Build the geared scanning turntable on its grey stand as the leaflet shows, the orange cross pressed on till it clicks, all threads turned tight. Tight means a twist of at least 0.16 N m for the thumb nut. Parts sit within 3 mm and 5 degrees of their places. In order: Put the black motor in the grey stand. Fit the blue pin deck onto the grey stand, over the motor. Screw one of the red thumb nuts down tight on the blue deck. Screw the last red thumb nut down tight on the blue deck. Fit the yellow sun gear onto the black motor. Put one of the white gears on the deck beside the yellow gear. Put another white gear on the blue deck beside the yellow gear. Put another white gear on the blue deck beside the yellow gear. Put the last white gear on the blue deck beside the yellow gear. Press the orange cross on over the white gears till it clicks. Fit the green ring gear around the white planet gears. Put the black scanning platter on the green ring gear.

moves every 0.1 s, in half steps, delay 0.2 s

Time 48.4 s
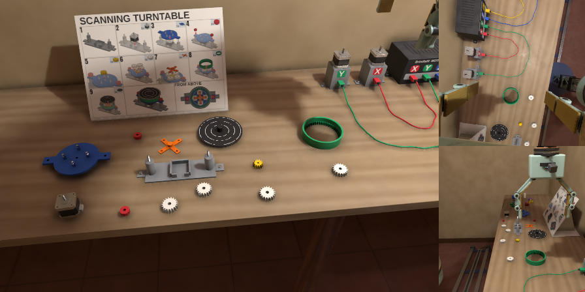C544 R602587434500600500508500400176e602412358

hold
R500504500
R500514500e500514500
R500528500e500528498
R500540500e500540500
R500550500e499544504
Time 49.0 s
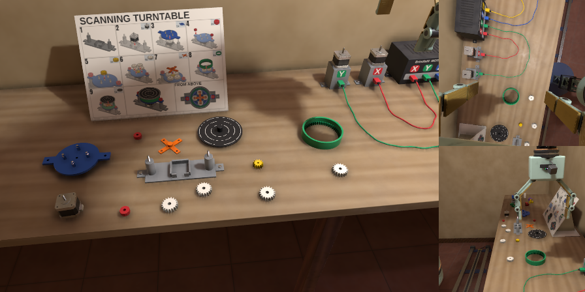C544 R602589434500600500508500400176e602413359

R500550500e499546504
R500548500e500544502
R500542500e500542500
R500542500e500542500
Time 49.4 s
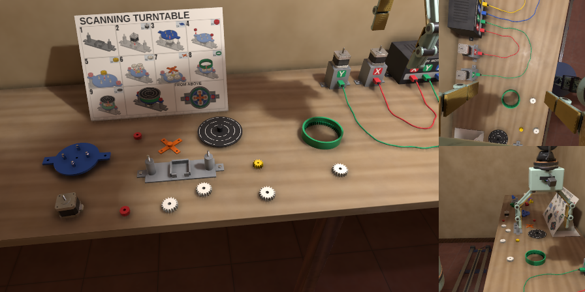C544 R602599434500600500508500400176e602422360

R500540500e500542498
R500542500e500542500
R500542500e500542500
R500542500e500542500
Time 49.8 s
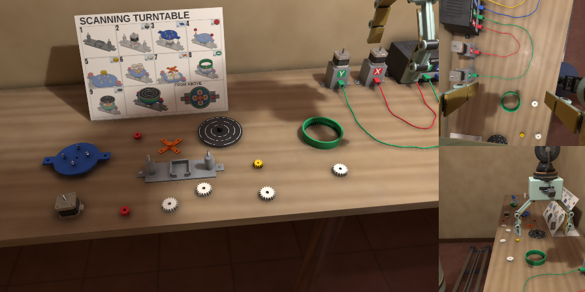C544 R602608434500600500508500400176e602431360

R500540498e500542498
R500540500e500542498
R500536500e501540496
R500526500e500534492
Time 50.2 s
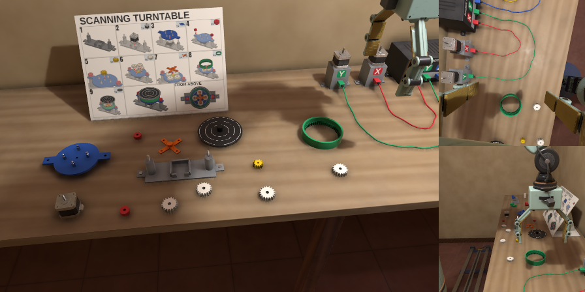C544 R602616434500600500508500400176e602440360

R500512500e500518492
hold
hold
hold
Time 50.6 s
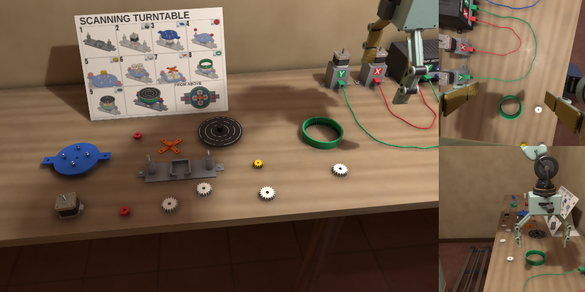C544 R602621434500600500508500400176e602447358

hold
R477502491500494500497
R448504482500488500490
R415504472500480500500
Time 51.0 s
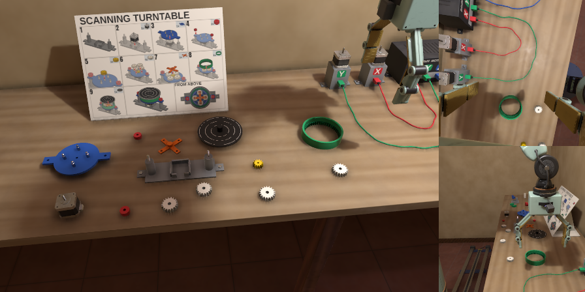C544 R602622434500600500509500400176e602447358

R392506463500474500490
R378506458500470500500
R374506457500468500492
R375506459499468502500
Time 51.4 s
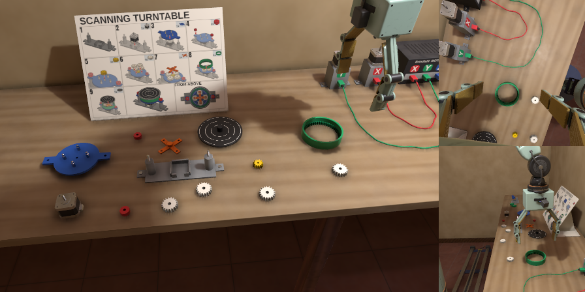C544 R583623428501600500524500403157e593445356

R374506457497468505492
R374508457497470505500
R374506457499470504493
R372506457499468504500
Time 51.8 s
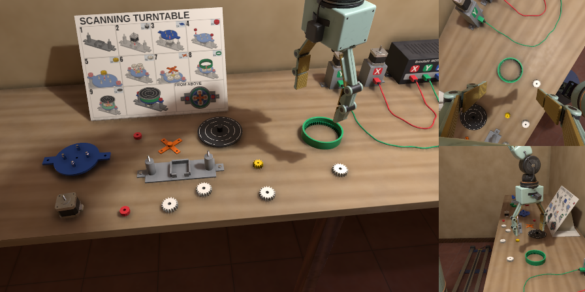C544 R556624419502600501546500411141e578445351

R372506457497468505492
R372508457497470505500
R374510457497470505492
R374510457498468507500
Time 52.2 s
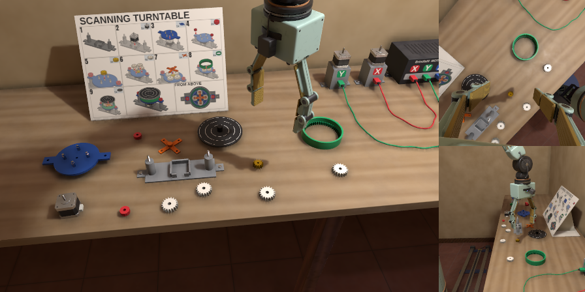C544 R533625411503600501563499422126e563446347

R372508457498468507493
R374508457497468505500
R372508457497470505492
R372510457497470505500
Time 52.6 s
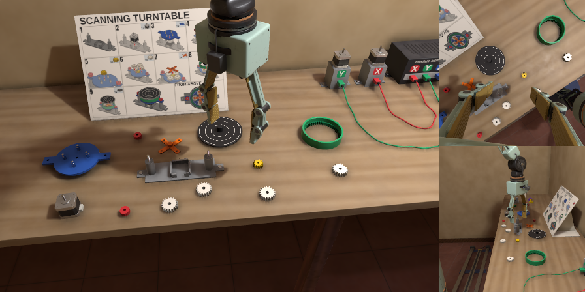C544 R503627400502600501581499441110e548448343

R372508457499468504492
R372512457499468506500
R372512457497468505493
R375512459497470505500
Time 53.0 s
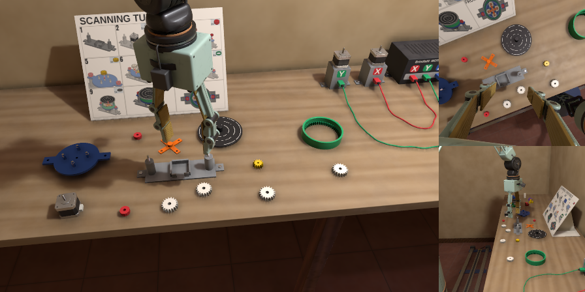C544 R476629391502600501592498461094e532453339

R373512459499470504492
R374512457499470506500
R372514457499468506493
R373516459499468504500
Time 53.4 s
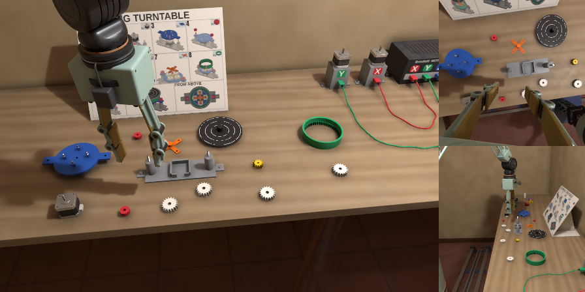C544 R450631382502600501598498483078e516461334

R375518459499470504494
R382520463499472504500
R397520468499474506500
R426520477498482507500
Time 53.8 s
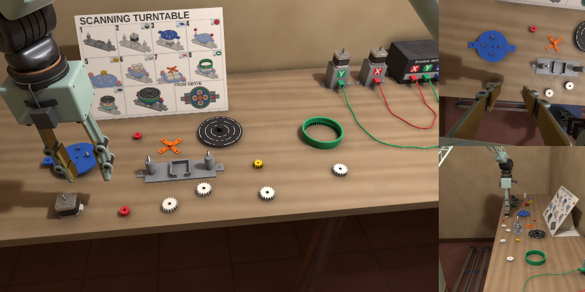C544 R424634373502600501600497505064e501470329

R455518486499490506500
R479512497499496504500
R494504499499498504497
hold
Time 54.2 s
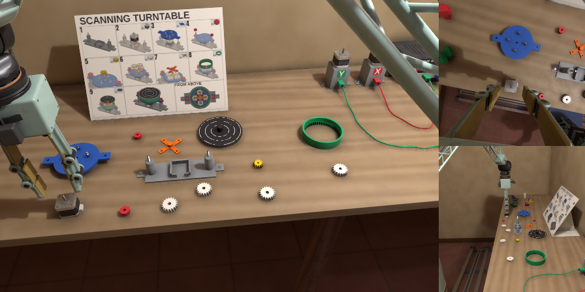C544 R410638368502600501599498517064e491479327

hold
hold
hold
R500500500
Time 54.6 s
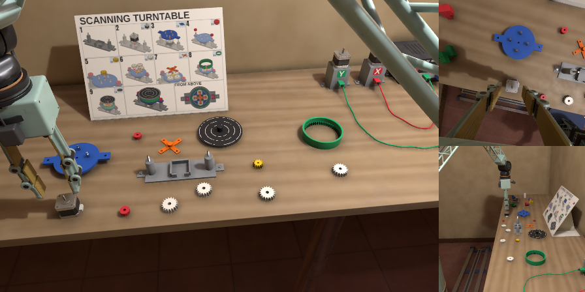C544 R410638369500600500598500517061e491479327

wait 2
R500520498
R501538498
R501552498
R500546500500502500500
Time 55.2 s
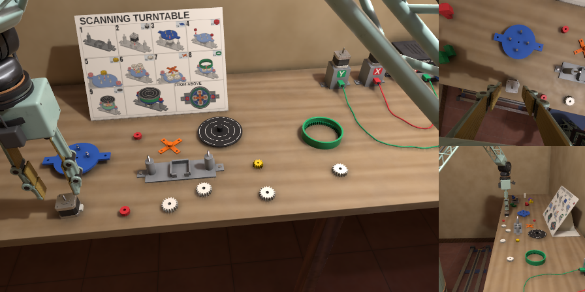C544 R410641368500600500598500517061e490479327

R500540500
R500532500
R500516500
hold
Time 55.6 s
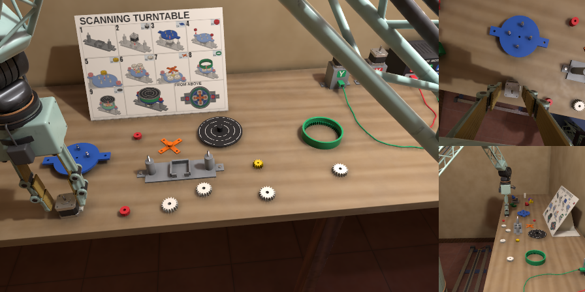C544 R410650368500600500599500516061e487485329

hold
R502500500500500500469
hold
R500500500
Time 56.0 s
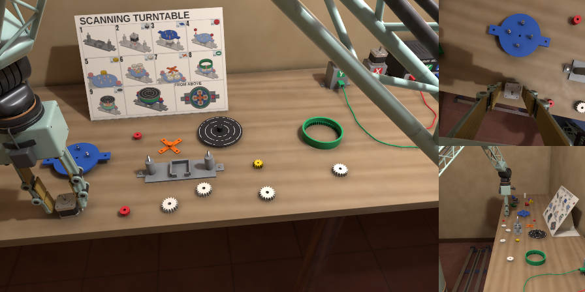C544 R410651368500600500599500516061e486486330

hold
hold
hold
hold
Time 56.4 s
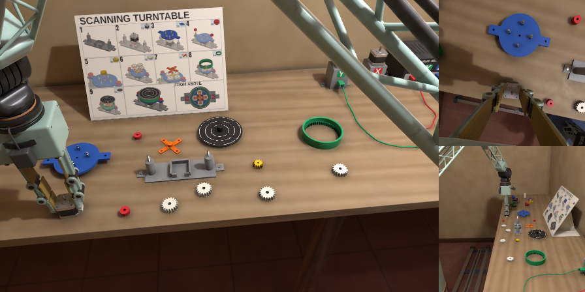C544 R410652368500600500599500516042e486486330

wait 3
R504478501500502500500
R512454505500510500500
R535430516500526502500
R559426529500544500500
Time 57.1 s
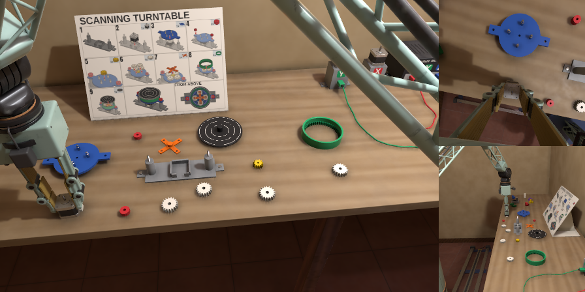C544 R410651368500600500599500516041e486485329

R579432538498560500500
R591446544498570499500
R600462547499574496500
R603470549499576496500
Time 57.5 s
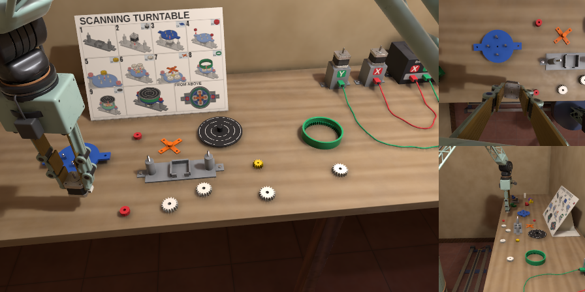C544 R421636374498600500599502486041e499472330

R603480549499578496500
R605488550499578496500
R605500550499578496500
R603510549499578496500
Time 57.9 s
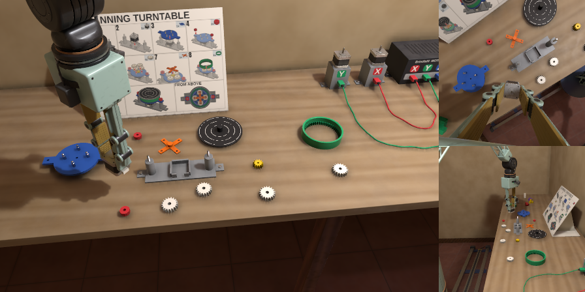C544 R443630384498600500576502435041e513463334

R595528545499572496500
R582542540501562496500
R554554528501542496500
R528556514501522496500
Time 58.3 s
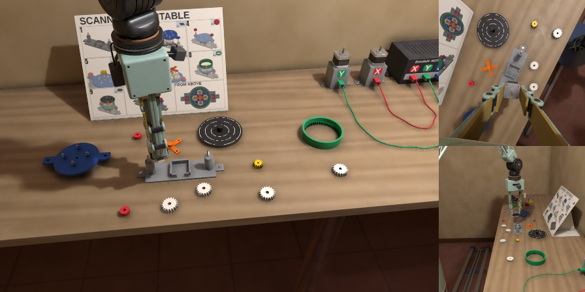C544 R464632394498600499529500404041e524459341

R509550504501508496500
R502536500
R500520500
hold
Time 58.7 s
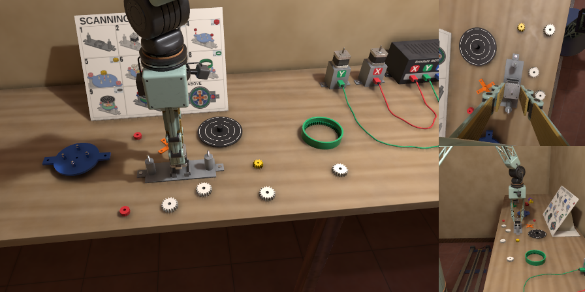C544 R472643398500600499508499400041e523464348

hold
hold
hold
R500500500
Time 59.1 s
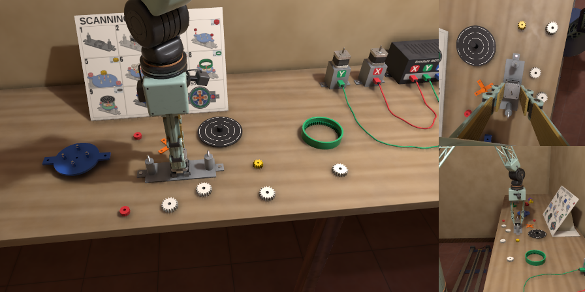C544 R472646398500600500509500400041e522466349

R502504500
R502506500
R502508500
R500508500
R500508500
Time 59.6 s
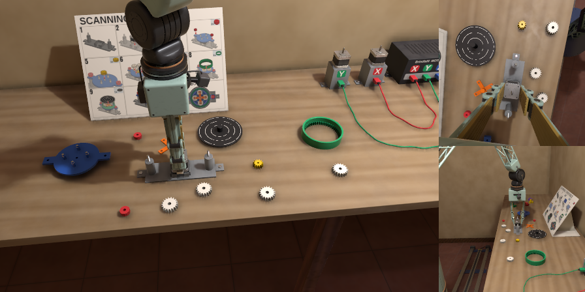C544 R472647398500600500509500400041e521466350

R500508500
R500508500
R500508500
R500506500
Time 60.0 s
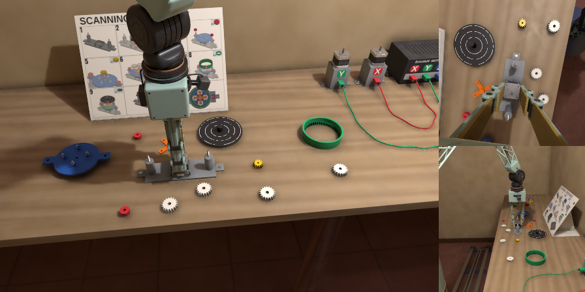C544 R472649398500600500509500400041e520467350

R500504500
hold
hold
R500498500
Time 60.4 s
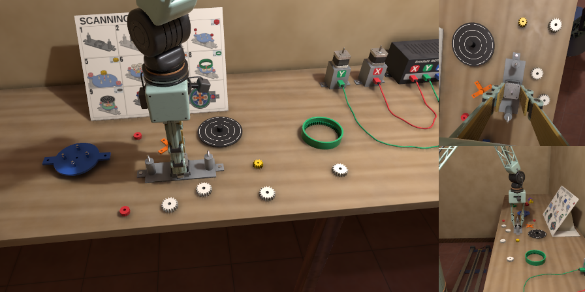C544 R472650398500600500509500400041e520468351

hold
hold
hold
R500500500500500500513
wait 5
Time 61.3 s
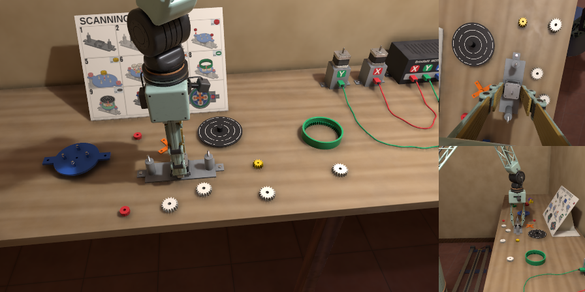C544 R472650398500600500509500400055e520468351

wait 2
R500482500
R496464499500500500507
R478456501
R452462506500500500522
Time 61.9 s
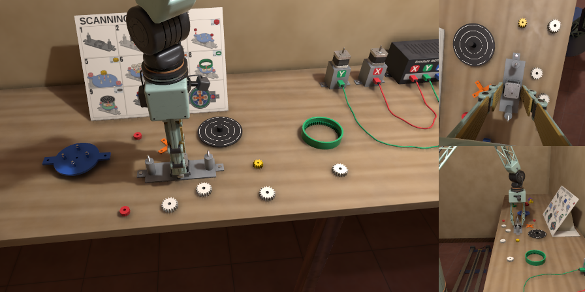C544 R472648398500600500509500400054e520468351

R420472511
R396482513500500500520
R380494515
R378498516500500500521
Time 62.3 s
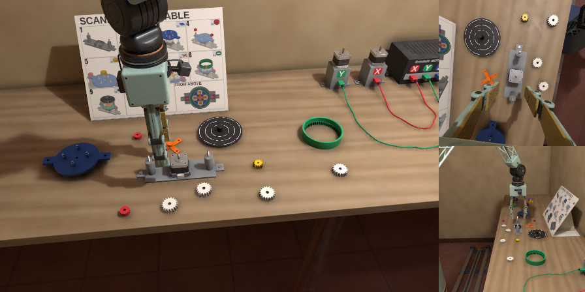C544 R460640399500600500509500400080e519466347

R378502516
R378508516501500504521
R378512516
R381514517503500505517
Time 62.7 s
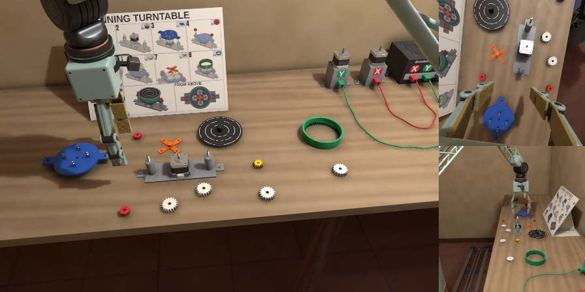C544 R435640402502600499508499400110e505477347

R392518514
R408520510501500504506
R434520510
R458520506
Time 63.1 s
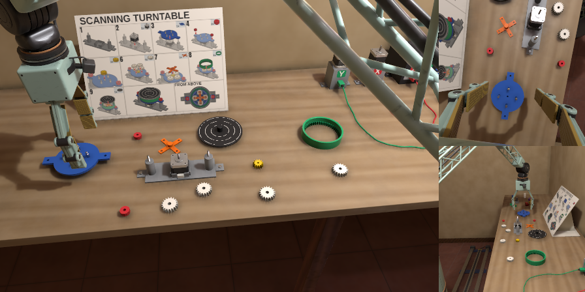C544 R413642405502600500508499400133e492492348

R482512502
hold
hold
R500498502
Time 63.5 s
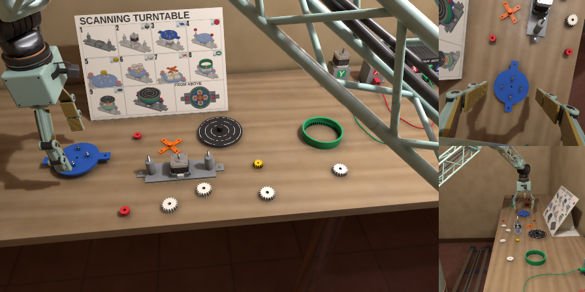C544 R403646406502600499508499400137e486501349

hold
hold
R500526500
R500548502
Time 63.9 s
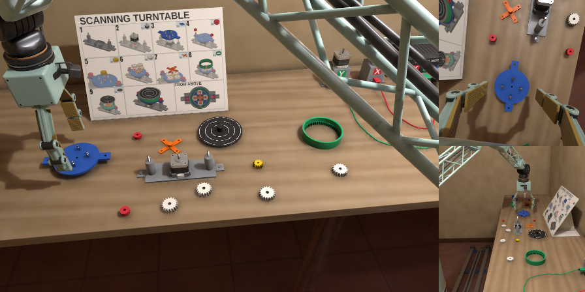C544 R403645406500600500508500400137e487500349

R500558502
R500542500502500501500
R500522498
hold
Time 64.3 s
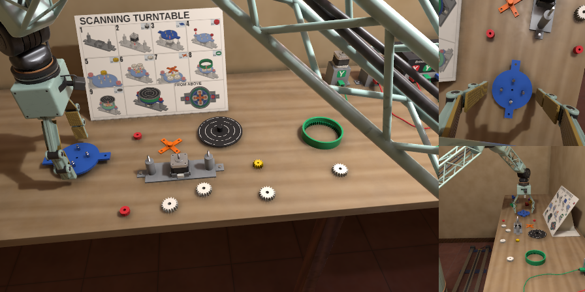C544 R404654407500600500508499400137e485504351

hold
hold
R500502502500500500468
hold
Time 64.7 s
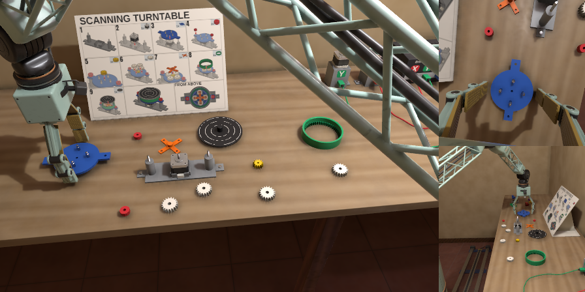C544 R403656406500600501508501400137e484505351

R500500500
hold
hold
hold
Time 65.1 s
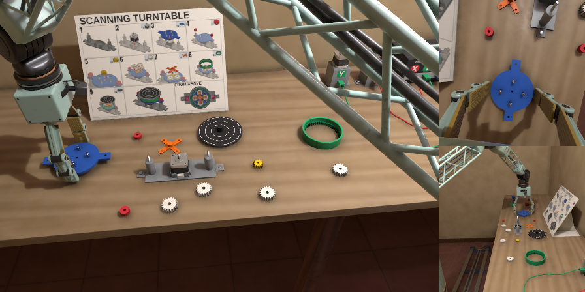C544 R404656407500600501508501400120e484505351

hold
hold
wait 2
R510478500
R528454497
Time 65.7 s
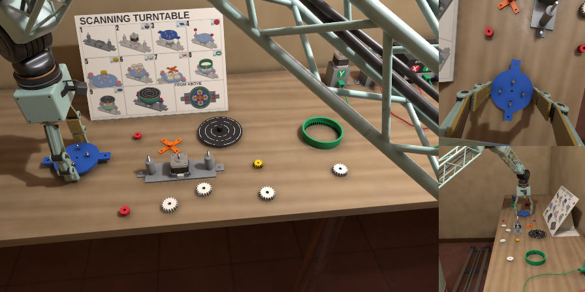C544 R404656406500600500508500400114e484505351

R562438491
R594444487
R614454484498500499500
R620462485
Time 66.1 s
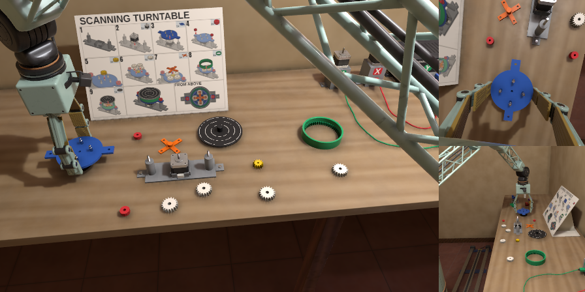C544 R410649406499600501508501400114e489496349

R624474484
R624478484
R626484484
R624492484
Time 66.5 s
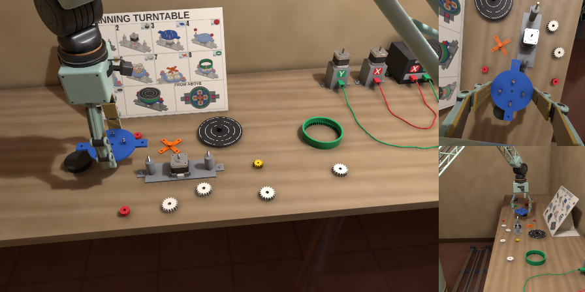C544 R431641403497600502508502400114e505477347

R620502485
R610508487
R578516491
R546522495
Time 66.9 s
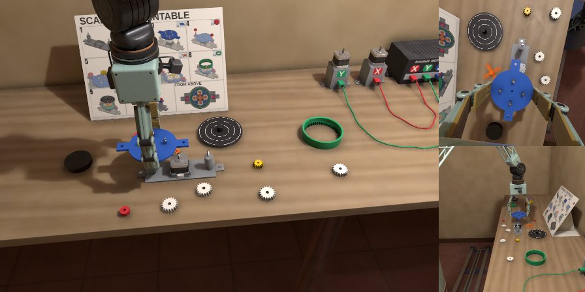C544 R461639399497600501508502400114e520465346

R518516498
hold
hold
hold
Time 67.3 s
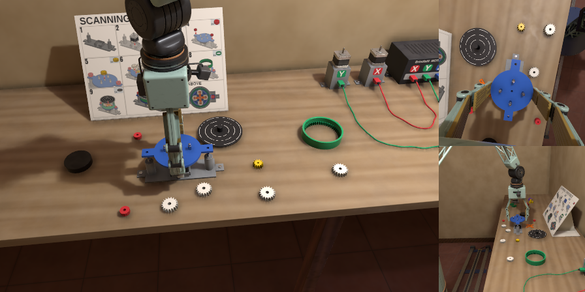C544 R472642398499600500508500400114e524463347

R500502500
R500504500
R500506502
R500508502
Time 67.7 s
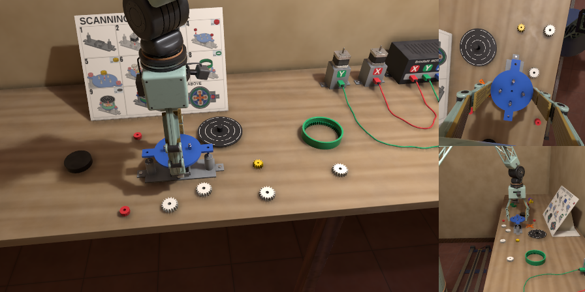C544 R472642398500600500508500400114e523464347

R500510500
R500510500
R500510500
R500510500
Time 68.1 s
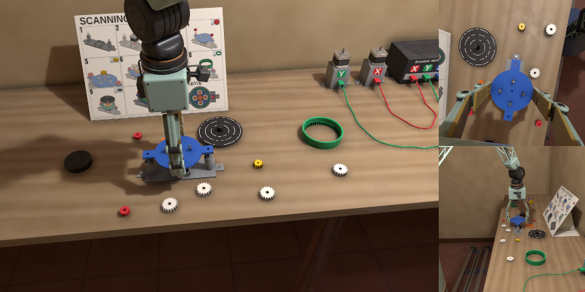C544 R472644398500600500508500400114e523464348

R500512500
R500510500
R500510500
R500510500
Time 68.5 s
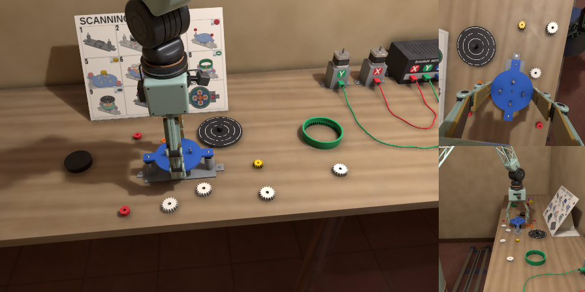C544 R472646398500600500508500400114e522466349

R500510500
R500506500
hold
hold
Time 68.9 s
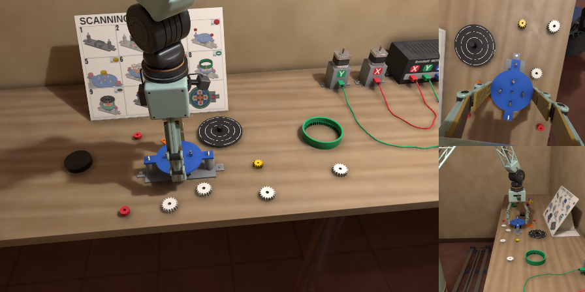C544 R472648398500600500508500400114e521467350

R500500500
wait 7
R500500500500500500516
hold
hold
hold
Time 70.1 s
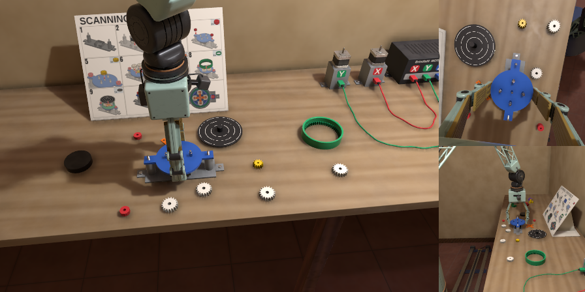C544 R472648398500600500508500400118e521467350

hold
hold
R500480498500498500500
R494458493500494500483
R477446475500474500500
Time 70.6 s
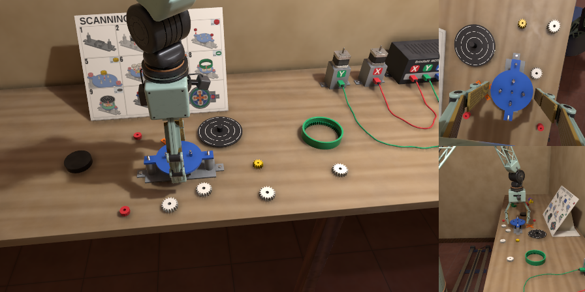C544 R472648398500600500509500400130e521467350

R456452453500448498460
R436470431500426498464
R424488418500412498460
R419510413498406500467
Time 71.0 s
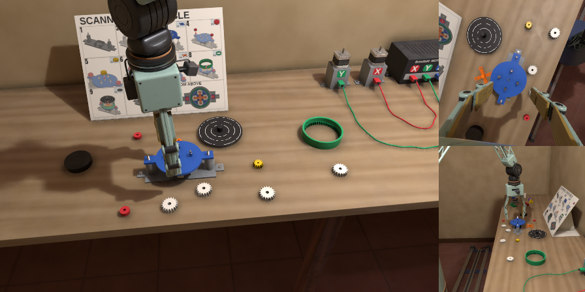C544 R466638391500600501534501406102e522462343

R421522414498406500466
R432530426498418500500
R444536440499436502491
R464536462497458503500
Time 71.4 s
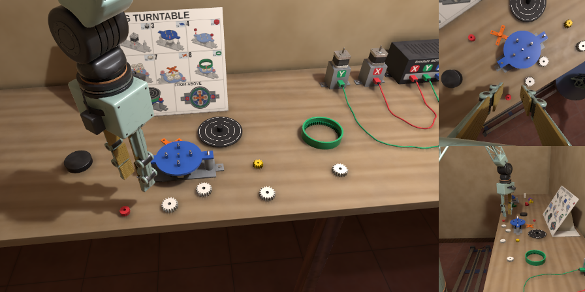C544 R449640373501600501586500449046e512463332

R481532480497478503500
R492518494497492503500
hold
hold
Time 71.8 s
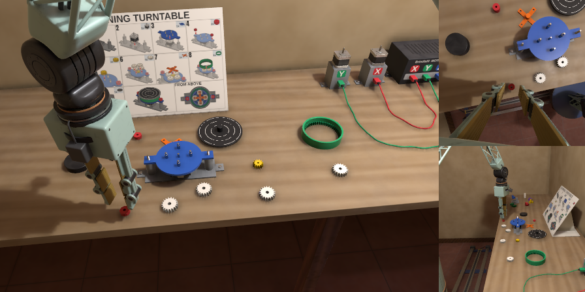C544 R443647366501600501597499474043e503468329

hold
hold
R500522498
R500544498
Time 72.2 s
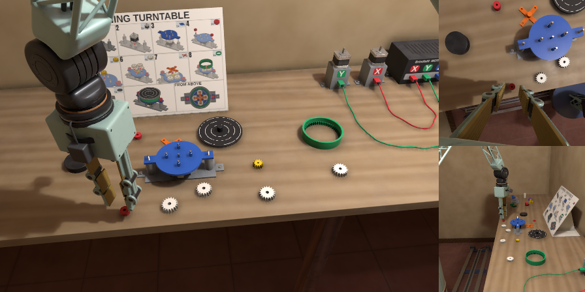C544 R443647366500600500597500474043e503468329

R500552500
R500538500
R500520500
hold
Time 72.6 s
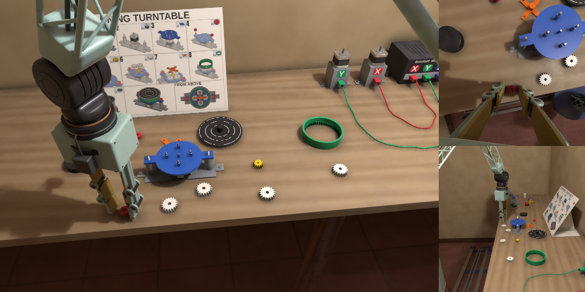C544 R443654366500600499597499474043e500472332

hold
R500500500500500500470
hold
hold
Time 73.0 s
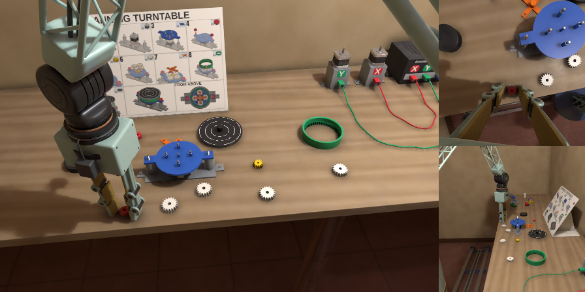C544 R443657366500600500596500474043e499474332

hold
hold
hold
hold
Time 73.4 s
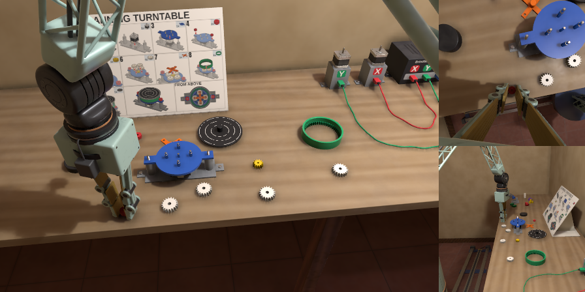C544 R443656366500600500596500474021e499474332

hold
R504482509500492502500
R510460522500482502500
R518442547500464500500
R525438568500448498500
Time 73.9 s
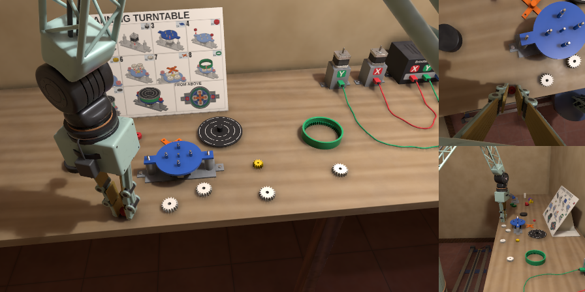C544 R443656366500600500597500476021e500473332

R531440585500438498500
R532444587500434500500
R531462583502436500500
R526474574502444500500
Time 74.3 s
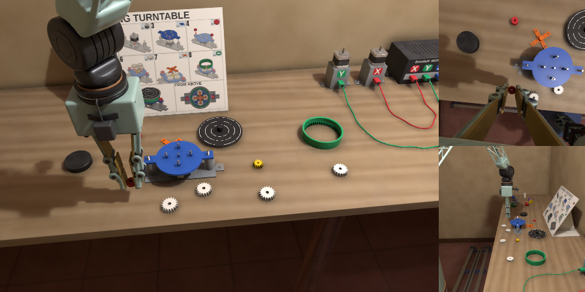C544 R448642379499600499599501511021e509467336

R519496553504460499500
R512512530503476497500
R503514512
R501506504502498500500
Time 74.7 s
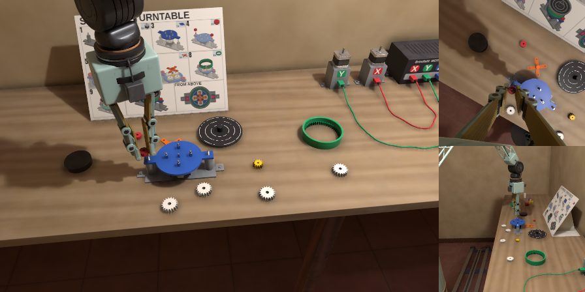C544 R453637395499600498587502549021e516466343

hold
hold
R500502498
R500504498
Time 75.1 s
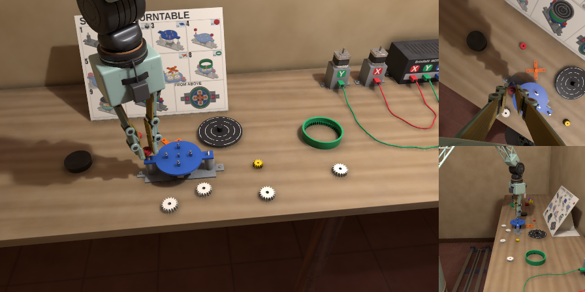C544 R454638396500600500585500553021e515467344

R498506500
R498510500
R500512500
R500512500
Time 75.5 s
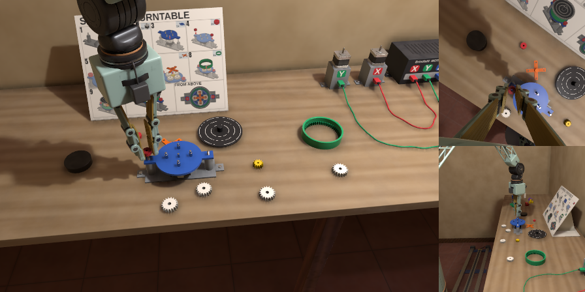C544 R454639396500600500585500553021e515467344

R500510500
R500510500
R500510500
R500506500
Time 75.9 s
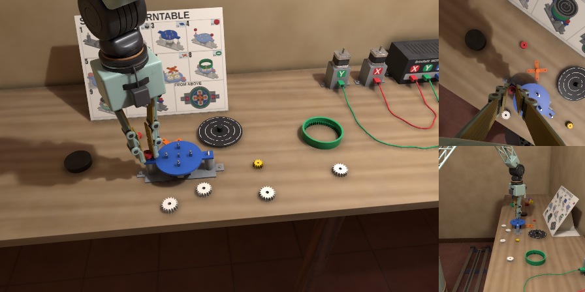C544 R454641396500600500585500553021e514469345

hold
hold
R500504500500534500500
R500504500500568500500
R500504500500584500500
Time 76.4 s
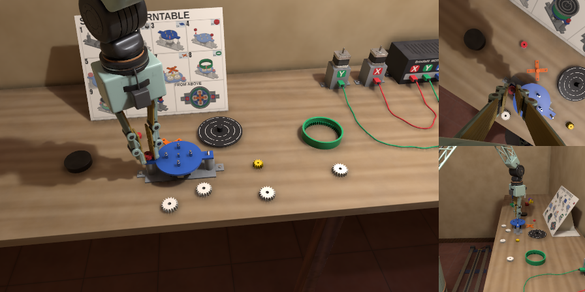C544 R454642396500600500585500553021e514469346

R500504500500584500500
R500504500500584500500
R500504500500586500500
R500504500500586500500
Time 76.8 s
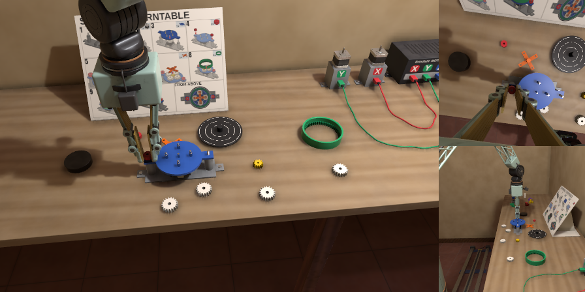C544 R454642396500600500600500501021e514469345

R500504500500584500500
R500504500498584500500
R500504500498586500500
R500504500500586500500
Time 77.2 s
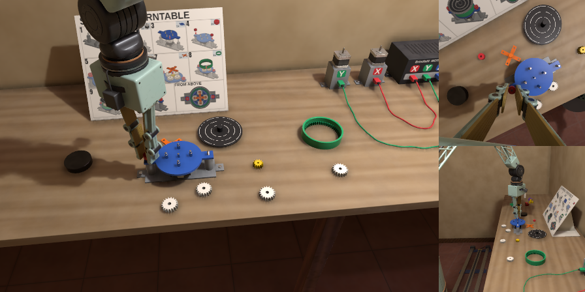C544 R454642396500600500582500442021e513469345

R500504500500586500500
R500504500500586500500
R500504500500584500500
R500504500500584500500
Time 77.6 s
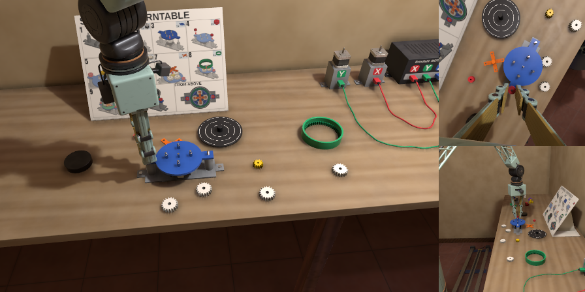C544 R454642396500600500532500405021e513469345

R500504500498586500500
R500504500500586500500
R500504500500584500500
R500504500498584500500
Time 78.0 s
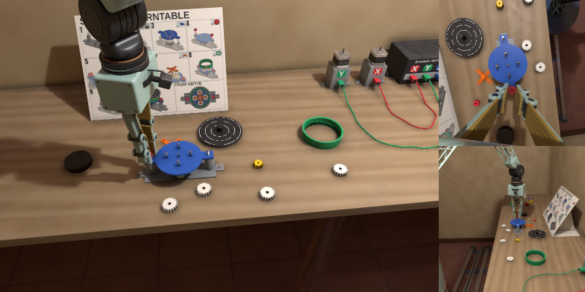C544 R454642396500600500471500404021e513469346

R500504500498586500500
R500504500500586500500
R500504498500584500500
R500504498500584500500
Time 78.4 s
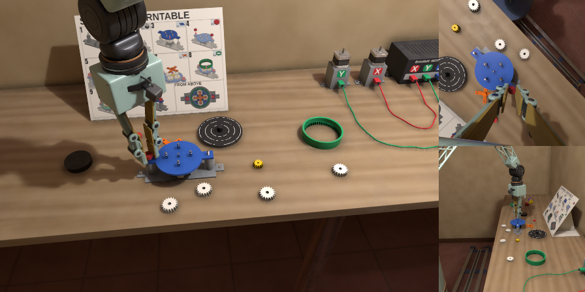C544 R454642396500600500420500439021e513469346

R500504500500586500500
R500502500500586500500
R500502500498584500500
R500502498500584500500
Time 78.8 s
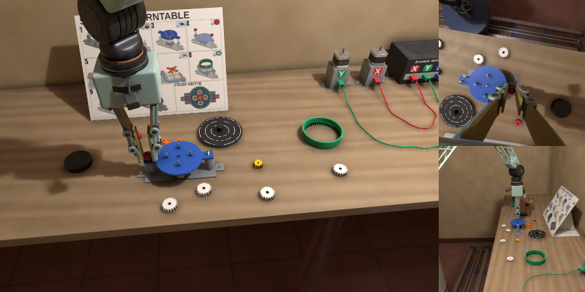C544 R454642396500600500400500497021e513469345

R500502498500584500500
R500502498500584500500
R500502500499586502500
R500502500500586502500
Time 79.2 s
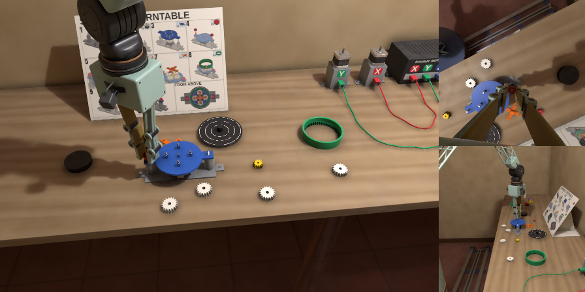C544 R454642396500600500417500556021e513469345

R500502500500584500500
R500502498500584500500
R500502498500584500500
R500502498500584500500
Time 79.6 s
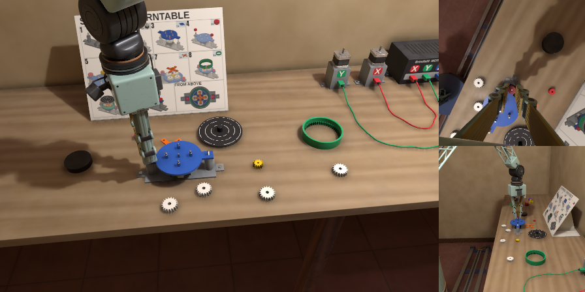C544 R454642396500600500459500591021e513469346

R500502500500582500500
R500502500500562500500
R500502500500530500500
hold
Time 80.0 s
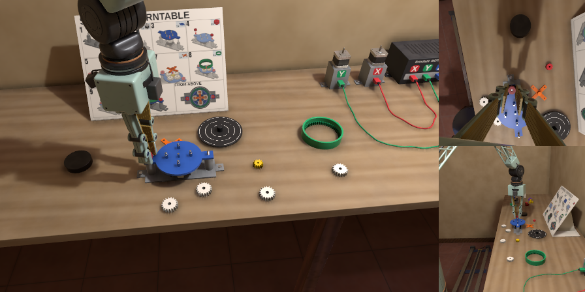C544 R454642396500600500520500598021e513469345

hold
R500502500500498500510
hold
hold
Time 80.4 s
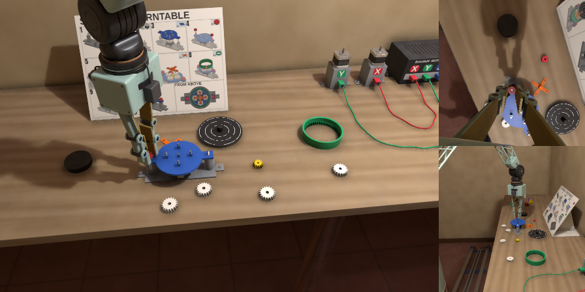C544 R454642396500600500540500592021e513469345

hold
R500500500500492500500
R500500500500462500500
R500498500500432500500
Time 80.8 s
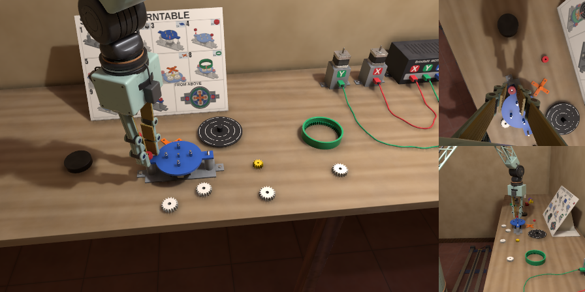C544 R454643396500600500539500592031e513469346

R500498500500416500500
R500500500500414500500
R500500500500416500500
R500500500500416500500
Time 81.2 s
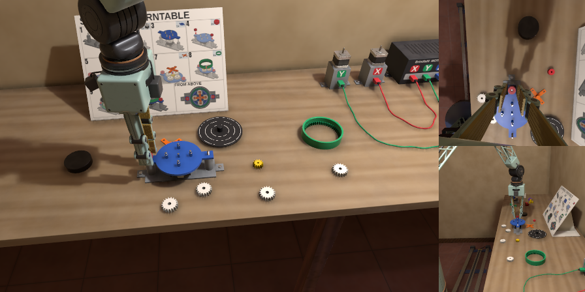C544 R454642396500600500498500600031e513469346

R500500500500416500500
R500500500500416500500
R500500500500416500500
R500500500500416500500
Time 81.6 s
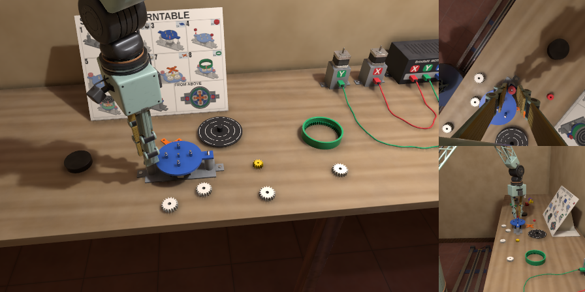C544 R454643396500600500440500580031e513469346

R500500500500416500500
R500500500500416500500
R500500500500416500500
R500500500500416500500
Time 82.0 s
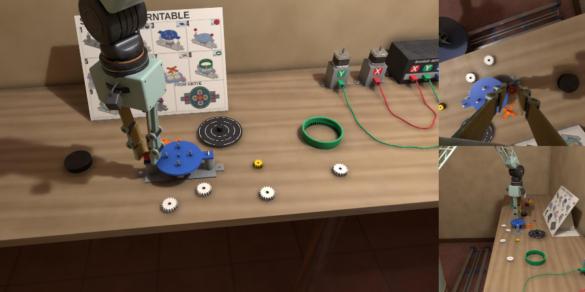C544 R454643396500600500404500529031e513469346

R500500500500416500500
R500500500500416500500
R500500500500416500500
R500500500500416500500
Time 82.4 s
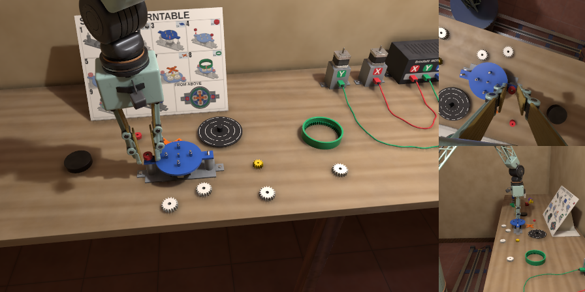C544 R454642396500600500405500468031e514469346

R500500500500416500500
R500500500500416500500
R500500500500418500500
R500500500500416500500
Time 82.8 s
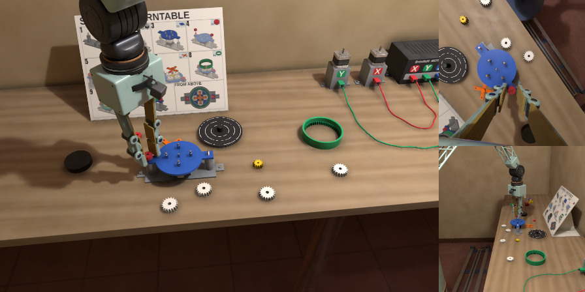C544 R454643396500600500442499418031e513469346

R500500500500416500500
R500500500500416500500
R500500500500416500500
R500500500500416502500
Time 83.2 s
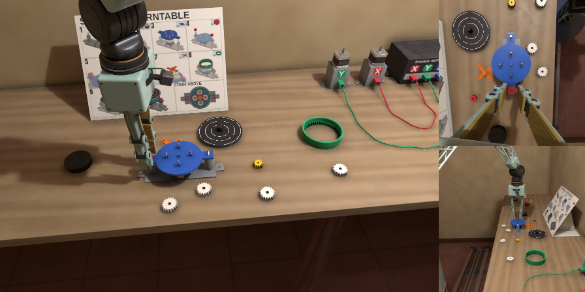C544 R454642396500600499501499400031e513469346

R500500500500416502500
R500500500502416500500
R500500500502416500500
R500500498500418500500
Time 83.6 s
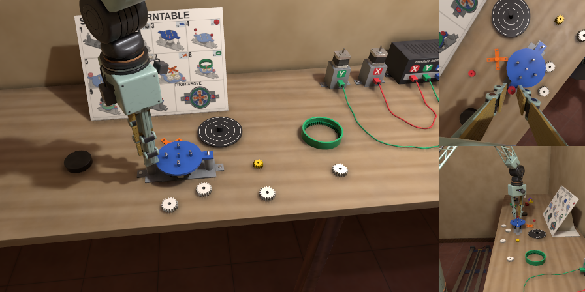C544 R454642396499600500559500419031e514469346

R500500500500416500500
R500500500500416500500
R500500500500416500500
R500500500500416500500
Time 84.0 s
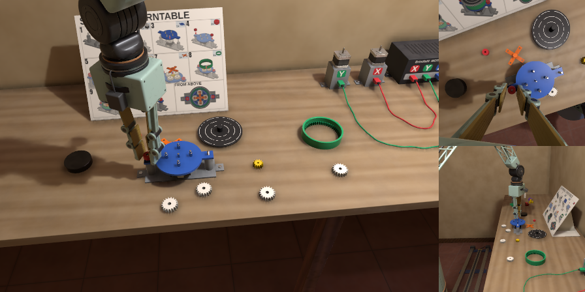C544 R454643396500600500595500469031e513469346

R500500500500416500500
R500500500500418500479
R500500500500442500500
R500500500500474500500
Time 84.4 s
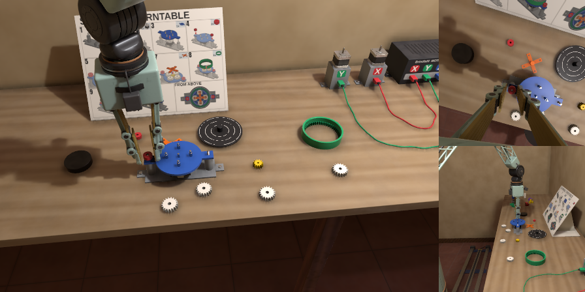C544 R454643396500600500595500531031e513469346

R500500500
hold
hold
R500500500500502500500
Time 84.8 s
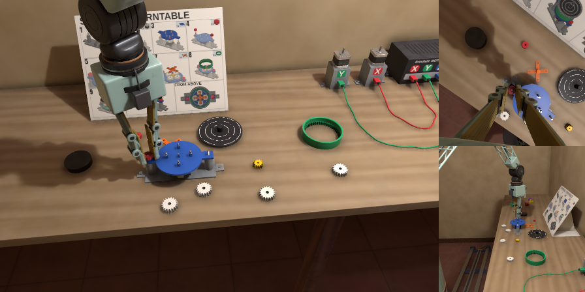C544 R454643396500600500583500555022e513469346

R500500500500526500500
R500500500500558500500
R500500500500578500500
R500500500500584500500
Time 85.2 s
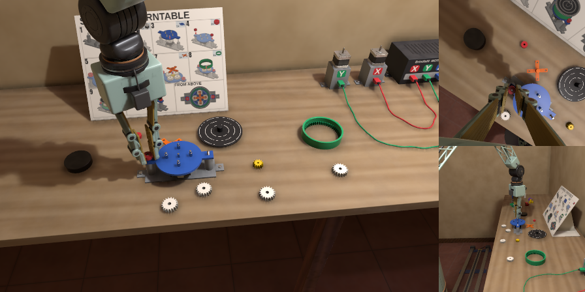C544 R454643396500600500585500553021e513469346

R500500500500584500500
R500500500500584500500
R500500500500584500500
R500500500500584500500
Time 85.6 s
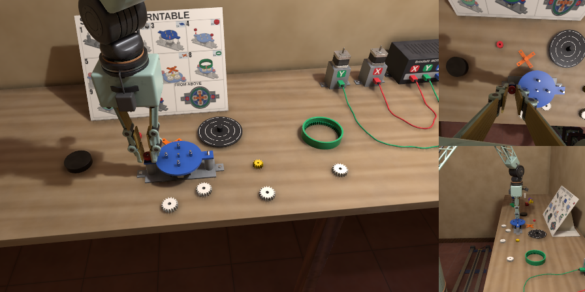C544 R454643396500600500600500499021e513469346

R500500500500584500500
R500500500500584500500
R500500500500584500500
R500500500500584500500
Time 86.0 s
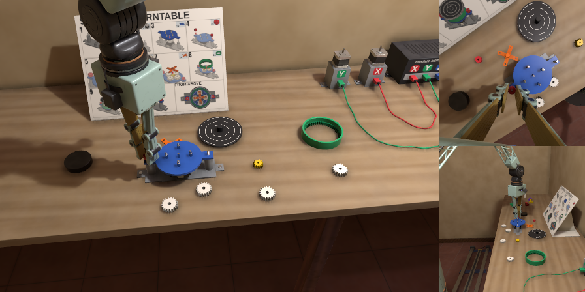C544 R454643396500600500575500434021e513469346

R500500500500586500500
R500500500500584500500
R500500500500584500500
R500500500500584500500
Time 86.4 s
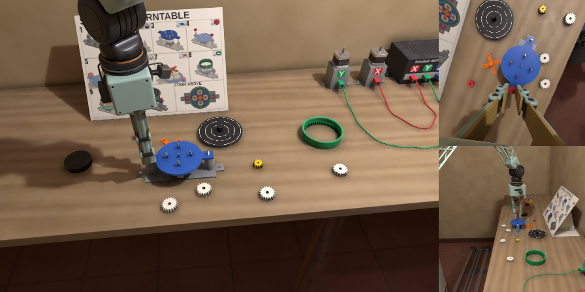C544 R454643396500600500523500403021e513469346

R500500500500584500500
R500500500500584500500
R500500500500584500500
R500500500500584500500
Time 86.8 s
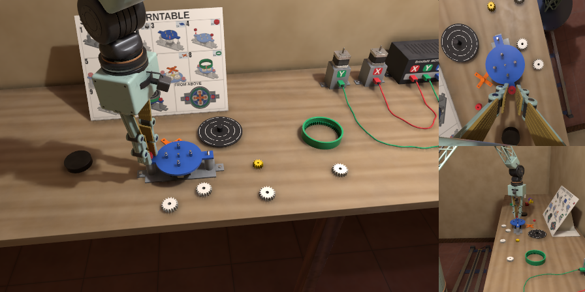C544 R454643396500600500461500408021e513470346

R500500500500584500500
R500500498500584500500
R500500498500584500500
R500500498500584500500
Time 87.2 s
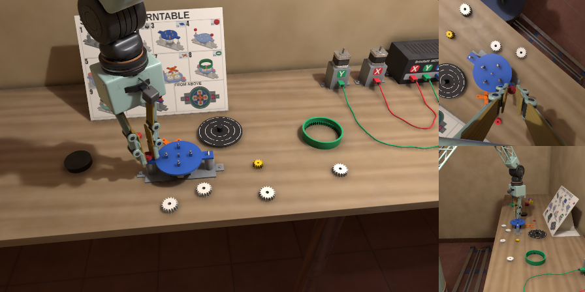C544 R454643396500600500415500448021e513470346

R500500500500584500500
R500500498500584500500
R500500498500584500500
R500500498500584500500
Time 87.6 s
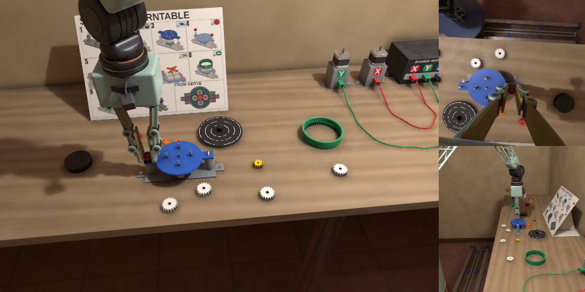C544 R454643396500600500400500508021e513470346

R500500498500584500500
R500500498500584500500
R500500498500584500500
R500500498500584500500
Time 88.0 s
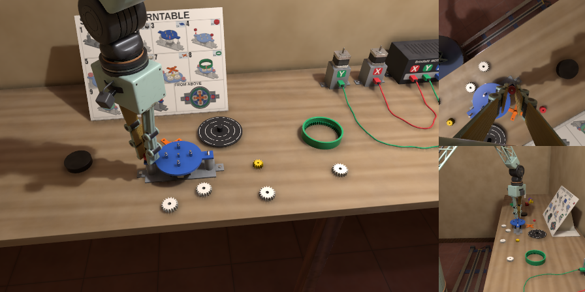C544 R454643396500600500424500565021e513470346

R500500498500584500500
R500500500500584500500
R500500500500584500500
R500500498500584500500
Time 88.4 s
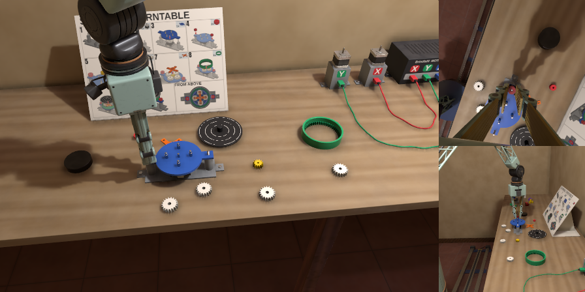C544 R454643396500600500476500597021e513470346

R500500498500572502500
R500500500500540500500
hold
R500500500500500500500
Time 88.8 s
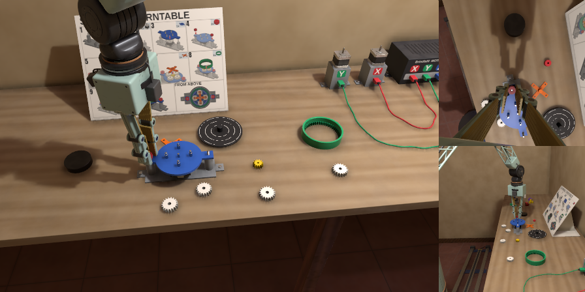C544 R454643396500600500529500596021e513470346

hold
R500500500500500500510
hold
hold
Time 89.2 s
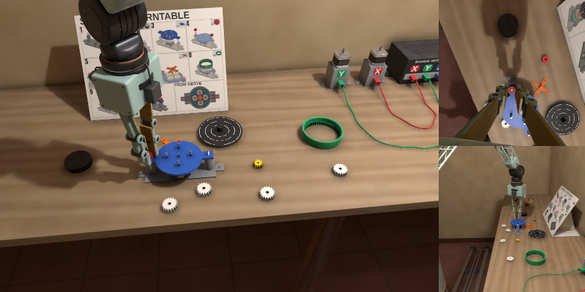C544 R454643396500600500539500592021e513470346

hold
R500500500500486500500
R500500500500454500500
R500500498500428500500
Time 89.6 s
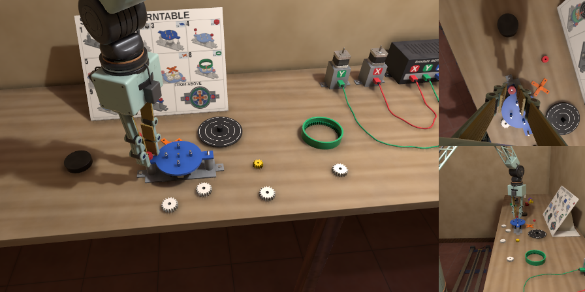C544 R454643396500600500539500592031e513470346

R500500500500418500500
R500500500500416500500
R500500500500416500500
R500500500500416500500
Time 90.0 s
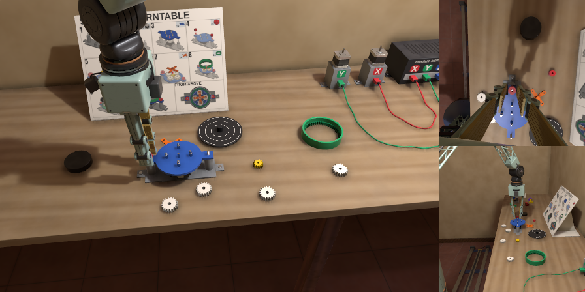C544 R454643396500600500495500600031e513470346

R500500500500416500500
R500500500500416500500
R500500500500416500500
R500500500500416500500
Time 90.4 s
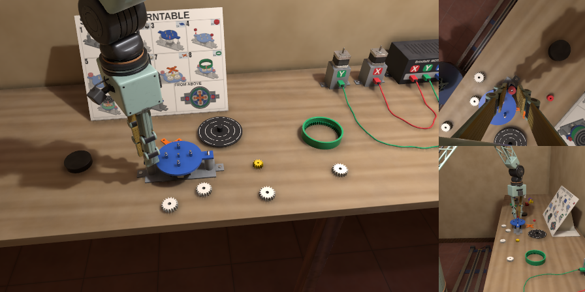C544 R454643396500600500438500578031e513469346

R500500500500416500500
R500500500500416500500
R500500500500416500500
R500500500500416500500
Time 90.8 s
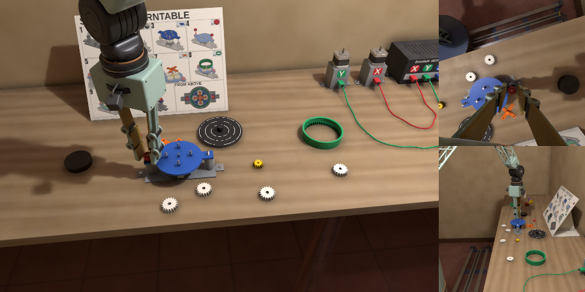C544 R454643396500600500404500527031e513469346

R500500500500416500500
R500500500500416500500
R500500500500416500500
R500500500500416500500
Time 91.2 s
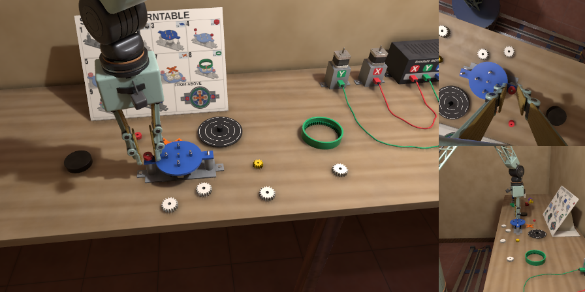C544 R454643396500600500406500465031e513469346

R500500500500416500500
R500500500500416500500
R500500500500416500500
R500500500500416500500
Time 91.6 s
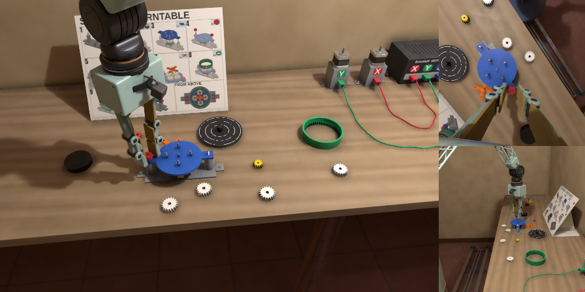C544 R454643396500600500444500417031e513469346

R500500500500416500500
R500500500500416500500
R500500500500416500500
R500500500500416500500
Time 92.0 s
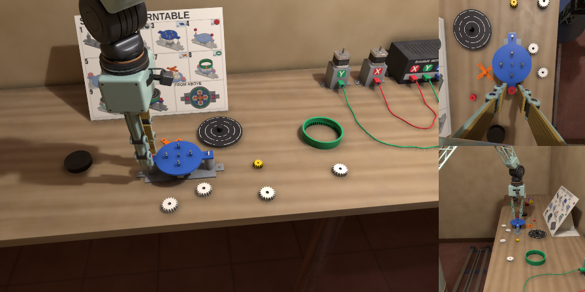C544 R454643396500600500504500400031e513470346

R500500500500416502500
R500500500500416502500
R500500500500416500500
R500500500502416500500
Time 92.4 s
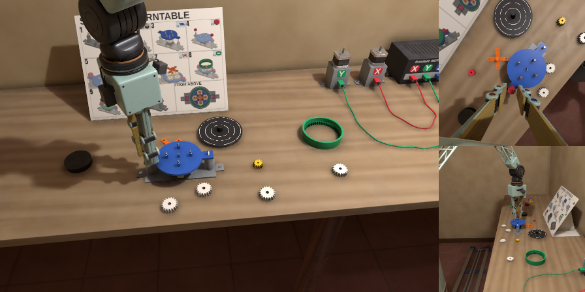C544 R454643396500600499555500417031e513470346

R500500500500416500500
R500498500500416500500
R500500500500418500500
R500500500500416500500
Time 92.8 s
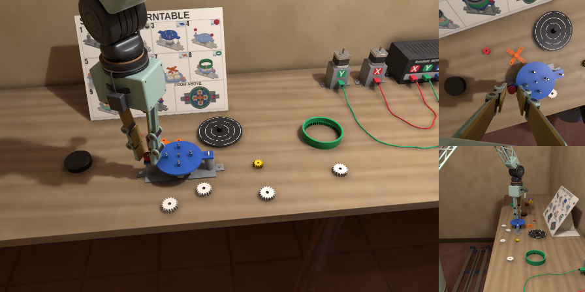C544 R454643396500600500596500472031e513470346

R500500500500416500500
R500500500500420500479
R500500500500448500500
R500500500500480500500
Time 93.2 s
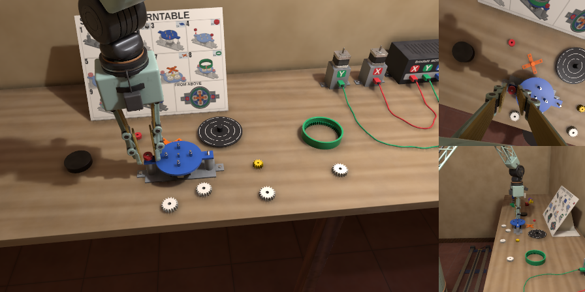C544 R454643396500600500594500534031e513470346

hold
hold
hold
R500500500500504500500
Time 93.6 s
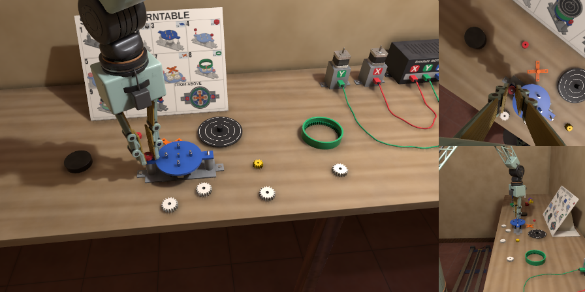C544 R454643396500600500584500555021e513470346

R500500500500532500500
R500500500500564500500
R500500500500580500500
R500500500500584500500
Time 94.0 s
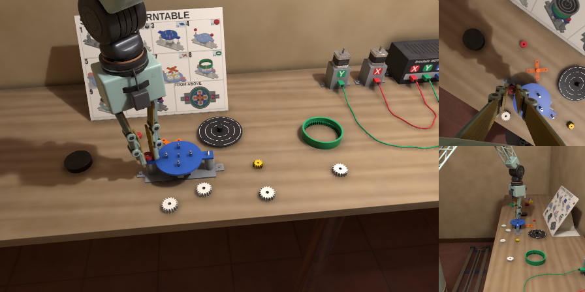C544 R454643396500600500588500547021e513470346

R500500500500584500500
R500500500500584500500
R500500500500584500500
R500500500500584500500
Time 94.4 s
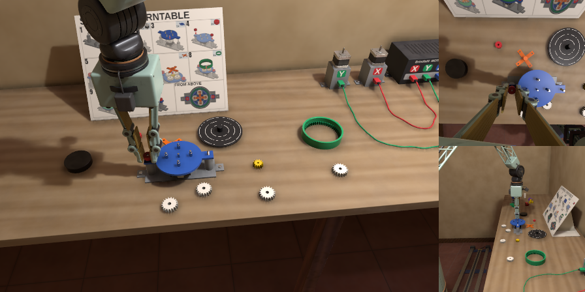C544 R454643396500600500599500488021e513470346

R500500500500584500500
R500500500500584500500
R500500500500584500500
R500500500500584500500
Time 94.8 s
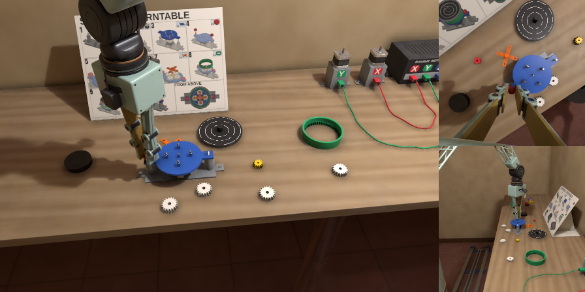C544 R454643396500600500578500438021e513470346

R500500500500584500500
R500500500500584500500
R500500500500584500500
R500500500500584500500
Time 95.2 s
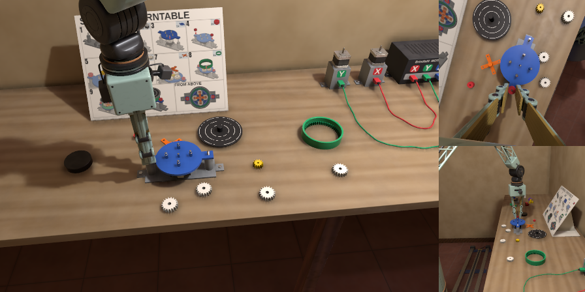C544 R454643396500600500520500402021e513470346

R500500500500584500500
R500500500500584500500
R500500500500584500500
R500500500500584500500
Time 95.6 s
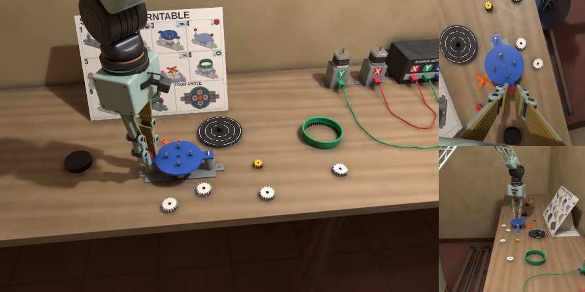C544 R454643396500600500459500409021e513469346

R500500500500584500500
R500500500500584500500
R500500500498584500500
R500500500498584500500
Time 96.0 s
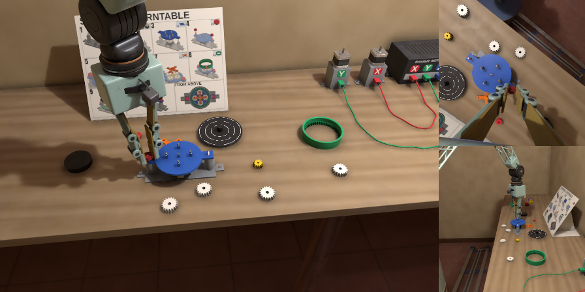C544 R454643396500600500413500450021e513469346

R500500500500584500500
R500500498500584500500
R500500498500584500500
R500500500500586500500
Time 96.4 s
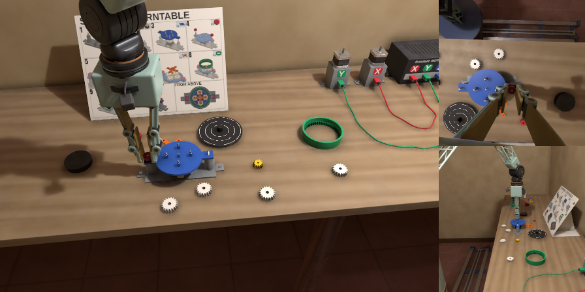C544 R454643396500600500400500503021e513470346

R500500500498584500500
R500500500498584500500
R500500500500584500500
R500500498500584500500
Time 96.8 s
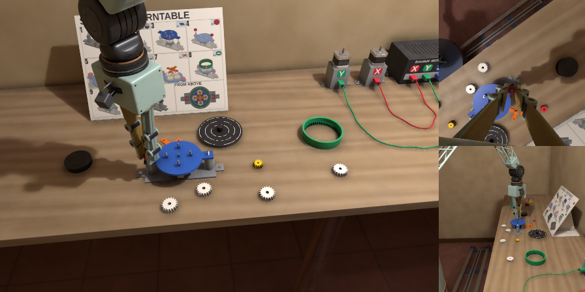C544 R454643396500600500426500567021e513470346

R500500498500584500500
R500500500500584500500
R500500500500584500500
R500500500500584500500
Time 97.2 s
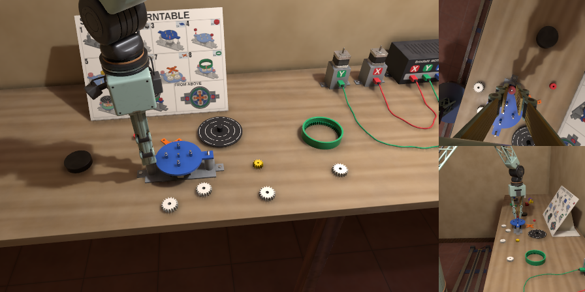C544 R454643396500600500479500598021e513470346

R500500500500566500500
R500500500500532500500
hold
hold
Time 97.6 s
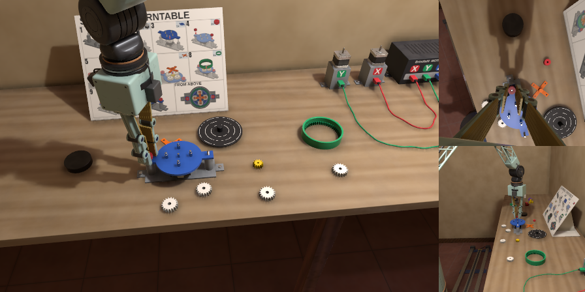C544 R454643396500600500536500593021e513470346

R500500500500500500510
hold
hold
hold
R500500500500494500500
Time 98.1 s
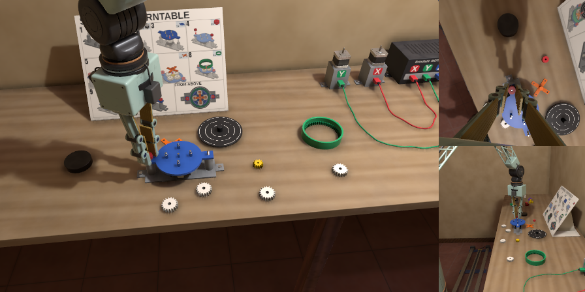C544 R454643396500600500539500592026e513470346

R500500500500466500500
R500500500500434500500
R500500498500418500500
R500500500500416500500
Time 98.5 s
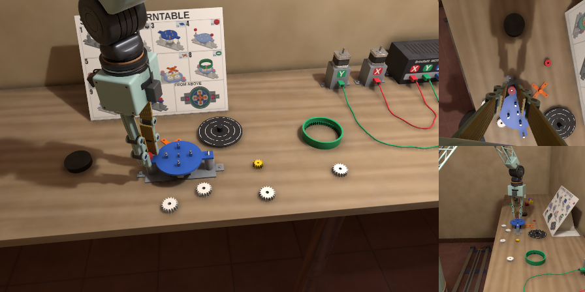C544 R454643396500600500523500597031e513470346

R500500500500416500500
R500500500500416500500
R500500500500416500500
R500500500500416500500
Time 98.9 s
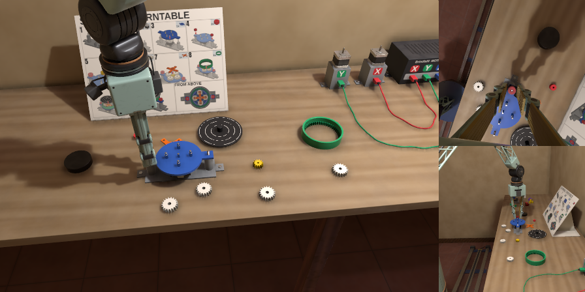C544 R454643396500600500462500592031e513470346

R500500500500416500500
R500500500500416500500
R500500500500416500500
R500500500500416500500
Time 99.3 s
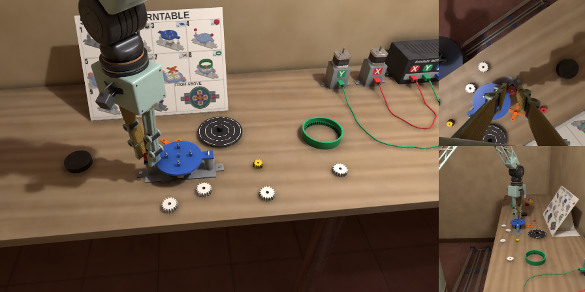C544 R454643396500600500415500552031e513470346

R500500500500416500500
R500500500500416500500
R500500500500416500500
R500500500500416500500
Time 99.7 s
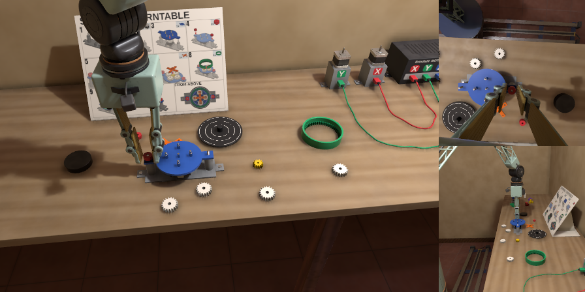C544 R454643396500600500400500493031e513470346

R500500500500416500500
R500500500500416500500
R500500500500416500500
R500500500500416500500
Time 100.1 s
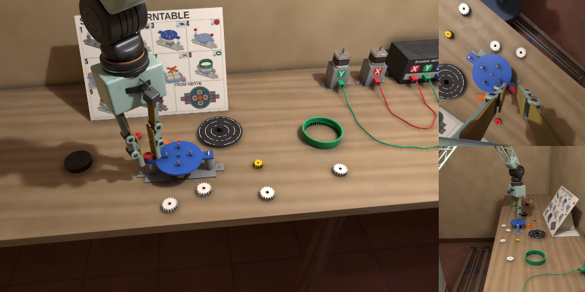C544 R454643396500600500419500442031e513470346

R500500500500416500500
R500500500500416500500
R500500500500416500500
R500500500500416500500
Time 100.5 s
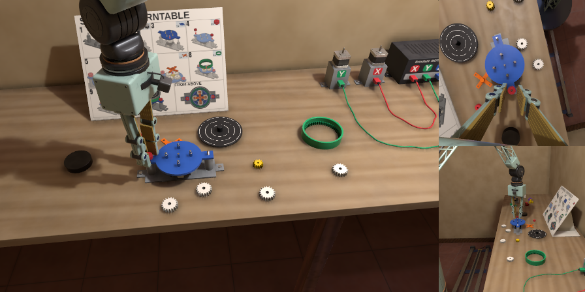C544 R454643396500600500476500403031e513470346

R500500500500416500500
R500500500500416500500
R500500500500416500500
R500500500500416502500
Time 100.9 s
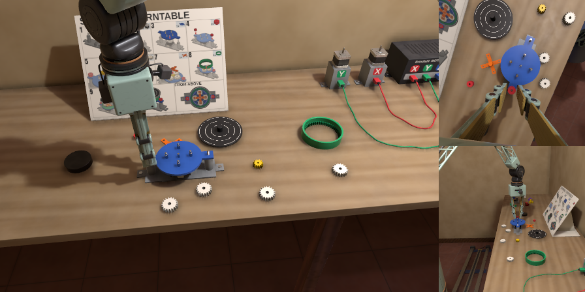C544 R454643396500600499537499407031e513470346

R500500500500416502500
R500500500500416500500
R500500500502416500500
R500500500500416500500
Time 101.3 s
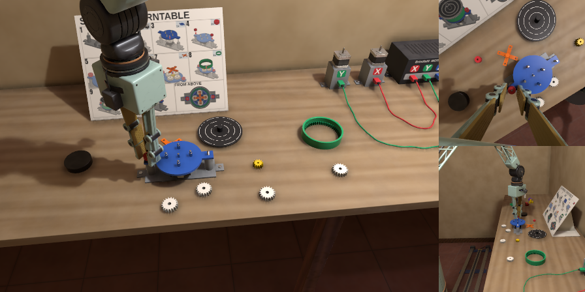C544 R454643396500600500584500446031e513470346

R500498500500416500500
R500500500500416500500
R500500500500416500500
R500500500500418500479
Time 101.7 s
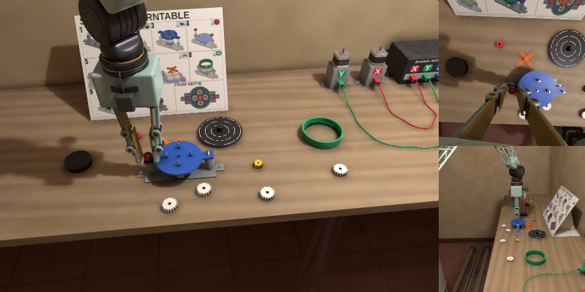C544 R454643396500600500600500506031e513470346

R500500500500438500500
R500500500500470500500
hold
hold
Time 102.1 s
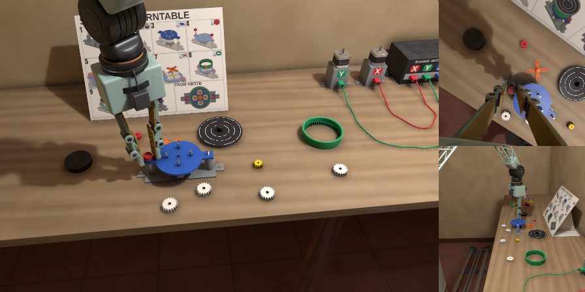C544 R454643396500600500584500554028e513470346

hold
hold
R500500500500522500500
R500500500500556500500
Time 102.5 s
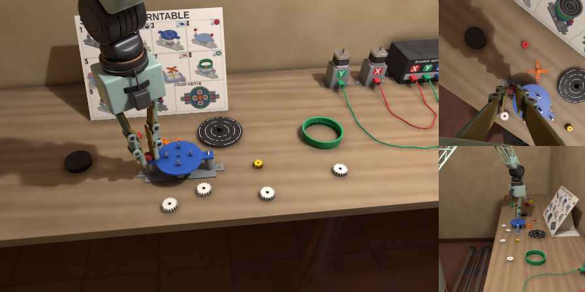C544 R454643396500600500584500555020e513470346

R500500500500578500500
R500500500500584500500
R500500500500584500500
R500500500500584500500
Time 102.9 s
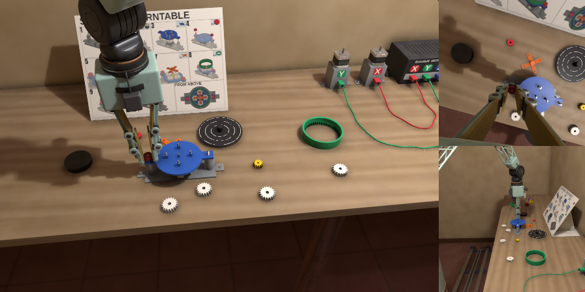C544 R454643396500600500599500516020e513470346

R500500500500584500500
R500500500500584500500
R500500500500584500500
R500500500500584500500
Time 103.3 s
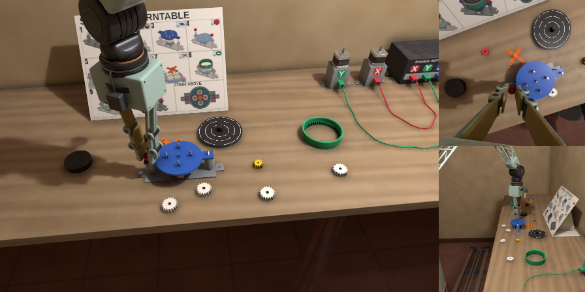C544 R454643396500600500593500462020e513470346

R500500500500584500500
R500500500500584500500
R500500500500584500500
R500500500500584500500
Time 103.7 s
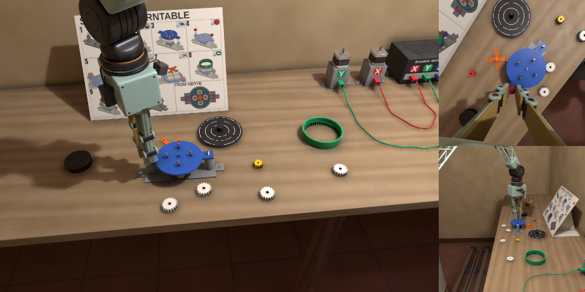C544 R454643396500600500553500415020e513470346

R500500500500584500500
R500500500500584500500
R500500500500584500500
R500500500500584500500
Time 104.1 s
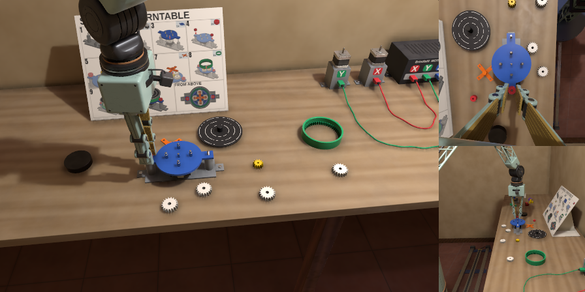C544 R454643396500600500493500400020e513470346

R500500500500584500500
R500500500500584500500
R500500500500584500500
R500500500500584500500
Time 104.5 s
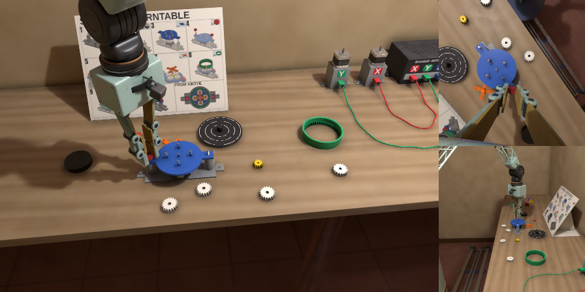C544 R454643396500600500430500428020e513470346

R500500500500584500500
R500500500500584500500
R500500498500584500500
R500500498500584500500
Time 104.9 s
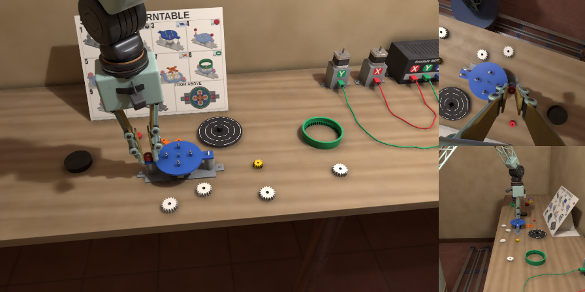C544 R454643396500600500402500483020e513470346

R500500500500584500500
R500500500500584500500
R500502500500584500500
R500502498500584500500
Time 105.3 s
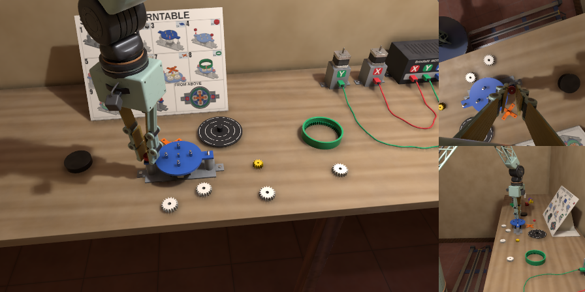C544 R454643396500600500407500536020e513470346

R500502498500584500500
R500502498500584500500
R500502500500584500500
R500502500500584500500
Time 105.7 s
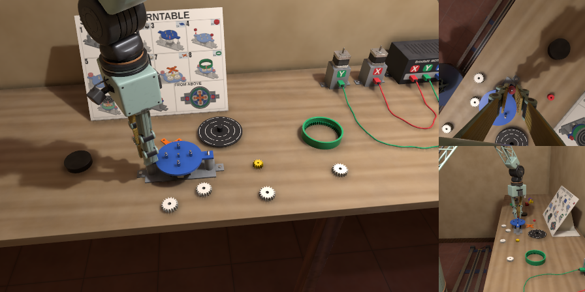C544 R454643396500600500453500588020e513470346

R500502500500584500500
R500502498500584500500
R500502498500574502500
R500502500500544502500
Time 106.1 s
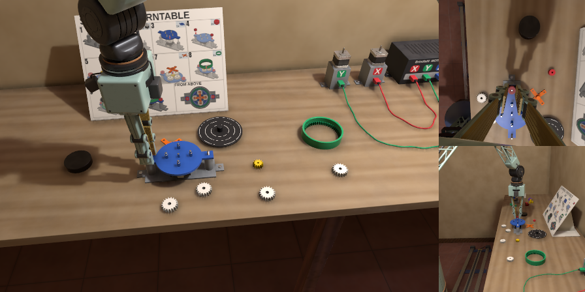C544 R454643396500600500513500599020e513470346

hold
hold
R500502500500498500510
hold
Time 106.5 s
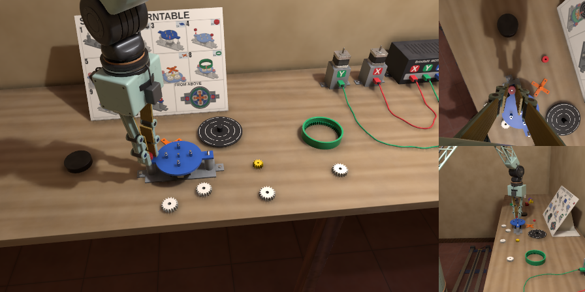C544 R454643396499600500539500592020e513470346

hold
hold
hold
R498500500500476500500
R498498500500442500500
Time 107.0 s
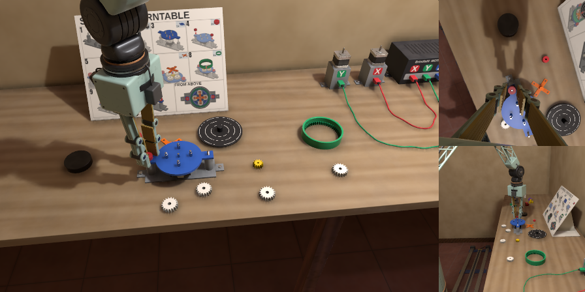C544 R454643396499600500539500592031e513470346

R500498500500422500500
R500500500500418500500
R500500500500416500500
R500500500500416500500
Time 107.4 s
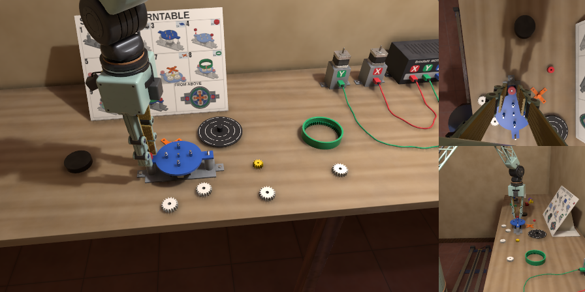C544 R454643396499600500505500600031e513470346

R502500500500418500500
R500500500500418500500
R500500500500418500500
R500500500500418500500
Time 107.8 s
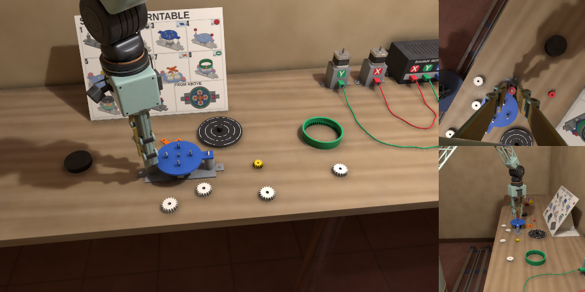C544 R454643396500600500446500584031e513470346

R500500500500416500500
R500500500500416500500
R500500500500418500500
R500500500500418500500
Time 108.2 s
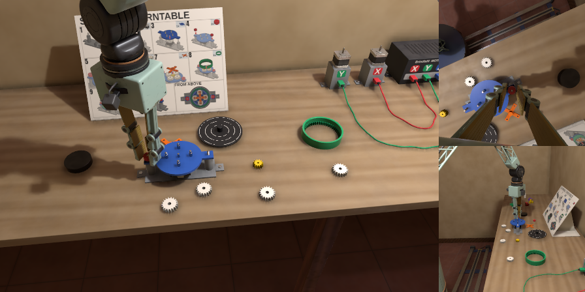C544 R454643396500600500411500545031e513470346

R500500500500418500500
R500500500500418500500
R500500500500418500500
R500500500500418500500
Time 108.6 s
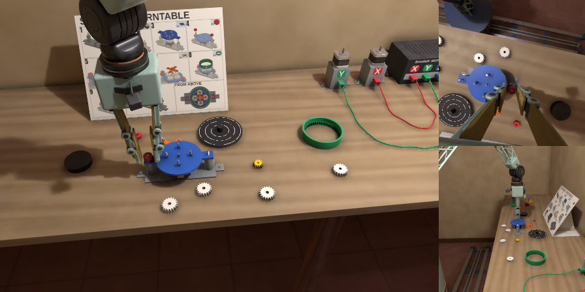C544 R454643396500600499403500478031e513470346

R500500500500418502500
R500500500500418502500
R500500500500416500500
R500500500502416500500
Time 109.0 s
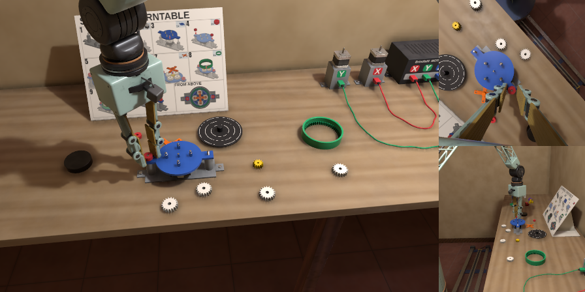C544 R454643396500600500433499426031e513470346

R500500500502418500500
R500500500500418500500
R500500500500418500500
R500500500500436500479
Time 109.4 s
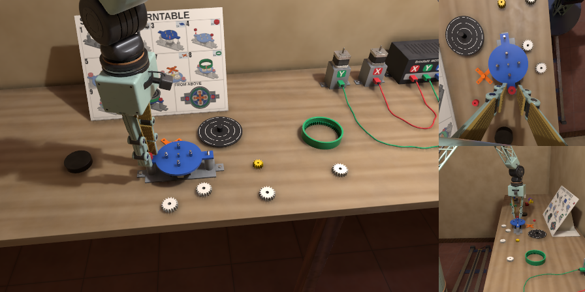C544 R454643396500600500489500401031e513470346

R500498498500468500500
hold
hold
hold
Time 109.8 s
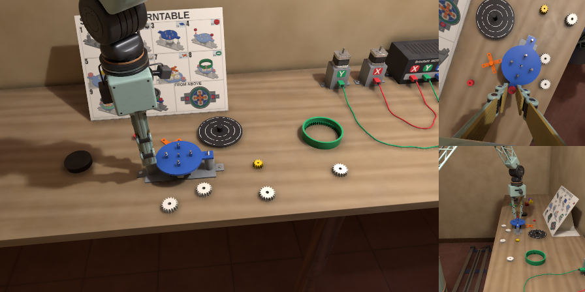C544 R454643396500600500533500406022e513470346

hold
R500502500500518500500
R500502500500552500500
R500502500500576500500
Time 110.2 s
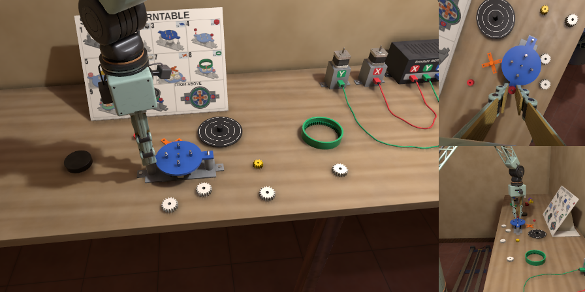C544 R454643396500600500533500405021e513470346

R500502500500582500500
R500502500500582500500
R500500500500584500500
R500500500500584500500
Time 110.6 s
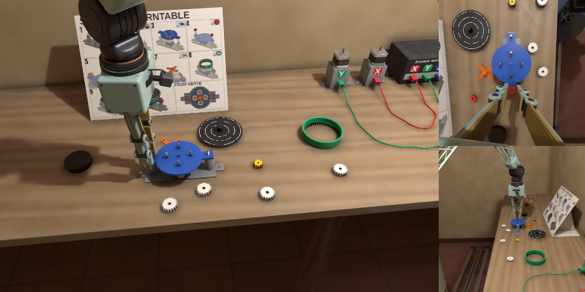C544 R454643396500600500486500401021e513470346

R500500500500582500500
R500500498500582500500
R500500498500582500500
R500500498500582500500
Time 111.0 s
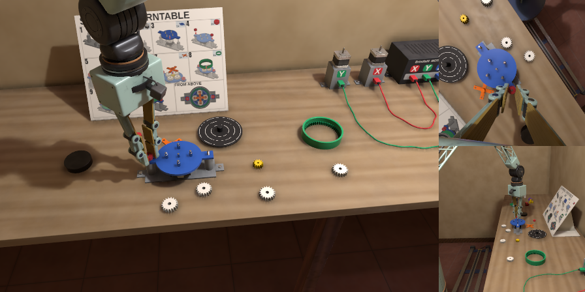C544 R454643396500600500431500427021e513470346

R500500500500584500500
R500500498500584500500
R500500498500582500500
R500500498498582500500
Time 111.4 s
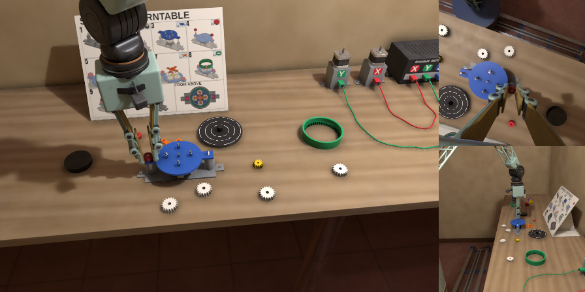C544 R454643396500600500402500480021e513470346

R500500498498582500500
R500500498498584500500
R500500498500584500500
R500500500500584500500
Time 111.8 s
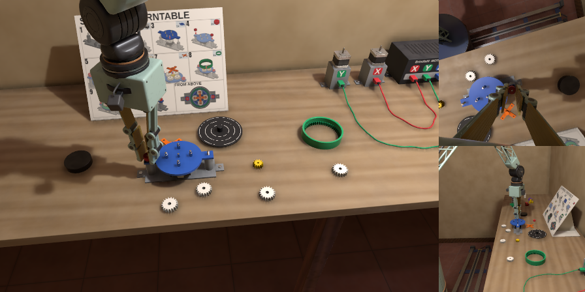C544 R454643396500600500406500533021e513470346

R500500500500584500500
R500500500498586500500
R500500500500586500500
R500500500500586500500
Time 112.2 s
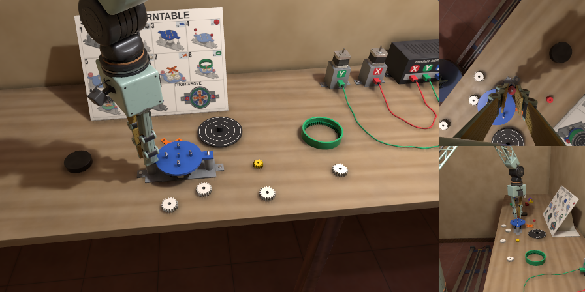C544 R454643396500600500447500585022e513470346

R500500500500586500500
R500500500500584500500
R500498500500572500500
R500498500500542500500
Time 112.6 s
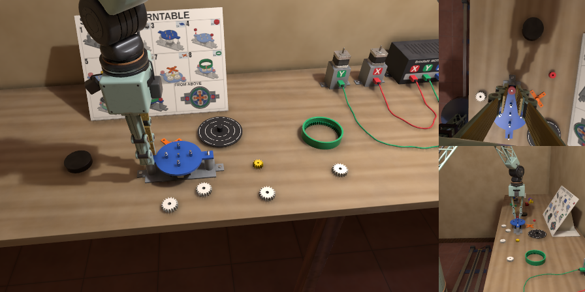C544 R454643396500600500507500600021e513470346

hold
hold
hold
hold
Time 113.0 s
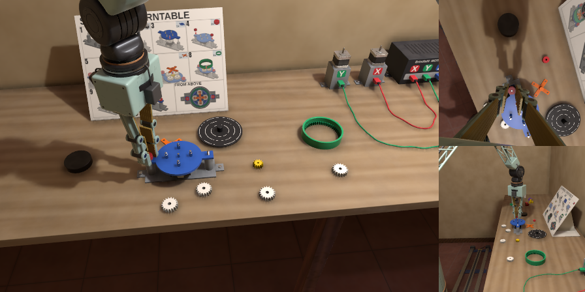C544 R454644396500600500539500592021e513470346

R500496500
hold
R500494500
hold
hold
R500500500
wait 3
R500498500500500500512
hold
R500494500
hold
hold
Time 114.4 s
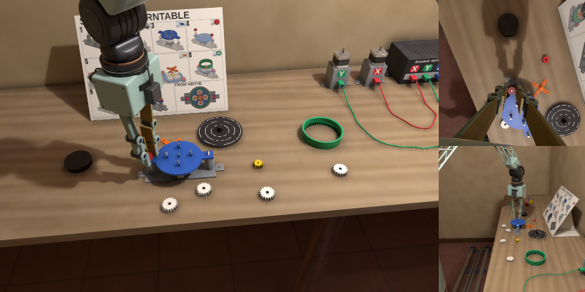C544 R454643396500600500539500592031e513470346

hold
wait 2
R500502500
hold
R500502498
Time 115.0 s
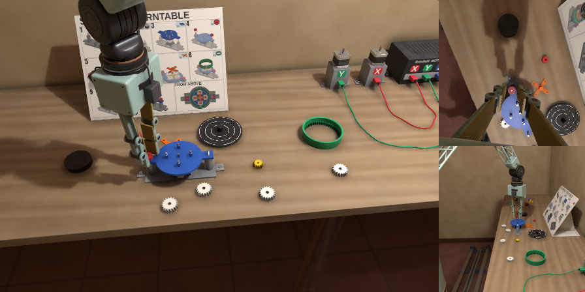C544 R454643396500600500539500592033e513470346

hold
hold
R500496502
R500480502500498500500
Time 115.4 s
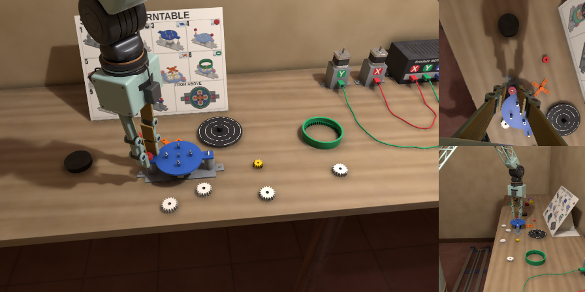C544 R454643396500600500539500592033e513470346

R498464509500492500503
R487464530500470500500
R476478555500446500505
R470496571500430500500
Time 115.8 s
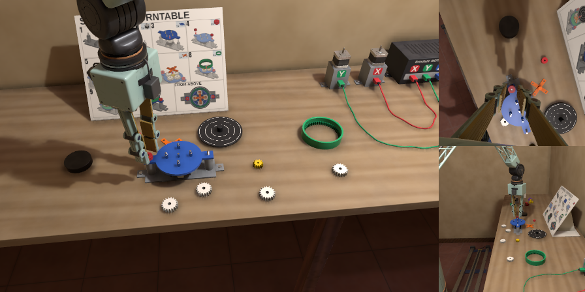C544 R454639397500600500536500593033e515468345

R469506576500424500500
R468518578500422500500
R466526578502420501504
R469530576502424501500
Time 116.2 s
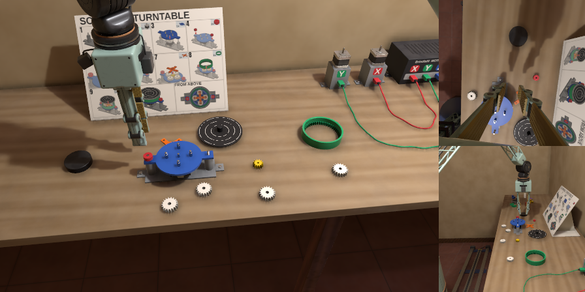C544 R448637410500600499491501600038e513473351

R472532571502430501500
R478534555503446503500
R486530534503466503500
R492518516505484503500
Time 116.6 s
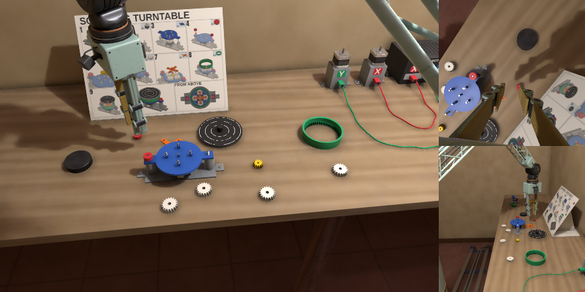C544 R441642426501600498439502579042e508486361

hold
hold
hold
R500510500500488500500
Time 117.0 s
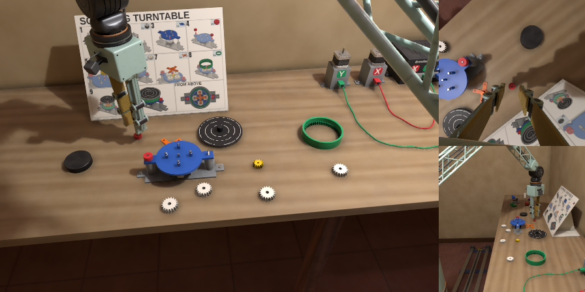C544 R439647430500600499427501568042e506491365

R500522500500476500500
R500534500500476500500
R500540498500482502500
R500536500500490502500
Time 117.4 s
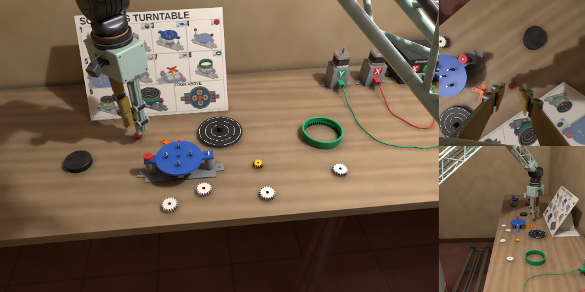C544 R439648430500600500421500562042e506492365

R500526500
R500512500
hold
hold
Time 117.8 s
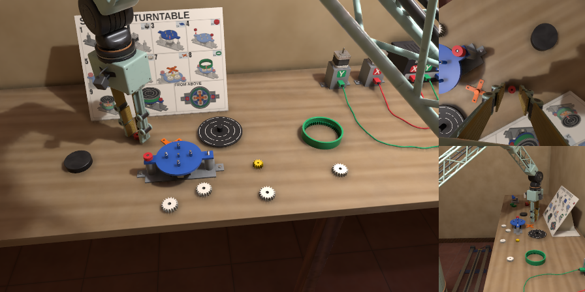C544 R439656430500600500416500555042e504496367

R500500500500500500471
hold
hold
hold
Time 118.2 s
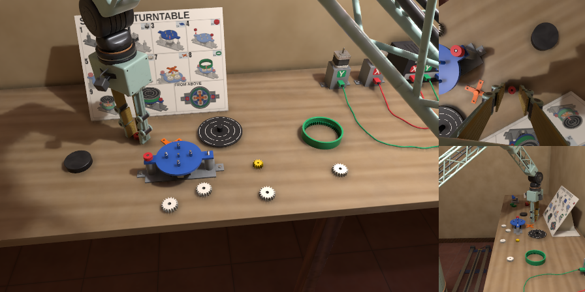C544 R439656430500600500416500555042e504496367

hold
hold
hold
hold
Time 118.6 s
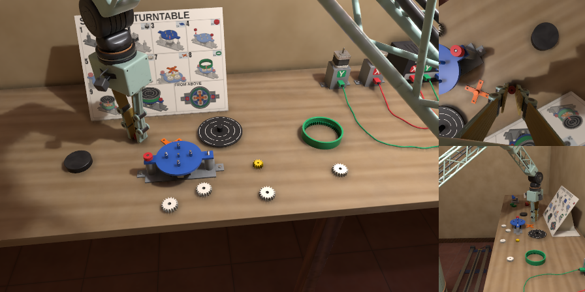C544 R439656430500600500416500555021e504496367

R504478499500492500500
R509458496500480500500
R519444487500456500500
R529450483500434498500
R536458479500422498500
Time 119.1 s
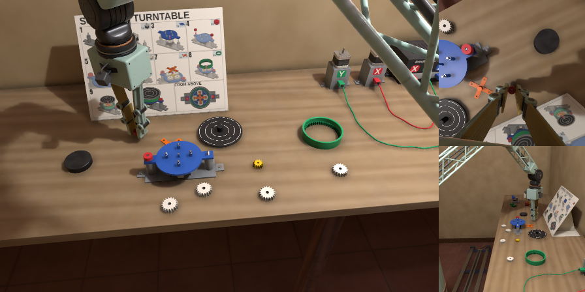C544 R441651430499600500411499545021e506493366

R536468479500420498500
R536476479499418496500
R536480479499418496500
R536484479497418497500
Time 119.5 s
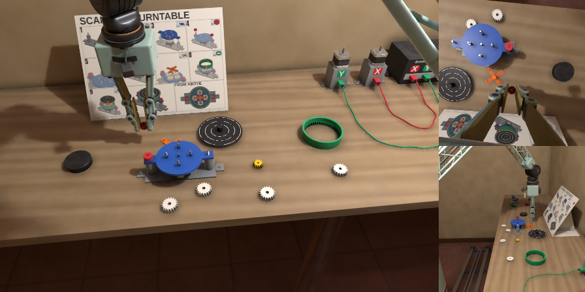C544 R448642425499600501401499490021e512482361

R536486479498418499500
R534488479498418499500
R536486477500418498500
R536490477500418498500
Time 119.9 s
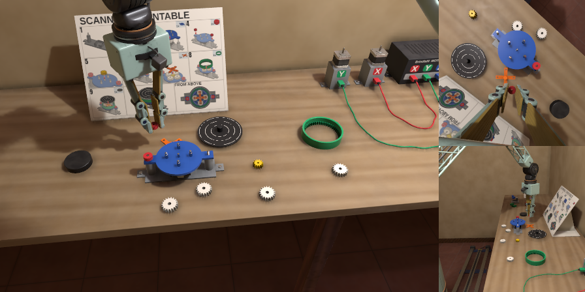C544 R456639421499600500425500434021e516476358

R536492479500418498500
R534494479500418498500
R536494479500418498500
R536492479500418498500
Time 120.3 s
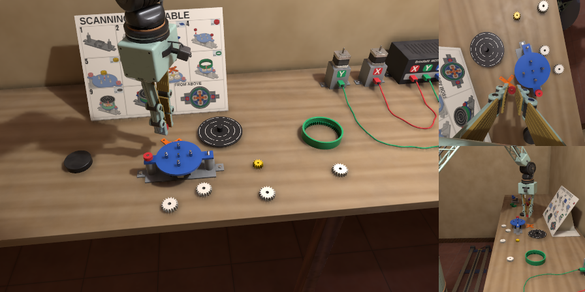C544 R462637417499600501469500405021e521470355

R536494479498418499500
R536498479498420499500
R536496479500420498500
R534498479500418498500
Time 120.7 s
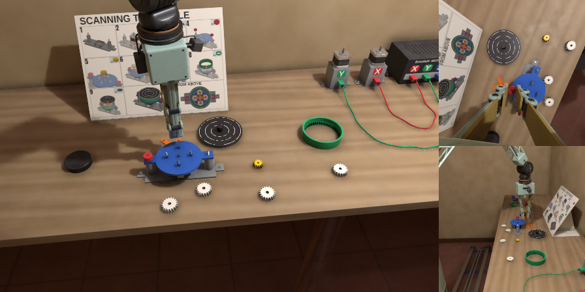C544 R471636411499600500536501407021e525465352

R536498477500418498500
R536500479500418498500
R534500479500418498500
R534504479500418498500
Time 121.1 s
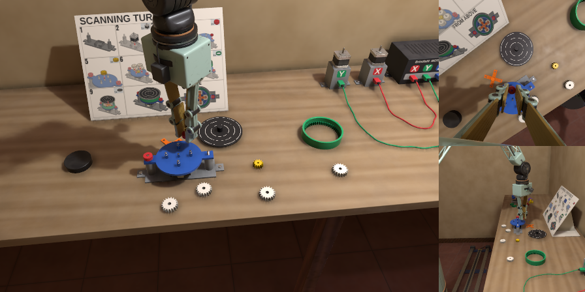C544 R478635407499600501583501444021e529461350

R536502479500420498500
R536504479500420498500
R534508479498424499500
R525510486498442499500
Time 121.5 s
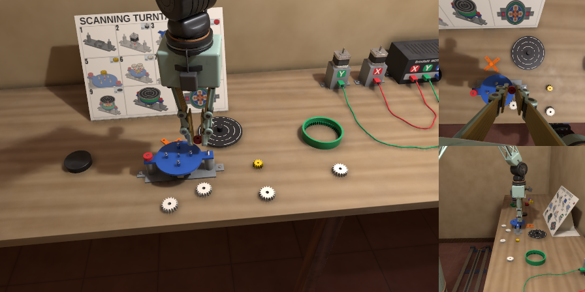C544 R485636403499600501600501493021e533458348

R516510490500462498500
R507508494500480498500
hold
hold
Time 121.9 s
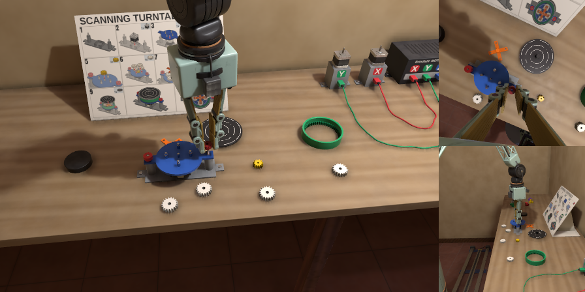C544 R490638400500600500593500536021e535457348

hold
hold
R502504500
R502508500
R500510500
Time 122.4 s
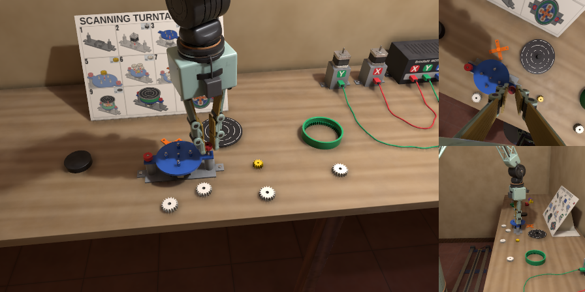C544 R491638399500600500592500539021e535457348

R498510500
R500512500
R500512500
R500510500
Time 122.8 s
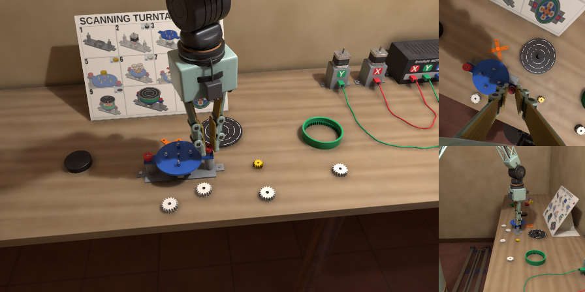C544 R491640399500600500592500539021e534458349

R500506500
hold
hold
R500504502500534500500
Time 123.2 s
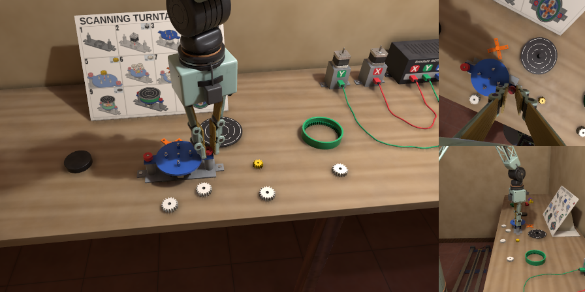C544 R491642399500600500592500539021e533459350

R500502502500570500500
R500502500500584500500
R500502500500584500500
R500502500500584500500
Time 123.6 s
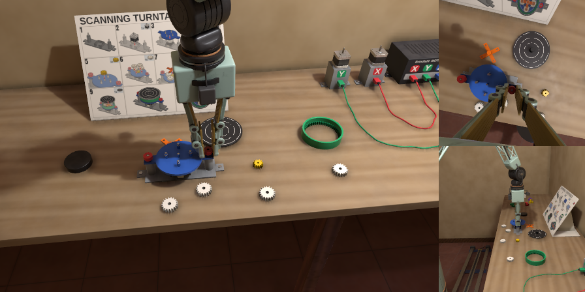C544 R491642399500600500599500516021e533459350

R500502500500586500500
R500502500500586500500
R500502500500586500500
R500502500500584500500
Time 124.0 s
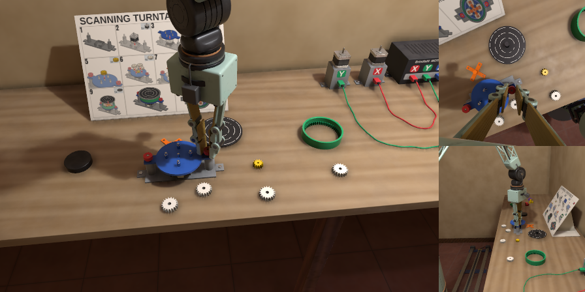C544 R491642399500600500586500448021e533459350

R500502500500584500500
R500502500500586500500
R500502500502586500500
R500502500500584500500
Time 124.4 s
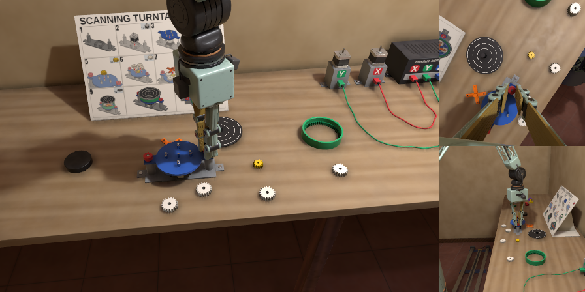C544 R491642399500600500539500408021e533459350

R500502500500584500500
R500502500500584500500
R500502500500584500500
R500502500500584500500
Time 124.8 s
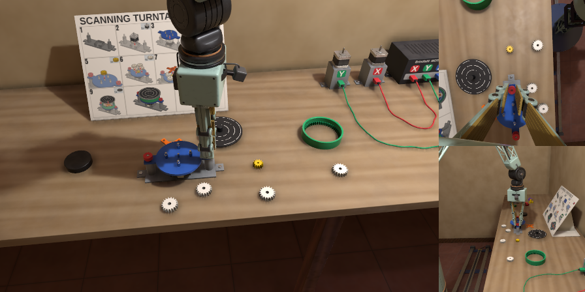C544 R491642399500600500478500402021e533459350

R500502500500584500500
R500502500500584500500
R500502500500584500500
R500502500500584500500
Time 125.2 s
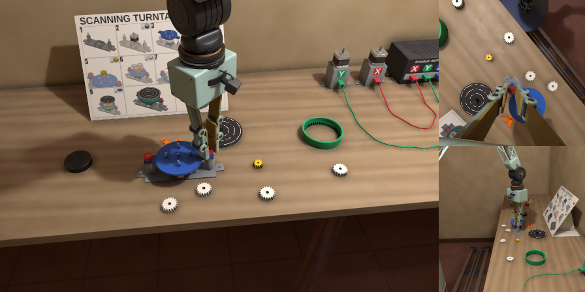C544 R491642399500600500425500433021e533459350

R500502500500584500500
R500502500500584500500
R500502500500584500500
R500502500500584500500
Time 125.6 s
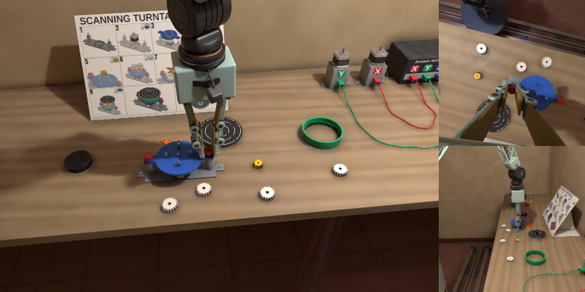C544 R491642399500600500401500490021e533459350

R500502500500584500500
R500502500500584500500
R500502500500584500500
R500502500500584500500
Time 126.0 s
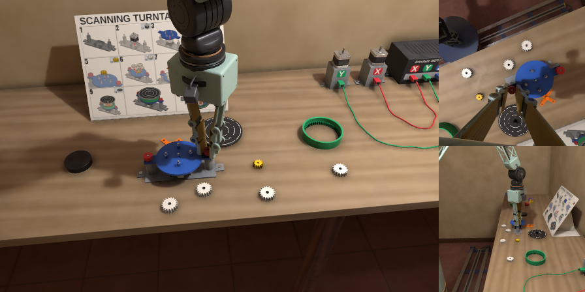C544 R491642399500600500413500550021e533459350

R500502500500584500500
R500500500500584500500
R500500500500584500500
R500500500500584500500
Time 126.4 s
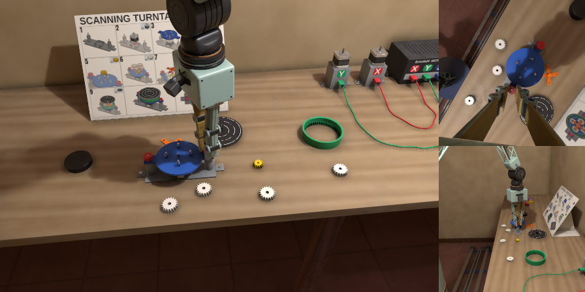C544 R491642399500600500459500591021e533459350

R500500500500584500500
R500500500500582500500
R500500502500582500500
R500500500500562502500
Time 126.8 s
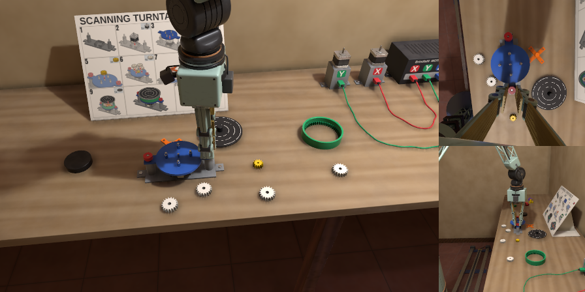C544 R491642399500600500520500598021e533459350

R500500500500530502500
R500500500500506500500
hold
R500500500500500500510
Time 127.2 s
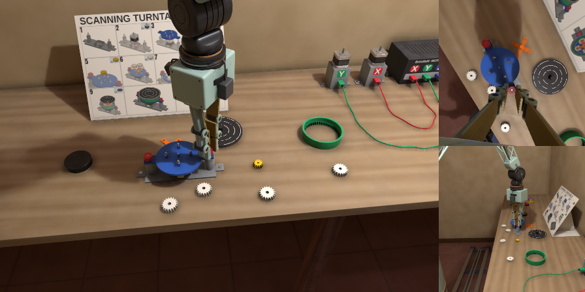C544 R491642399500600500553500585021e533459350

hold
hold
hold
hold
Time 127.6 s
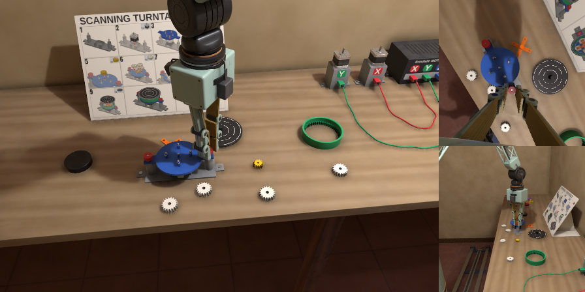C544 R491642399500600500553500585029e533459350

R500500502500480500500
R500500500500446500500
R500500500500424500500
R500500500500418500500
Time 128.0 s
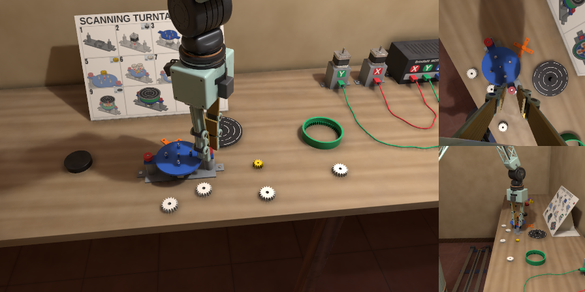C544 R491642400500600500544500590031e533459350

R500500500500418500500
R500500500500416500500
R500500500500416500500
R500500500500416500500
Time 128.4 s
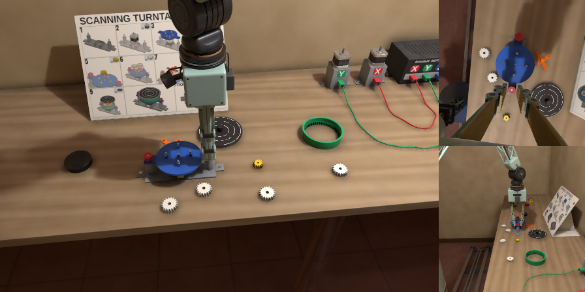C544 R491642399500600500484500599031e533459350

R500500500500416500500
R500500500500416500500
R498500500500416500500
R500500500500416500500
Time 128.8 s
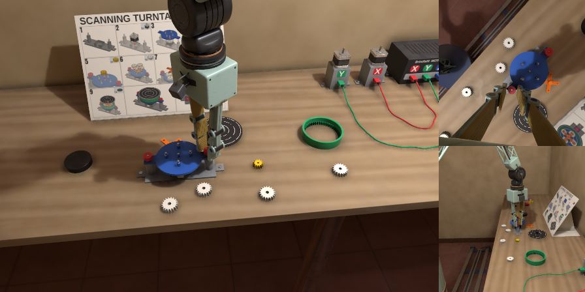C544 R491642399500600500429500571031e533459350

R500500500500416500500
R500500500500416500500
R500500500500416500500
R500500500500416500500
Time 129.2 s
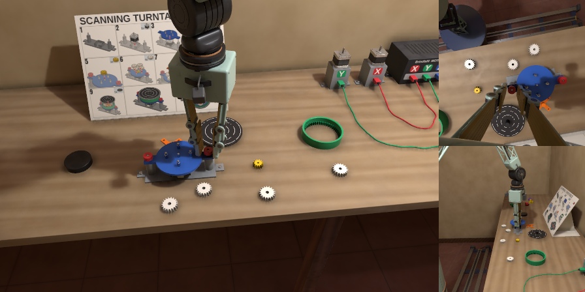C544 R491642399500600500401500516031e533459350

R500500500500416500500
R500500500500416500500
R500500498500416500500
R500500498500416500500
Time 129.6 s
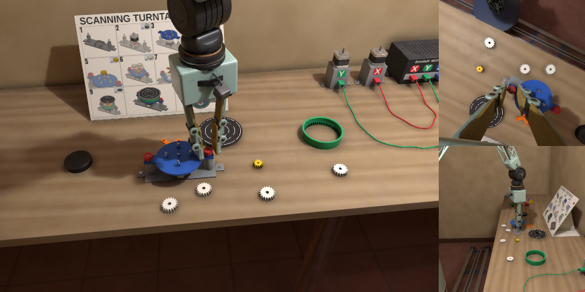C544 R491642400500600500407500462031e533459350

R500500500500416500500
R500500500500418500500
R500500500500420500500
R500500500500420500500
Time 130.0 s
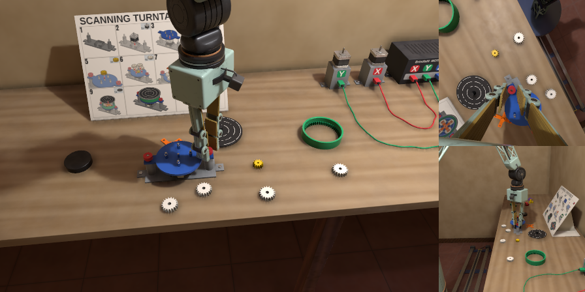C544 R491642399500600500454500411031e533459350

R502500500500418500500
R502500500500418500500
R500500500500420500500
R500500500500420500500
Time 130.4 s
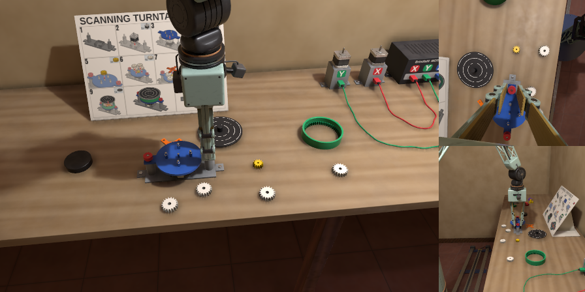C544 R491642399500600500512500401031e533459350

R500500500500420500500
R500500500500418502500
R500500500500418500500
R500500500500420500500
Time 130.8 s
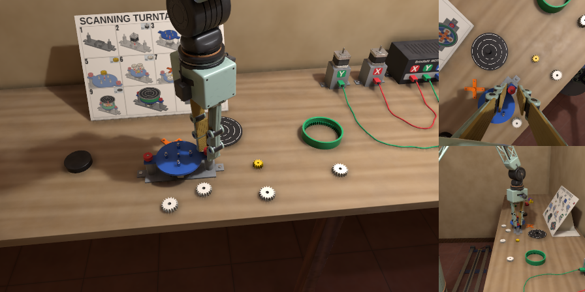C544 R491642399500600500566500425031e533459350

R498500500500420500500
R500500502500420500500
R500500500500418500500
R500500500500418500500
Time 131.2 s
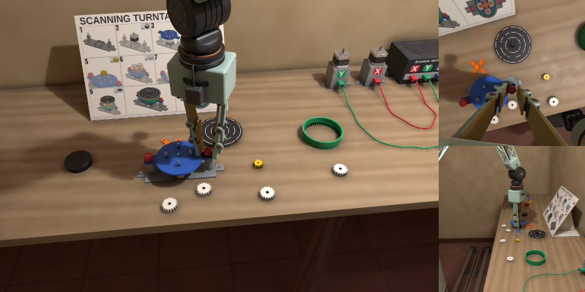C544 R491642399500600500597500476031e533459350

R500500500500420500500
R500500500500438500479
R500500500500468500500
hold
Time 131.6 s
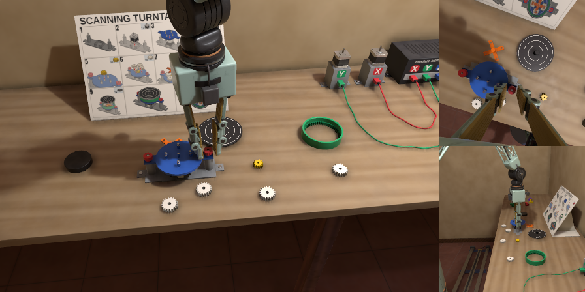C544 R491642399500600500594500534031e533459350

hold
hold
hold
R500500500500518500500
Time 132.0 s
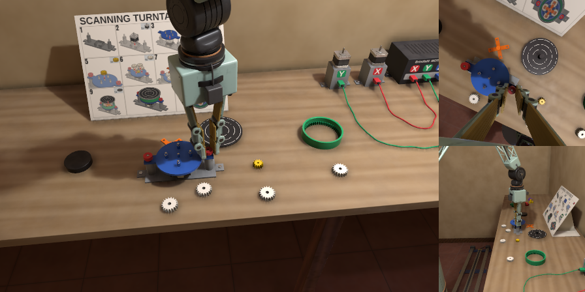C544 R491642399500600500591500541021e533459350

R500500500500550500500
R500500500500574500500
R500500500500582500500
R500500500500582500500
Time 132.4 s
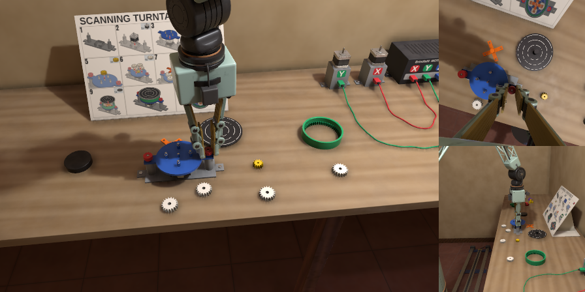C544 R491642399500600500597500525021e533459350

R500500500500580500500
R500500500500580500500
R500500500500582500500
R500500500500582500500
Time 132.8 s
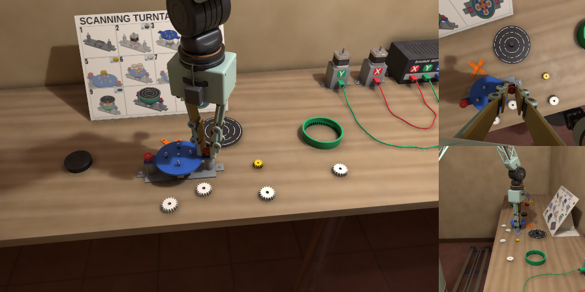C544 R491642399500600500594500466021e533459350

R500500500500582500500
R500500500500580500500
R500500500500580500500
R500500500500582500500
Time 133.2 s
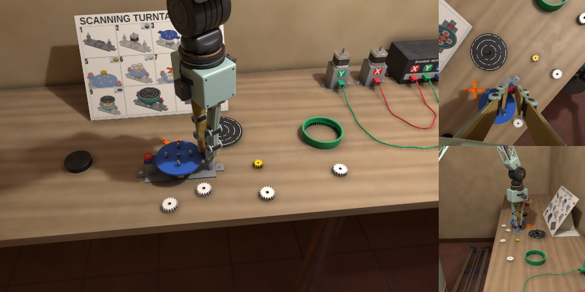C544 R491642399500600500552500414021e533459350

R500500500500582500500
R500500500500580500500
R500500500500580500500
R500500500500582500500
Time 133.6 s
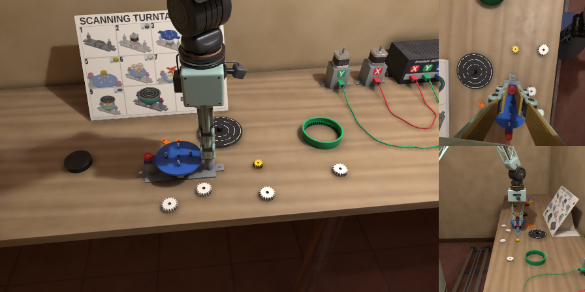C544 R491642399500600500494500400021e533459350

R500500500500582500500
R500500500500580500500
R500500500500580500500
R500500500500582500500
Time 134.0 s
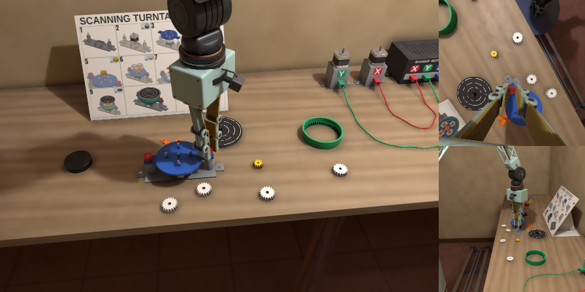C544 R491642399500600500438500421021e533459350

R500500500500584500500
R500500500500584500500
R500500500500584500500
R500500500500584500500
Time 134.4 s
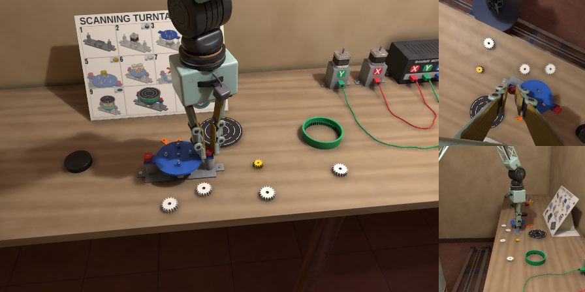C544 R491642399500600500404500471021e533459350

R500500500500584500500
R500500500500584500500
R500500500500584500500
R500500500500584500500
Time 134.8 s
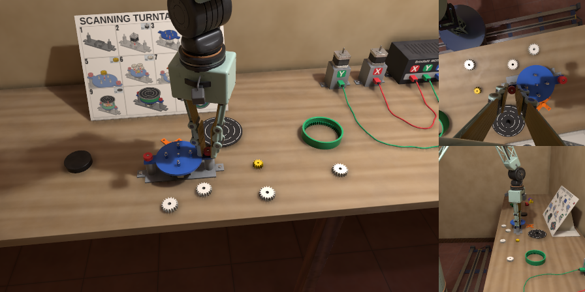C544 R491642399500600500405500532021e533459350

R500500500500584500500
R500500500500584500500
R500500500498584500500
R500500500498584500500
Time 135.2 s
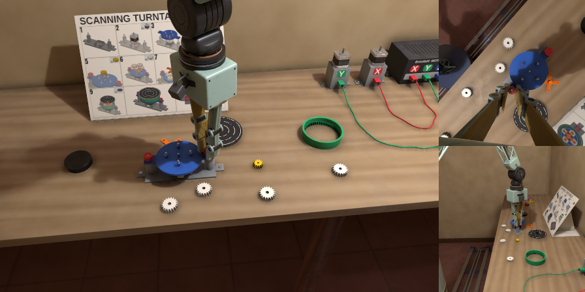C544 R491642399500600500442500582021e533459350

R500500500500584500500
R500500500500584498500
R500500500500584500500
R500500500500584500500
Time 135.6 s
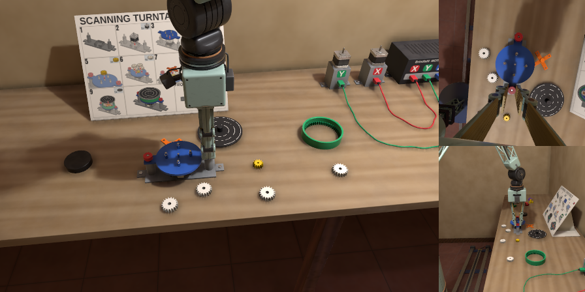C544 R491642399500600500501500600021e533459350

R500500500500568500500
R500500500500536500500
hold
hold
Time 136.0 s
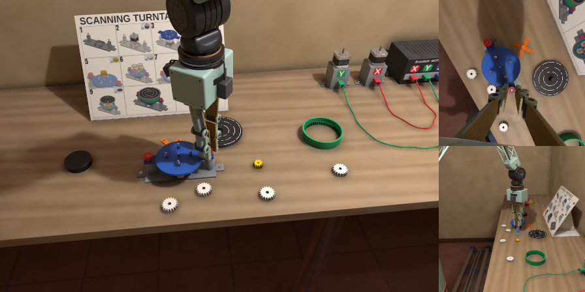C544 R491642399500600500552500585021e533459350

R500500500500500500510
hold
hold
hold
R500500500500496500500
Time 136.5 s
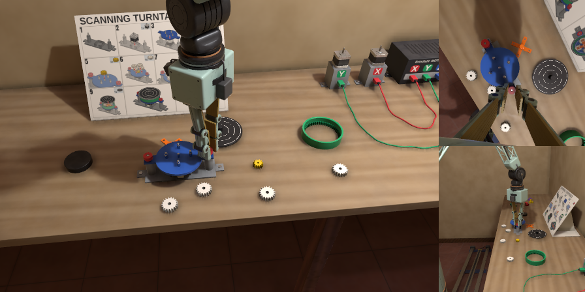C544 R491642399500600500553500585023e533459350

R500500500500468500500
R500500500500436500500
R500500500500418500500
R500500500500416500500
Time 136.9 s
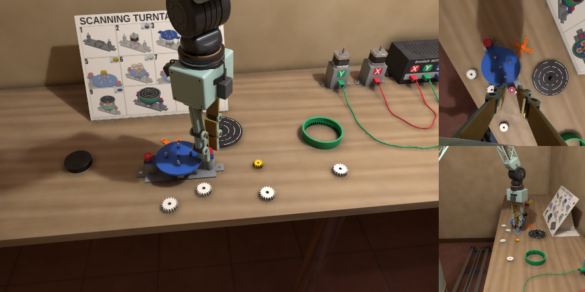C544 R491642399500600500545500589031e533459350

R500500500500416500500
R500500500500416500500
R500500500500416500500
R500500500500416500500
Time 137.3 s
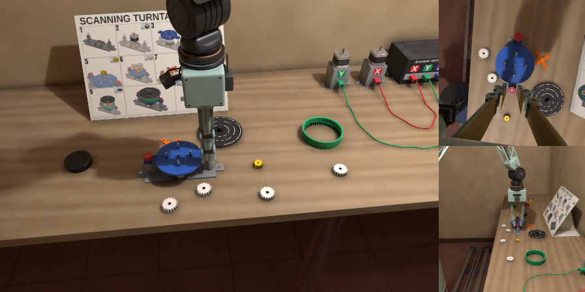C544 R491643399500600500494500600031e533459350

R500500500500416500500
R500500500498416500500
R500500500498416500500
R500500502500416500500
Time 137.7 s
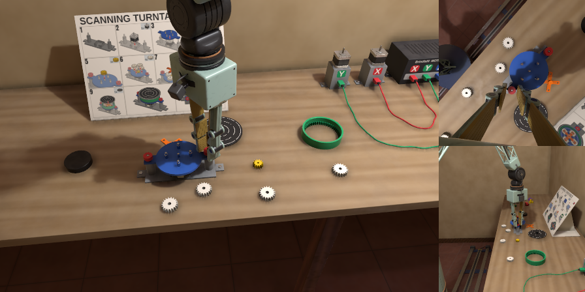C544 R491643399500600500430500572031e533459350

R500500500500416500500
R500500500500416500500
R500500500500416500500
R500500498500416500500
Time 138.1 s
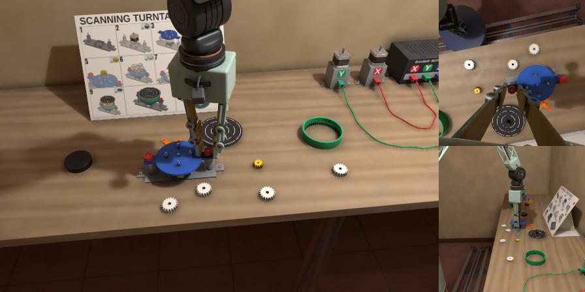C544 R491642399500600500402500517031e533459350

R500500500500416500500
R500500500500416500500
R500500500500416500500
R500500500500418500500
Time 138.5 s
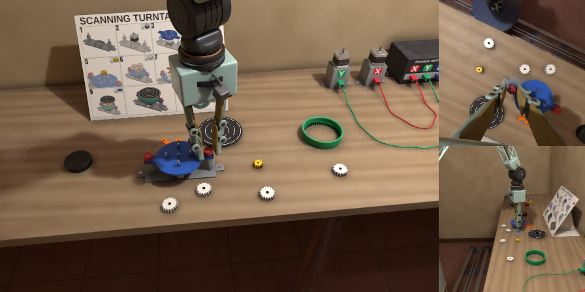C544 R491643399500600500410500456031e533459350

R500500500500418500500
R500500500500418500500
R500500500500420500500
R500500500500420500500
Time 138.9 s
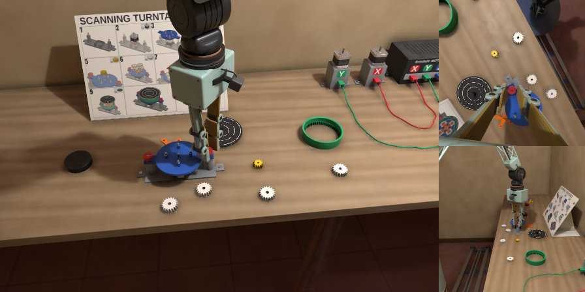C544 R491643399500600500445500416031e533459350

R500500500500418500500
R500500500500418500500
R500500500500420500500
R500500500500420500500
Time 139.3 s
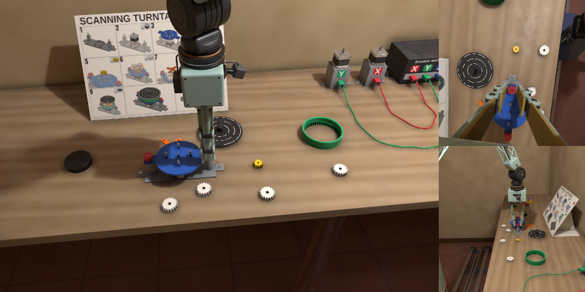C544 R491643399500600500511500401031e533459350

R500500500500420500500
R500500500500418500500
R500500500500418500500
R500500500500418500500
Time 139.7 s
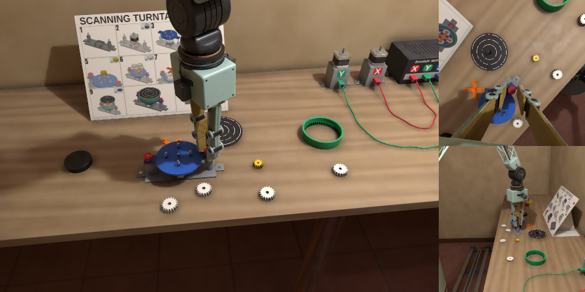C544 R491643399500600500565500424031e533459350

R502500500500420500500
R502500500500420500500
R500500500500420500500
R498500500500418500500
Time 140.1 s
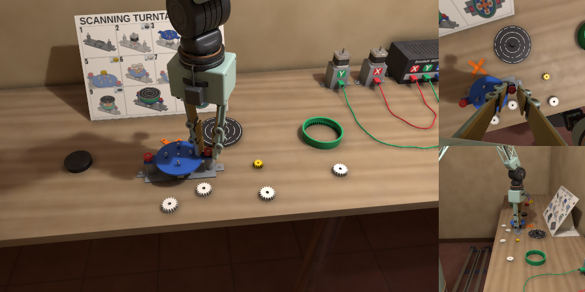C544 R491643399500600500597500474031e533459350

R500500500500422500479
R500500500500450500500
hold
R500500500500498500500
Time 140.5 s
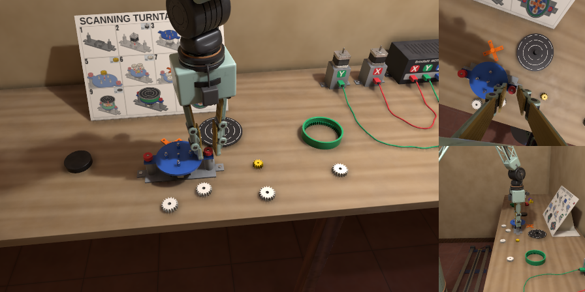C544 R491643399500600500594500533031e533459350

hold
hold
R500500500500504500500
R500500500500530500500
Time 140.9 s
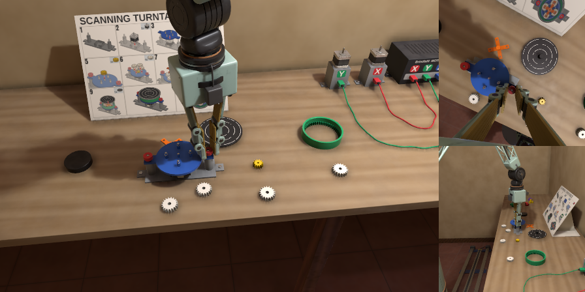C544 R491643399500600500591500541021e533459350

R500500500500562500500
R500500500500578500500
R500500500500580500500
R500500500500580502500
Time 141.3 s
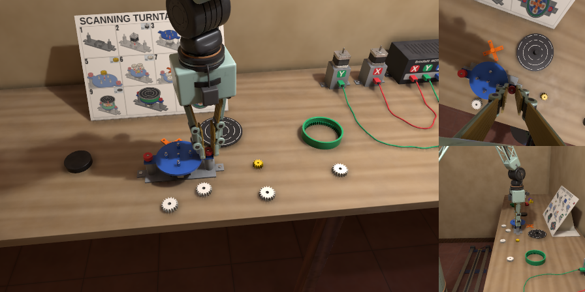C544 R491643399500600500596500527021e533459350

R500500500500582502500
R500500500500582500500
R500500500500582500500
R500500500500580500500
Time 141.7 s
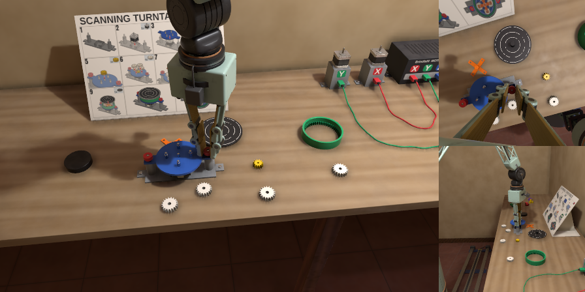C544 R491643399500600500595500468021e533459350

R500500500500580500500
R500500500500582500500
R500500500500582500500
R500500500500580500500
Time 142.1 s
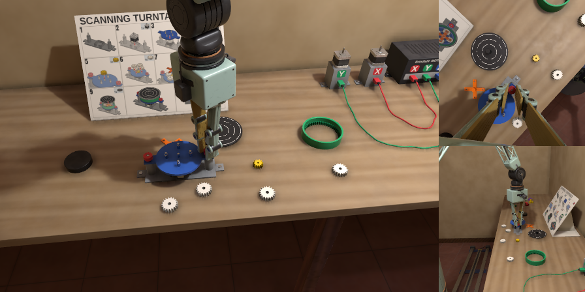C544 R491643399500600500553500415021e533459350

R500500500500580500500
R500500500500582500500
R500500500500582500500
R500500500500580500500
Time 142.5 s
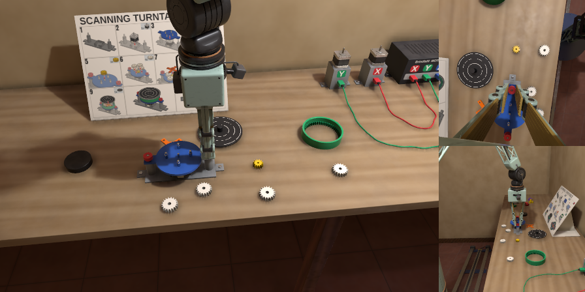C544 R491643399500600500496500400021e533460350

R500500500500580500500
R500500500500582500500
R500500500500582500500
R500500500500582500500
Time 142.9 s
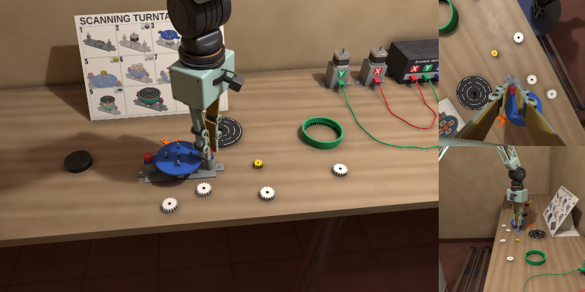C544 R491643399500600500440500420021e533460350

R500500500500582500500
R500500500500584500500
R500500500500584500500
R500500500500584500500
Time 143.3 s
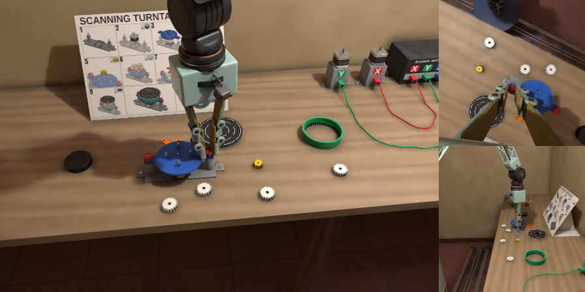C544 R491643399500600500405500469021e533459350

R500500500500584500500
R500500500500584500500
R500500500500584500500
R500500500500584500500
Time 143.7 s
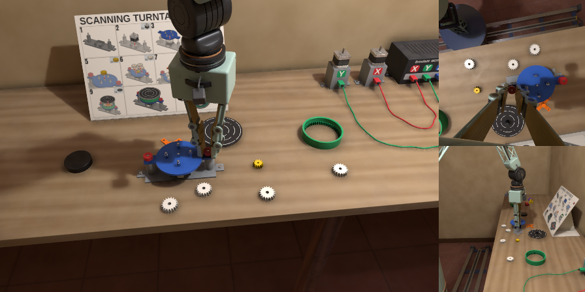C544 R491643399500600500403500523021e533459350

R500500500500584500500
R500500500500584500500
R500500500500584500500
R500500500500584500500
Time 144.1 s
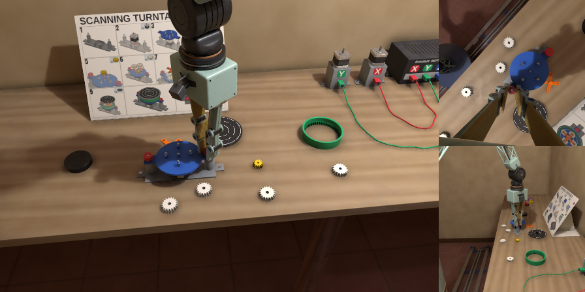C544 R491643399500600500441500581021e533459350

R500500500500584500500
R500500500500584500500
R500500500500584500500
R500500500500582500500
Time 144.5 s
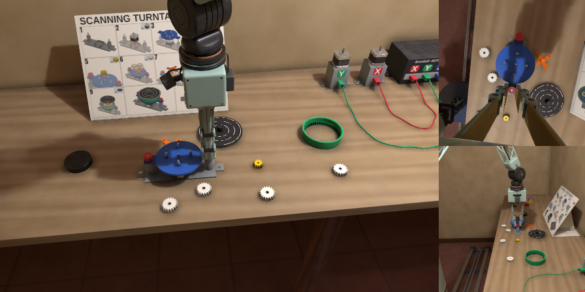C544 R491643399500600500499500600021e533459350

R500500500500556500500
R500500500500524500500
hold
hold
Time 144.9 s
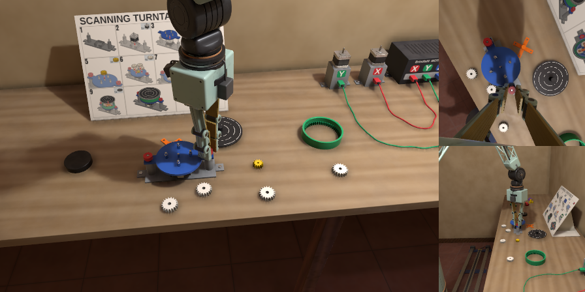C544 R491643399500600500551500586021e533459350

R500500500500498500510
hold
hold
hold
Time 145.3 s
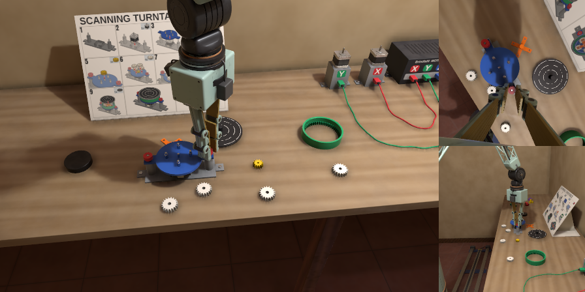C544 R491643399500600500553500585022e533459350

R500500500500498500500
R500500500500472500500
R500500500500440500500
R500500500500420500500
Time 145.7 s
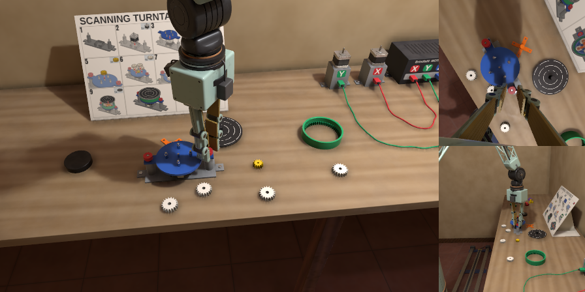C544 R491643399500600500550500586031e533459350

R500500500500416500500
R500500500500416500500
R500500500500416500500
R500500500500416500500
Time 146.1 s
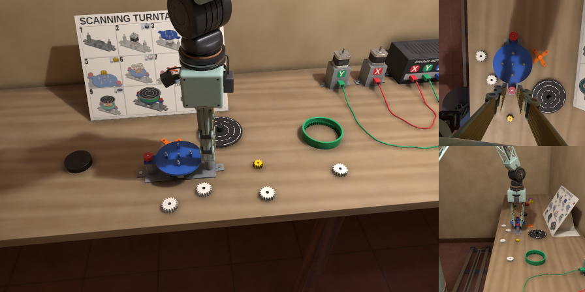C544 R491643399500600500495500600031e533459350

R498500500500416500500
R498500500500416500500
R500500500500416500500
R500500500500416500500
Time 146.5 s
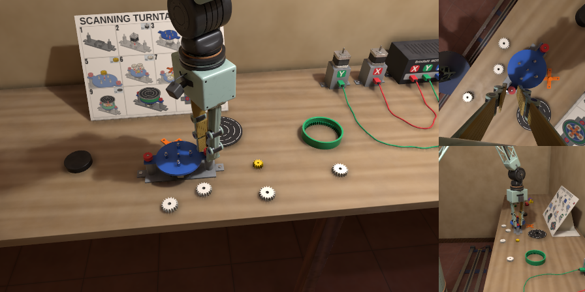C544 R491643399500600500438500578031e533459350

R500500500500416500500
R500500500500416500500
R500500500500416500500
R500500500500416500500
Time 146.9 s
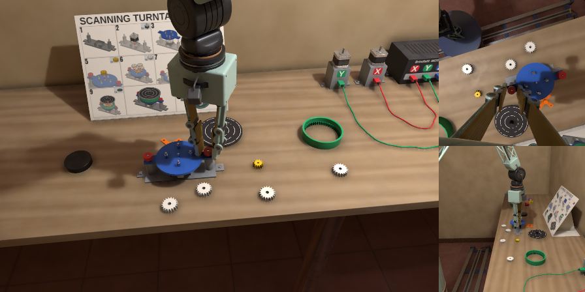C544 R491643399500600500404500527031e533459350

R500500500500416500500
R500500500500416500500
R500500500500416500500
R500500500500416500500
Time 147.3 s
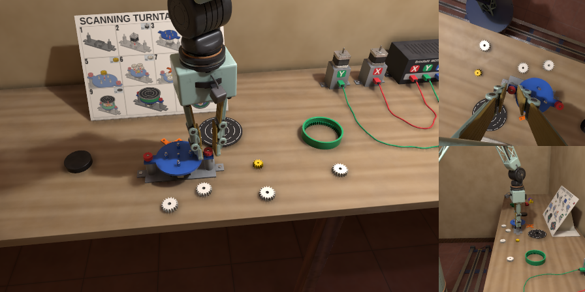C544 R491643399500600500406500465031e533460350

R500500500500416500500
R500500500500418500500
R500500500502418500500
R502500500502420500500
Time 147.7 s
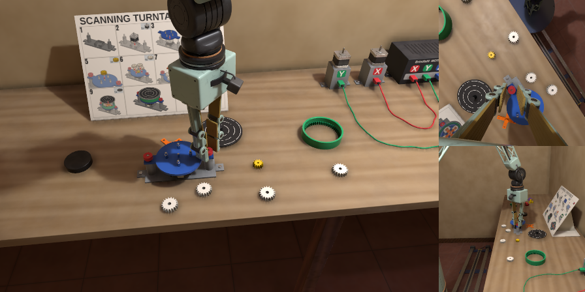C544 R491643399500600500444499417031e533460350

R502500500500420500500
R500500500500420500500
R498500500500418500500
R500500500500418500500
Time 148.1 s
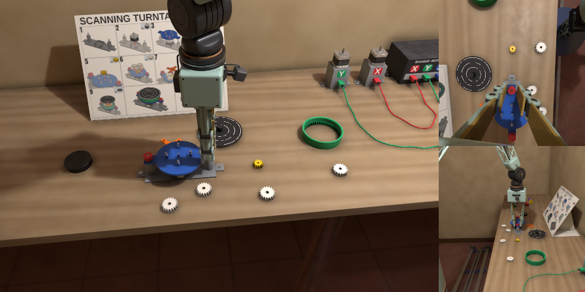C544 R491643399500600500501500400031e533459350

R500500502500420500500
R500500500500420500500
R500500500500418500500
R500500500500418500500
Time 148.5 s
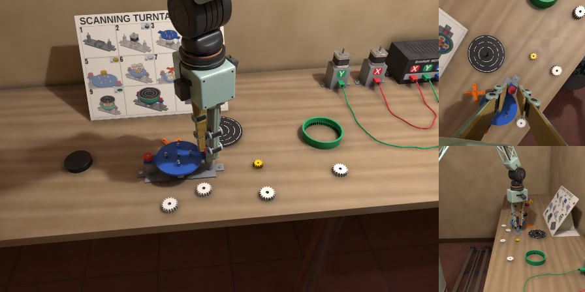C544 R491643399500600500558500418031e533460350

R500500500500420500500
R500500500500420500500
R500500500500418500500
R500500500500418500500
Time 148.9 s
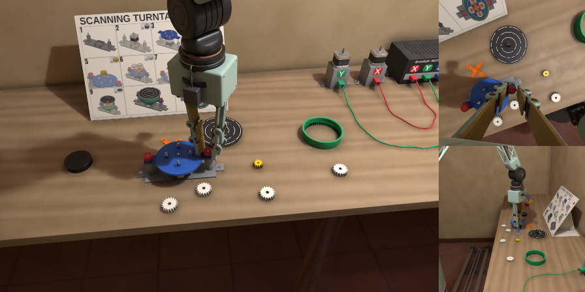C544 R491643399500600500594500465031e533460350

R500500500500420500500
R500500500500422500479
R500500500500446500500
R500500500500478500500
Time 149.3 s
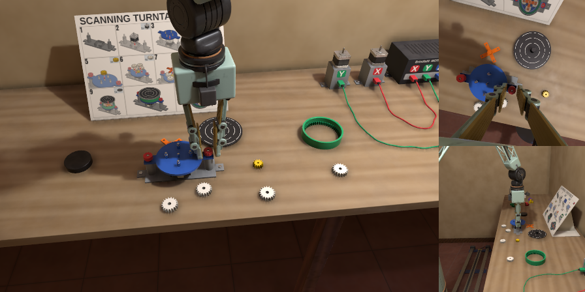C544 R491643399500600500598500518031e533460350

hold
hold
hold
R500500500500502500500
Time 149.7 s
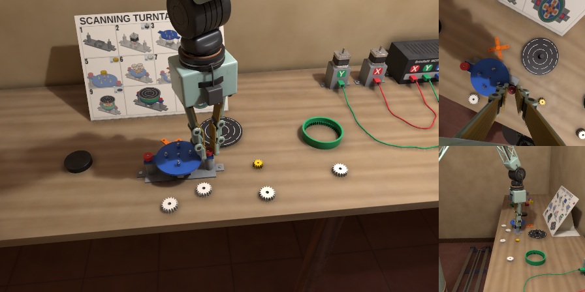C544 R491643399500600500591500541021e533460350

R500500500500526500500
R500500500500560500500
R500500500500578500500
R500500500500580500500
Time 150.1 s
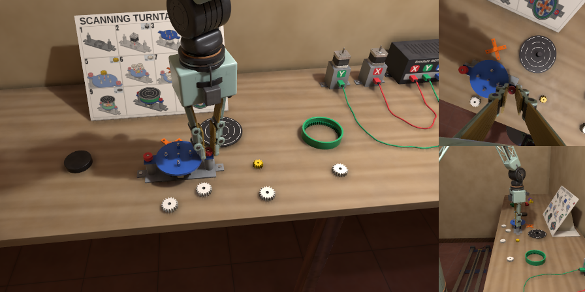C544 R491643399500600500596500528021e533460350

R500500500500580500500
R500500500500582500500
R500500500500582500500
R500500500500582500500
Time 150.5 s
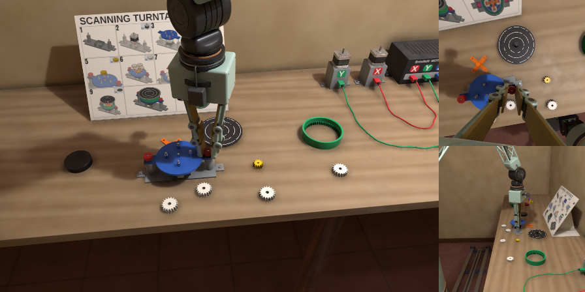C544 R491643399500600500597500476021e533460350

R500500500500582500500
R500500500500580500500
R500500500500580500500
R500500500500582500500
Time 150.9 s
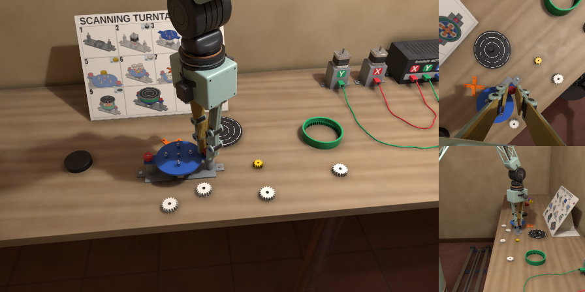C544 R491643399500600500560500420021e533460350

R500500500500582500500
R500500500500580500500
R500500500500580500500
R500500500500582500500
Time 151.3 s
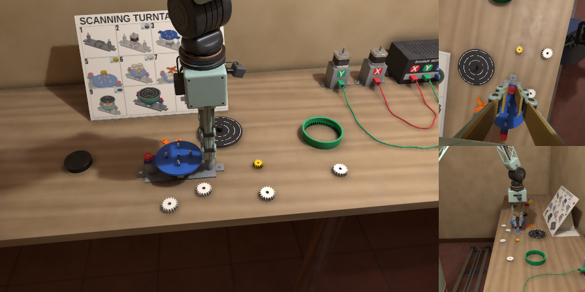C544 R491643399500600500504500400021e533460350

R500500500500582500500
R500500500500580500500
R500500500500580500500
R500500500500582500500
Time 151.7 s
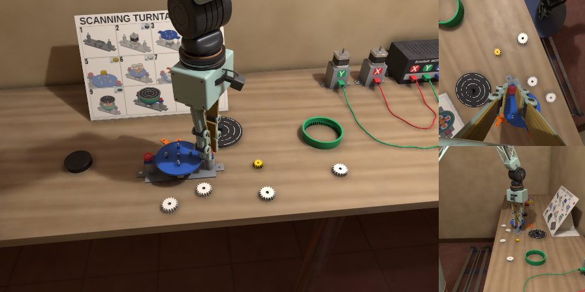C544 R491643399500600500447500415021e533460350

R500500500500582500500
R500500500500582500500
R500500500500584500500
R500500500500584500500
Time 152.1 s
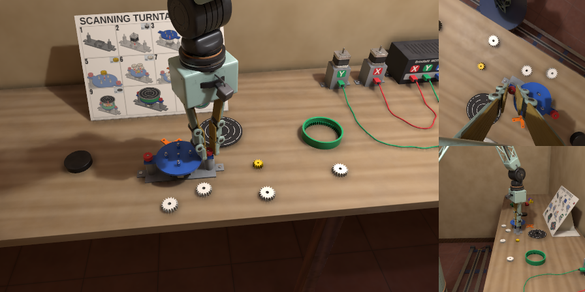C544 R491643399500600500408500460021e533460350

R500500500500584500500
R500500500500584500500
R500500500500584500500
R500500500500584500500
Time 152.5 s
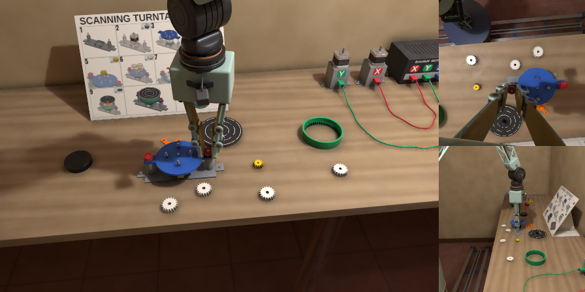C544 R491643399500600500402500522021e533460350

R500500500500584500500
R500500500500584500500
R500500500500584500500
R500500500500584500500
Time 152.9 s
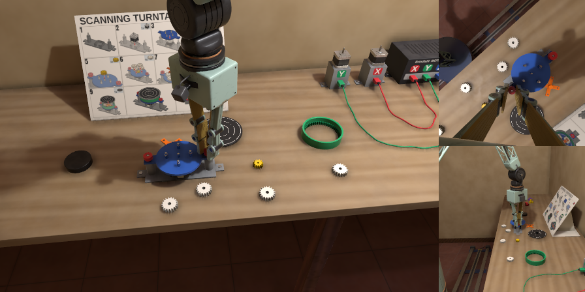C544 R491643399500600500434500575021e533460350

R500500500500584500500
R500500500500584500500
R500500500500584500500
R500500500500584500500
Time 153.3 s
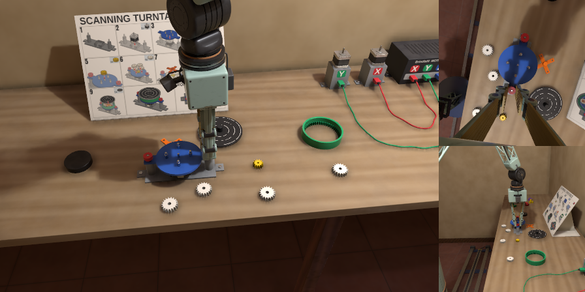C544 R491643399500600500490500599021e533460350

R500500500500584500500
R500500500500560500500
R500500500500526500500
hold
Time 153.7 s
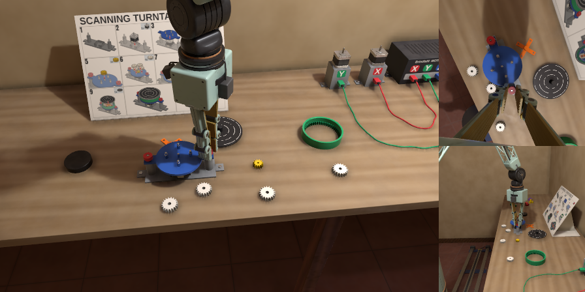C544 R491643399500600500548500587021e533460350

hold
R500500500500500500510
hold
hold
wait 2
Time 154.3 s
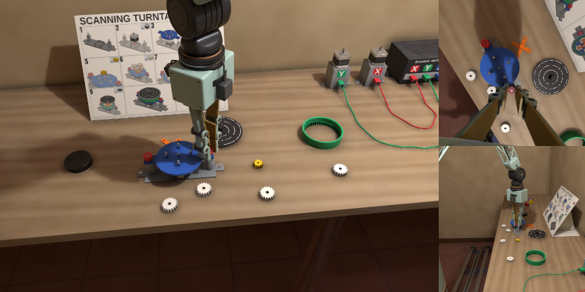C544 R491643399500600500553500585021e533460350

hold
R500500500500490500500
R500500500500458500500
R500500500500430500500
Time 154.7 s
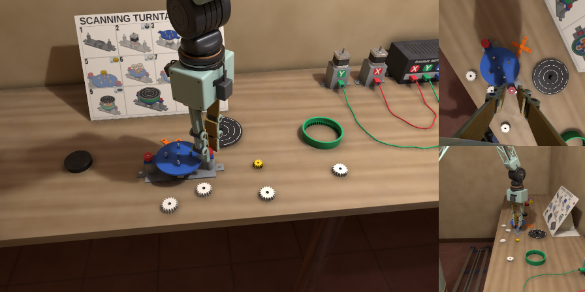C544 R491643399500600500553500585031e533460350

R500500500500418500500
R500500500500418500500
R500500500500418500500
R500500500500418500500
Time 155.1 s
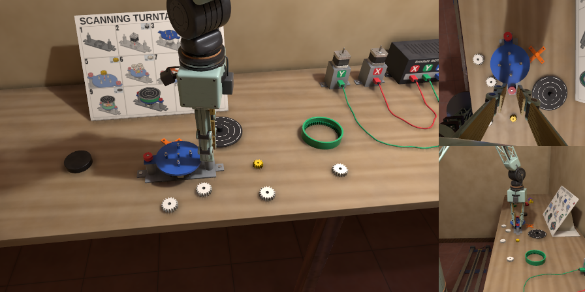C544 R491643399500600500505500600031e533460350

R500500500500416500500
R500500500500416500500
R500500500500418500500
R500500500500418500500
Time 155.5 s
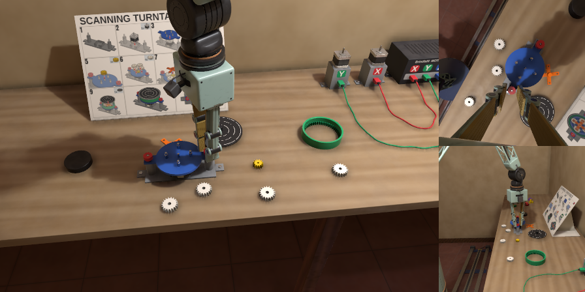C544 R491643399500600500446500584031e533460350

R500500500500418500500
R500500500500418500500
R500500500500418500500
R500500500500416500500
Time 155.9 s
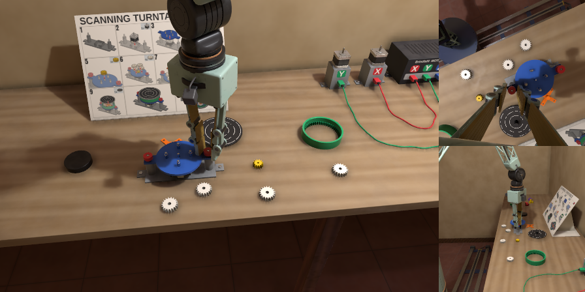C544 R491643399500600500408500538031e533460350

R500500500500416500500
R500500500500418500500
R500500500500418500500
R500500500500418500500
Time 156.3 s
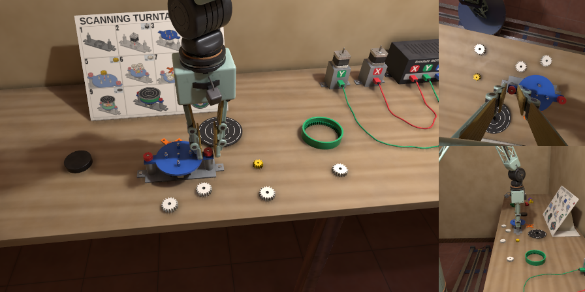C544 R491643399500600500401500485031e533460350

R500500500500418500500
R500500500500418500500
R500500500500418500500
R500500500500418500500
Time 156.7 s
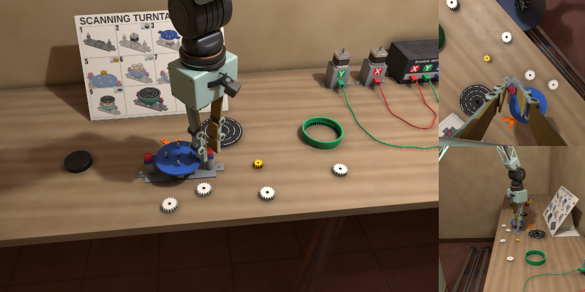C544 R491643399500600500428500431031e533460350

R500500500500416500500
R500500500502416500500
R500500500502424500479
R500500500500452500500
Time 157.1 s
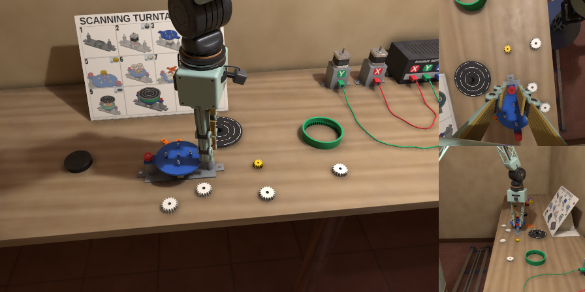C544 R491643399500600500489500401031e533460351

hold
R500500500
hold
hold
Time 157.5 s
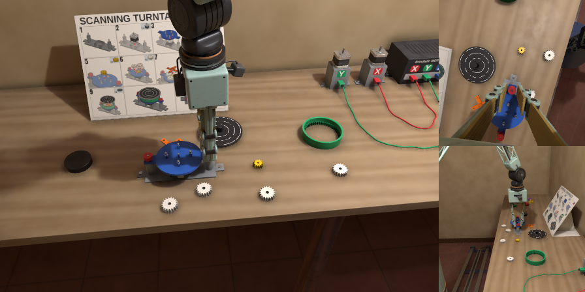C544 R491643399500600500518500402031e533460350

hold
hold
hold
hold
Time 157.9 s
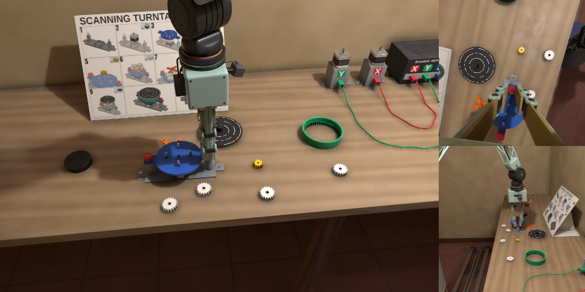C544 R491643399500600500517500401022e533460350

R500500500500504500500
R500500500500534500500
R500500500500566500500
R500500500500580500500
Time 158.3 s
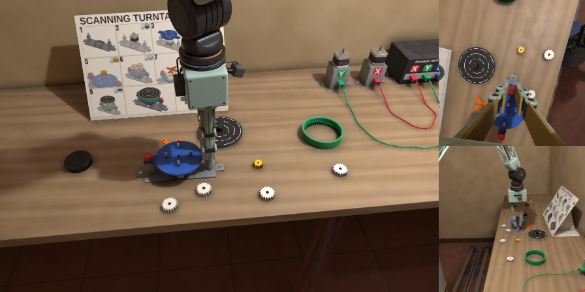C544 R491643399500600500514500401020e533460350

R500500500500582500500
R500500500500582500500
R500500500500582500500
R500500500500582500500
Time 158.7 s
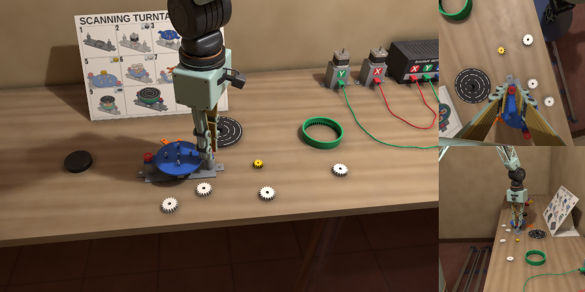C544 R491643399500600500456500410020e533460350

R500500500500584500500
R500500500500584500500
R500500500500582500500
R500498500500582500500
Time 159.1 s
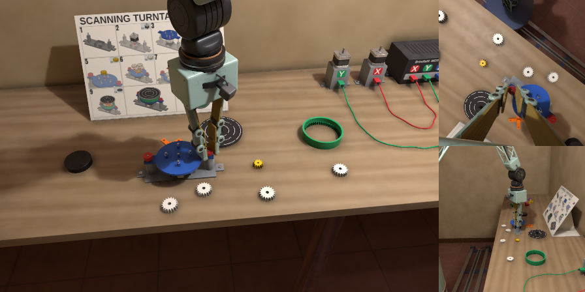C544 R491643399500600500412500452020e533460350

R500498500500584500500
R500498500500584500500
R500498500500582500500
R500498500500582500500
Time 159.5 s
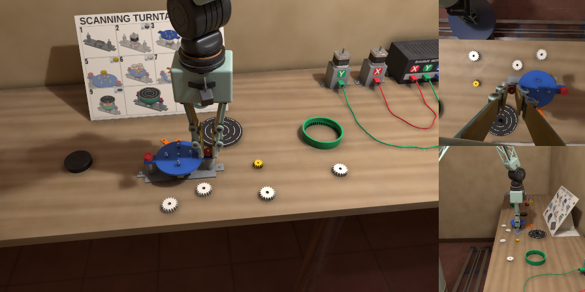C544 R491643399500600500400500504020e533460350

R500498500500582500500
R500498500500582500500
R500498500500584500500
R500498500500584500500
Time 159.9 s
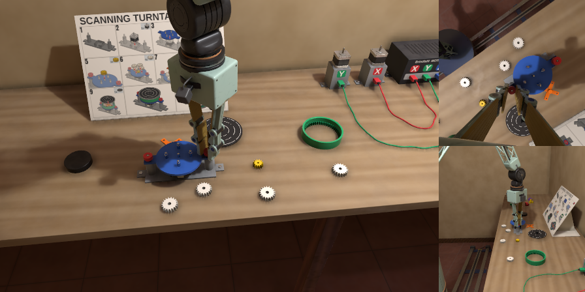C544 R491643399500600500425500566020e533460350

R500498500500584500500
R500498500500586500500
R500498500500586500500
R500498500500586500500
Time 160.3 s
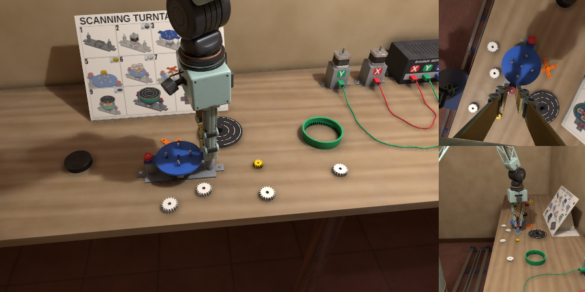C544 R491643399500600500468500595021e533460350

R500498500500586500500
R500496500500582502500
R500496500500558500500
R500496500500526500500
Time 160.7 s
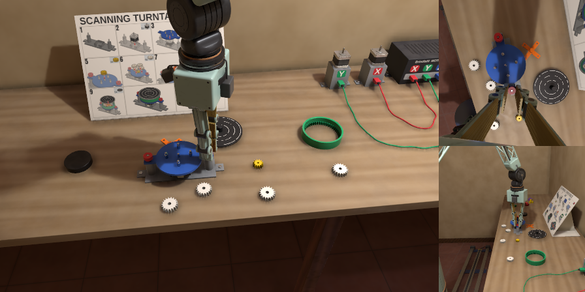C544 R491644399500600500530500596021e532460351

hold
hold
R500496500500502500512
hold
hold
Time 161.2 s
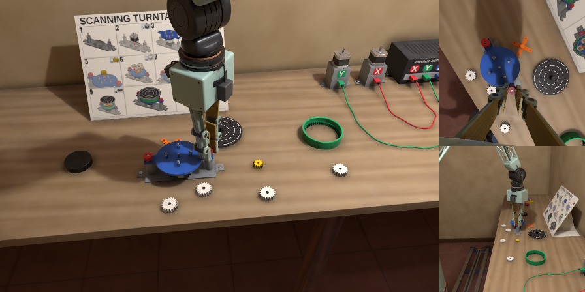C544 R491644399500600500552500585021e533460351

hold
hold
hold
hold
hold
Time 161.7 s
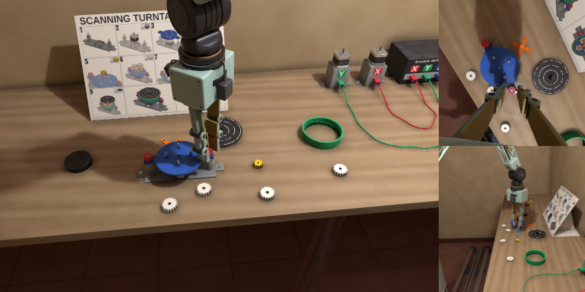C544 R491643399500600500553500585033e533460350

R498482500500498500500
R494462499500490500500
R477456497500466500500
R458466496500440500500
R445480495500420500500
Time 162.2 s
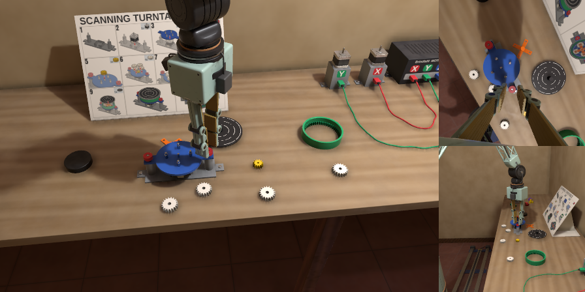C544 R490638399500600500548500588033e534458348

R441486496500410500500
R437494495500408500500
R437496495500408500503
R437498495500408502500
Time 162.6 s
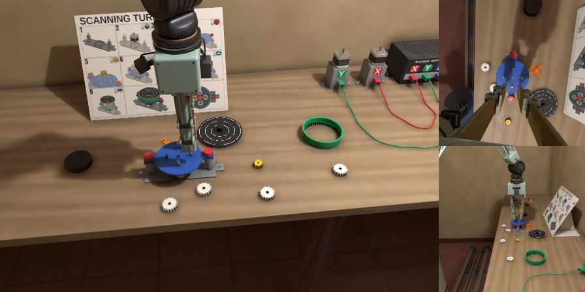C544 R478633398500600500490500600033e531457345

R437502497499410502500
R439506494499410502500
R441508494500412502500
R447508494500422502500
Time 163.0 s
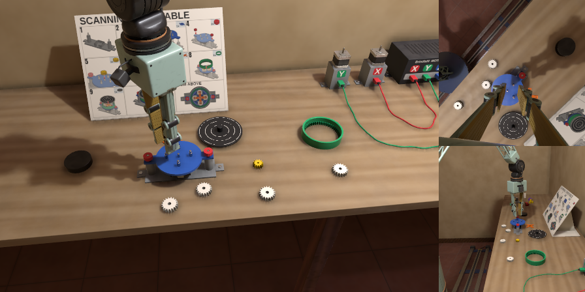C544 R465633397501600500430501571036e523461343

R458510496500436502500
R475522500500462502500
R489532499500484502500
R496536501
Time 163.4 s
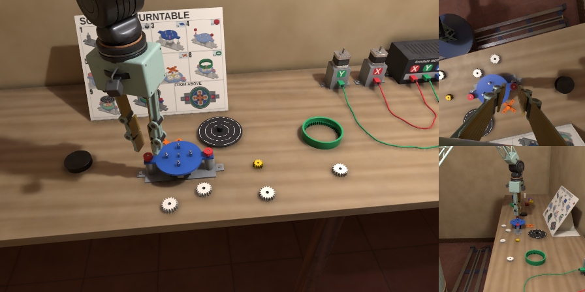C544 R455636396501600500403501526036e517465343

R500534500
R500522500
hold
hold
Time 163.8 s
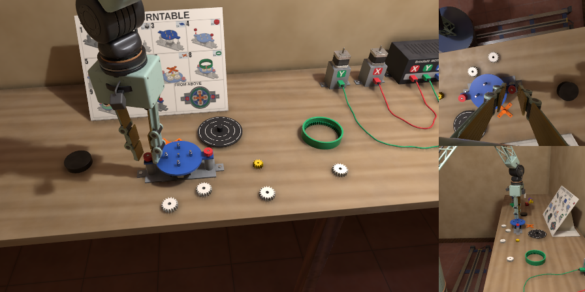C544 R454643396501600500403501523036e513469345

hold
R502500500500500500474
hold
hold
hold
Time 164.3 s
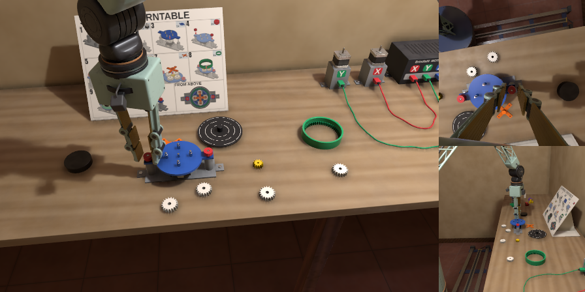C544 R454643396500600500403500523036e513470346

hold
hold
R500500498500506500500
R500500498500534500500
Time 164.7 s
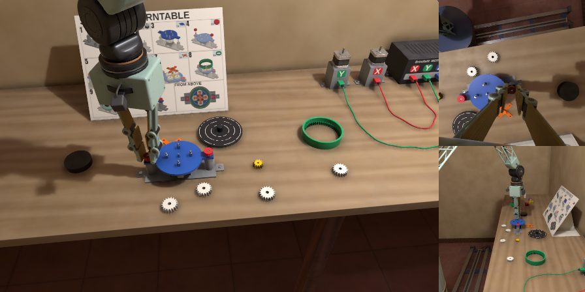C544 R454643396500600500403500523021e513470346

R500500500498564500500
R500500500498580500500
R500500500500584502500
R500500500500584502500
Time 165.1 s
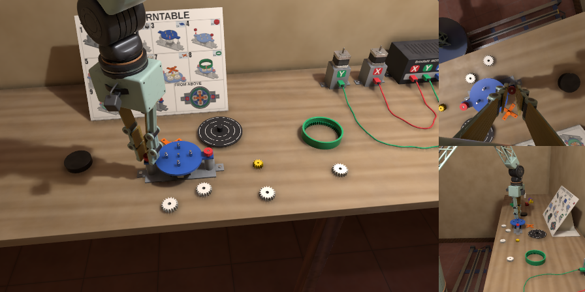C544 R454643396500600500410500544021e513470346

R500500500500584500500
R500500500500586498500
R500500500500586500500
R500500500500584500500
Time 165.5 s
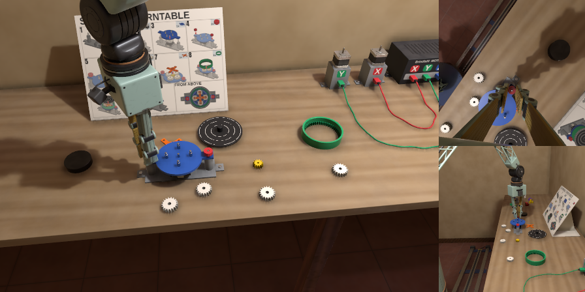C544 R454643396500600500451500587021e513470346

R500500500500578500500
R500500500500570500500
R500500500500556500500
R500500500500542500500
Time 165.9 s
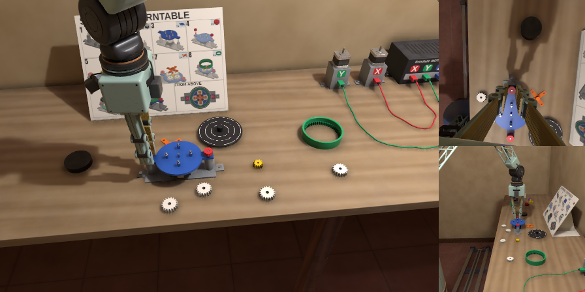C544 R454643396500600500509500600021e513470346

R500498500500524500500
hold
hold
hold
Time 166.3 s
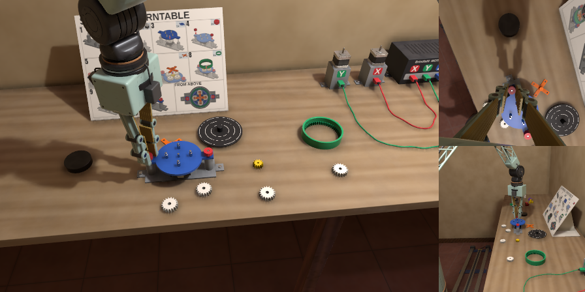C544 R454643396500600500538500592021e513470346

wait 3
R500496500500508500500
R500496500500516500500
R500496500500522500500
R500500500500496500500
hold
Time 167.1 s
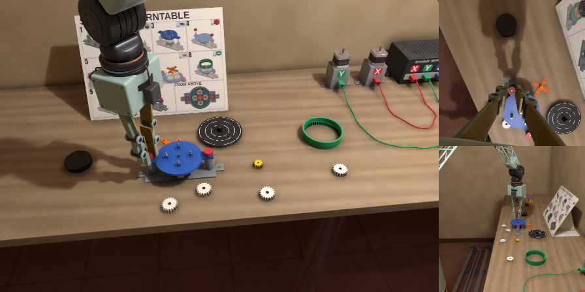C544 R454643396500600500543500590021e513470346

hold
hold
hold
R500500500500512500500
R500500500500526500500
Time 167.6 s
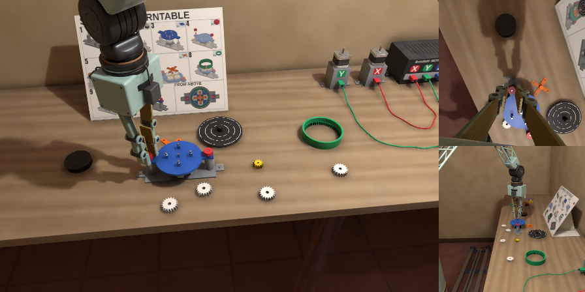C544 R454643396500600500542500591021e513470346

R500500500500522500500
hold
hold
hold
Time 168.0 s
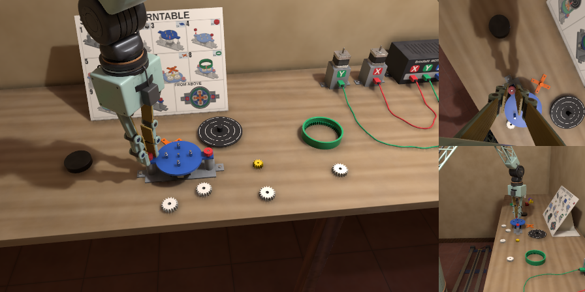C544 R454643396500600500552500585021e513470346

R500500500500502500500
R500500500500502500512
hold
hold
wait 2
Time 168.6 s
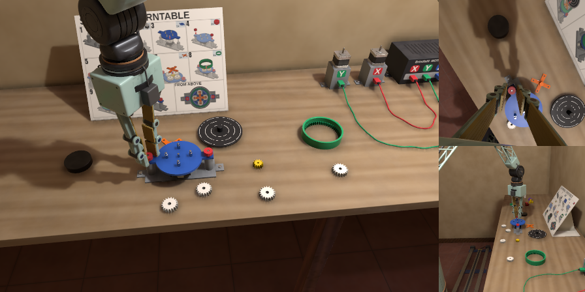C544 R454643396500600500553500585033e513470346

hold
hold
hold
R500502500
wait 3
R504476499
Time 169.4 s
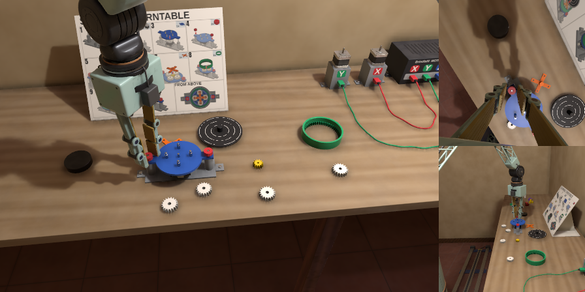C544 R454643396500600500553500585033e513470346

R515456501500498500503
R550448502500492500500
R588462507500486500504
R618478510500482500500
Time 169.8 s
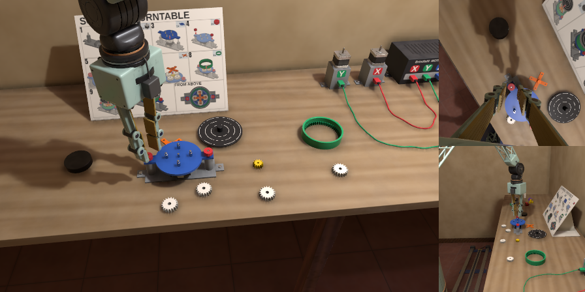C544 R456637396500600500552500585036e515467344

R630492509498480500503
R634510510498478499500
R636516510499478496500
R634524510501478496500
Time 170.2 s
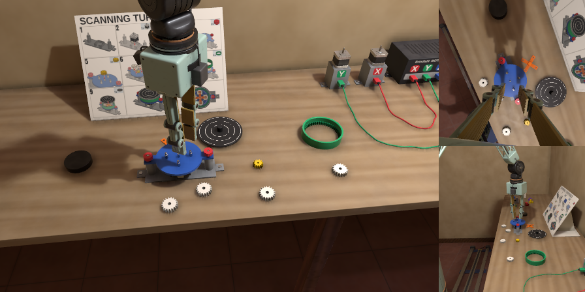C544 R481634398498600500540501592041e530457344

R632528509501480496505
R621536507499482496500
R605540507499484494500
R574538507501488494500
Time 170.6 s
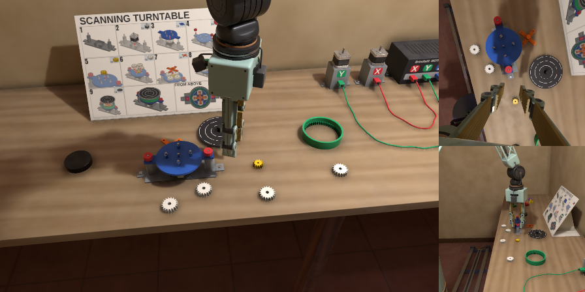C544 R509639400497600501525500597046e544453349

R542532504501492496500
R516520500
hold
R500500500
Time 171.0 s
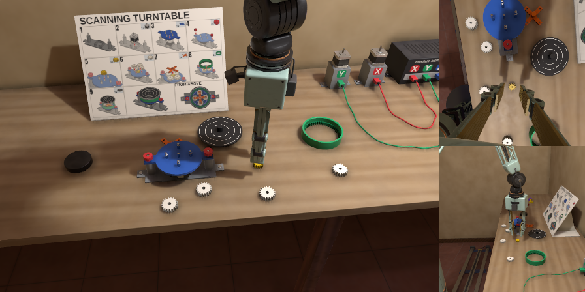C544 R523646401498600500518500598046e551455356

hold
R500502500500500498500
R500500500
R500512500500494500500
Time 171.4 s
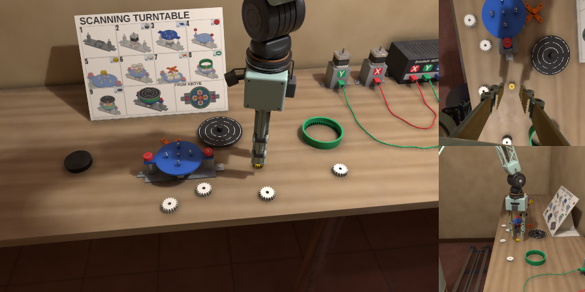C544 R523646401499600500518500598046e550456357

R500532500500482500500
R498546500500478500500
R498546500500486498500
R500532500
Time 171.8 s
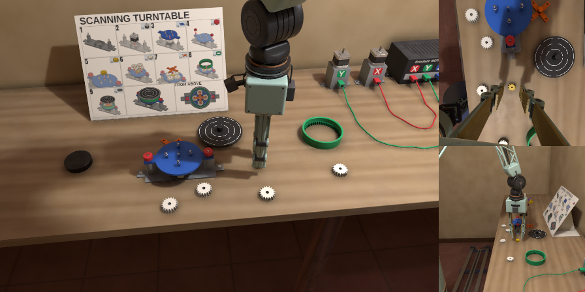C544 R523651401500600500509500600046e548458359

R500516500
hold
hold
R500500500500500502468
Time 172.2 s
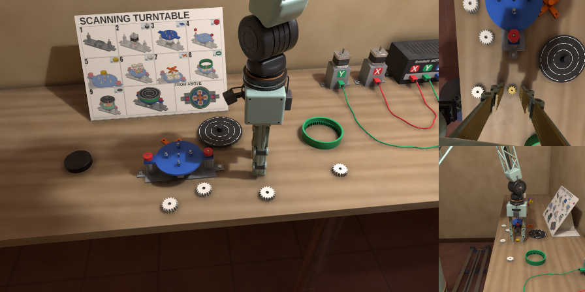C544 R523656401501600500506500600046e545463363

hold
hold
hold
hold
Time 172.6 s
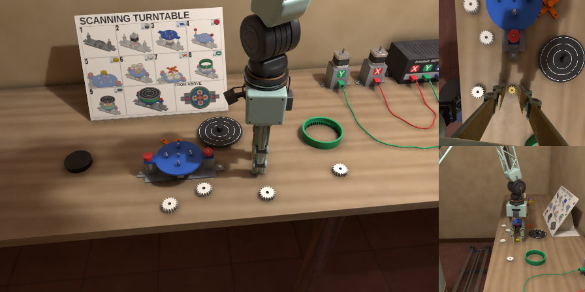C544 R523656401500600500505500600036e545462363

hold
hold
hold
R492476500500496500500
R479450499500488500500
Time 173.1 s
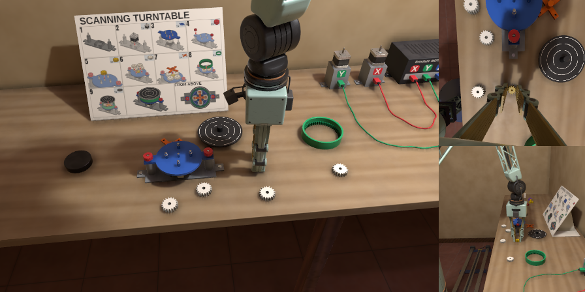C544 R523656401500600500506500600025e546462363

R450430496500472498500
R419428495500458498500
R395434493500448498500
R385444493500440500500
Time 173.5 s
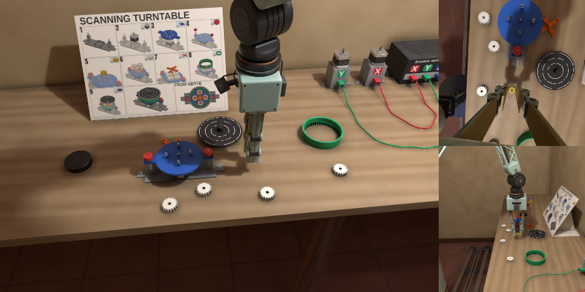C544 R515646401500600500491500600025e546457356

R379458493499436502500
R378470491497436503500
R385488491499440504500
R397508492499446504500
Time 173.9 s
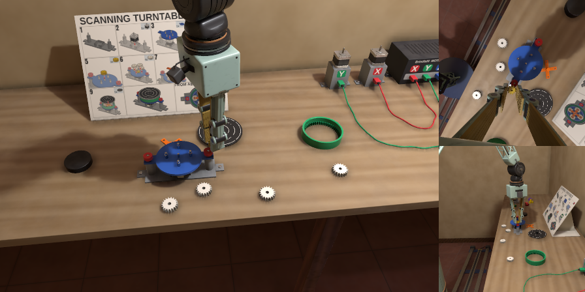C544 R494635399502600501455500589025e537455346

R431522494499464504500
R463532499499480504500
R485522499
hold
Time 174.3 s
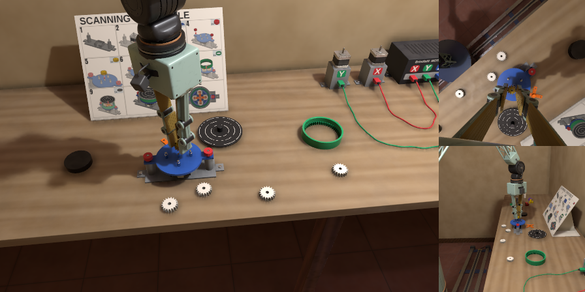C544 R474635398503600500426502567025e526460344

hold
hold
R500502500
R500506500
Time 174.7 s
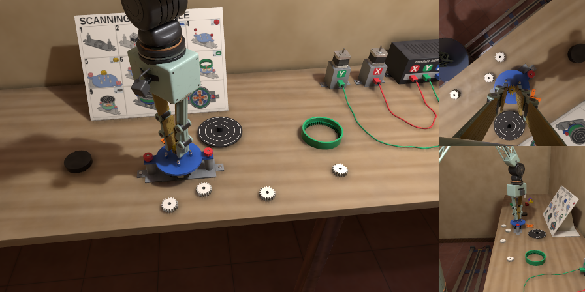C544 R472638398500600500423500564025e525461346

R500510500
R500512500
R500510500
R500508500
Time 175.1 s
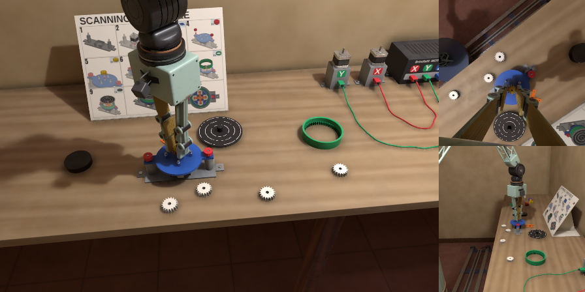C544 R472639398500600500423500564025e524462346

R500508500
R500508500
R500510500
R500508500
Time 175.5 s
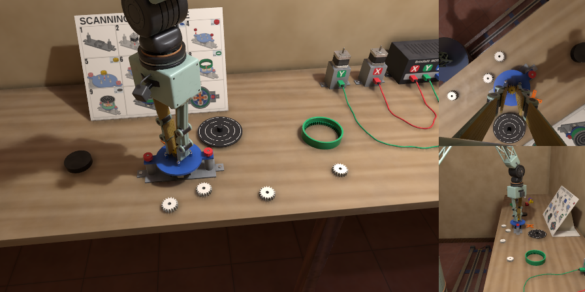C544 R472641398500600500423500564025e524463347

R500508500
R500508500
R500508500
hold
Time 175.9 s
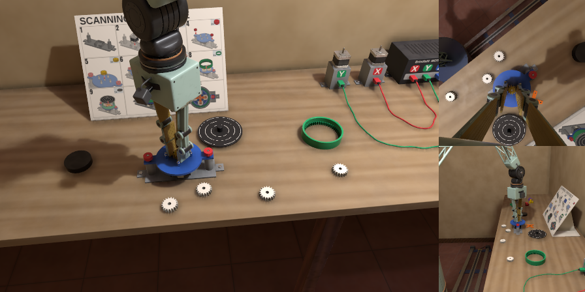C544 R472643398500600500423500564025e523464348

hold
R500500500
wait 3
R500500500500500500510
R500500500500500500509
hold
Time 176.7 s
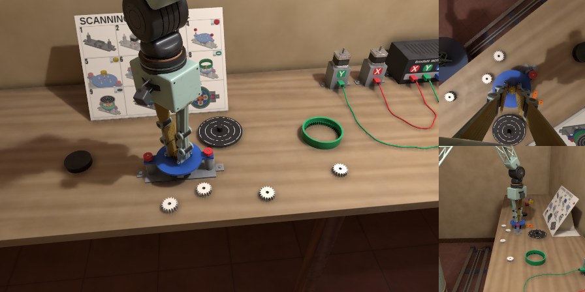C544 R472643398500600500423500564025e523464348

hold
hold
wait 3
R500480498500498500500
R500460492500494500506
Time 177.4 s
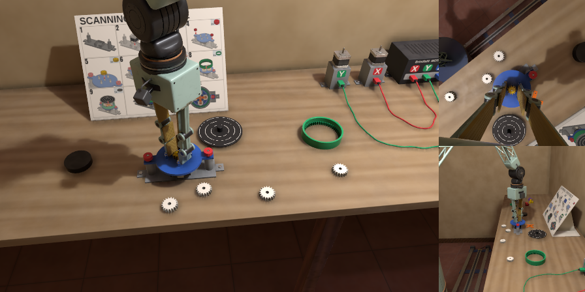C544 R472643398500600500423500564034e523464348

R496456468500478500500
R490472443500458500515
R487504415500438500500
R486528401498426500511
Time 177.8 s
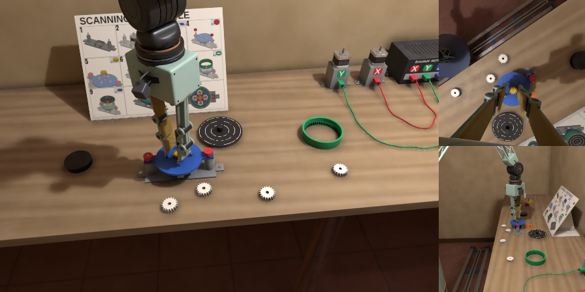C544 R472636393500600500417500555038e525460344

R487542404498430500500
R489544420498442500500
R493536446498460499500
R496526468496476499500
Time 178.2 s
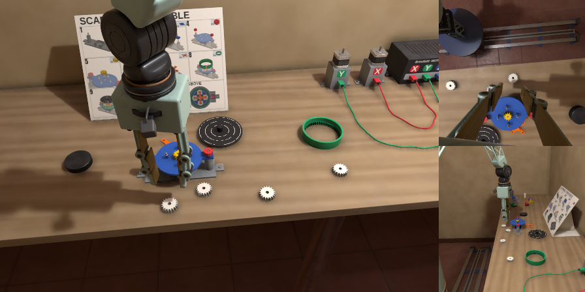C544 R469642374500600501400500509056e520458335

R499512486496490501500
hold
hold
hold
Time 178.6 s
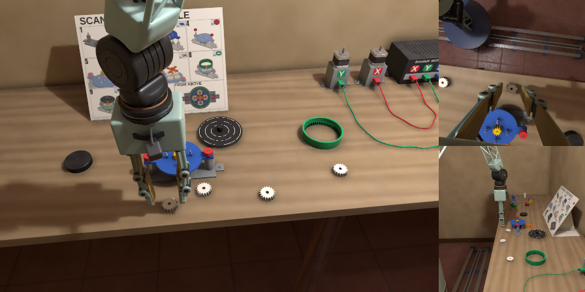C544 R468647368500600501400500493056e516460332

R500524502
R500544502
R499550502
R500536500
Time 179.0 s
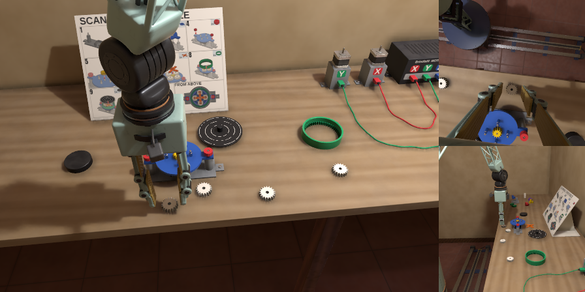C544 R468650368500600500400500493056e515461334

R500520498
R500508500
hold
R500500500500500500472
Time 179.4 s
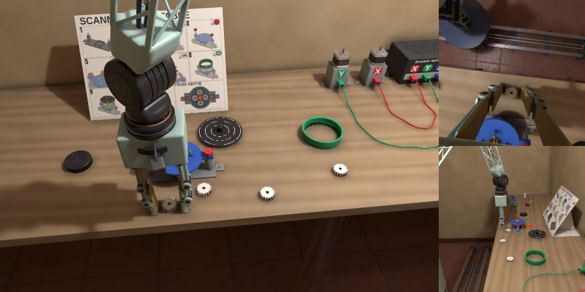C544 R468657368500600500400500493056e510466337

hold
hold
hold
hold
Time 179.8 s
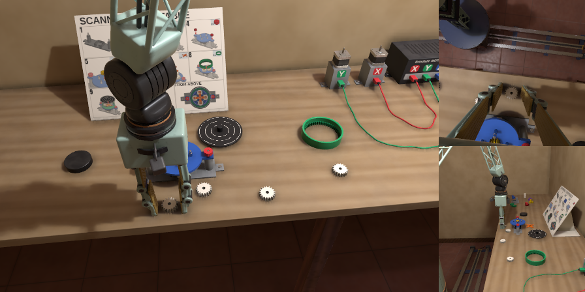C544 R468656368500600500400500493052e511466337

hold
hold
hold
R500474502
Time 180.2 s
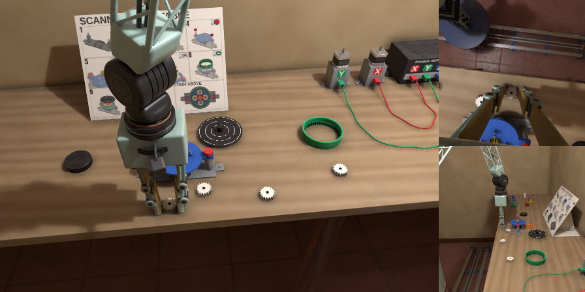C544 R468656368500600500400500493038e511466337

R502446508
R509416527
R512410550
R518424574498498499500
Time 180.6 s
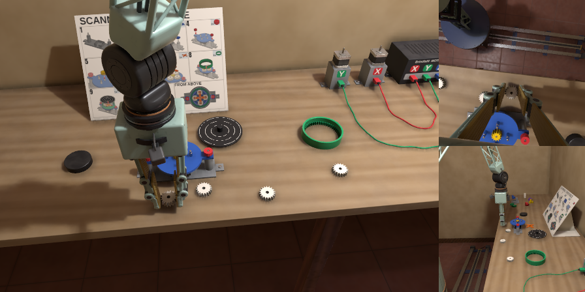C544 R469649369500600500400500493038e514463335

R520454588
R516492574502498500500
R511512547
R505516521
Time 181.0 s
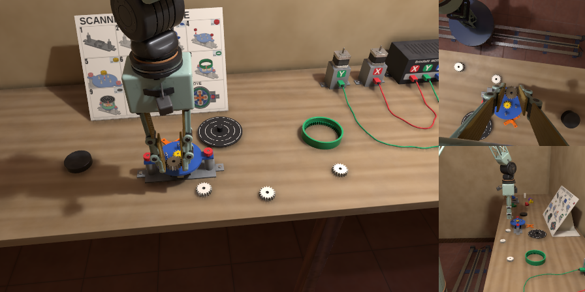C544 R472635385500600498400500492038e525456337

hold
hold
hold
hold
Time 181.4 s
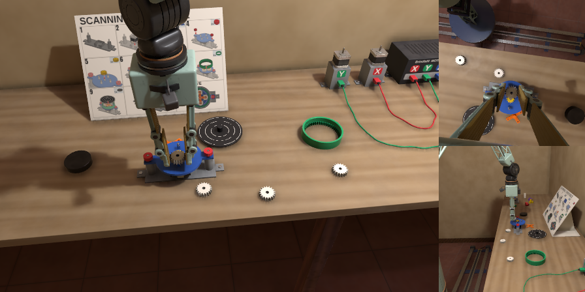C544 R473637389500600500400500492038e525458341

R500506500
R498510500
R498510500
R500508500
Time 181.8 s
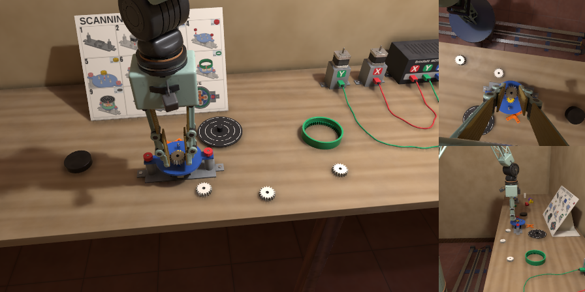C544 R473638389500600500400500492038e525458341

R500508500
R500508500
R500508500
R500510500
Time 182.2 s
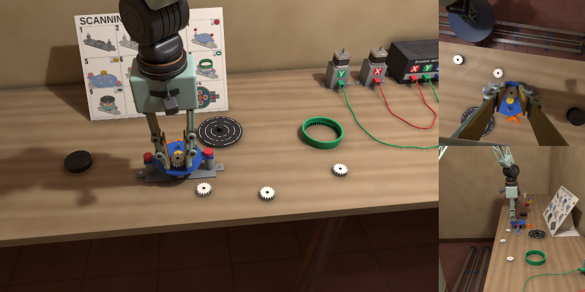C544 R473640389500600500400500492038e524460342

R500512500
R500500500
hold
hold
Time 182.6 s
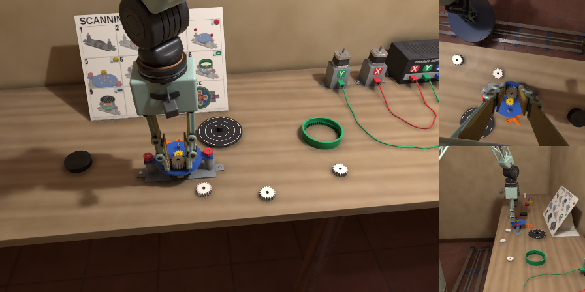C544 R473641388500600501400500492038e523460342

hold
hold
hold
R500502500500498500500
R500504500500494500500
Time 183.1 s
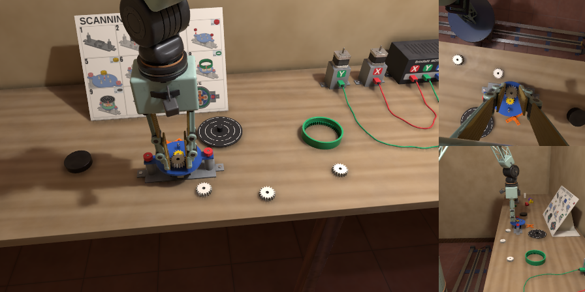C544 R473640389500600500400500492038e524460342

R500506500500488500500
R500504500500484498500
R500502502500488500500
R500500500500504500500
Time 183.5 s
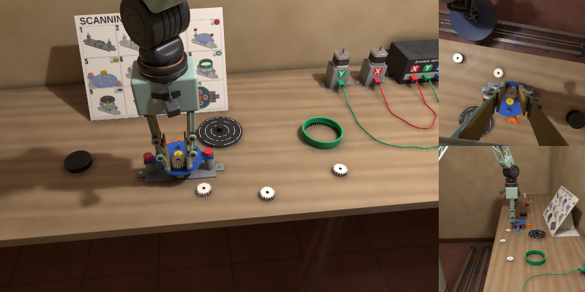C544 R473641388500600500401500489038e524460342

R500500500500520502500
R498500500500530500500
R498500500500526500500
R498500500500506500500
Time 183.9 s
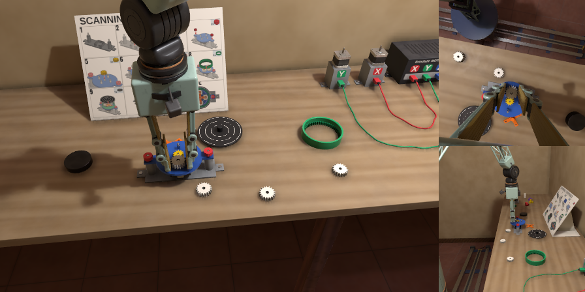C544 R473641388500600500401500489038e523460342

R502500500500484500500
R502500500500484500500
hold
hold
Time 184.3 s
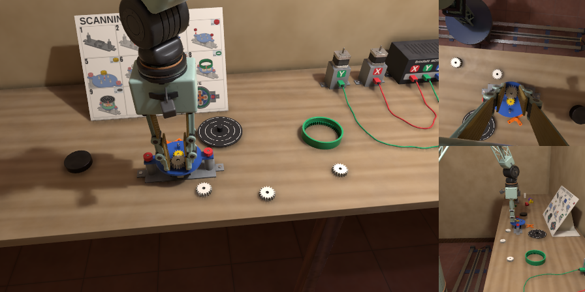C544 R473641389500600500400500494038e523460342

hold
R500504500
R500510500
R500512500
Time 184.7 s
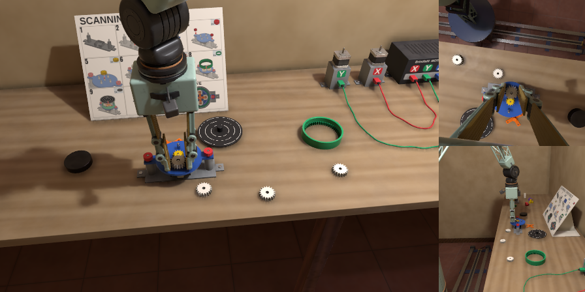C544 R473641388500600500400500492038e523460342

R500510500
hold
R500504500
hold
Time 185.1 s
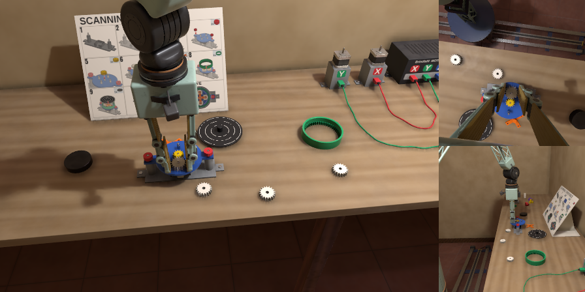C544 R473643388500600500400500492038e522461343

hold
R500500500
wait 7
R500500500500500500510
R500500500500500500509
hold
hold
hold
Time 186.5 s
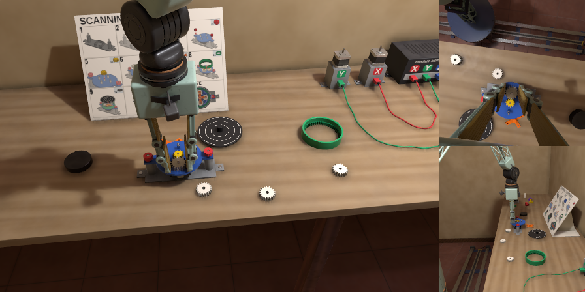C544 R473643389500600500400500492038e522461343

hold
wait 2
R503482497500498500500
R511466493500492500506
R536464479500474500500
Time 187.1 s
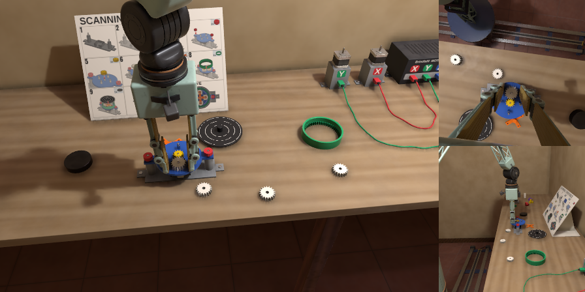C544 R473643388500600500400500492047e522461343

R559480465498454500510
R569512460498450500500
R559540465500456498500
R536552479500472498500
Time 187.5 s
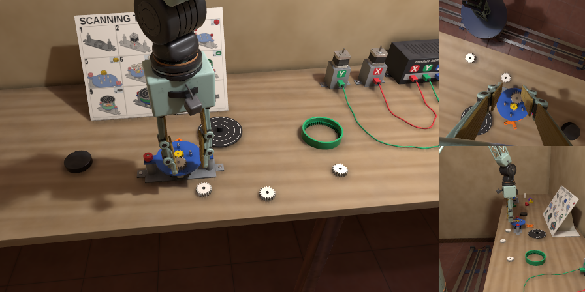C544 R482637383499600500405499469057e529455339

R516540490500488498500
R504522499
hold
R500500498500500498500
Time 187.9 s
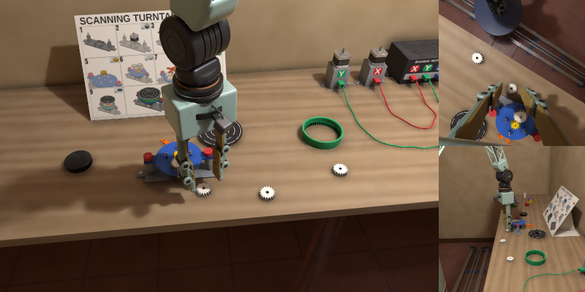C544 R489647379499600500412500453057e529456341

hold
R500500500
R500502502
R500522500
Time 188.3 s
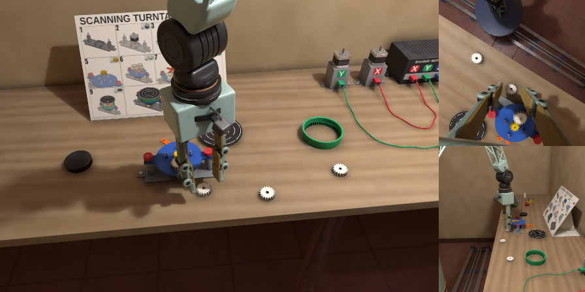C544 R489647379500600500412500453057e528457341

R500542500
R500548500
R500536500
R500520500
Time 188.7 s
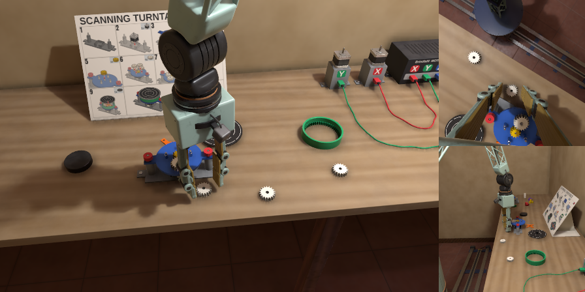C544 R489653379501600500412500453057e525460344

hold
hold
R500500500500500500470
hold
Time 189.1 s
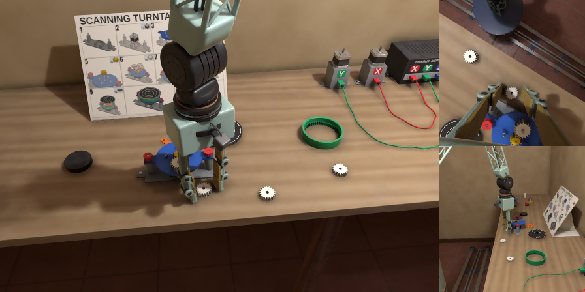C544 R489656379500600500412500453057e522464347

hold
hold
hold
hold
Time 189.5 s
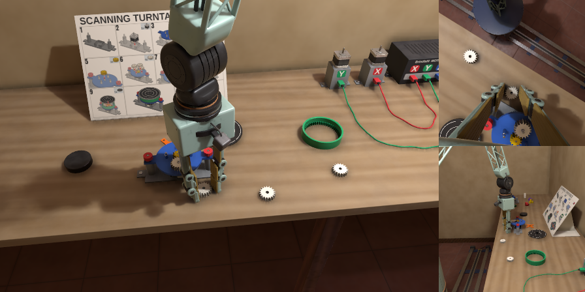C544 R489656379500600500412500453039e522464347

hold
hold
R500478500
R499452502500498500500
R498424507500486500500
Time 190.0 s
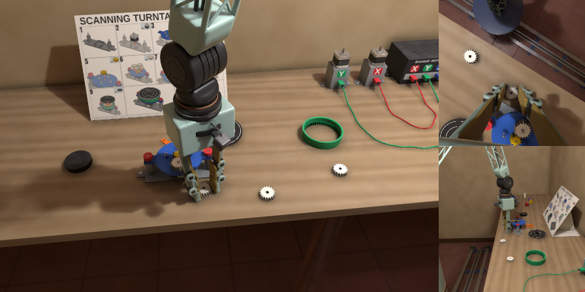C544 R489656379500600500412500453038e522464347

R494416516498472500500
R489426531498450499500
R486448543500430498500
R483472549500422498500
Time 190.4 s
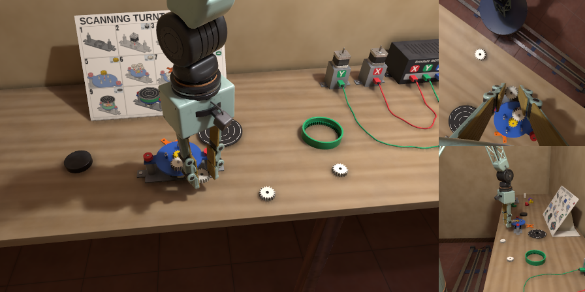C544 R488642381500600500417500444038e530455340

R483486549500422500500
R483502549500422502500
R482510546502424501500
R486512536502440501500
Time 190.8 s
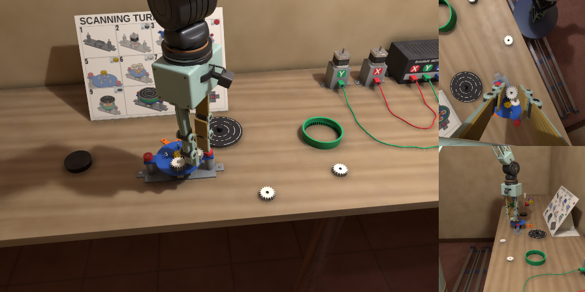C544 R485634390501600499458499409038e533454341

R492512525502460501500
R497510513502480501500
R499504504
hold
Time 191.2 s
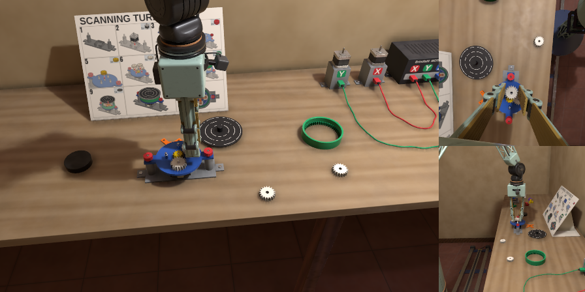C544 R482637398501600499502499400038e531458346

hold
R500500500500500500500
R500504500
R500508500
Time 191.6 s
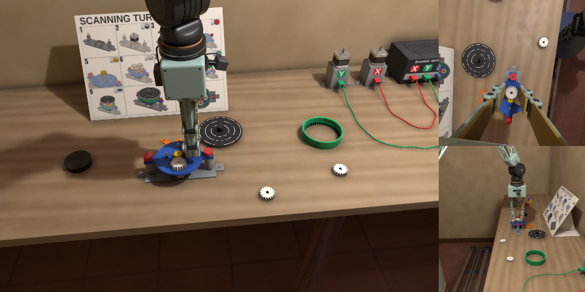C544 R482637399500600500504500400038e530459347

R500510500
R500508500
R500508500
R500508500
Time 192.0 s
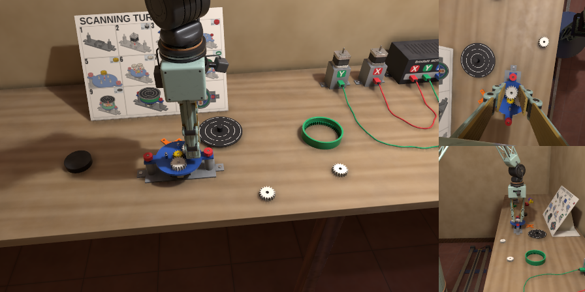C544 R482639399500600500504500400038e530459347

R500510500
R500510500
R500510500
R500510500
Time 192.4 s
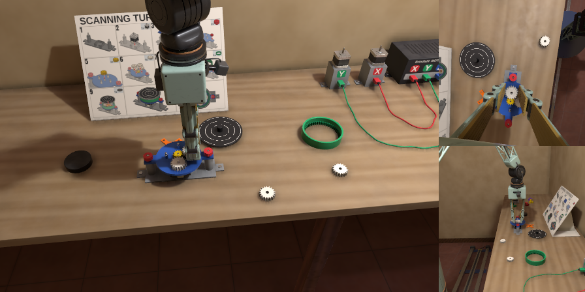C544 R482640399500600500504500400038e529460348

R500510500
R500510500
R500506500
hold
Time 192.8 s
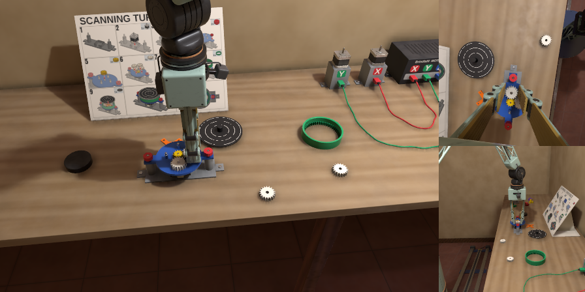C544 R482642399500600500504500400038e528462349

hold
R500500500
hold
hold
hold
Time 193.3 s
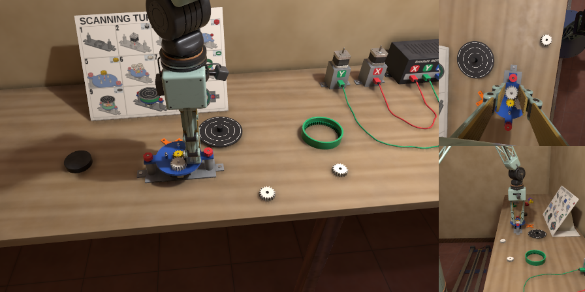C544 R482643399500600500504500400038e528462349

R500500500500500500510
R500500500500500500509
hold
hold
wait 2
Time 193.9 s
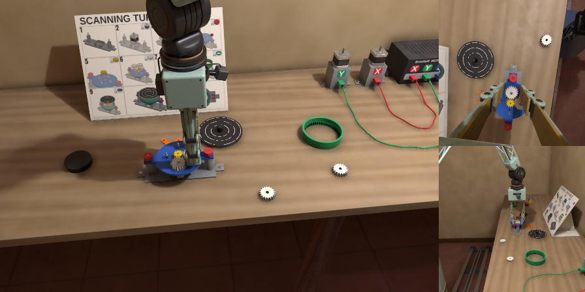C544 R482643399500600500504500400048e528462349

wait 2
R502484500
R509468496500500500503
R536464481
R564476466500502500505
R589492453500504500500
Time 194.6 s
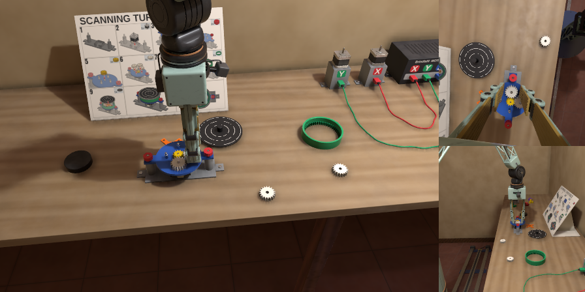C544 R482641399500600500504500400047e530460348

R601506448500504500503
R606520445498504499500
R604524446497504497500
R593530452497504497500
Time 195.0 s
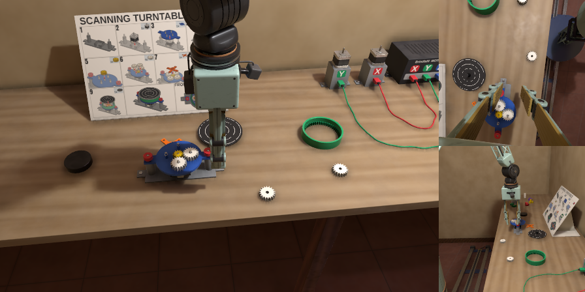C544 R500638390499600501502501400055e540452343

R580530458
R557530472499502496500
R533524482
R513514493
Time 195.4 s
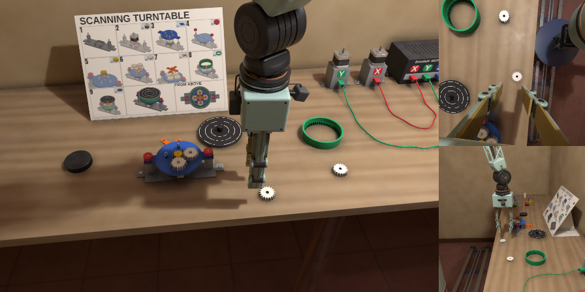C544 R520643379498600501500501400055e547449344

hold
hold
hold
R500524500
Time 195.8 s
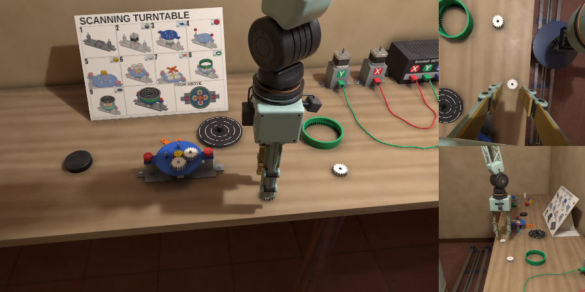C544 R524647377499600501499501400055e547450346

R500544500
R500552500
R500538498500502500500
R500520500
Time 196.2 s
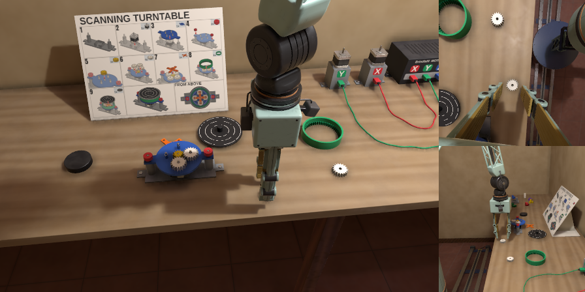C544 R524651377500600500499500400055e544454349

R500506500500500500500
hold
hold
hold
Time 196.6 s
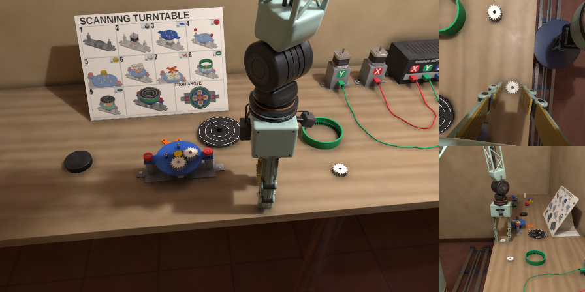C544 R524656377500600500499500400055e541457353

R500500500500500500472
hold
hold
hold
hold
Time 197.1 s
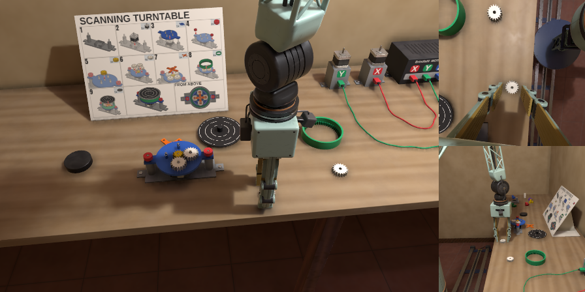C544 R524656377500600500499500400054e541457353

hold
hold
hold
hold
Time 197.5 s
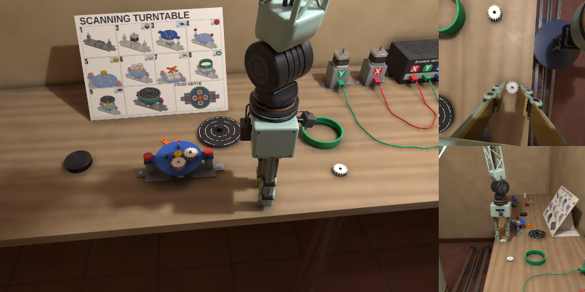C544 R524656377500600500499500400038e541457353

hold
R495476503
R483450506
R456430515
R428432524500498500500
R405440532
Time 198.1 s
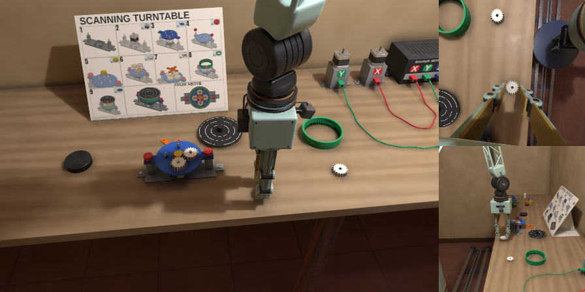C544 R521649378500600500499500400038e543454349

R392454537500496500500
R386470538
R381478537501496504500
R382488539
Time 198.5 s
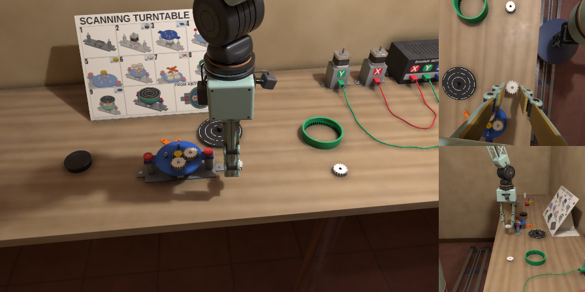C544 R501638385502600500501500400038e540450341

R384492539501498504500
R387502536501498504500
R397508534501496506500
R424514525
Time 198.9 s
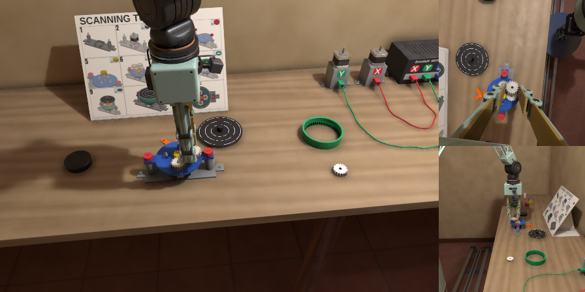C544 R480635392502600499502499400038e529456342

R454516515
R479510507
R492504502
hold
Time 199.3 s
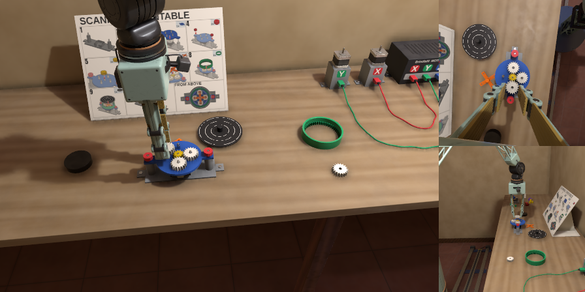C544 R463637397501600500504499400038e520464345

hold
R500502500
R500506500
R500508500500498498500
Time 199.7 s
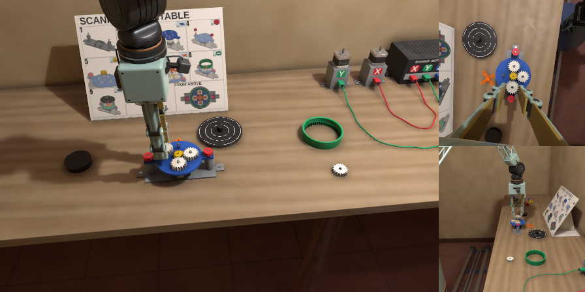C544 R463637397500600500504500400038e520464345

R500510500
R500508500
R500508500
R500508500
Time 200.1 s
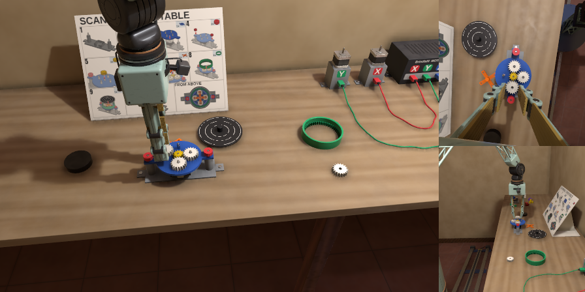C544 R463639397501600500505500400038e519465345

R500510500
R500510500
R500510500
R500510500
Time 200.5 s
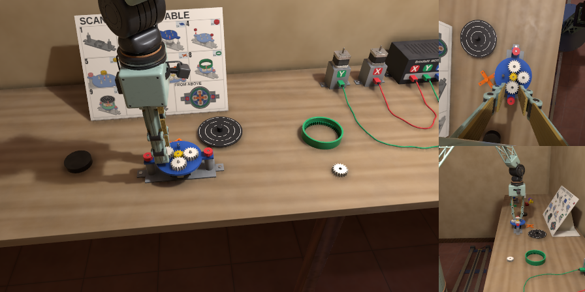C544 R463641397501600500505500400038e519466346

R500510500
R500510500
hold
hold
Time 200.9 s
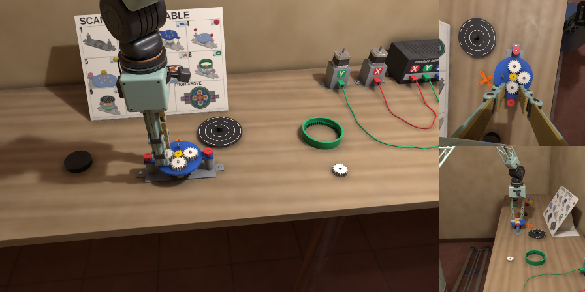C544 R463643397500600500505500400038e518467347

R500500500
hold
hold
hold
R500500500500500500510
R500500500500500500509
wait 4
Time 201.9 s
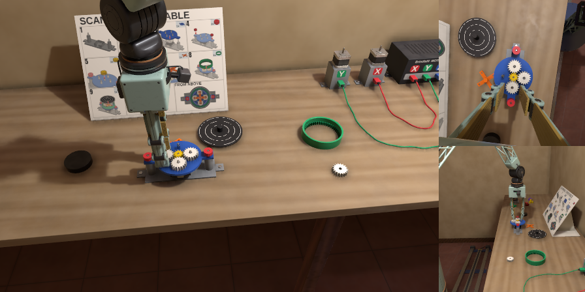C544 R463643397500600500505500400044e518467347

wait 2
R504478499
R515456501500502500500
R549442500500510502500
R586448499500516500503
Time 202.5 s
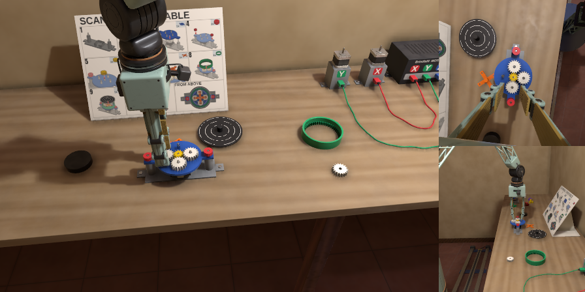C544 R463640397501600500504500400047e518466346

R615462499498520500500
R625480498498524499503
R634496500500524498500
R633500498499524496500
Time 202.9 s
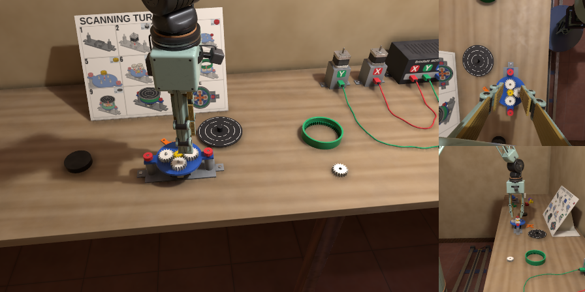C544 R482631397499600500492500400051e532456343

R633506498499524496500
R633512498499524496503
R633516498499524496500
R633518498499524494500
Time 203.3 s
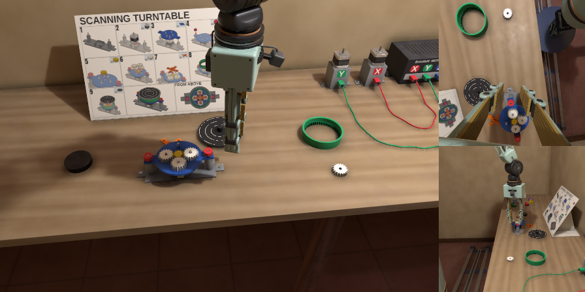C544 R507631397498600500477500403051e548448343

R631522499499524494500
R631524499499524494500
R631528499499524494500
R630532499501524494503
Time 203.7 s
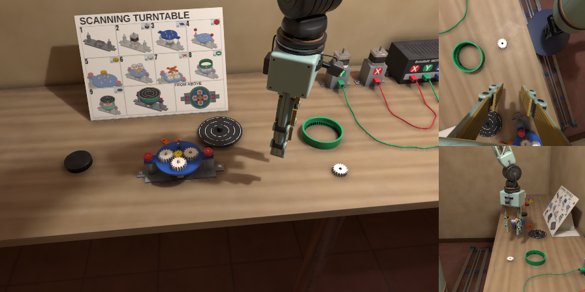C544 R538635396498600500458499409054e562446347

R619536498501522494500
R602538497499518494500
R574534498499514494500
R543528500501508496500
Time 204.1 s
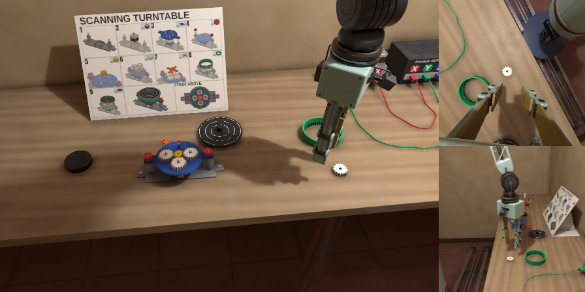C544 R564642396498600500444499417057e576447354

R518518500
hold
hold
hold
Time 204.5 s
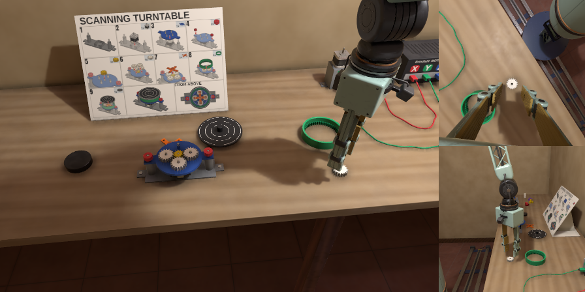C544 R572647396499600500440499420057e581450360

R500522500500496498500
R500542500500494498500
R500550502
R500538498
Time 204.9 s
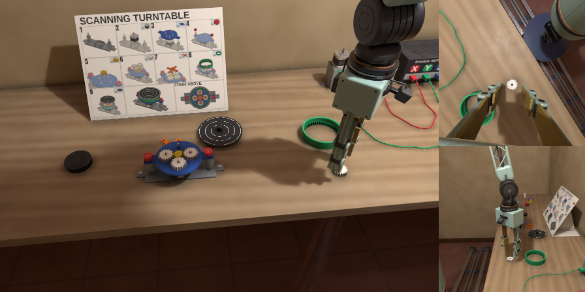C544 R572649396500600500441500419057e580451362

R500520500
R500508500
hold
R500500500500500500471
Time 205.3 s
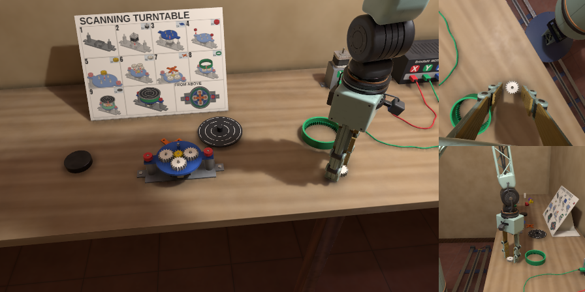C544 R572656396500600499442500419057e578457370

hold
hold
hold
hold
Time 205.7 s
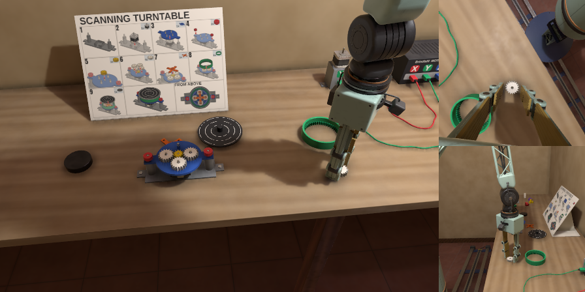C544 R572656396500600500442500419045e578457370

hold
hold
hold
R486484501500502500500
R468466504500508500500
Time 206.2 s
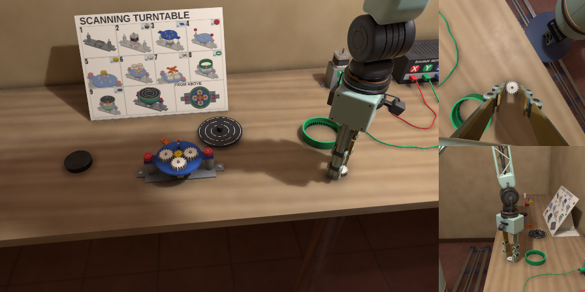C544 R572656396500600500442500419038e578457370

R436458508500516500500
R410460512500522500500
R392464512500526500500
R387468511500528502500
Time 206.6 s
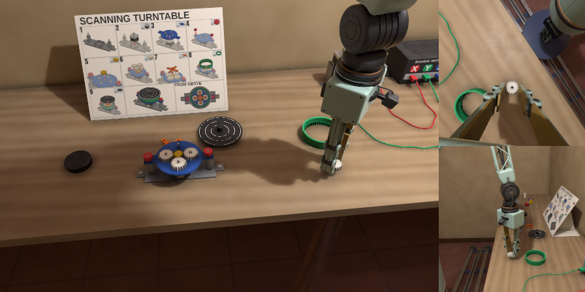C544 R568652396501600500439500421038e575453364

R385474512499530504500
R384476512499530506500
R384476514499528506500
R384480514501528506500
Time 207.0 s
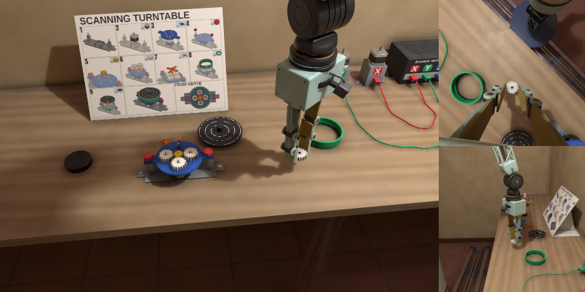C544 R546644399503600501424502435038e561451356

R384482514499530504500
R384484512499530504500
R384486514499530504500
R384486512501530506500
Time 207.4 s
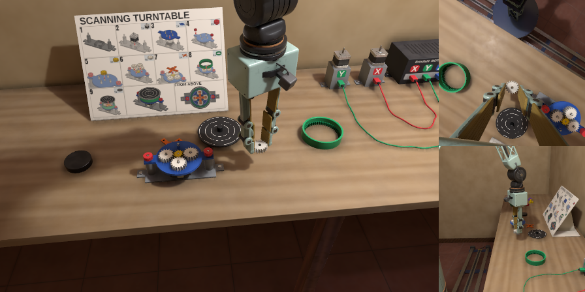C544 R518639402502600500411502455038e549453351

R382490515501530506500
R384492514501530506500
R390500513501528504500
R403506509501524504500
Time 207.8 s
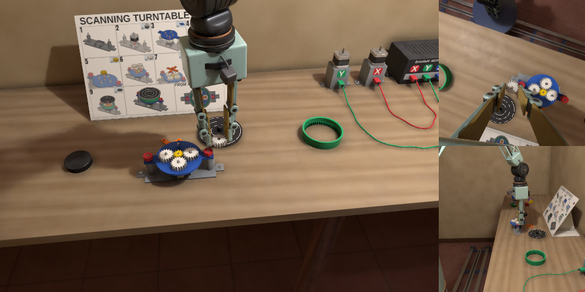C544 R494635405502600500403502476038e537457349

R430512509501518504500
R458516506499510506500
R482512502499504506500
R496506501
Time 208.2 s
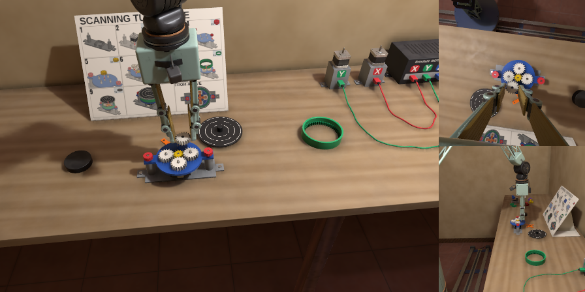C544 R474636407503600500400503493038e526463350

hold
hold
R500502500
R500504500
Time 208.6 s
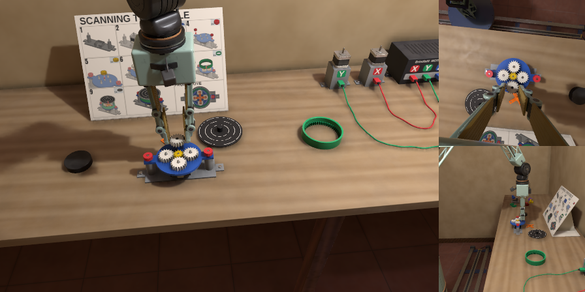C544 R472637407500600500400500495038e525464351

R500508502500502500500
R500510502
R500510500
R500508500
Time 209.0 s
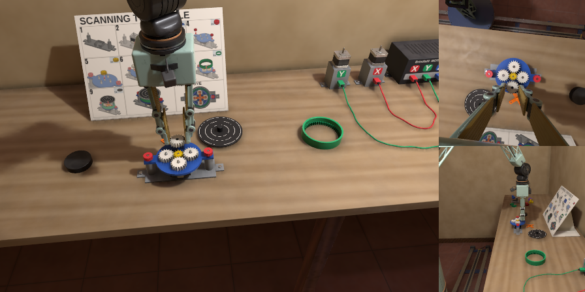C544 R472638407500600500400500496038e525465351

R500508500
R500508500
R500508500
R500510500
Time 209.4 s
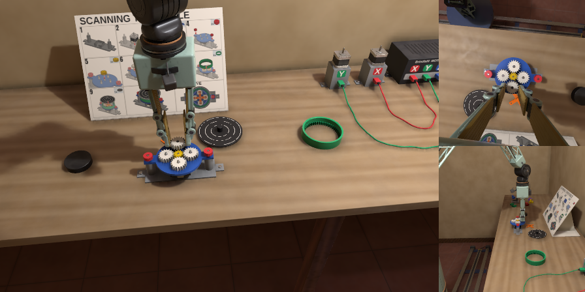C544 R472640407500600500400500496038e524466352

R500510500
R500510500
R500508500
R500506500
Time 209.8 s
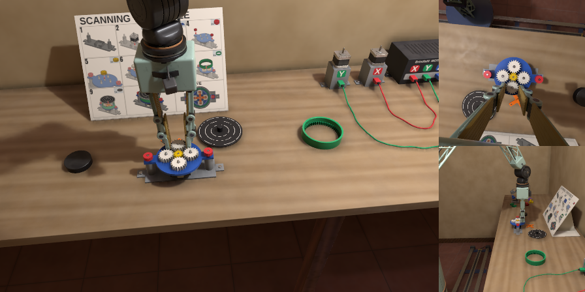C544 R472642407500600500400500496038e524467353

hold
hold
R500504500500500500510
R500504500500500500509
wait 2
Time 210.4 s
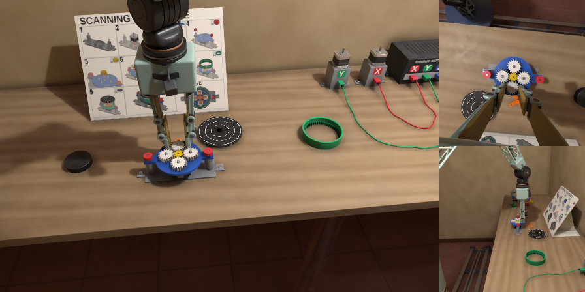C544 R472643407500600500400500496038e523467353

hold
hold
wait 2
R499482502500496500500
R496468507500488500495
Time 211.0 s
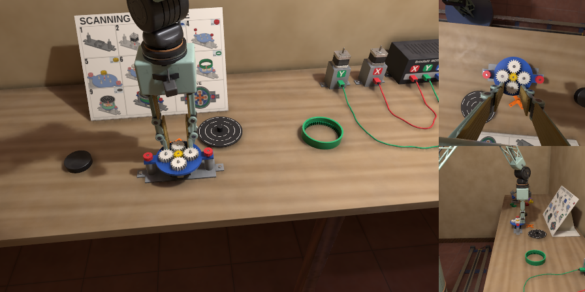C544 R472643407500600500400500496047e523467353

R486472526500462500500
R472494546500436500490
R468518555500424498500
R469530551500424500500
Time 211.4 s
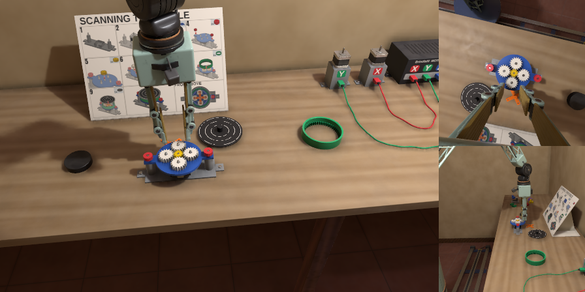C544 R470639410500600500401500483045e524466352

R475536539500442502500
R485532524502466501500
R494518510502486501500
R499508502502496501497
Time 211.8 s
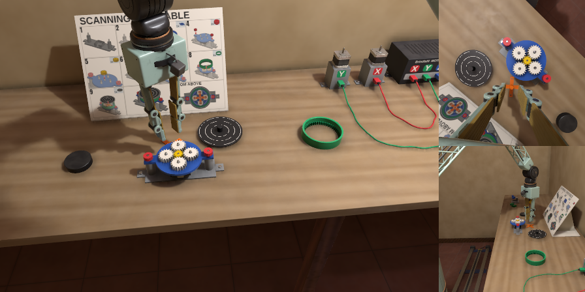C544 R464644420501600499422500437037e520475360

hold
R500498498502500501497
hold
R500500500500500500500
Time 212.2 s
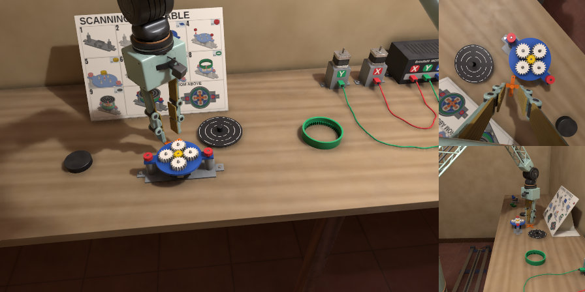C544 R463646421500600500427500432037e519477361

hold
hold
hold
R498522500
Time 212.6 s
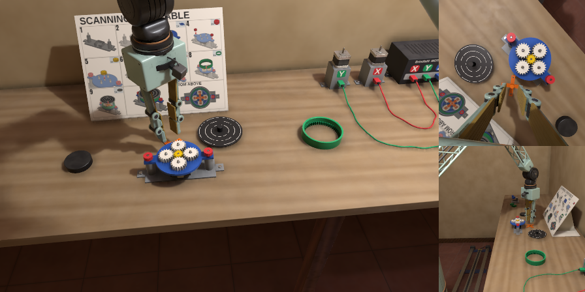C544 R463646421500600500427500432034e519476361

R498544500
R500552500
R502540500
R500520500
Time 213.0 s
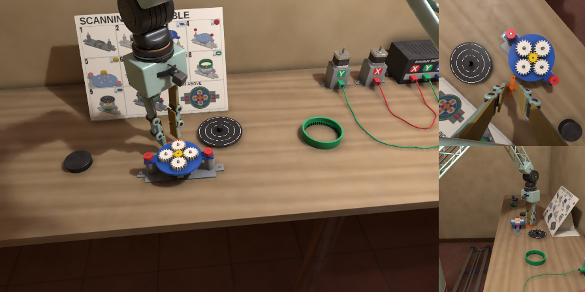C544 R463652421500600500427500432034e517479362

hold
R500502498500500500490
R500502500500500500466
hold
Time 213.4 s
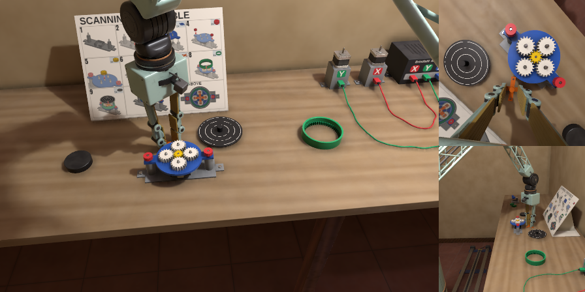C544 R463656421500600500427500432034e515482364

hold
hold
hold
hold
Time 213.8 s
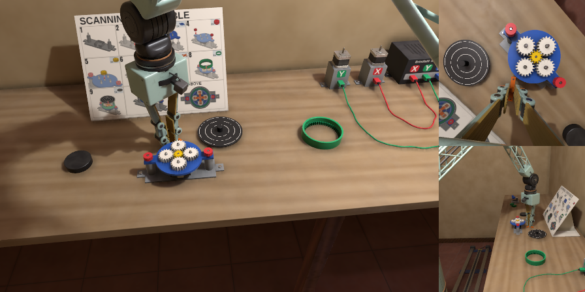C544 R463656421500600500427500432013e515482364

hold
R500480500
R500458500
R500438500
R501434498500502500500
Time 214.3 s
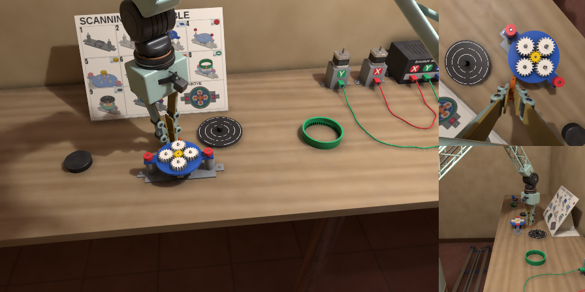C544 R463655421500600500427500432013e516481364

R508426482498514499500
R514422464500530498500
R524438438500550498500
R532462420498566499500
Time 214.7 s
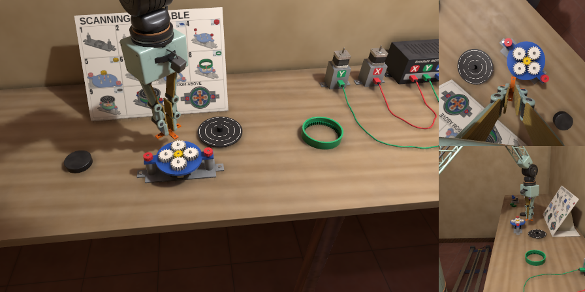C544 R464639419500600500422500437013e521473358

R533492418498568499500
R527512427498558499500
R517528453496538499500
R509528477496520499500
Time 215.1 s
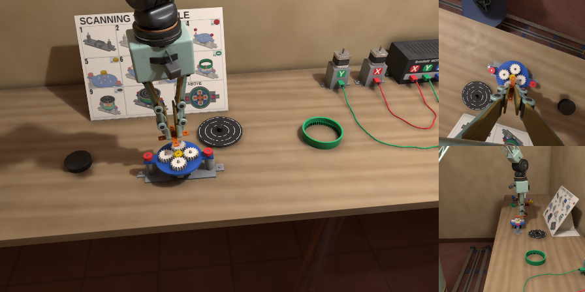C544 R470632403499600502402500478013e527461346

R502518493
hold
hold
R500502500
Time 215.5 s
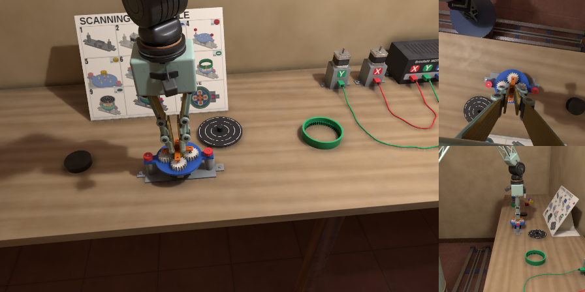C544 R472637398500600500400500492013e526461345

hold
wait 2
R500504500
R502508500
R502510500
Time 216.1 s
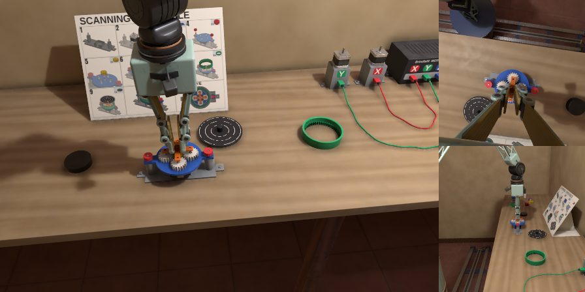C544 R472637398500600500400500491013e526461346

R500510500
R498510500
R500510500
hold
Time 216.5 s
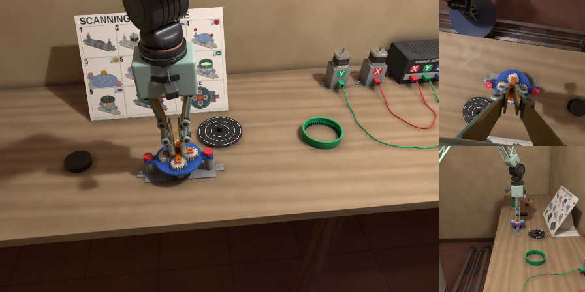C544 R472639398500600500400500491013e525462346

hold
R500504500
R500508500
R500510500
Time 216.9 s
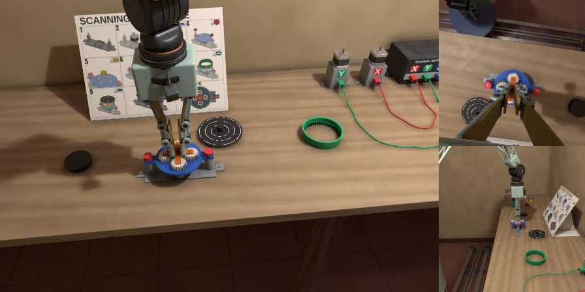C544 R472640398500600500400500491013e524462347

R500512500
R500514500
R500516500
R500518500
R500520500
hold
hold
R500516500
R500510500
R500506500
R500500500
hold
R500498500
hold
hold
R500498500500500500514
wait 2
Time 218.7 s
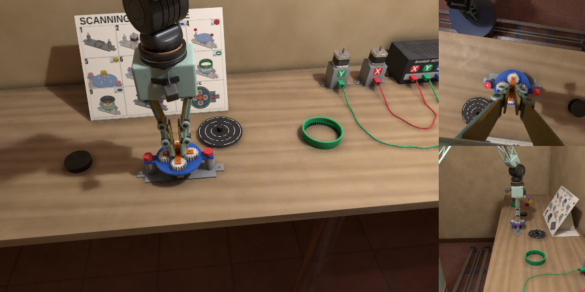C544 R472640398500600500400500491013e524462347

hold
hold
hold
hold
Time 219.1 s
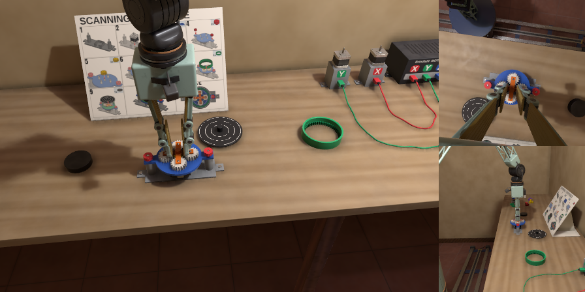C544 R472639398500600500400500491027e525462347

hold
R504484501
R513470503500502500511
R542466512500508500500
R574478523500512500523
R601488533500516500500
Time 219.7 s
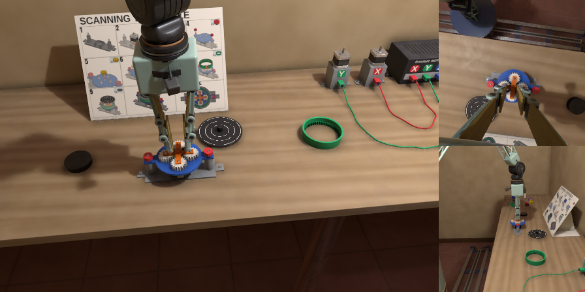C544 R474635398500600500400500492035e527460345

R614494536500518500519
R619502539500518498500
R620504536499518496518
R620508536499518496500
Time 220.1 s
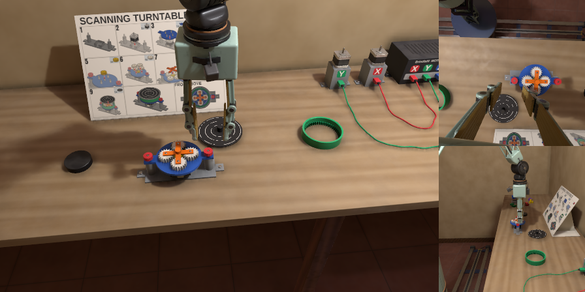C544 R496633405499600500400499504066e539455348

R620510536501518496518
R620512536501518496500
R619514539501518496519
R621516538501518496500
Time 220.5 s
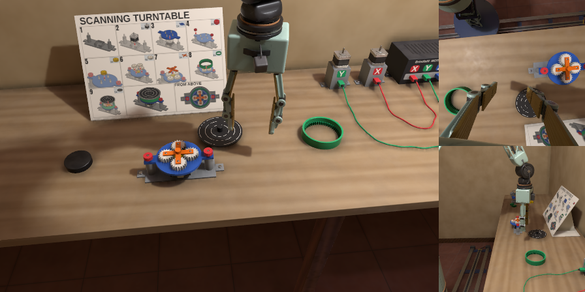C544 R518634412498600499401498516088e553453354

R618518537501518496518
R618522537501518496500
R616526537501518496514
R607528533501516496500
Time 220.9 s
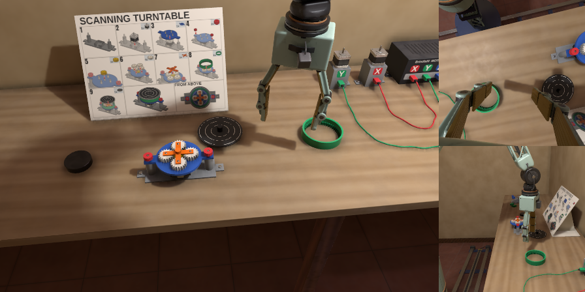C544 R546638421498600499405498530121e567453361

R592530529501514496504
R562528520502510493500
R536524512503506495500
R514516505
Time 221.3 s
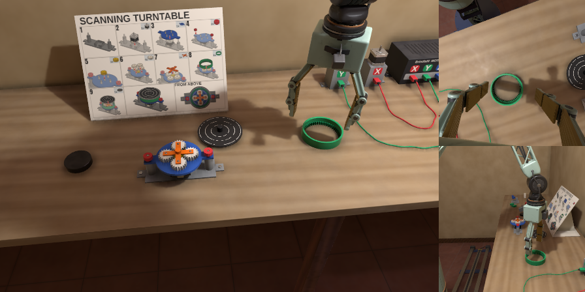C544 R567644428498600499409498541134e580456370

hold
hold
hold
R500522500500498498500
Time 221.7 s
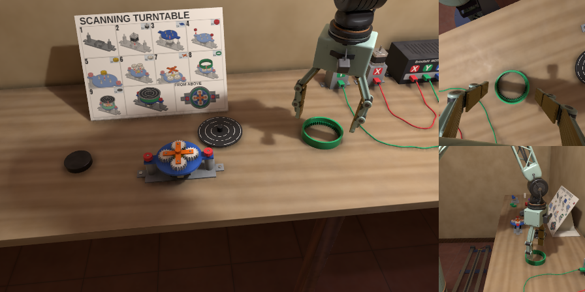C544 R570646429499600500410499543134e582458373

R500542498500496498500
R498552500
R500540500500498500500
R500522500
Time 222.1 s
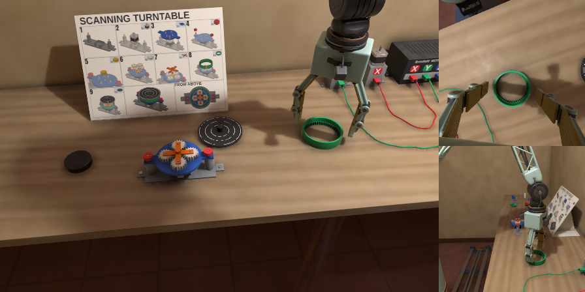C544 R570652429500600500409500541134e581461375

R500508500
hold
hold
hold
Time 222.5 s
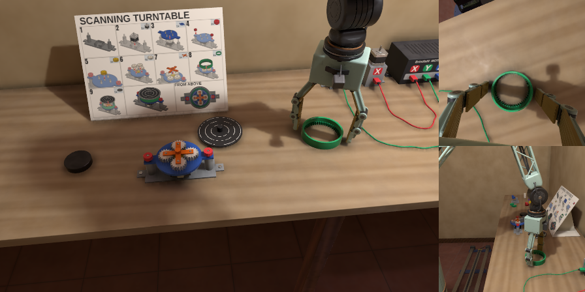C544 R570656429500600500409500540134e580465380

R500500500500500500467
hold
hold
hold
hold
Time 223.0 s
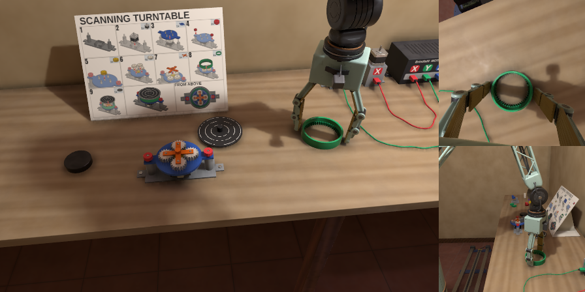C544 R570656429500600500409500540119e580465379

hold
hold
hold
R489484497500494500500
R473468490500488500500
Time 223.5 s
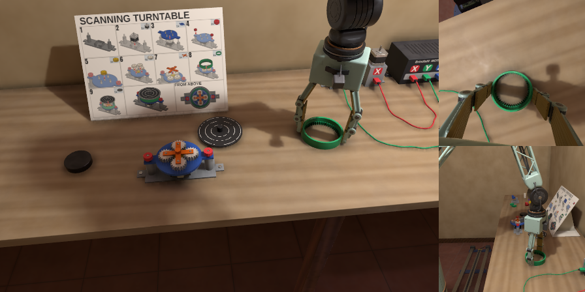C544 R570656429500600500409500540110e580465379

R444458481500476500500
R418460475500464500500
R400462469500456500500
R395464468498454500500
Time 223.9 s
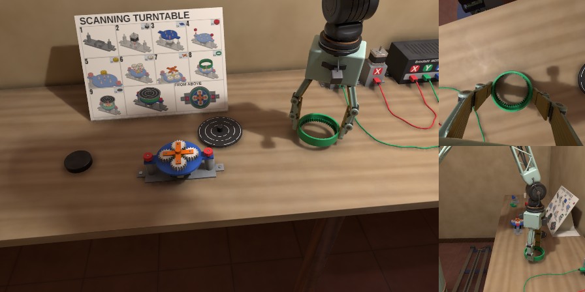C544 R564651427500600500405500532110e576461374

R393470469499452502500
R395474468497452503500
R393476467497452505500
R392476465497452505500
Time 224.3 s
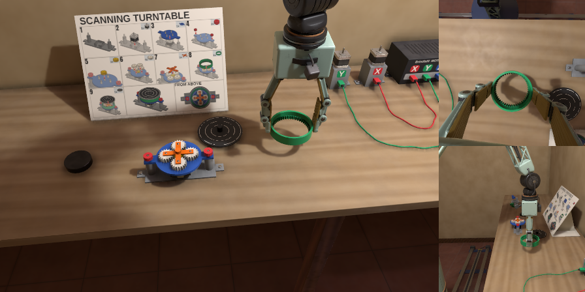C544 R543643420502600501400502498110e563457364

R391478465499452504500
R391480467499452502500
R391482467499452502500
R391484467497452503500
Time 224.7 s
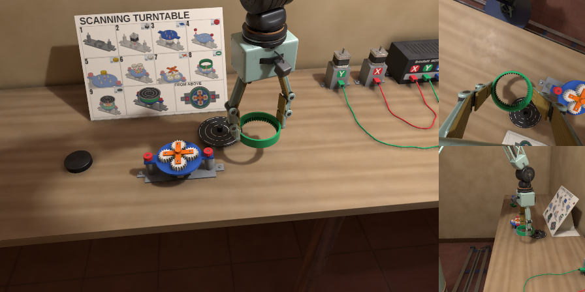C544 R520638413502600501407502464110e551455356

R391486465497450505500
R391488467497450505500
R395492468499454504500
R400498469499456504500
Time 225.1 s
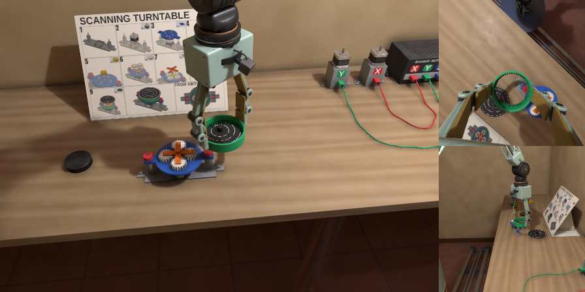C544 R497634406502600501426502433110e539456349

R418506475499464504500
R440516482499474504500
R469526491497486505500
R489528499
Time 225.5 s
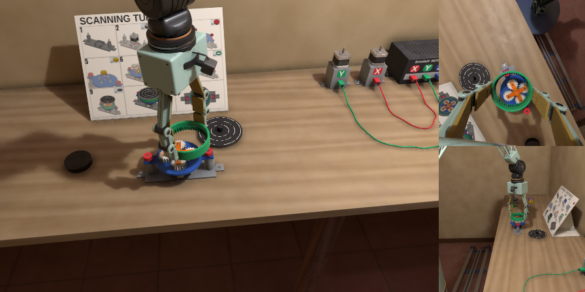C544 R478633400502600501449502414110e528459344

R499518502499500502500
R500506500
hold
hold
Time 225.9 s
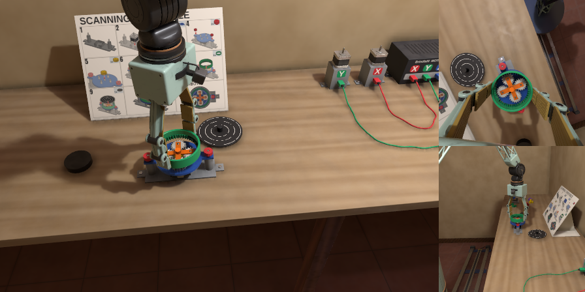C544 R472639398500600500456500410110e525462346

hold
R500504502
R500506502
R500508500
R500508500
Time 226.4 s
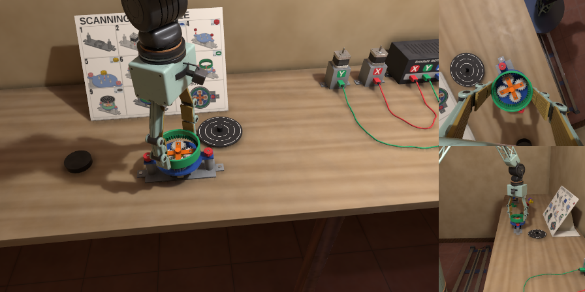C544 R472639398500600500456500410110e525462346

R500510500
R500510500
R500508500
R500508500
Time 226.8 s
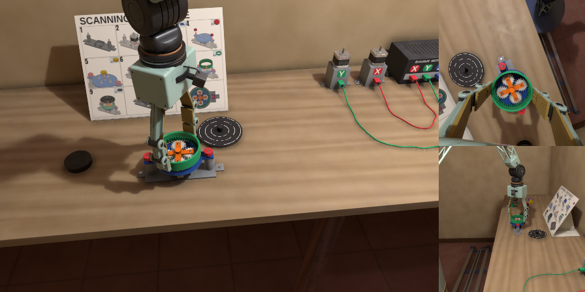C544 R472641398500600500456500410110e524463347

R500508500
R500510500
hold
hold
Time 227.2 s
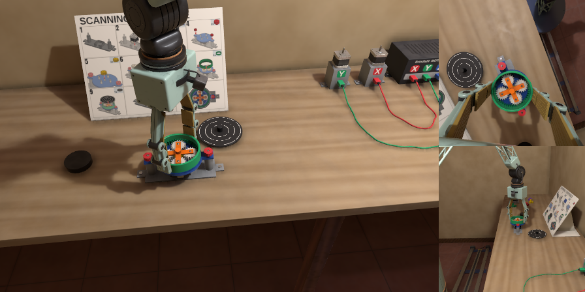C544 R472643398500600500456500410110e523464348

hold
hold
R502504500500500500515
hold
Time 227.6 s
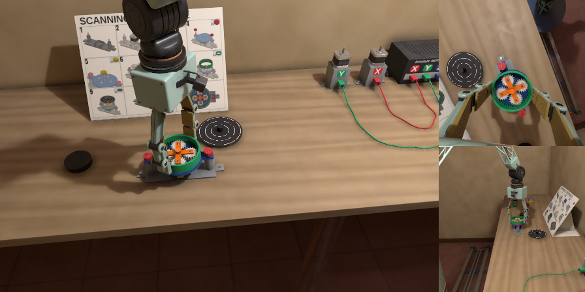C544 R472643398500600500456500410110e523464348

hold
R500502500
hold
hold
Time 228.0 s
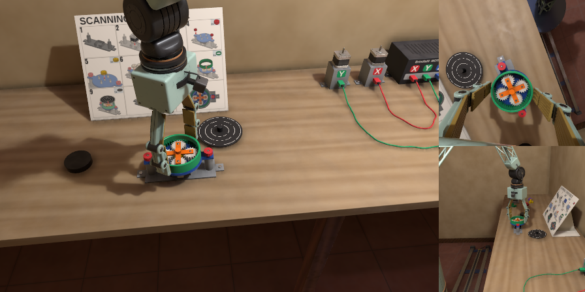C544 R472643398500600500456500410126e523464348

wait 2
R500478500
R503454503500500500486
R515440521500506500500
R532448546500512500460
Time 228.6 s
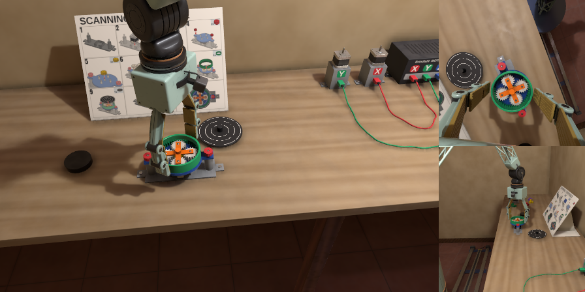C544 R472643398500600500456500410126e523464348

R553470573498520500500
R564492591500524500460
R570516600500528500472
R569528596500528500468
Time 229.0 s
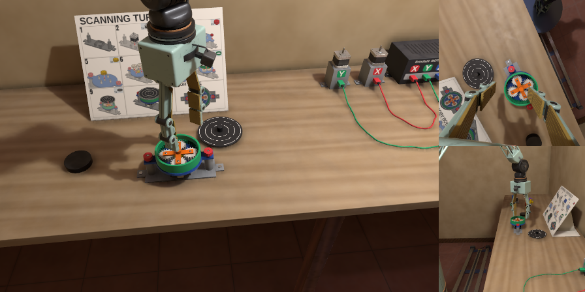C544 R479631407500600500449500414087e531459348

R565540587501524498500
R554546575503520497487
R535544549504514499500
R519536528504508499500
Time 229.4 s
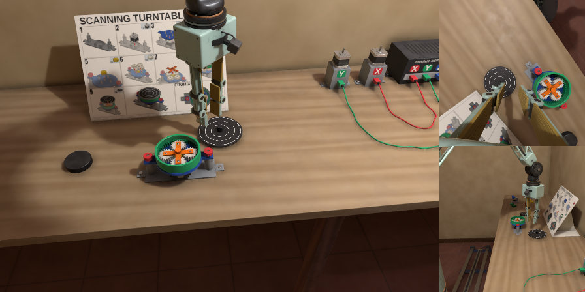C544 R493636427499600498433498425041e539465362

R508522508
hold
hold
hold
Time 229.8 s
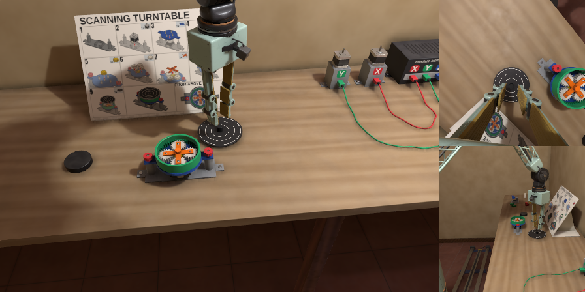C544 R498644434499600499428499430036e540470369

R500522500
R500542500
R499552502
R500540500
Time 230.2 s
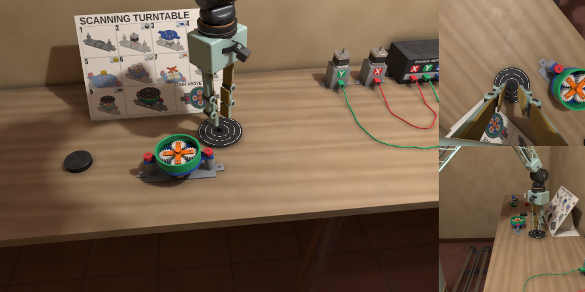C544 R498645434500600500428500430036e539471369

R500522500
R500508500
hold
R500500500500500500464
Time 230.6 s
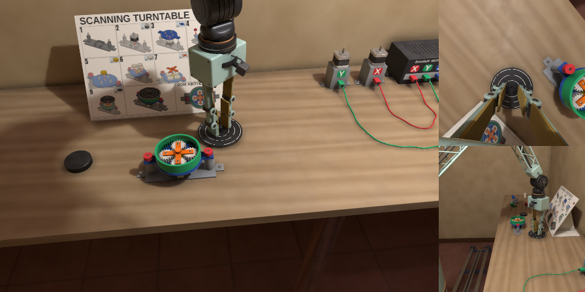C544 R498653434500600500428500430036e536476373

R500500500
hold
hold
hold
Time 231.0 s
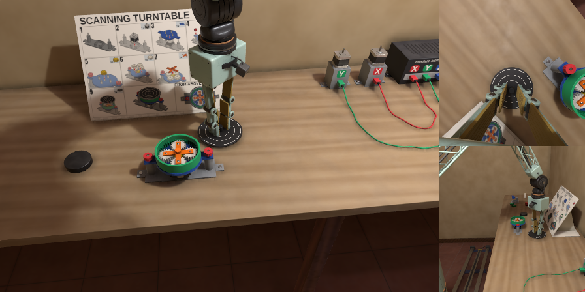C544 R498654434500600500428500430030e536476373

hold
hold
hold
R500480500
R500456498
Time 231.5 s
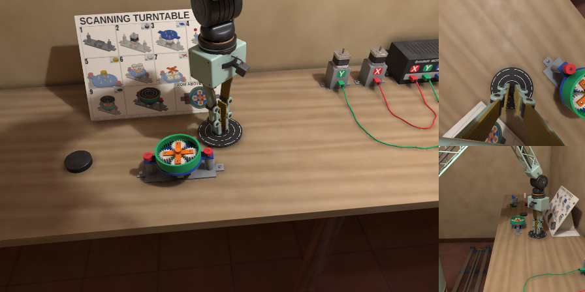C544 R498654434500600500428500430014e536476373

R496430491
R486420483500498500500
R472416462
R457424443500496498500
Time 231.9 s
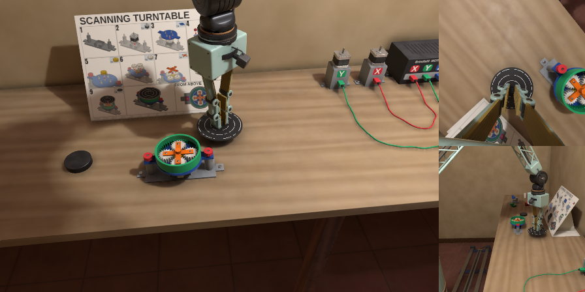C544 R498646433500600501428500430014e539470369

R446438425498494499500
R441454418498492499500
R437472412498492500500
R435488413496494501500
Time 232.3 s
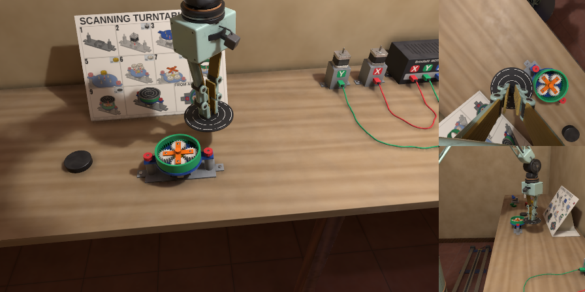C544 R489629422500600501430501428014e538460355

R443508417496494501500
R450526432496494501500
R469534456
R485534479
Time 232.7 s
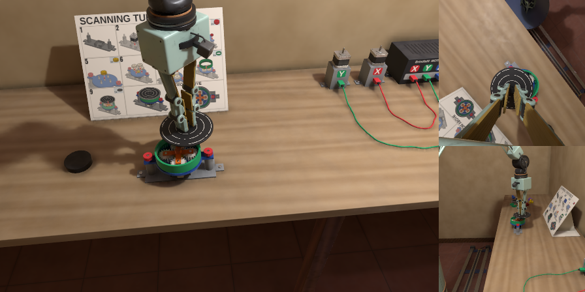C544 R477626404501600501434502425014e532456344

R497522495
R500508498
hold
hold
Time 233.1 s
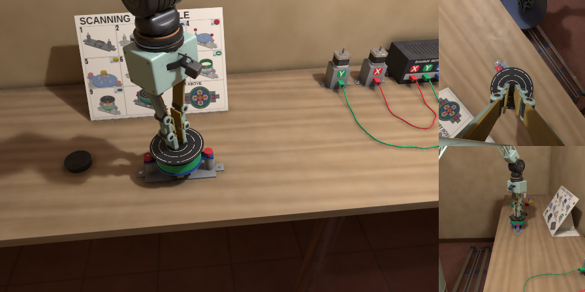C544 R472632398501600501435501424014e527459343

hold
R500502500
R500506500
R500510500
R500510502
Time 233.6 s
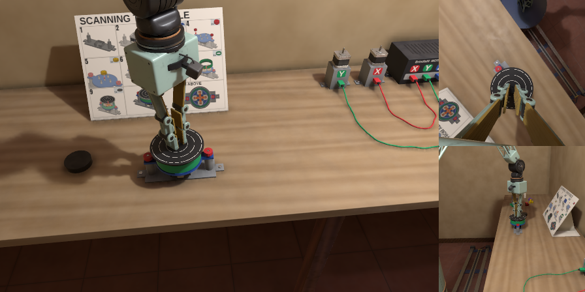C544 R472633398500600500435500424014e527459344

R500510502
R500510500
R500508500
hold
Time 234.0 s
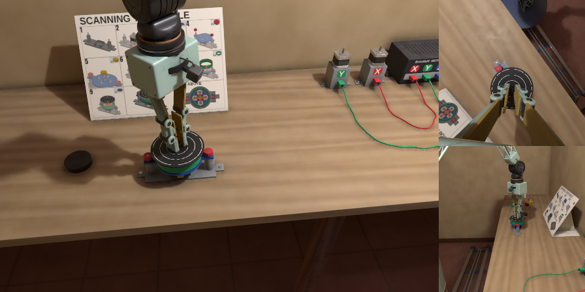C544 R472635398500600500435500424014e526460345

hold
R500502500500500500518
hold
hold
hold
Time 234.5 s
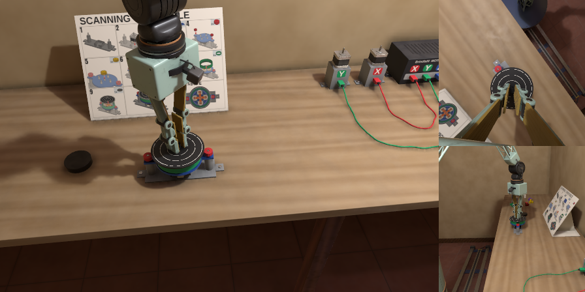C544 R472635398500600500435500424015e526460345

hold
hold
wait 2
R500476500500500500508
R500448500500500500525
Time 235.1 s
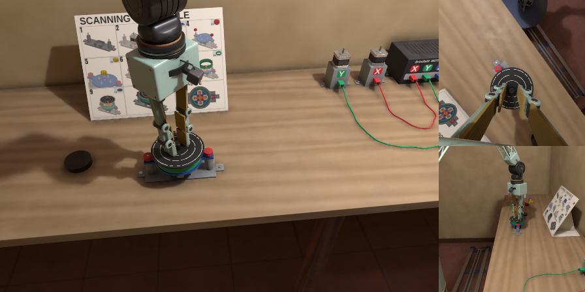C544 R472636398500600500435500424033e526460345

R500416500
R500402500500500500531
R500396498
R500402498498500499509
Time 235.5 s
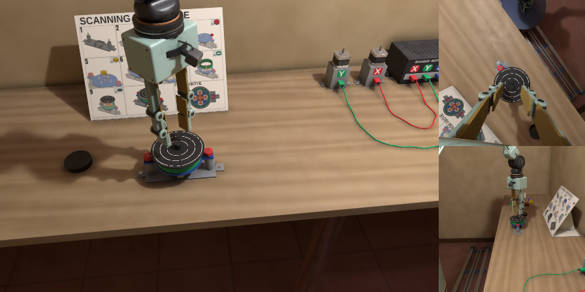C544 R472623398500600500435500424061e530455341

R500428500
R500454502
R499478502
hold
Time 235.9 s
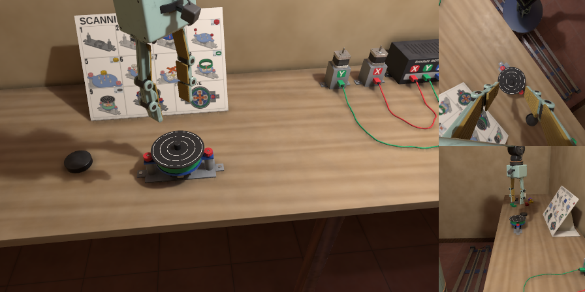C544 R472605398500600500435500424077e538448333

hold
R500502500
hold
hold
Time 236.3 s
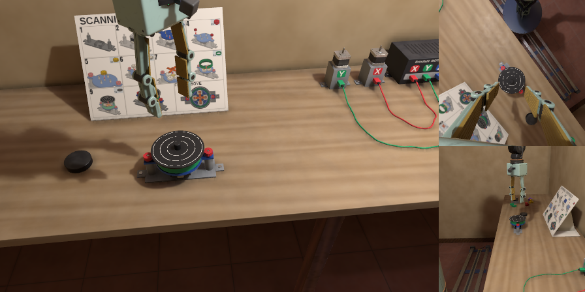C544 R472603398500600500435500424077e539447332

hold
hold
hold
hold
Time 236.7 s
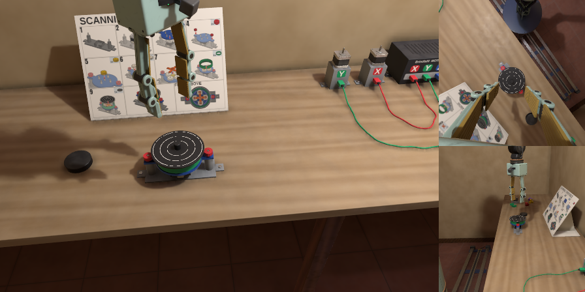C544 R472603398500600500435500424077e539447332

hold
hold
hold
hold
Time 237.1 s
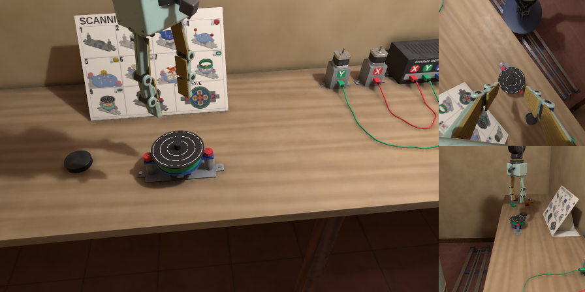C544 R472603398500600500435500424077e539447332

done
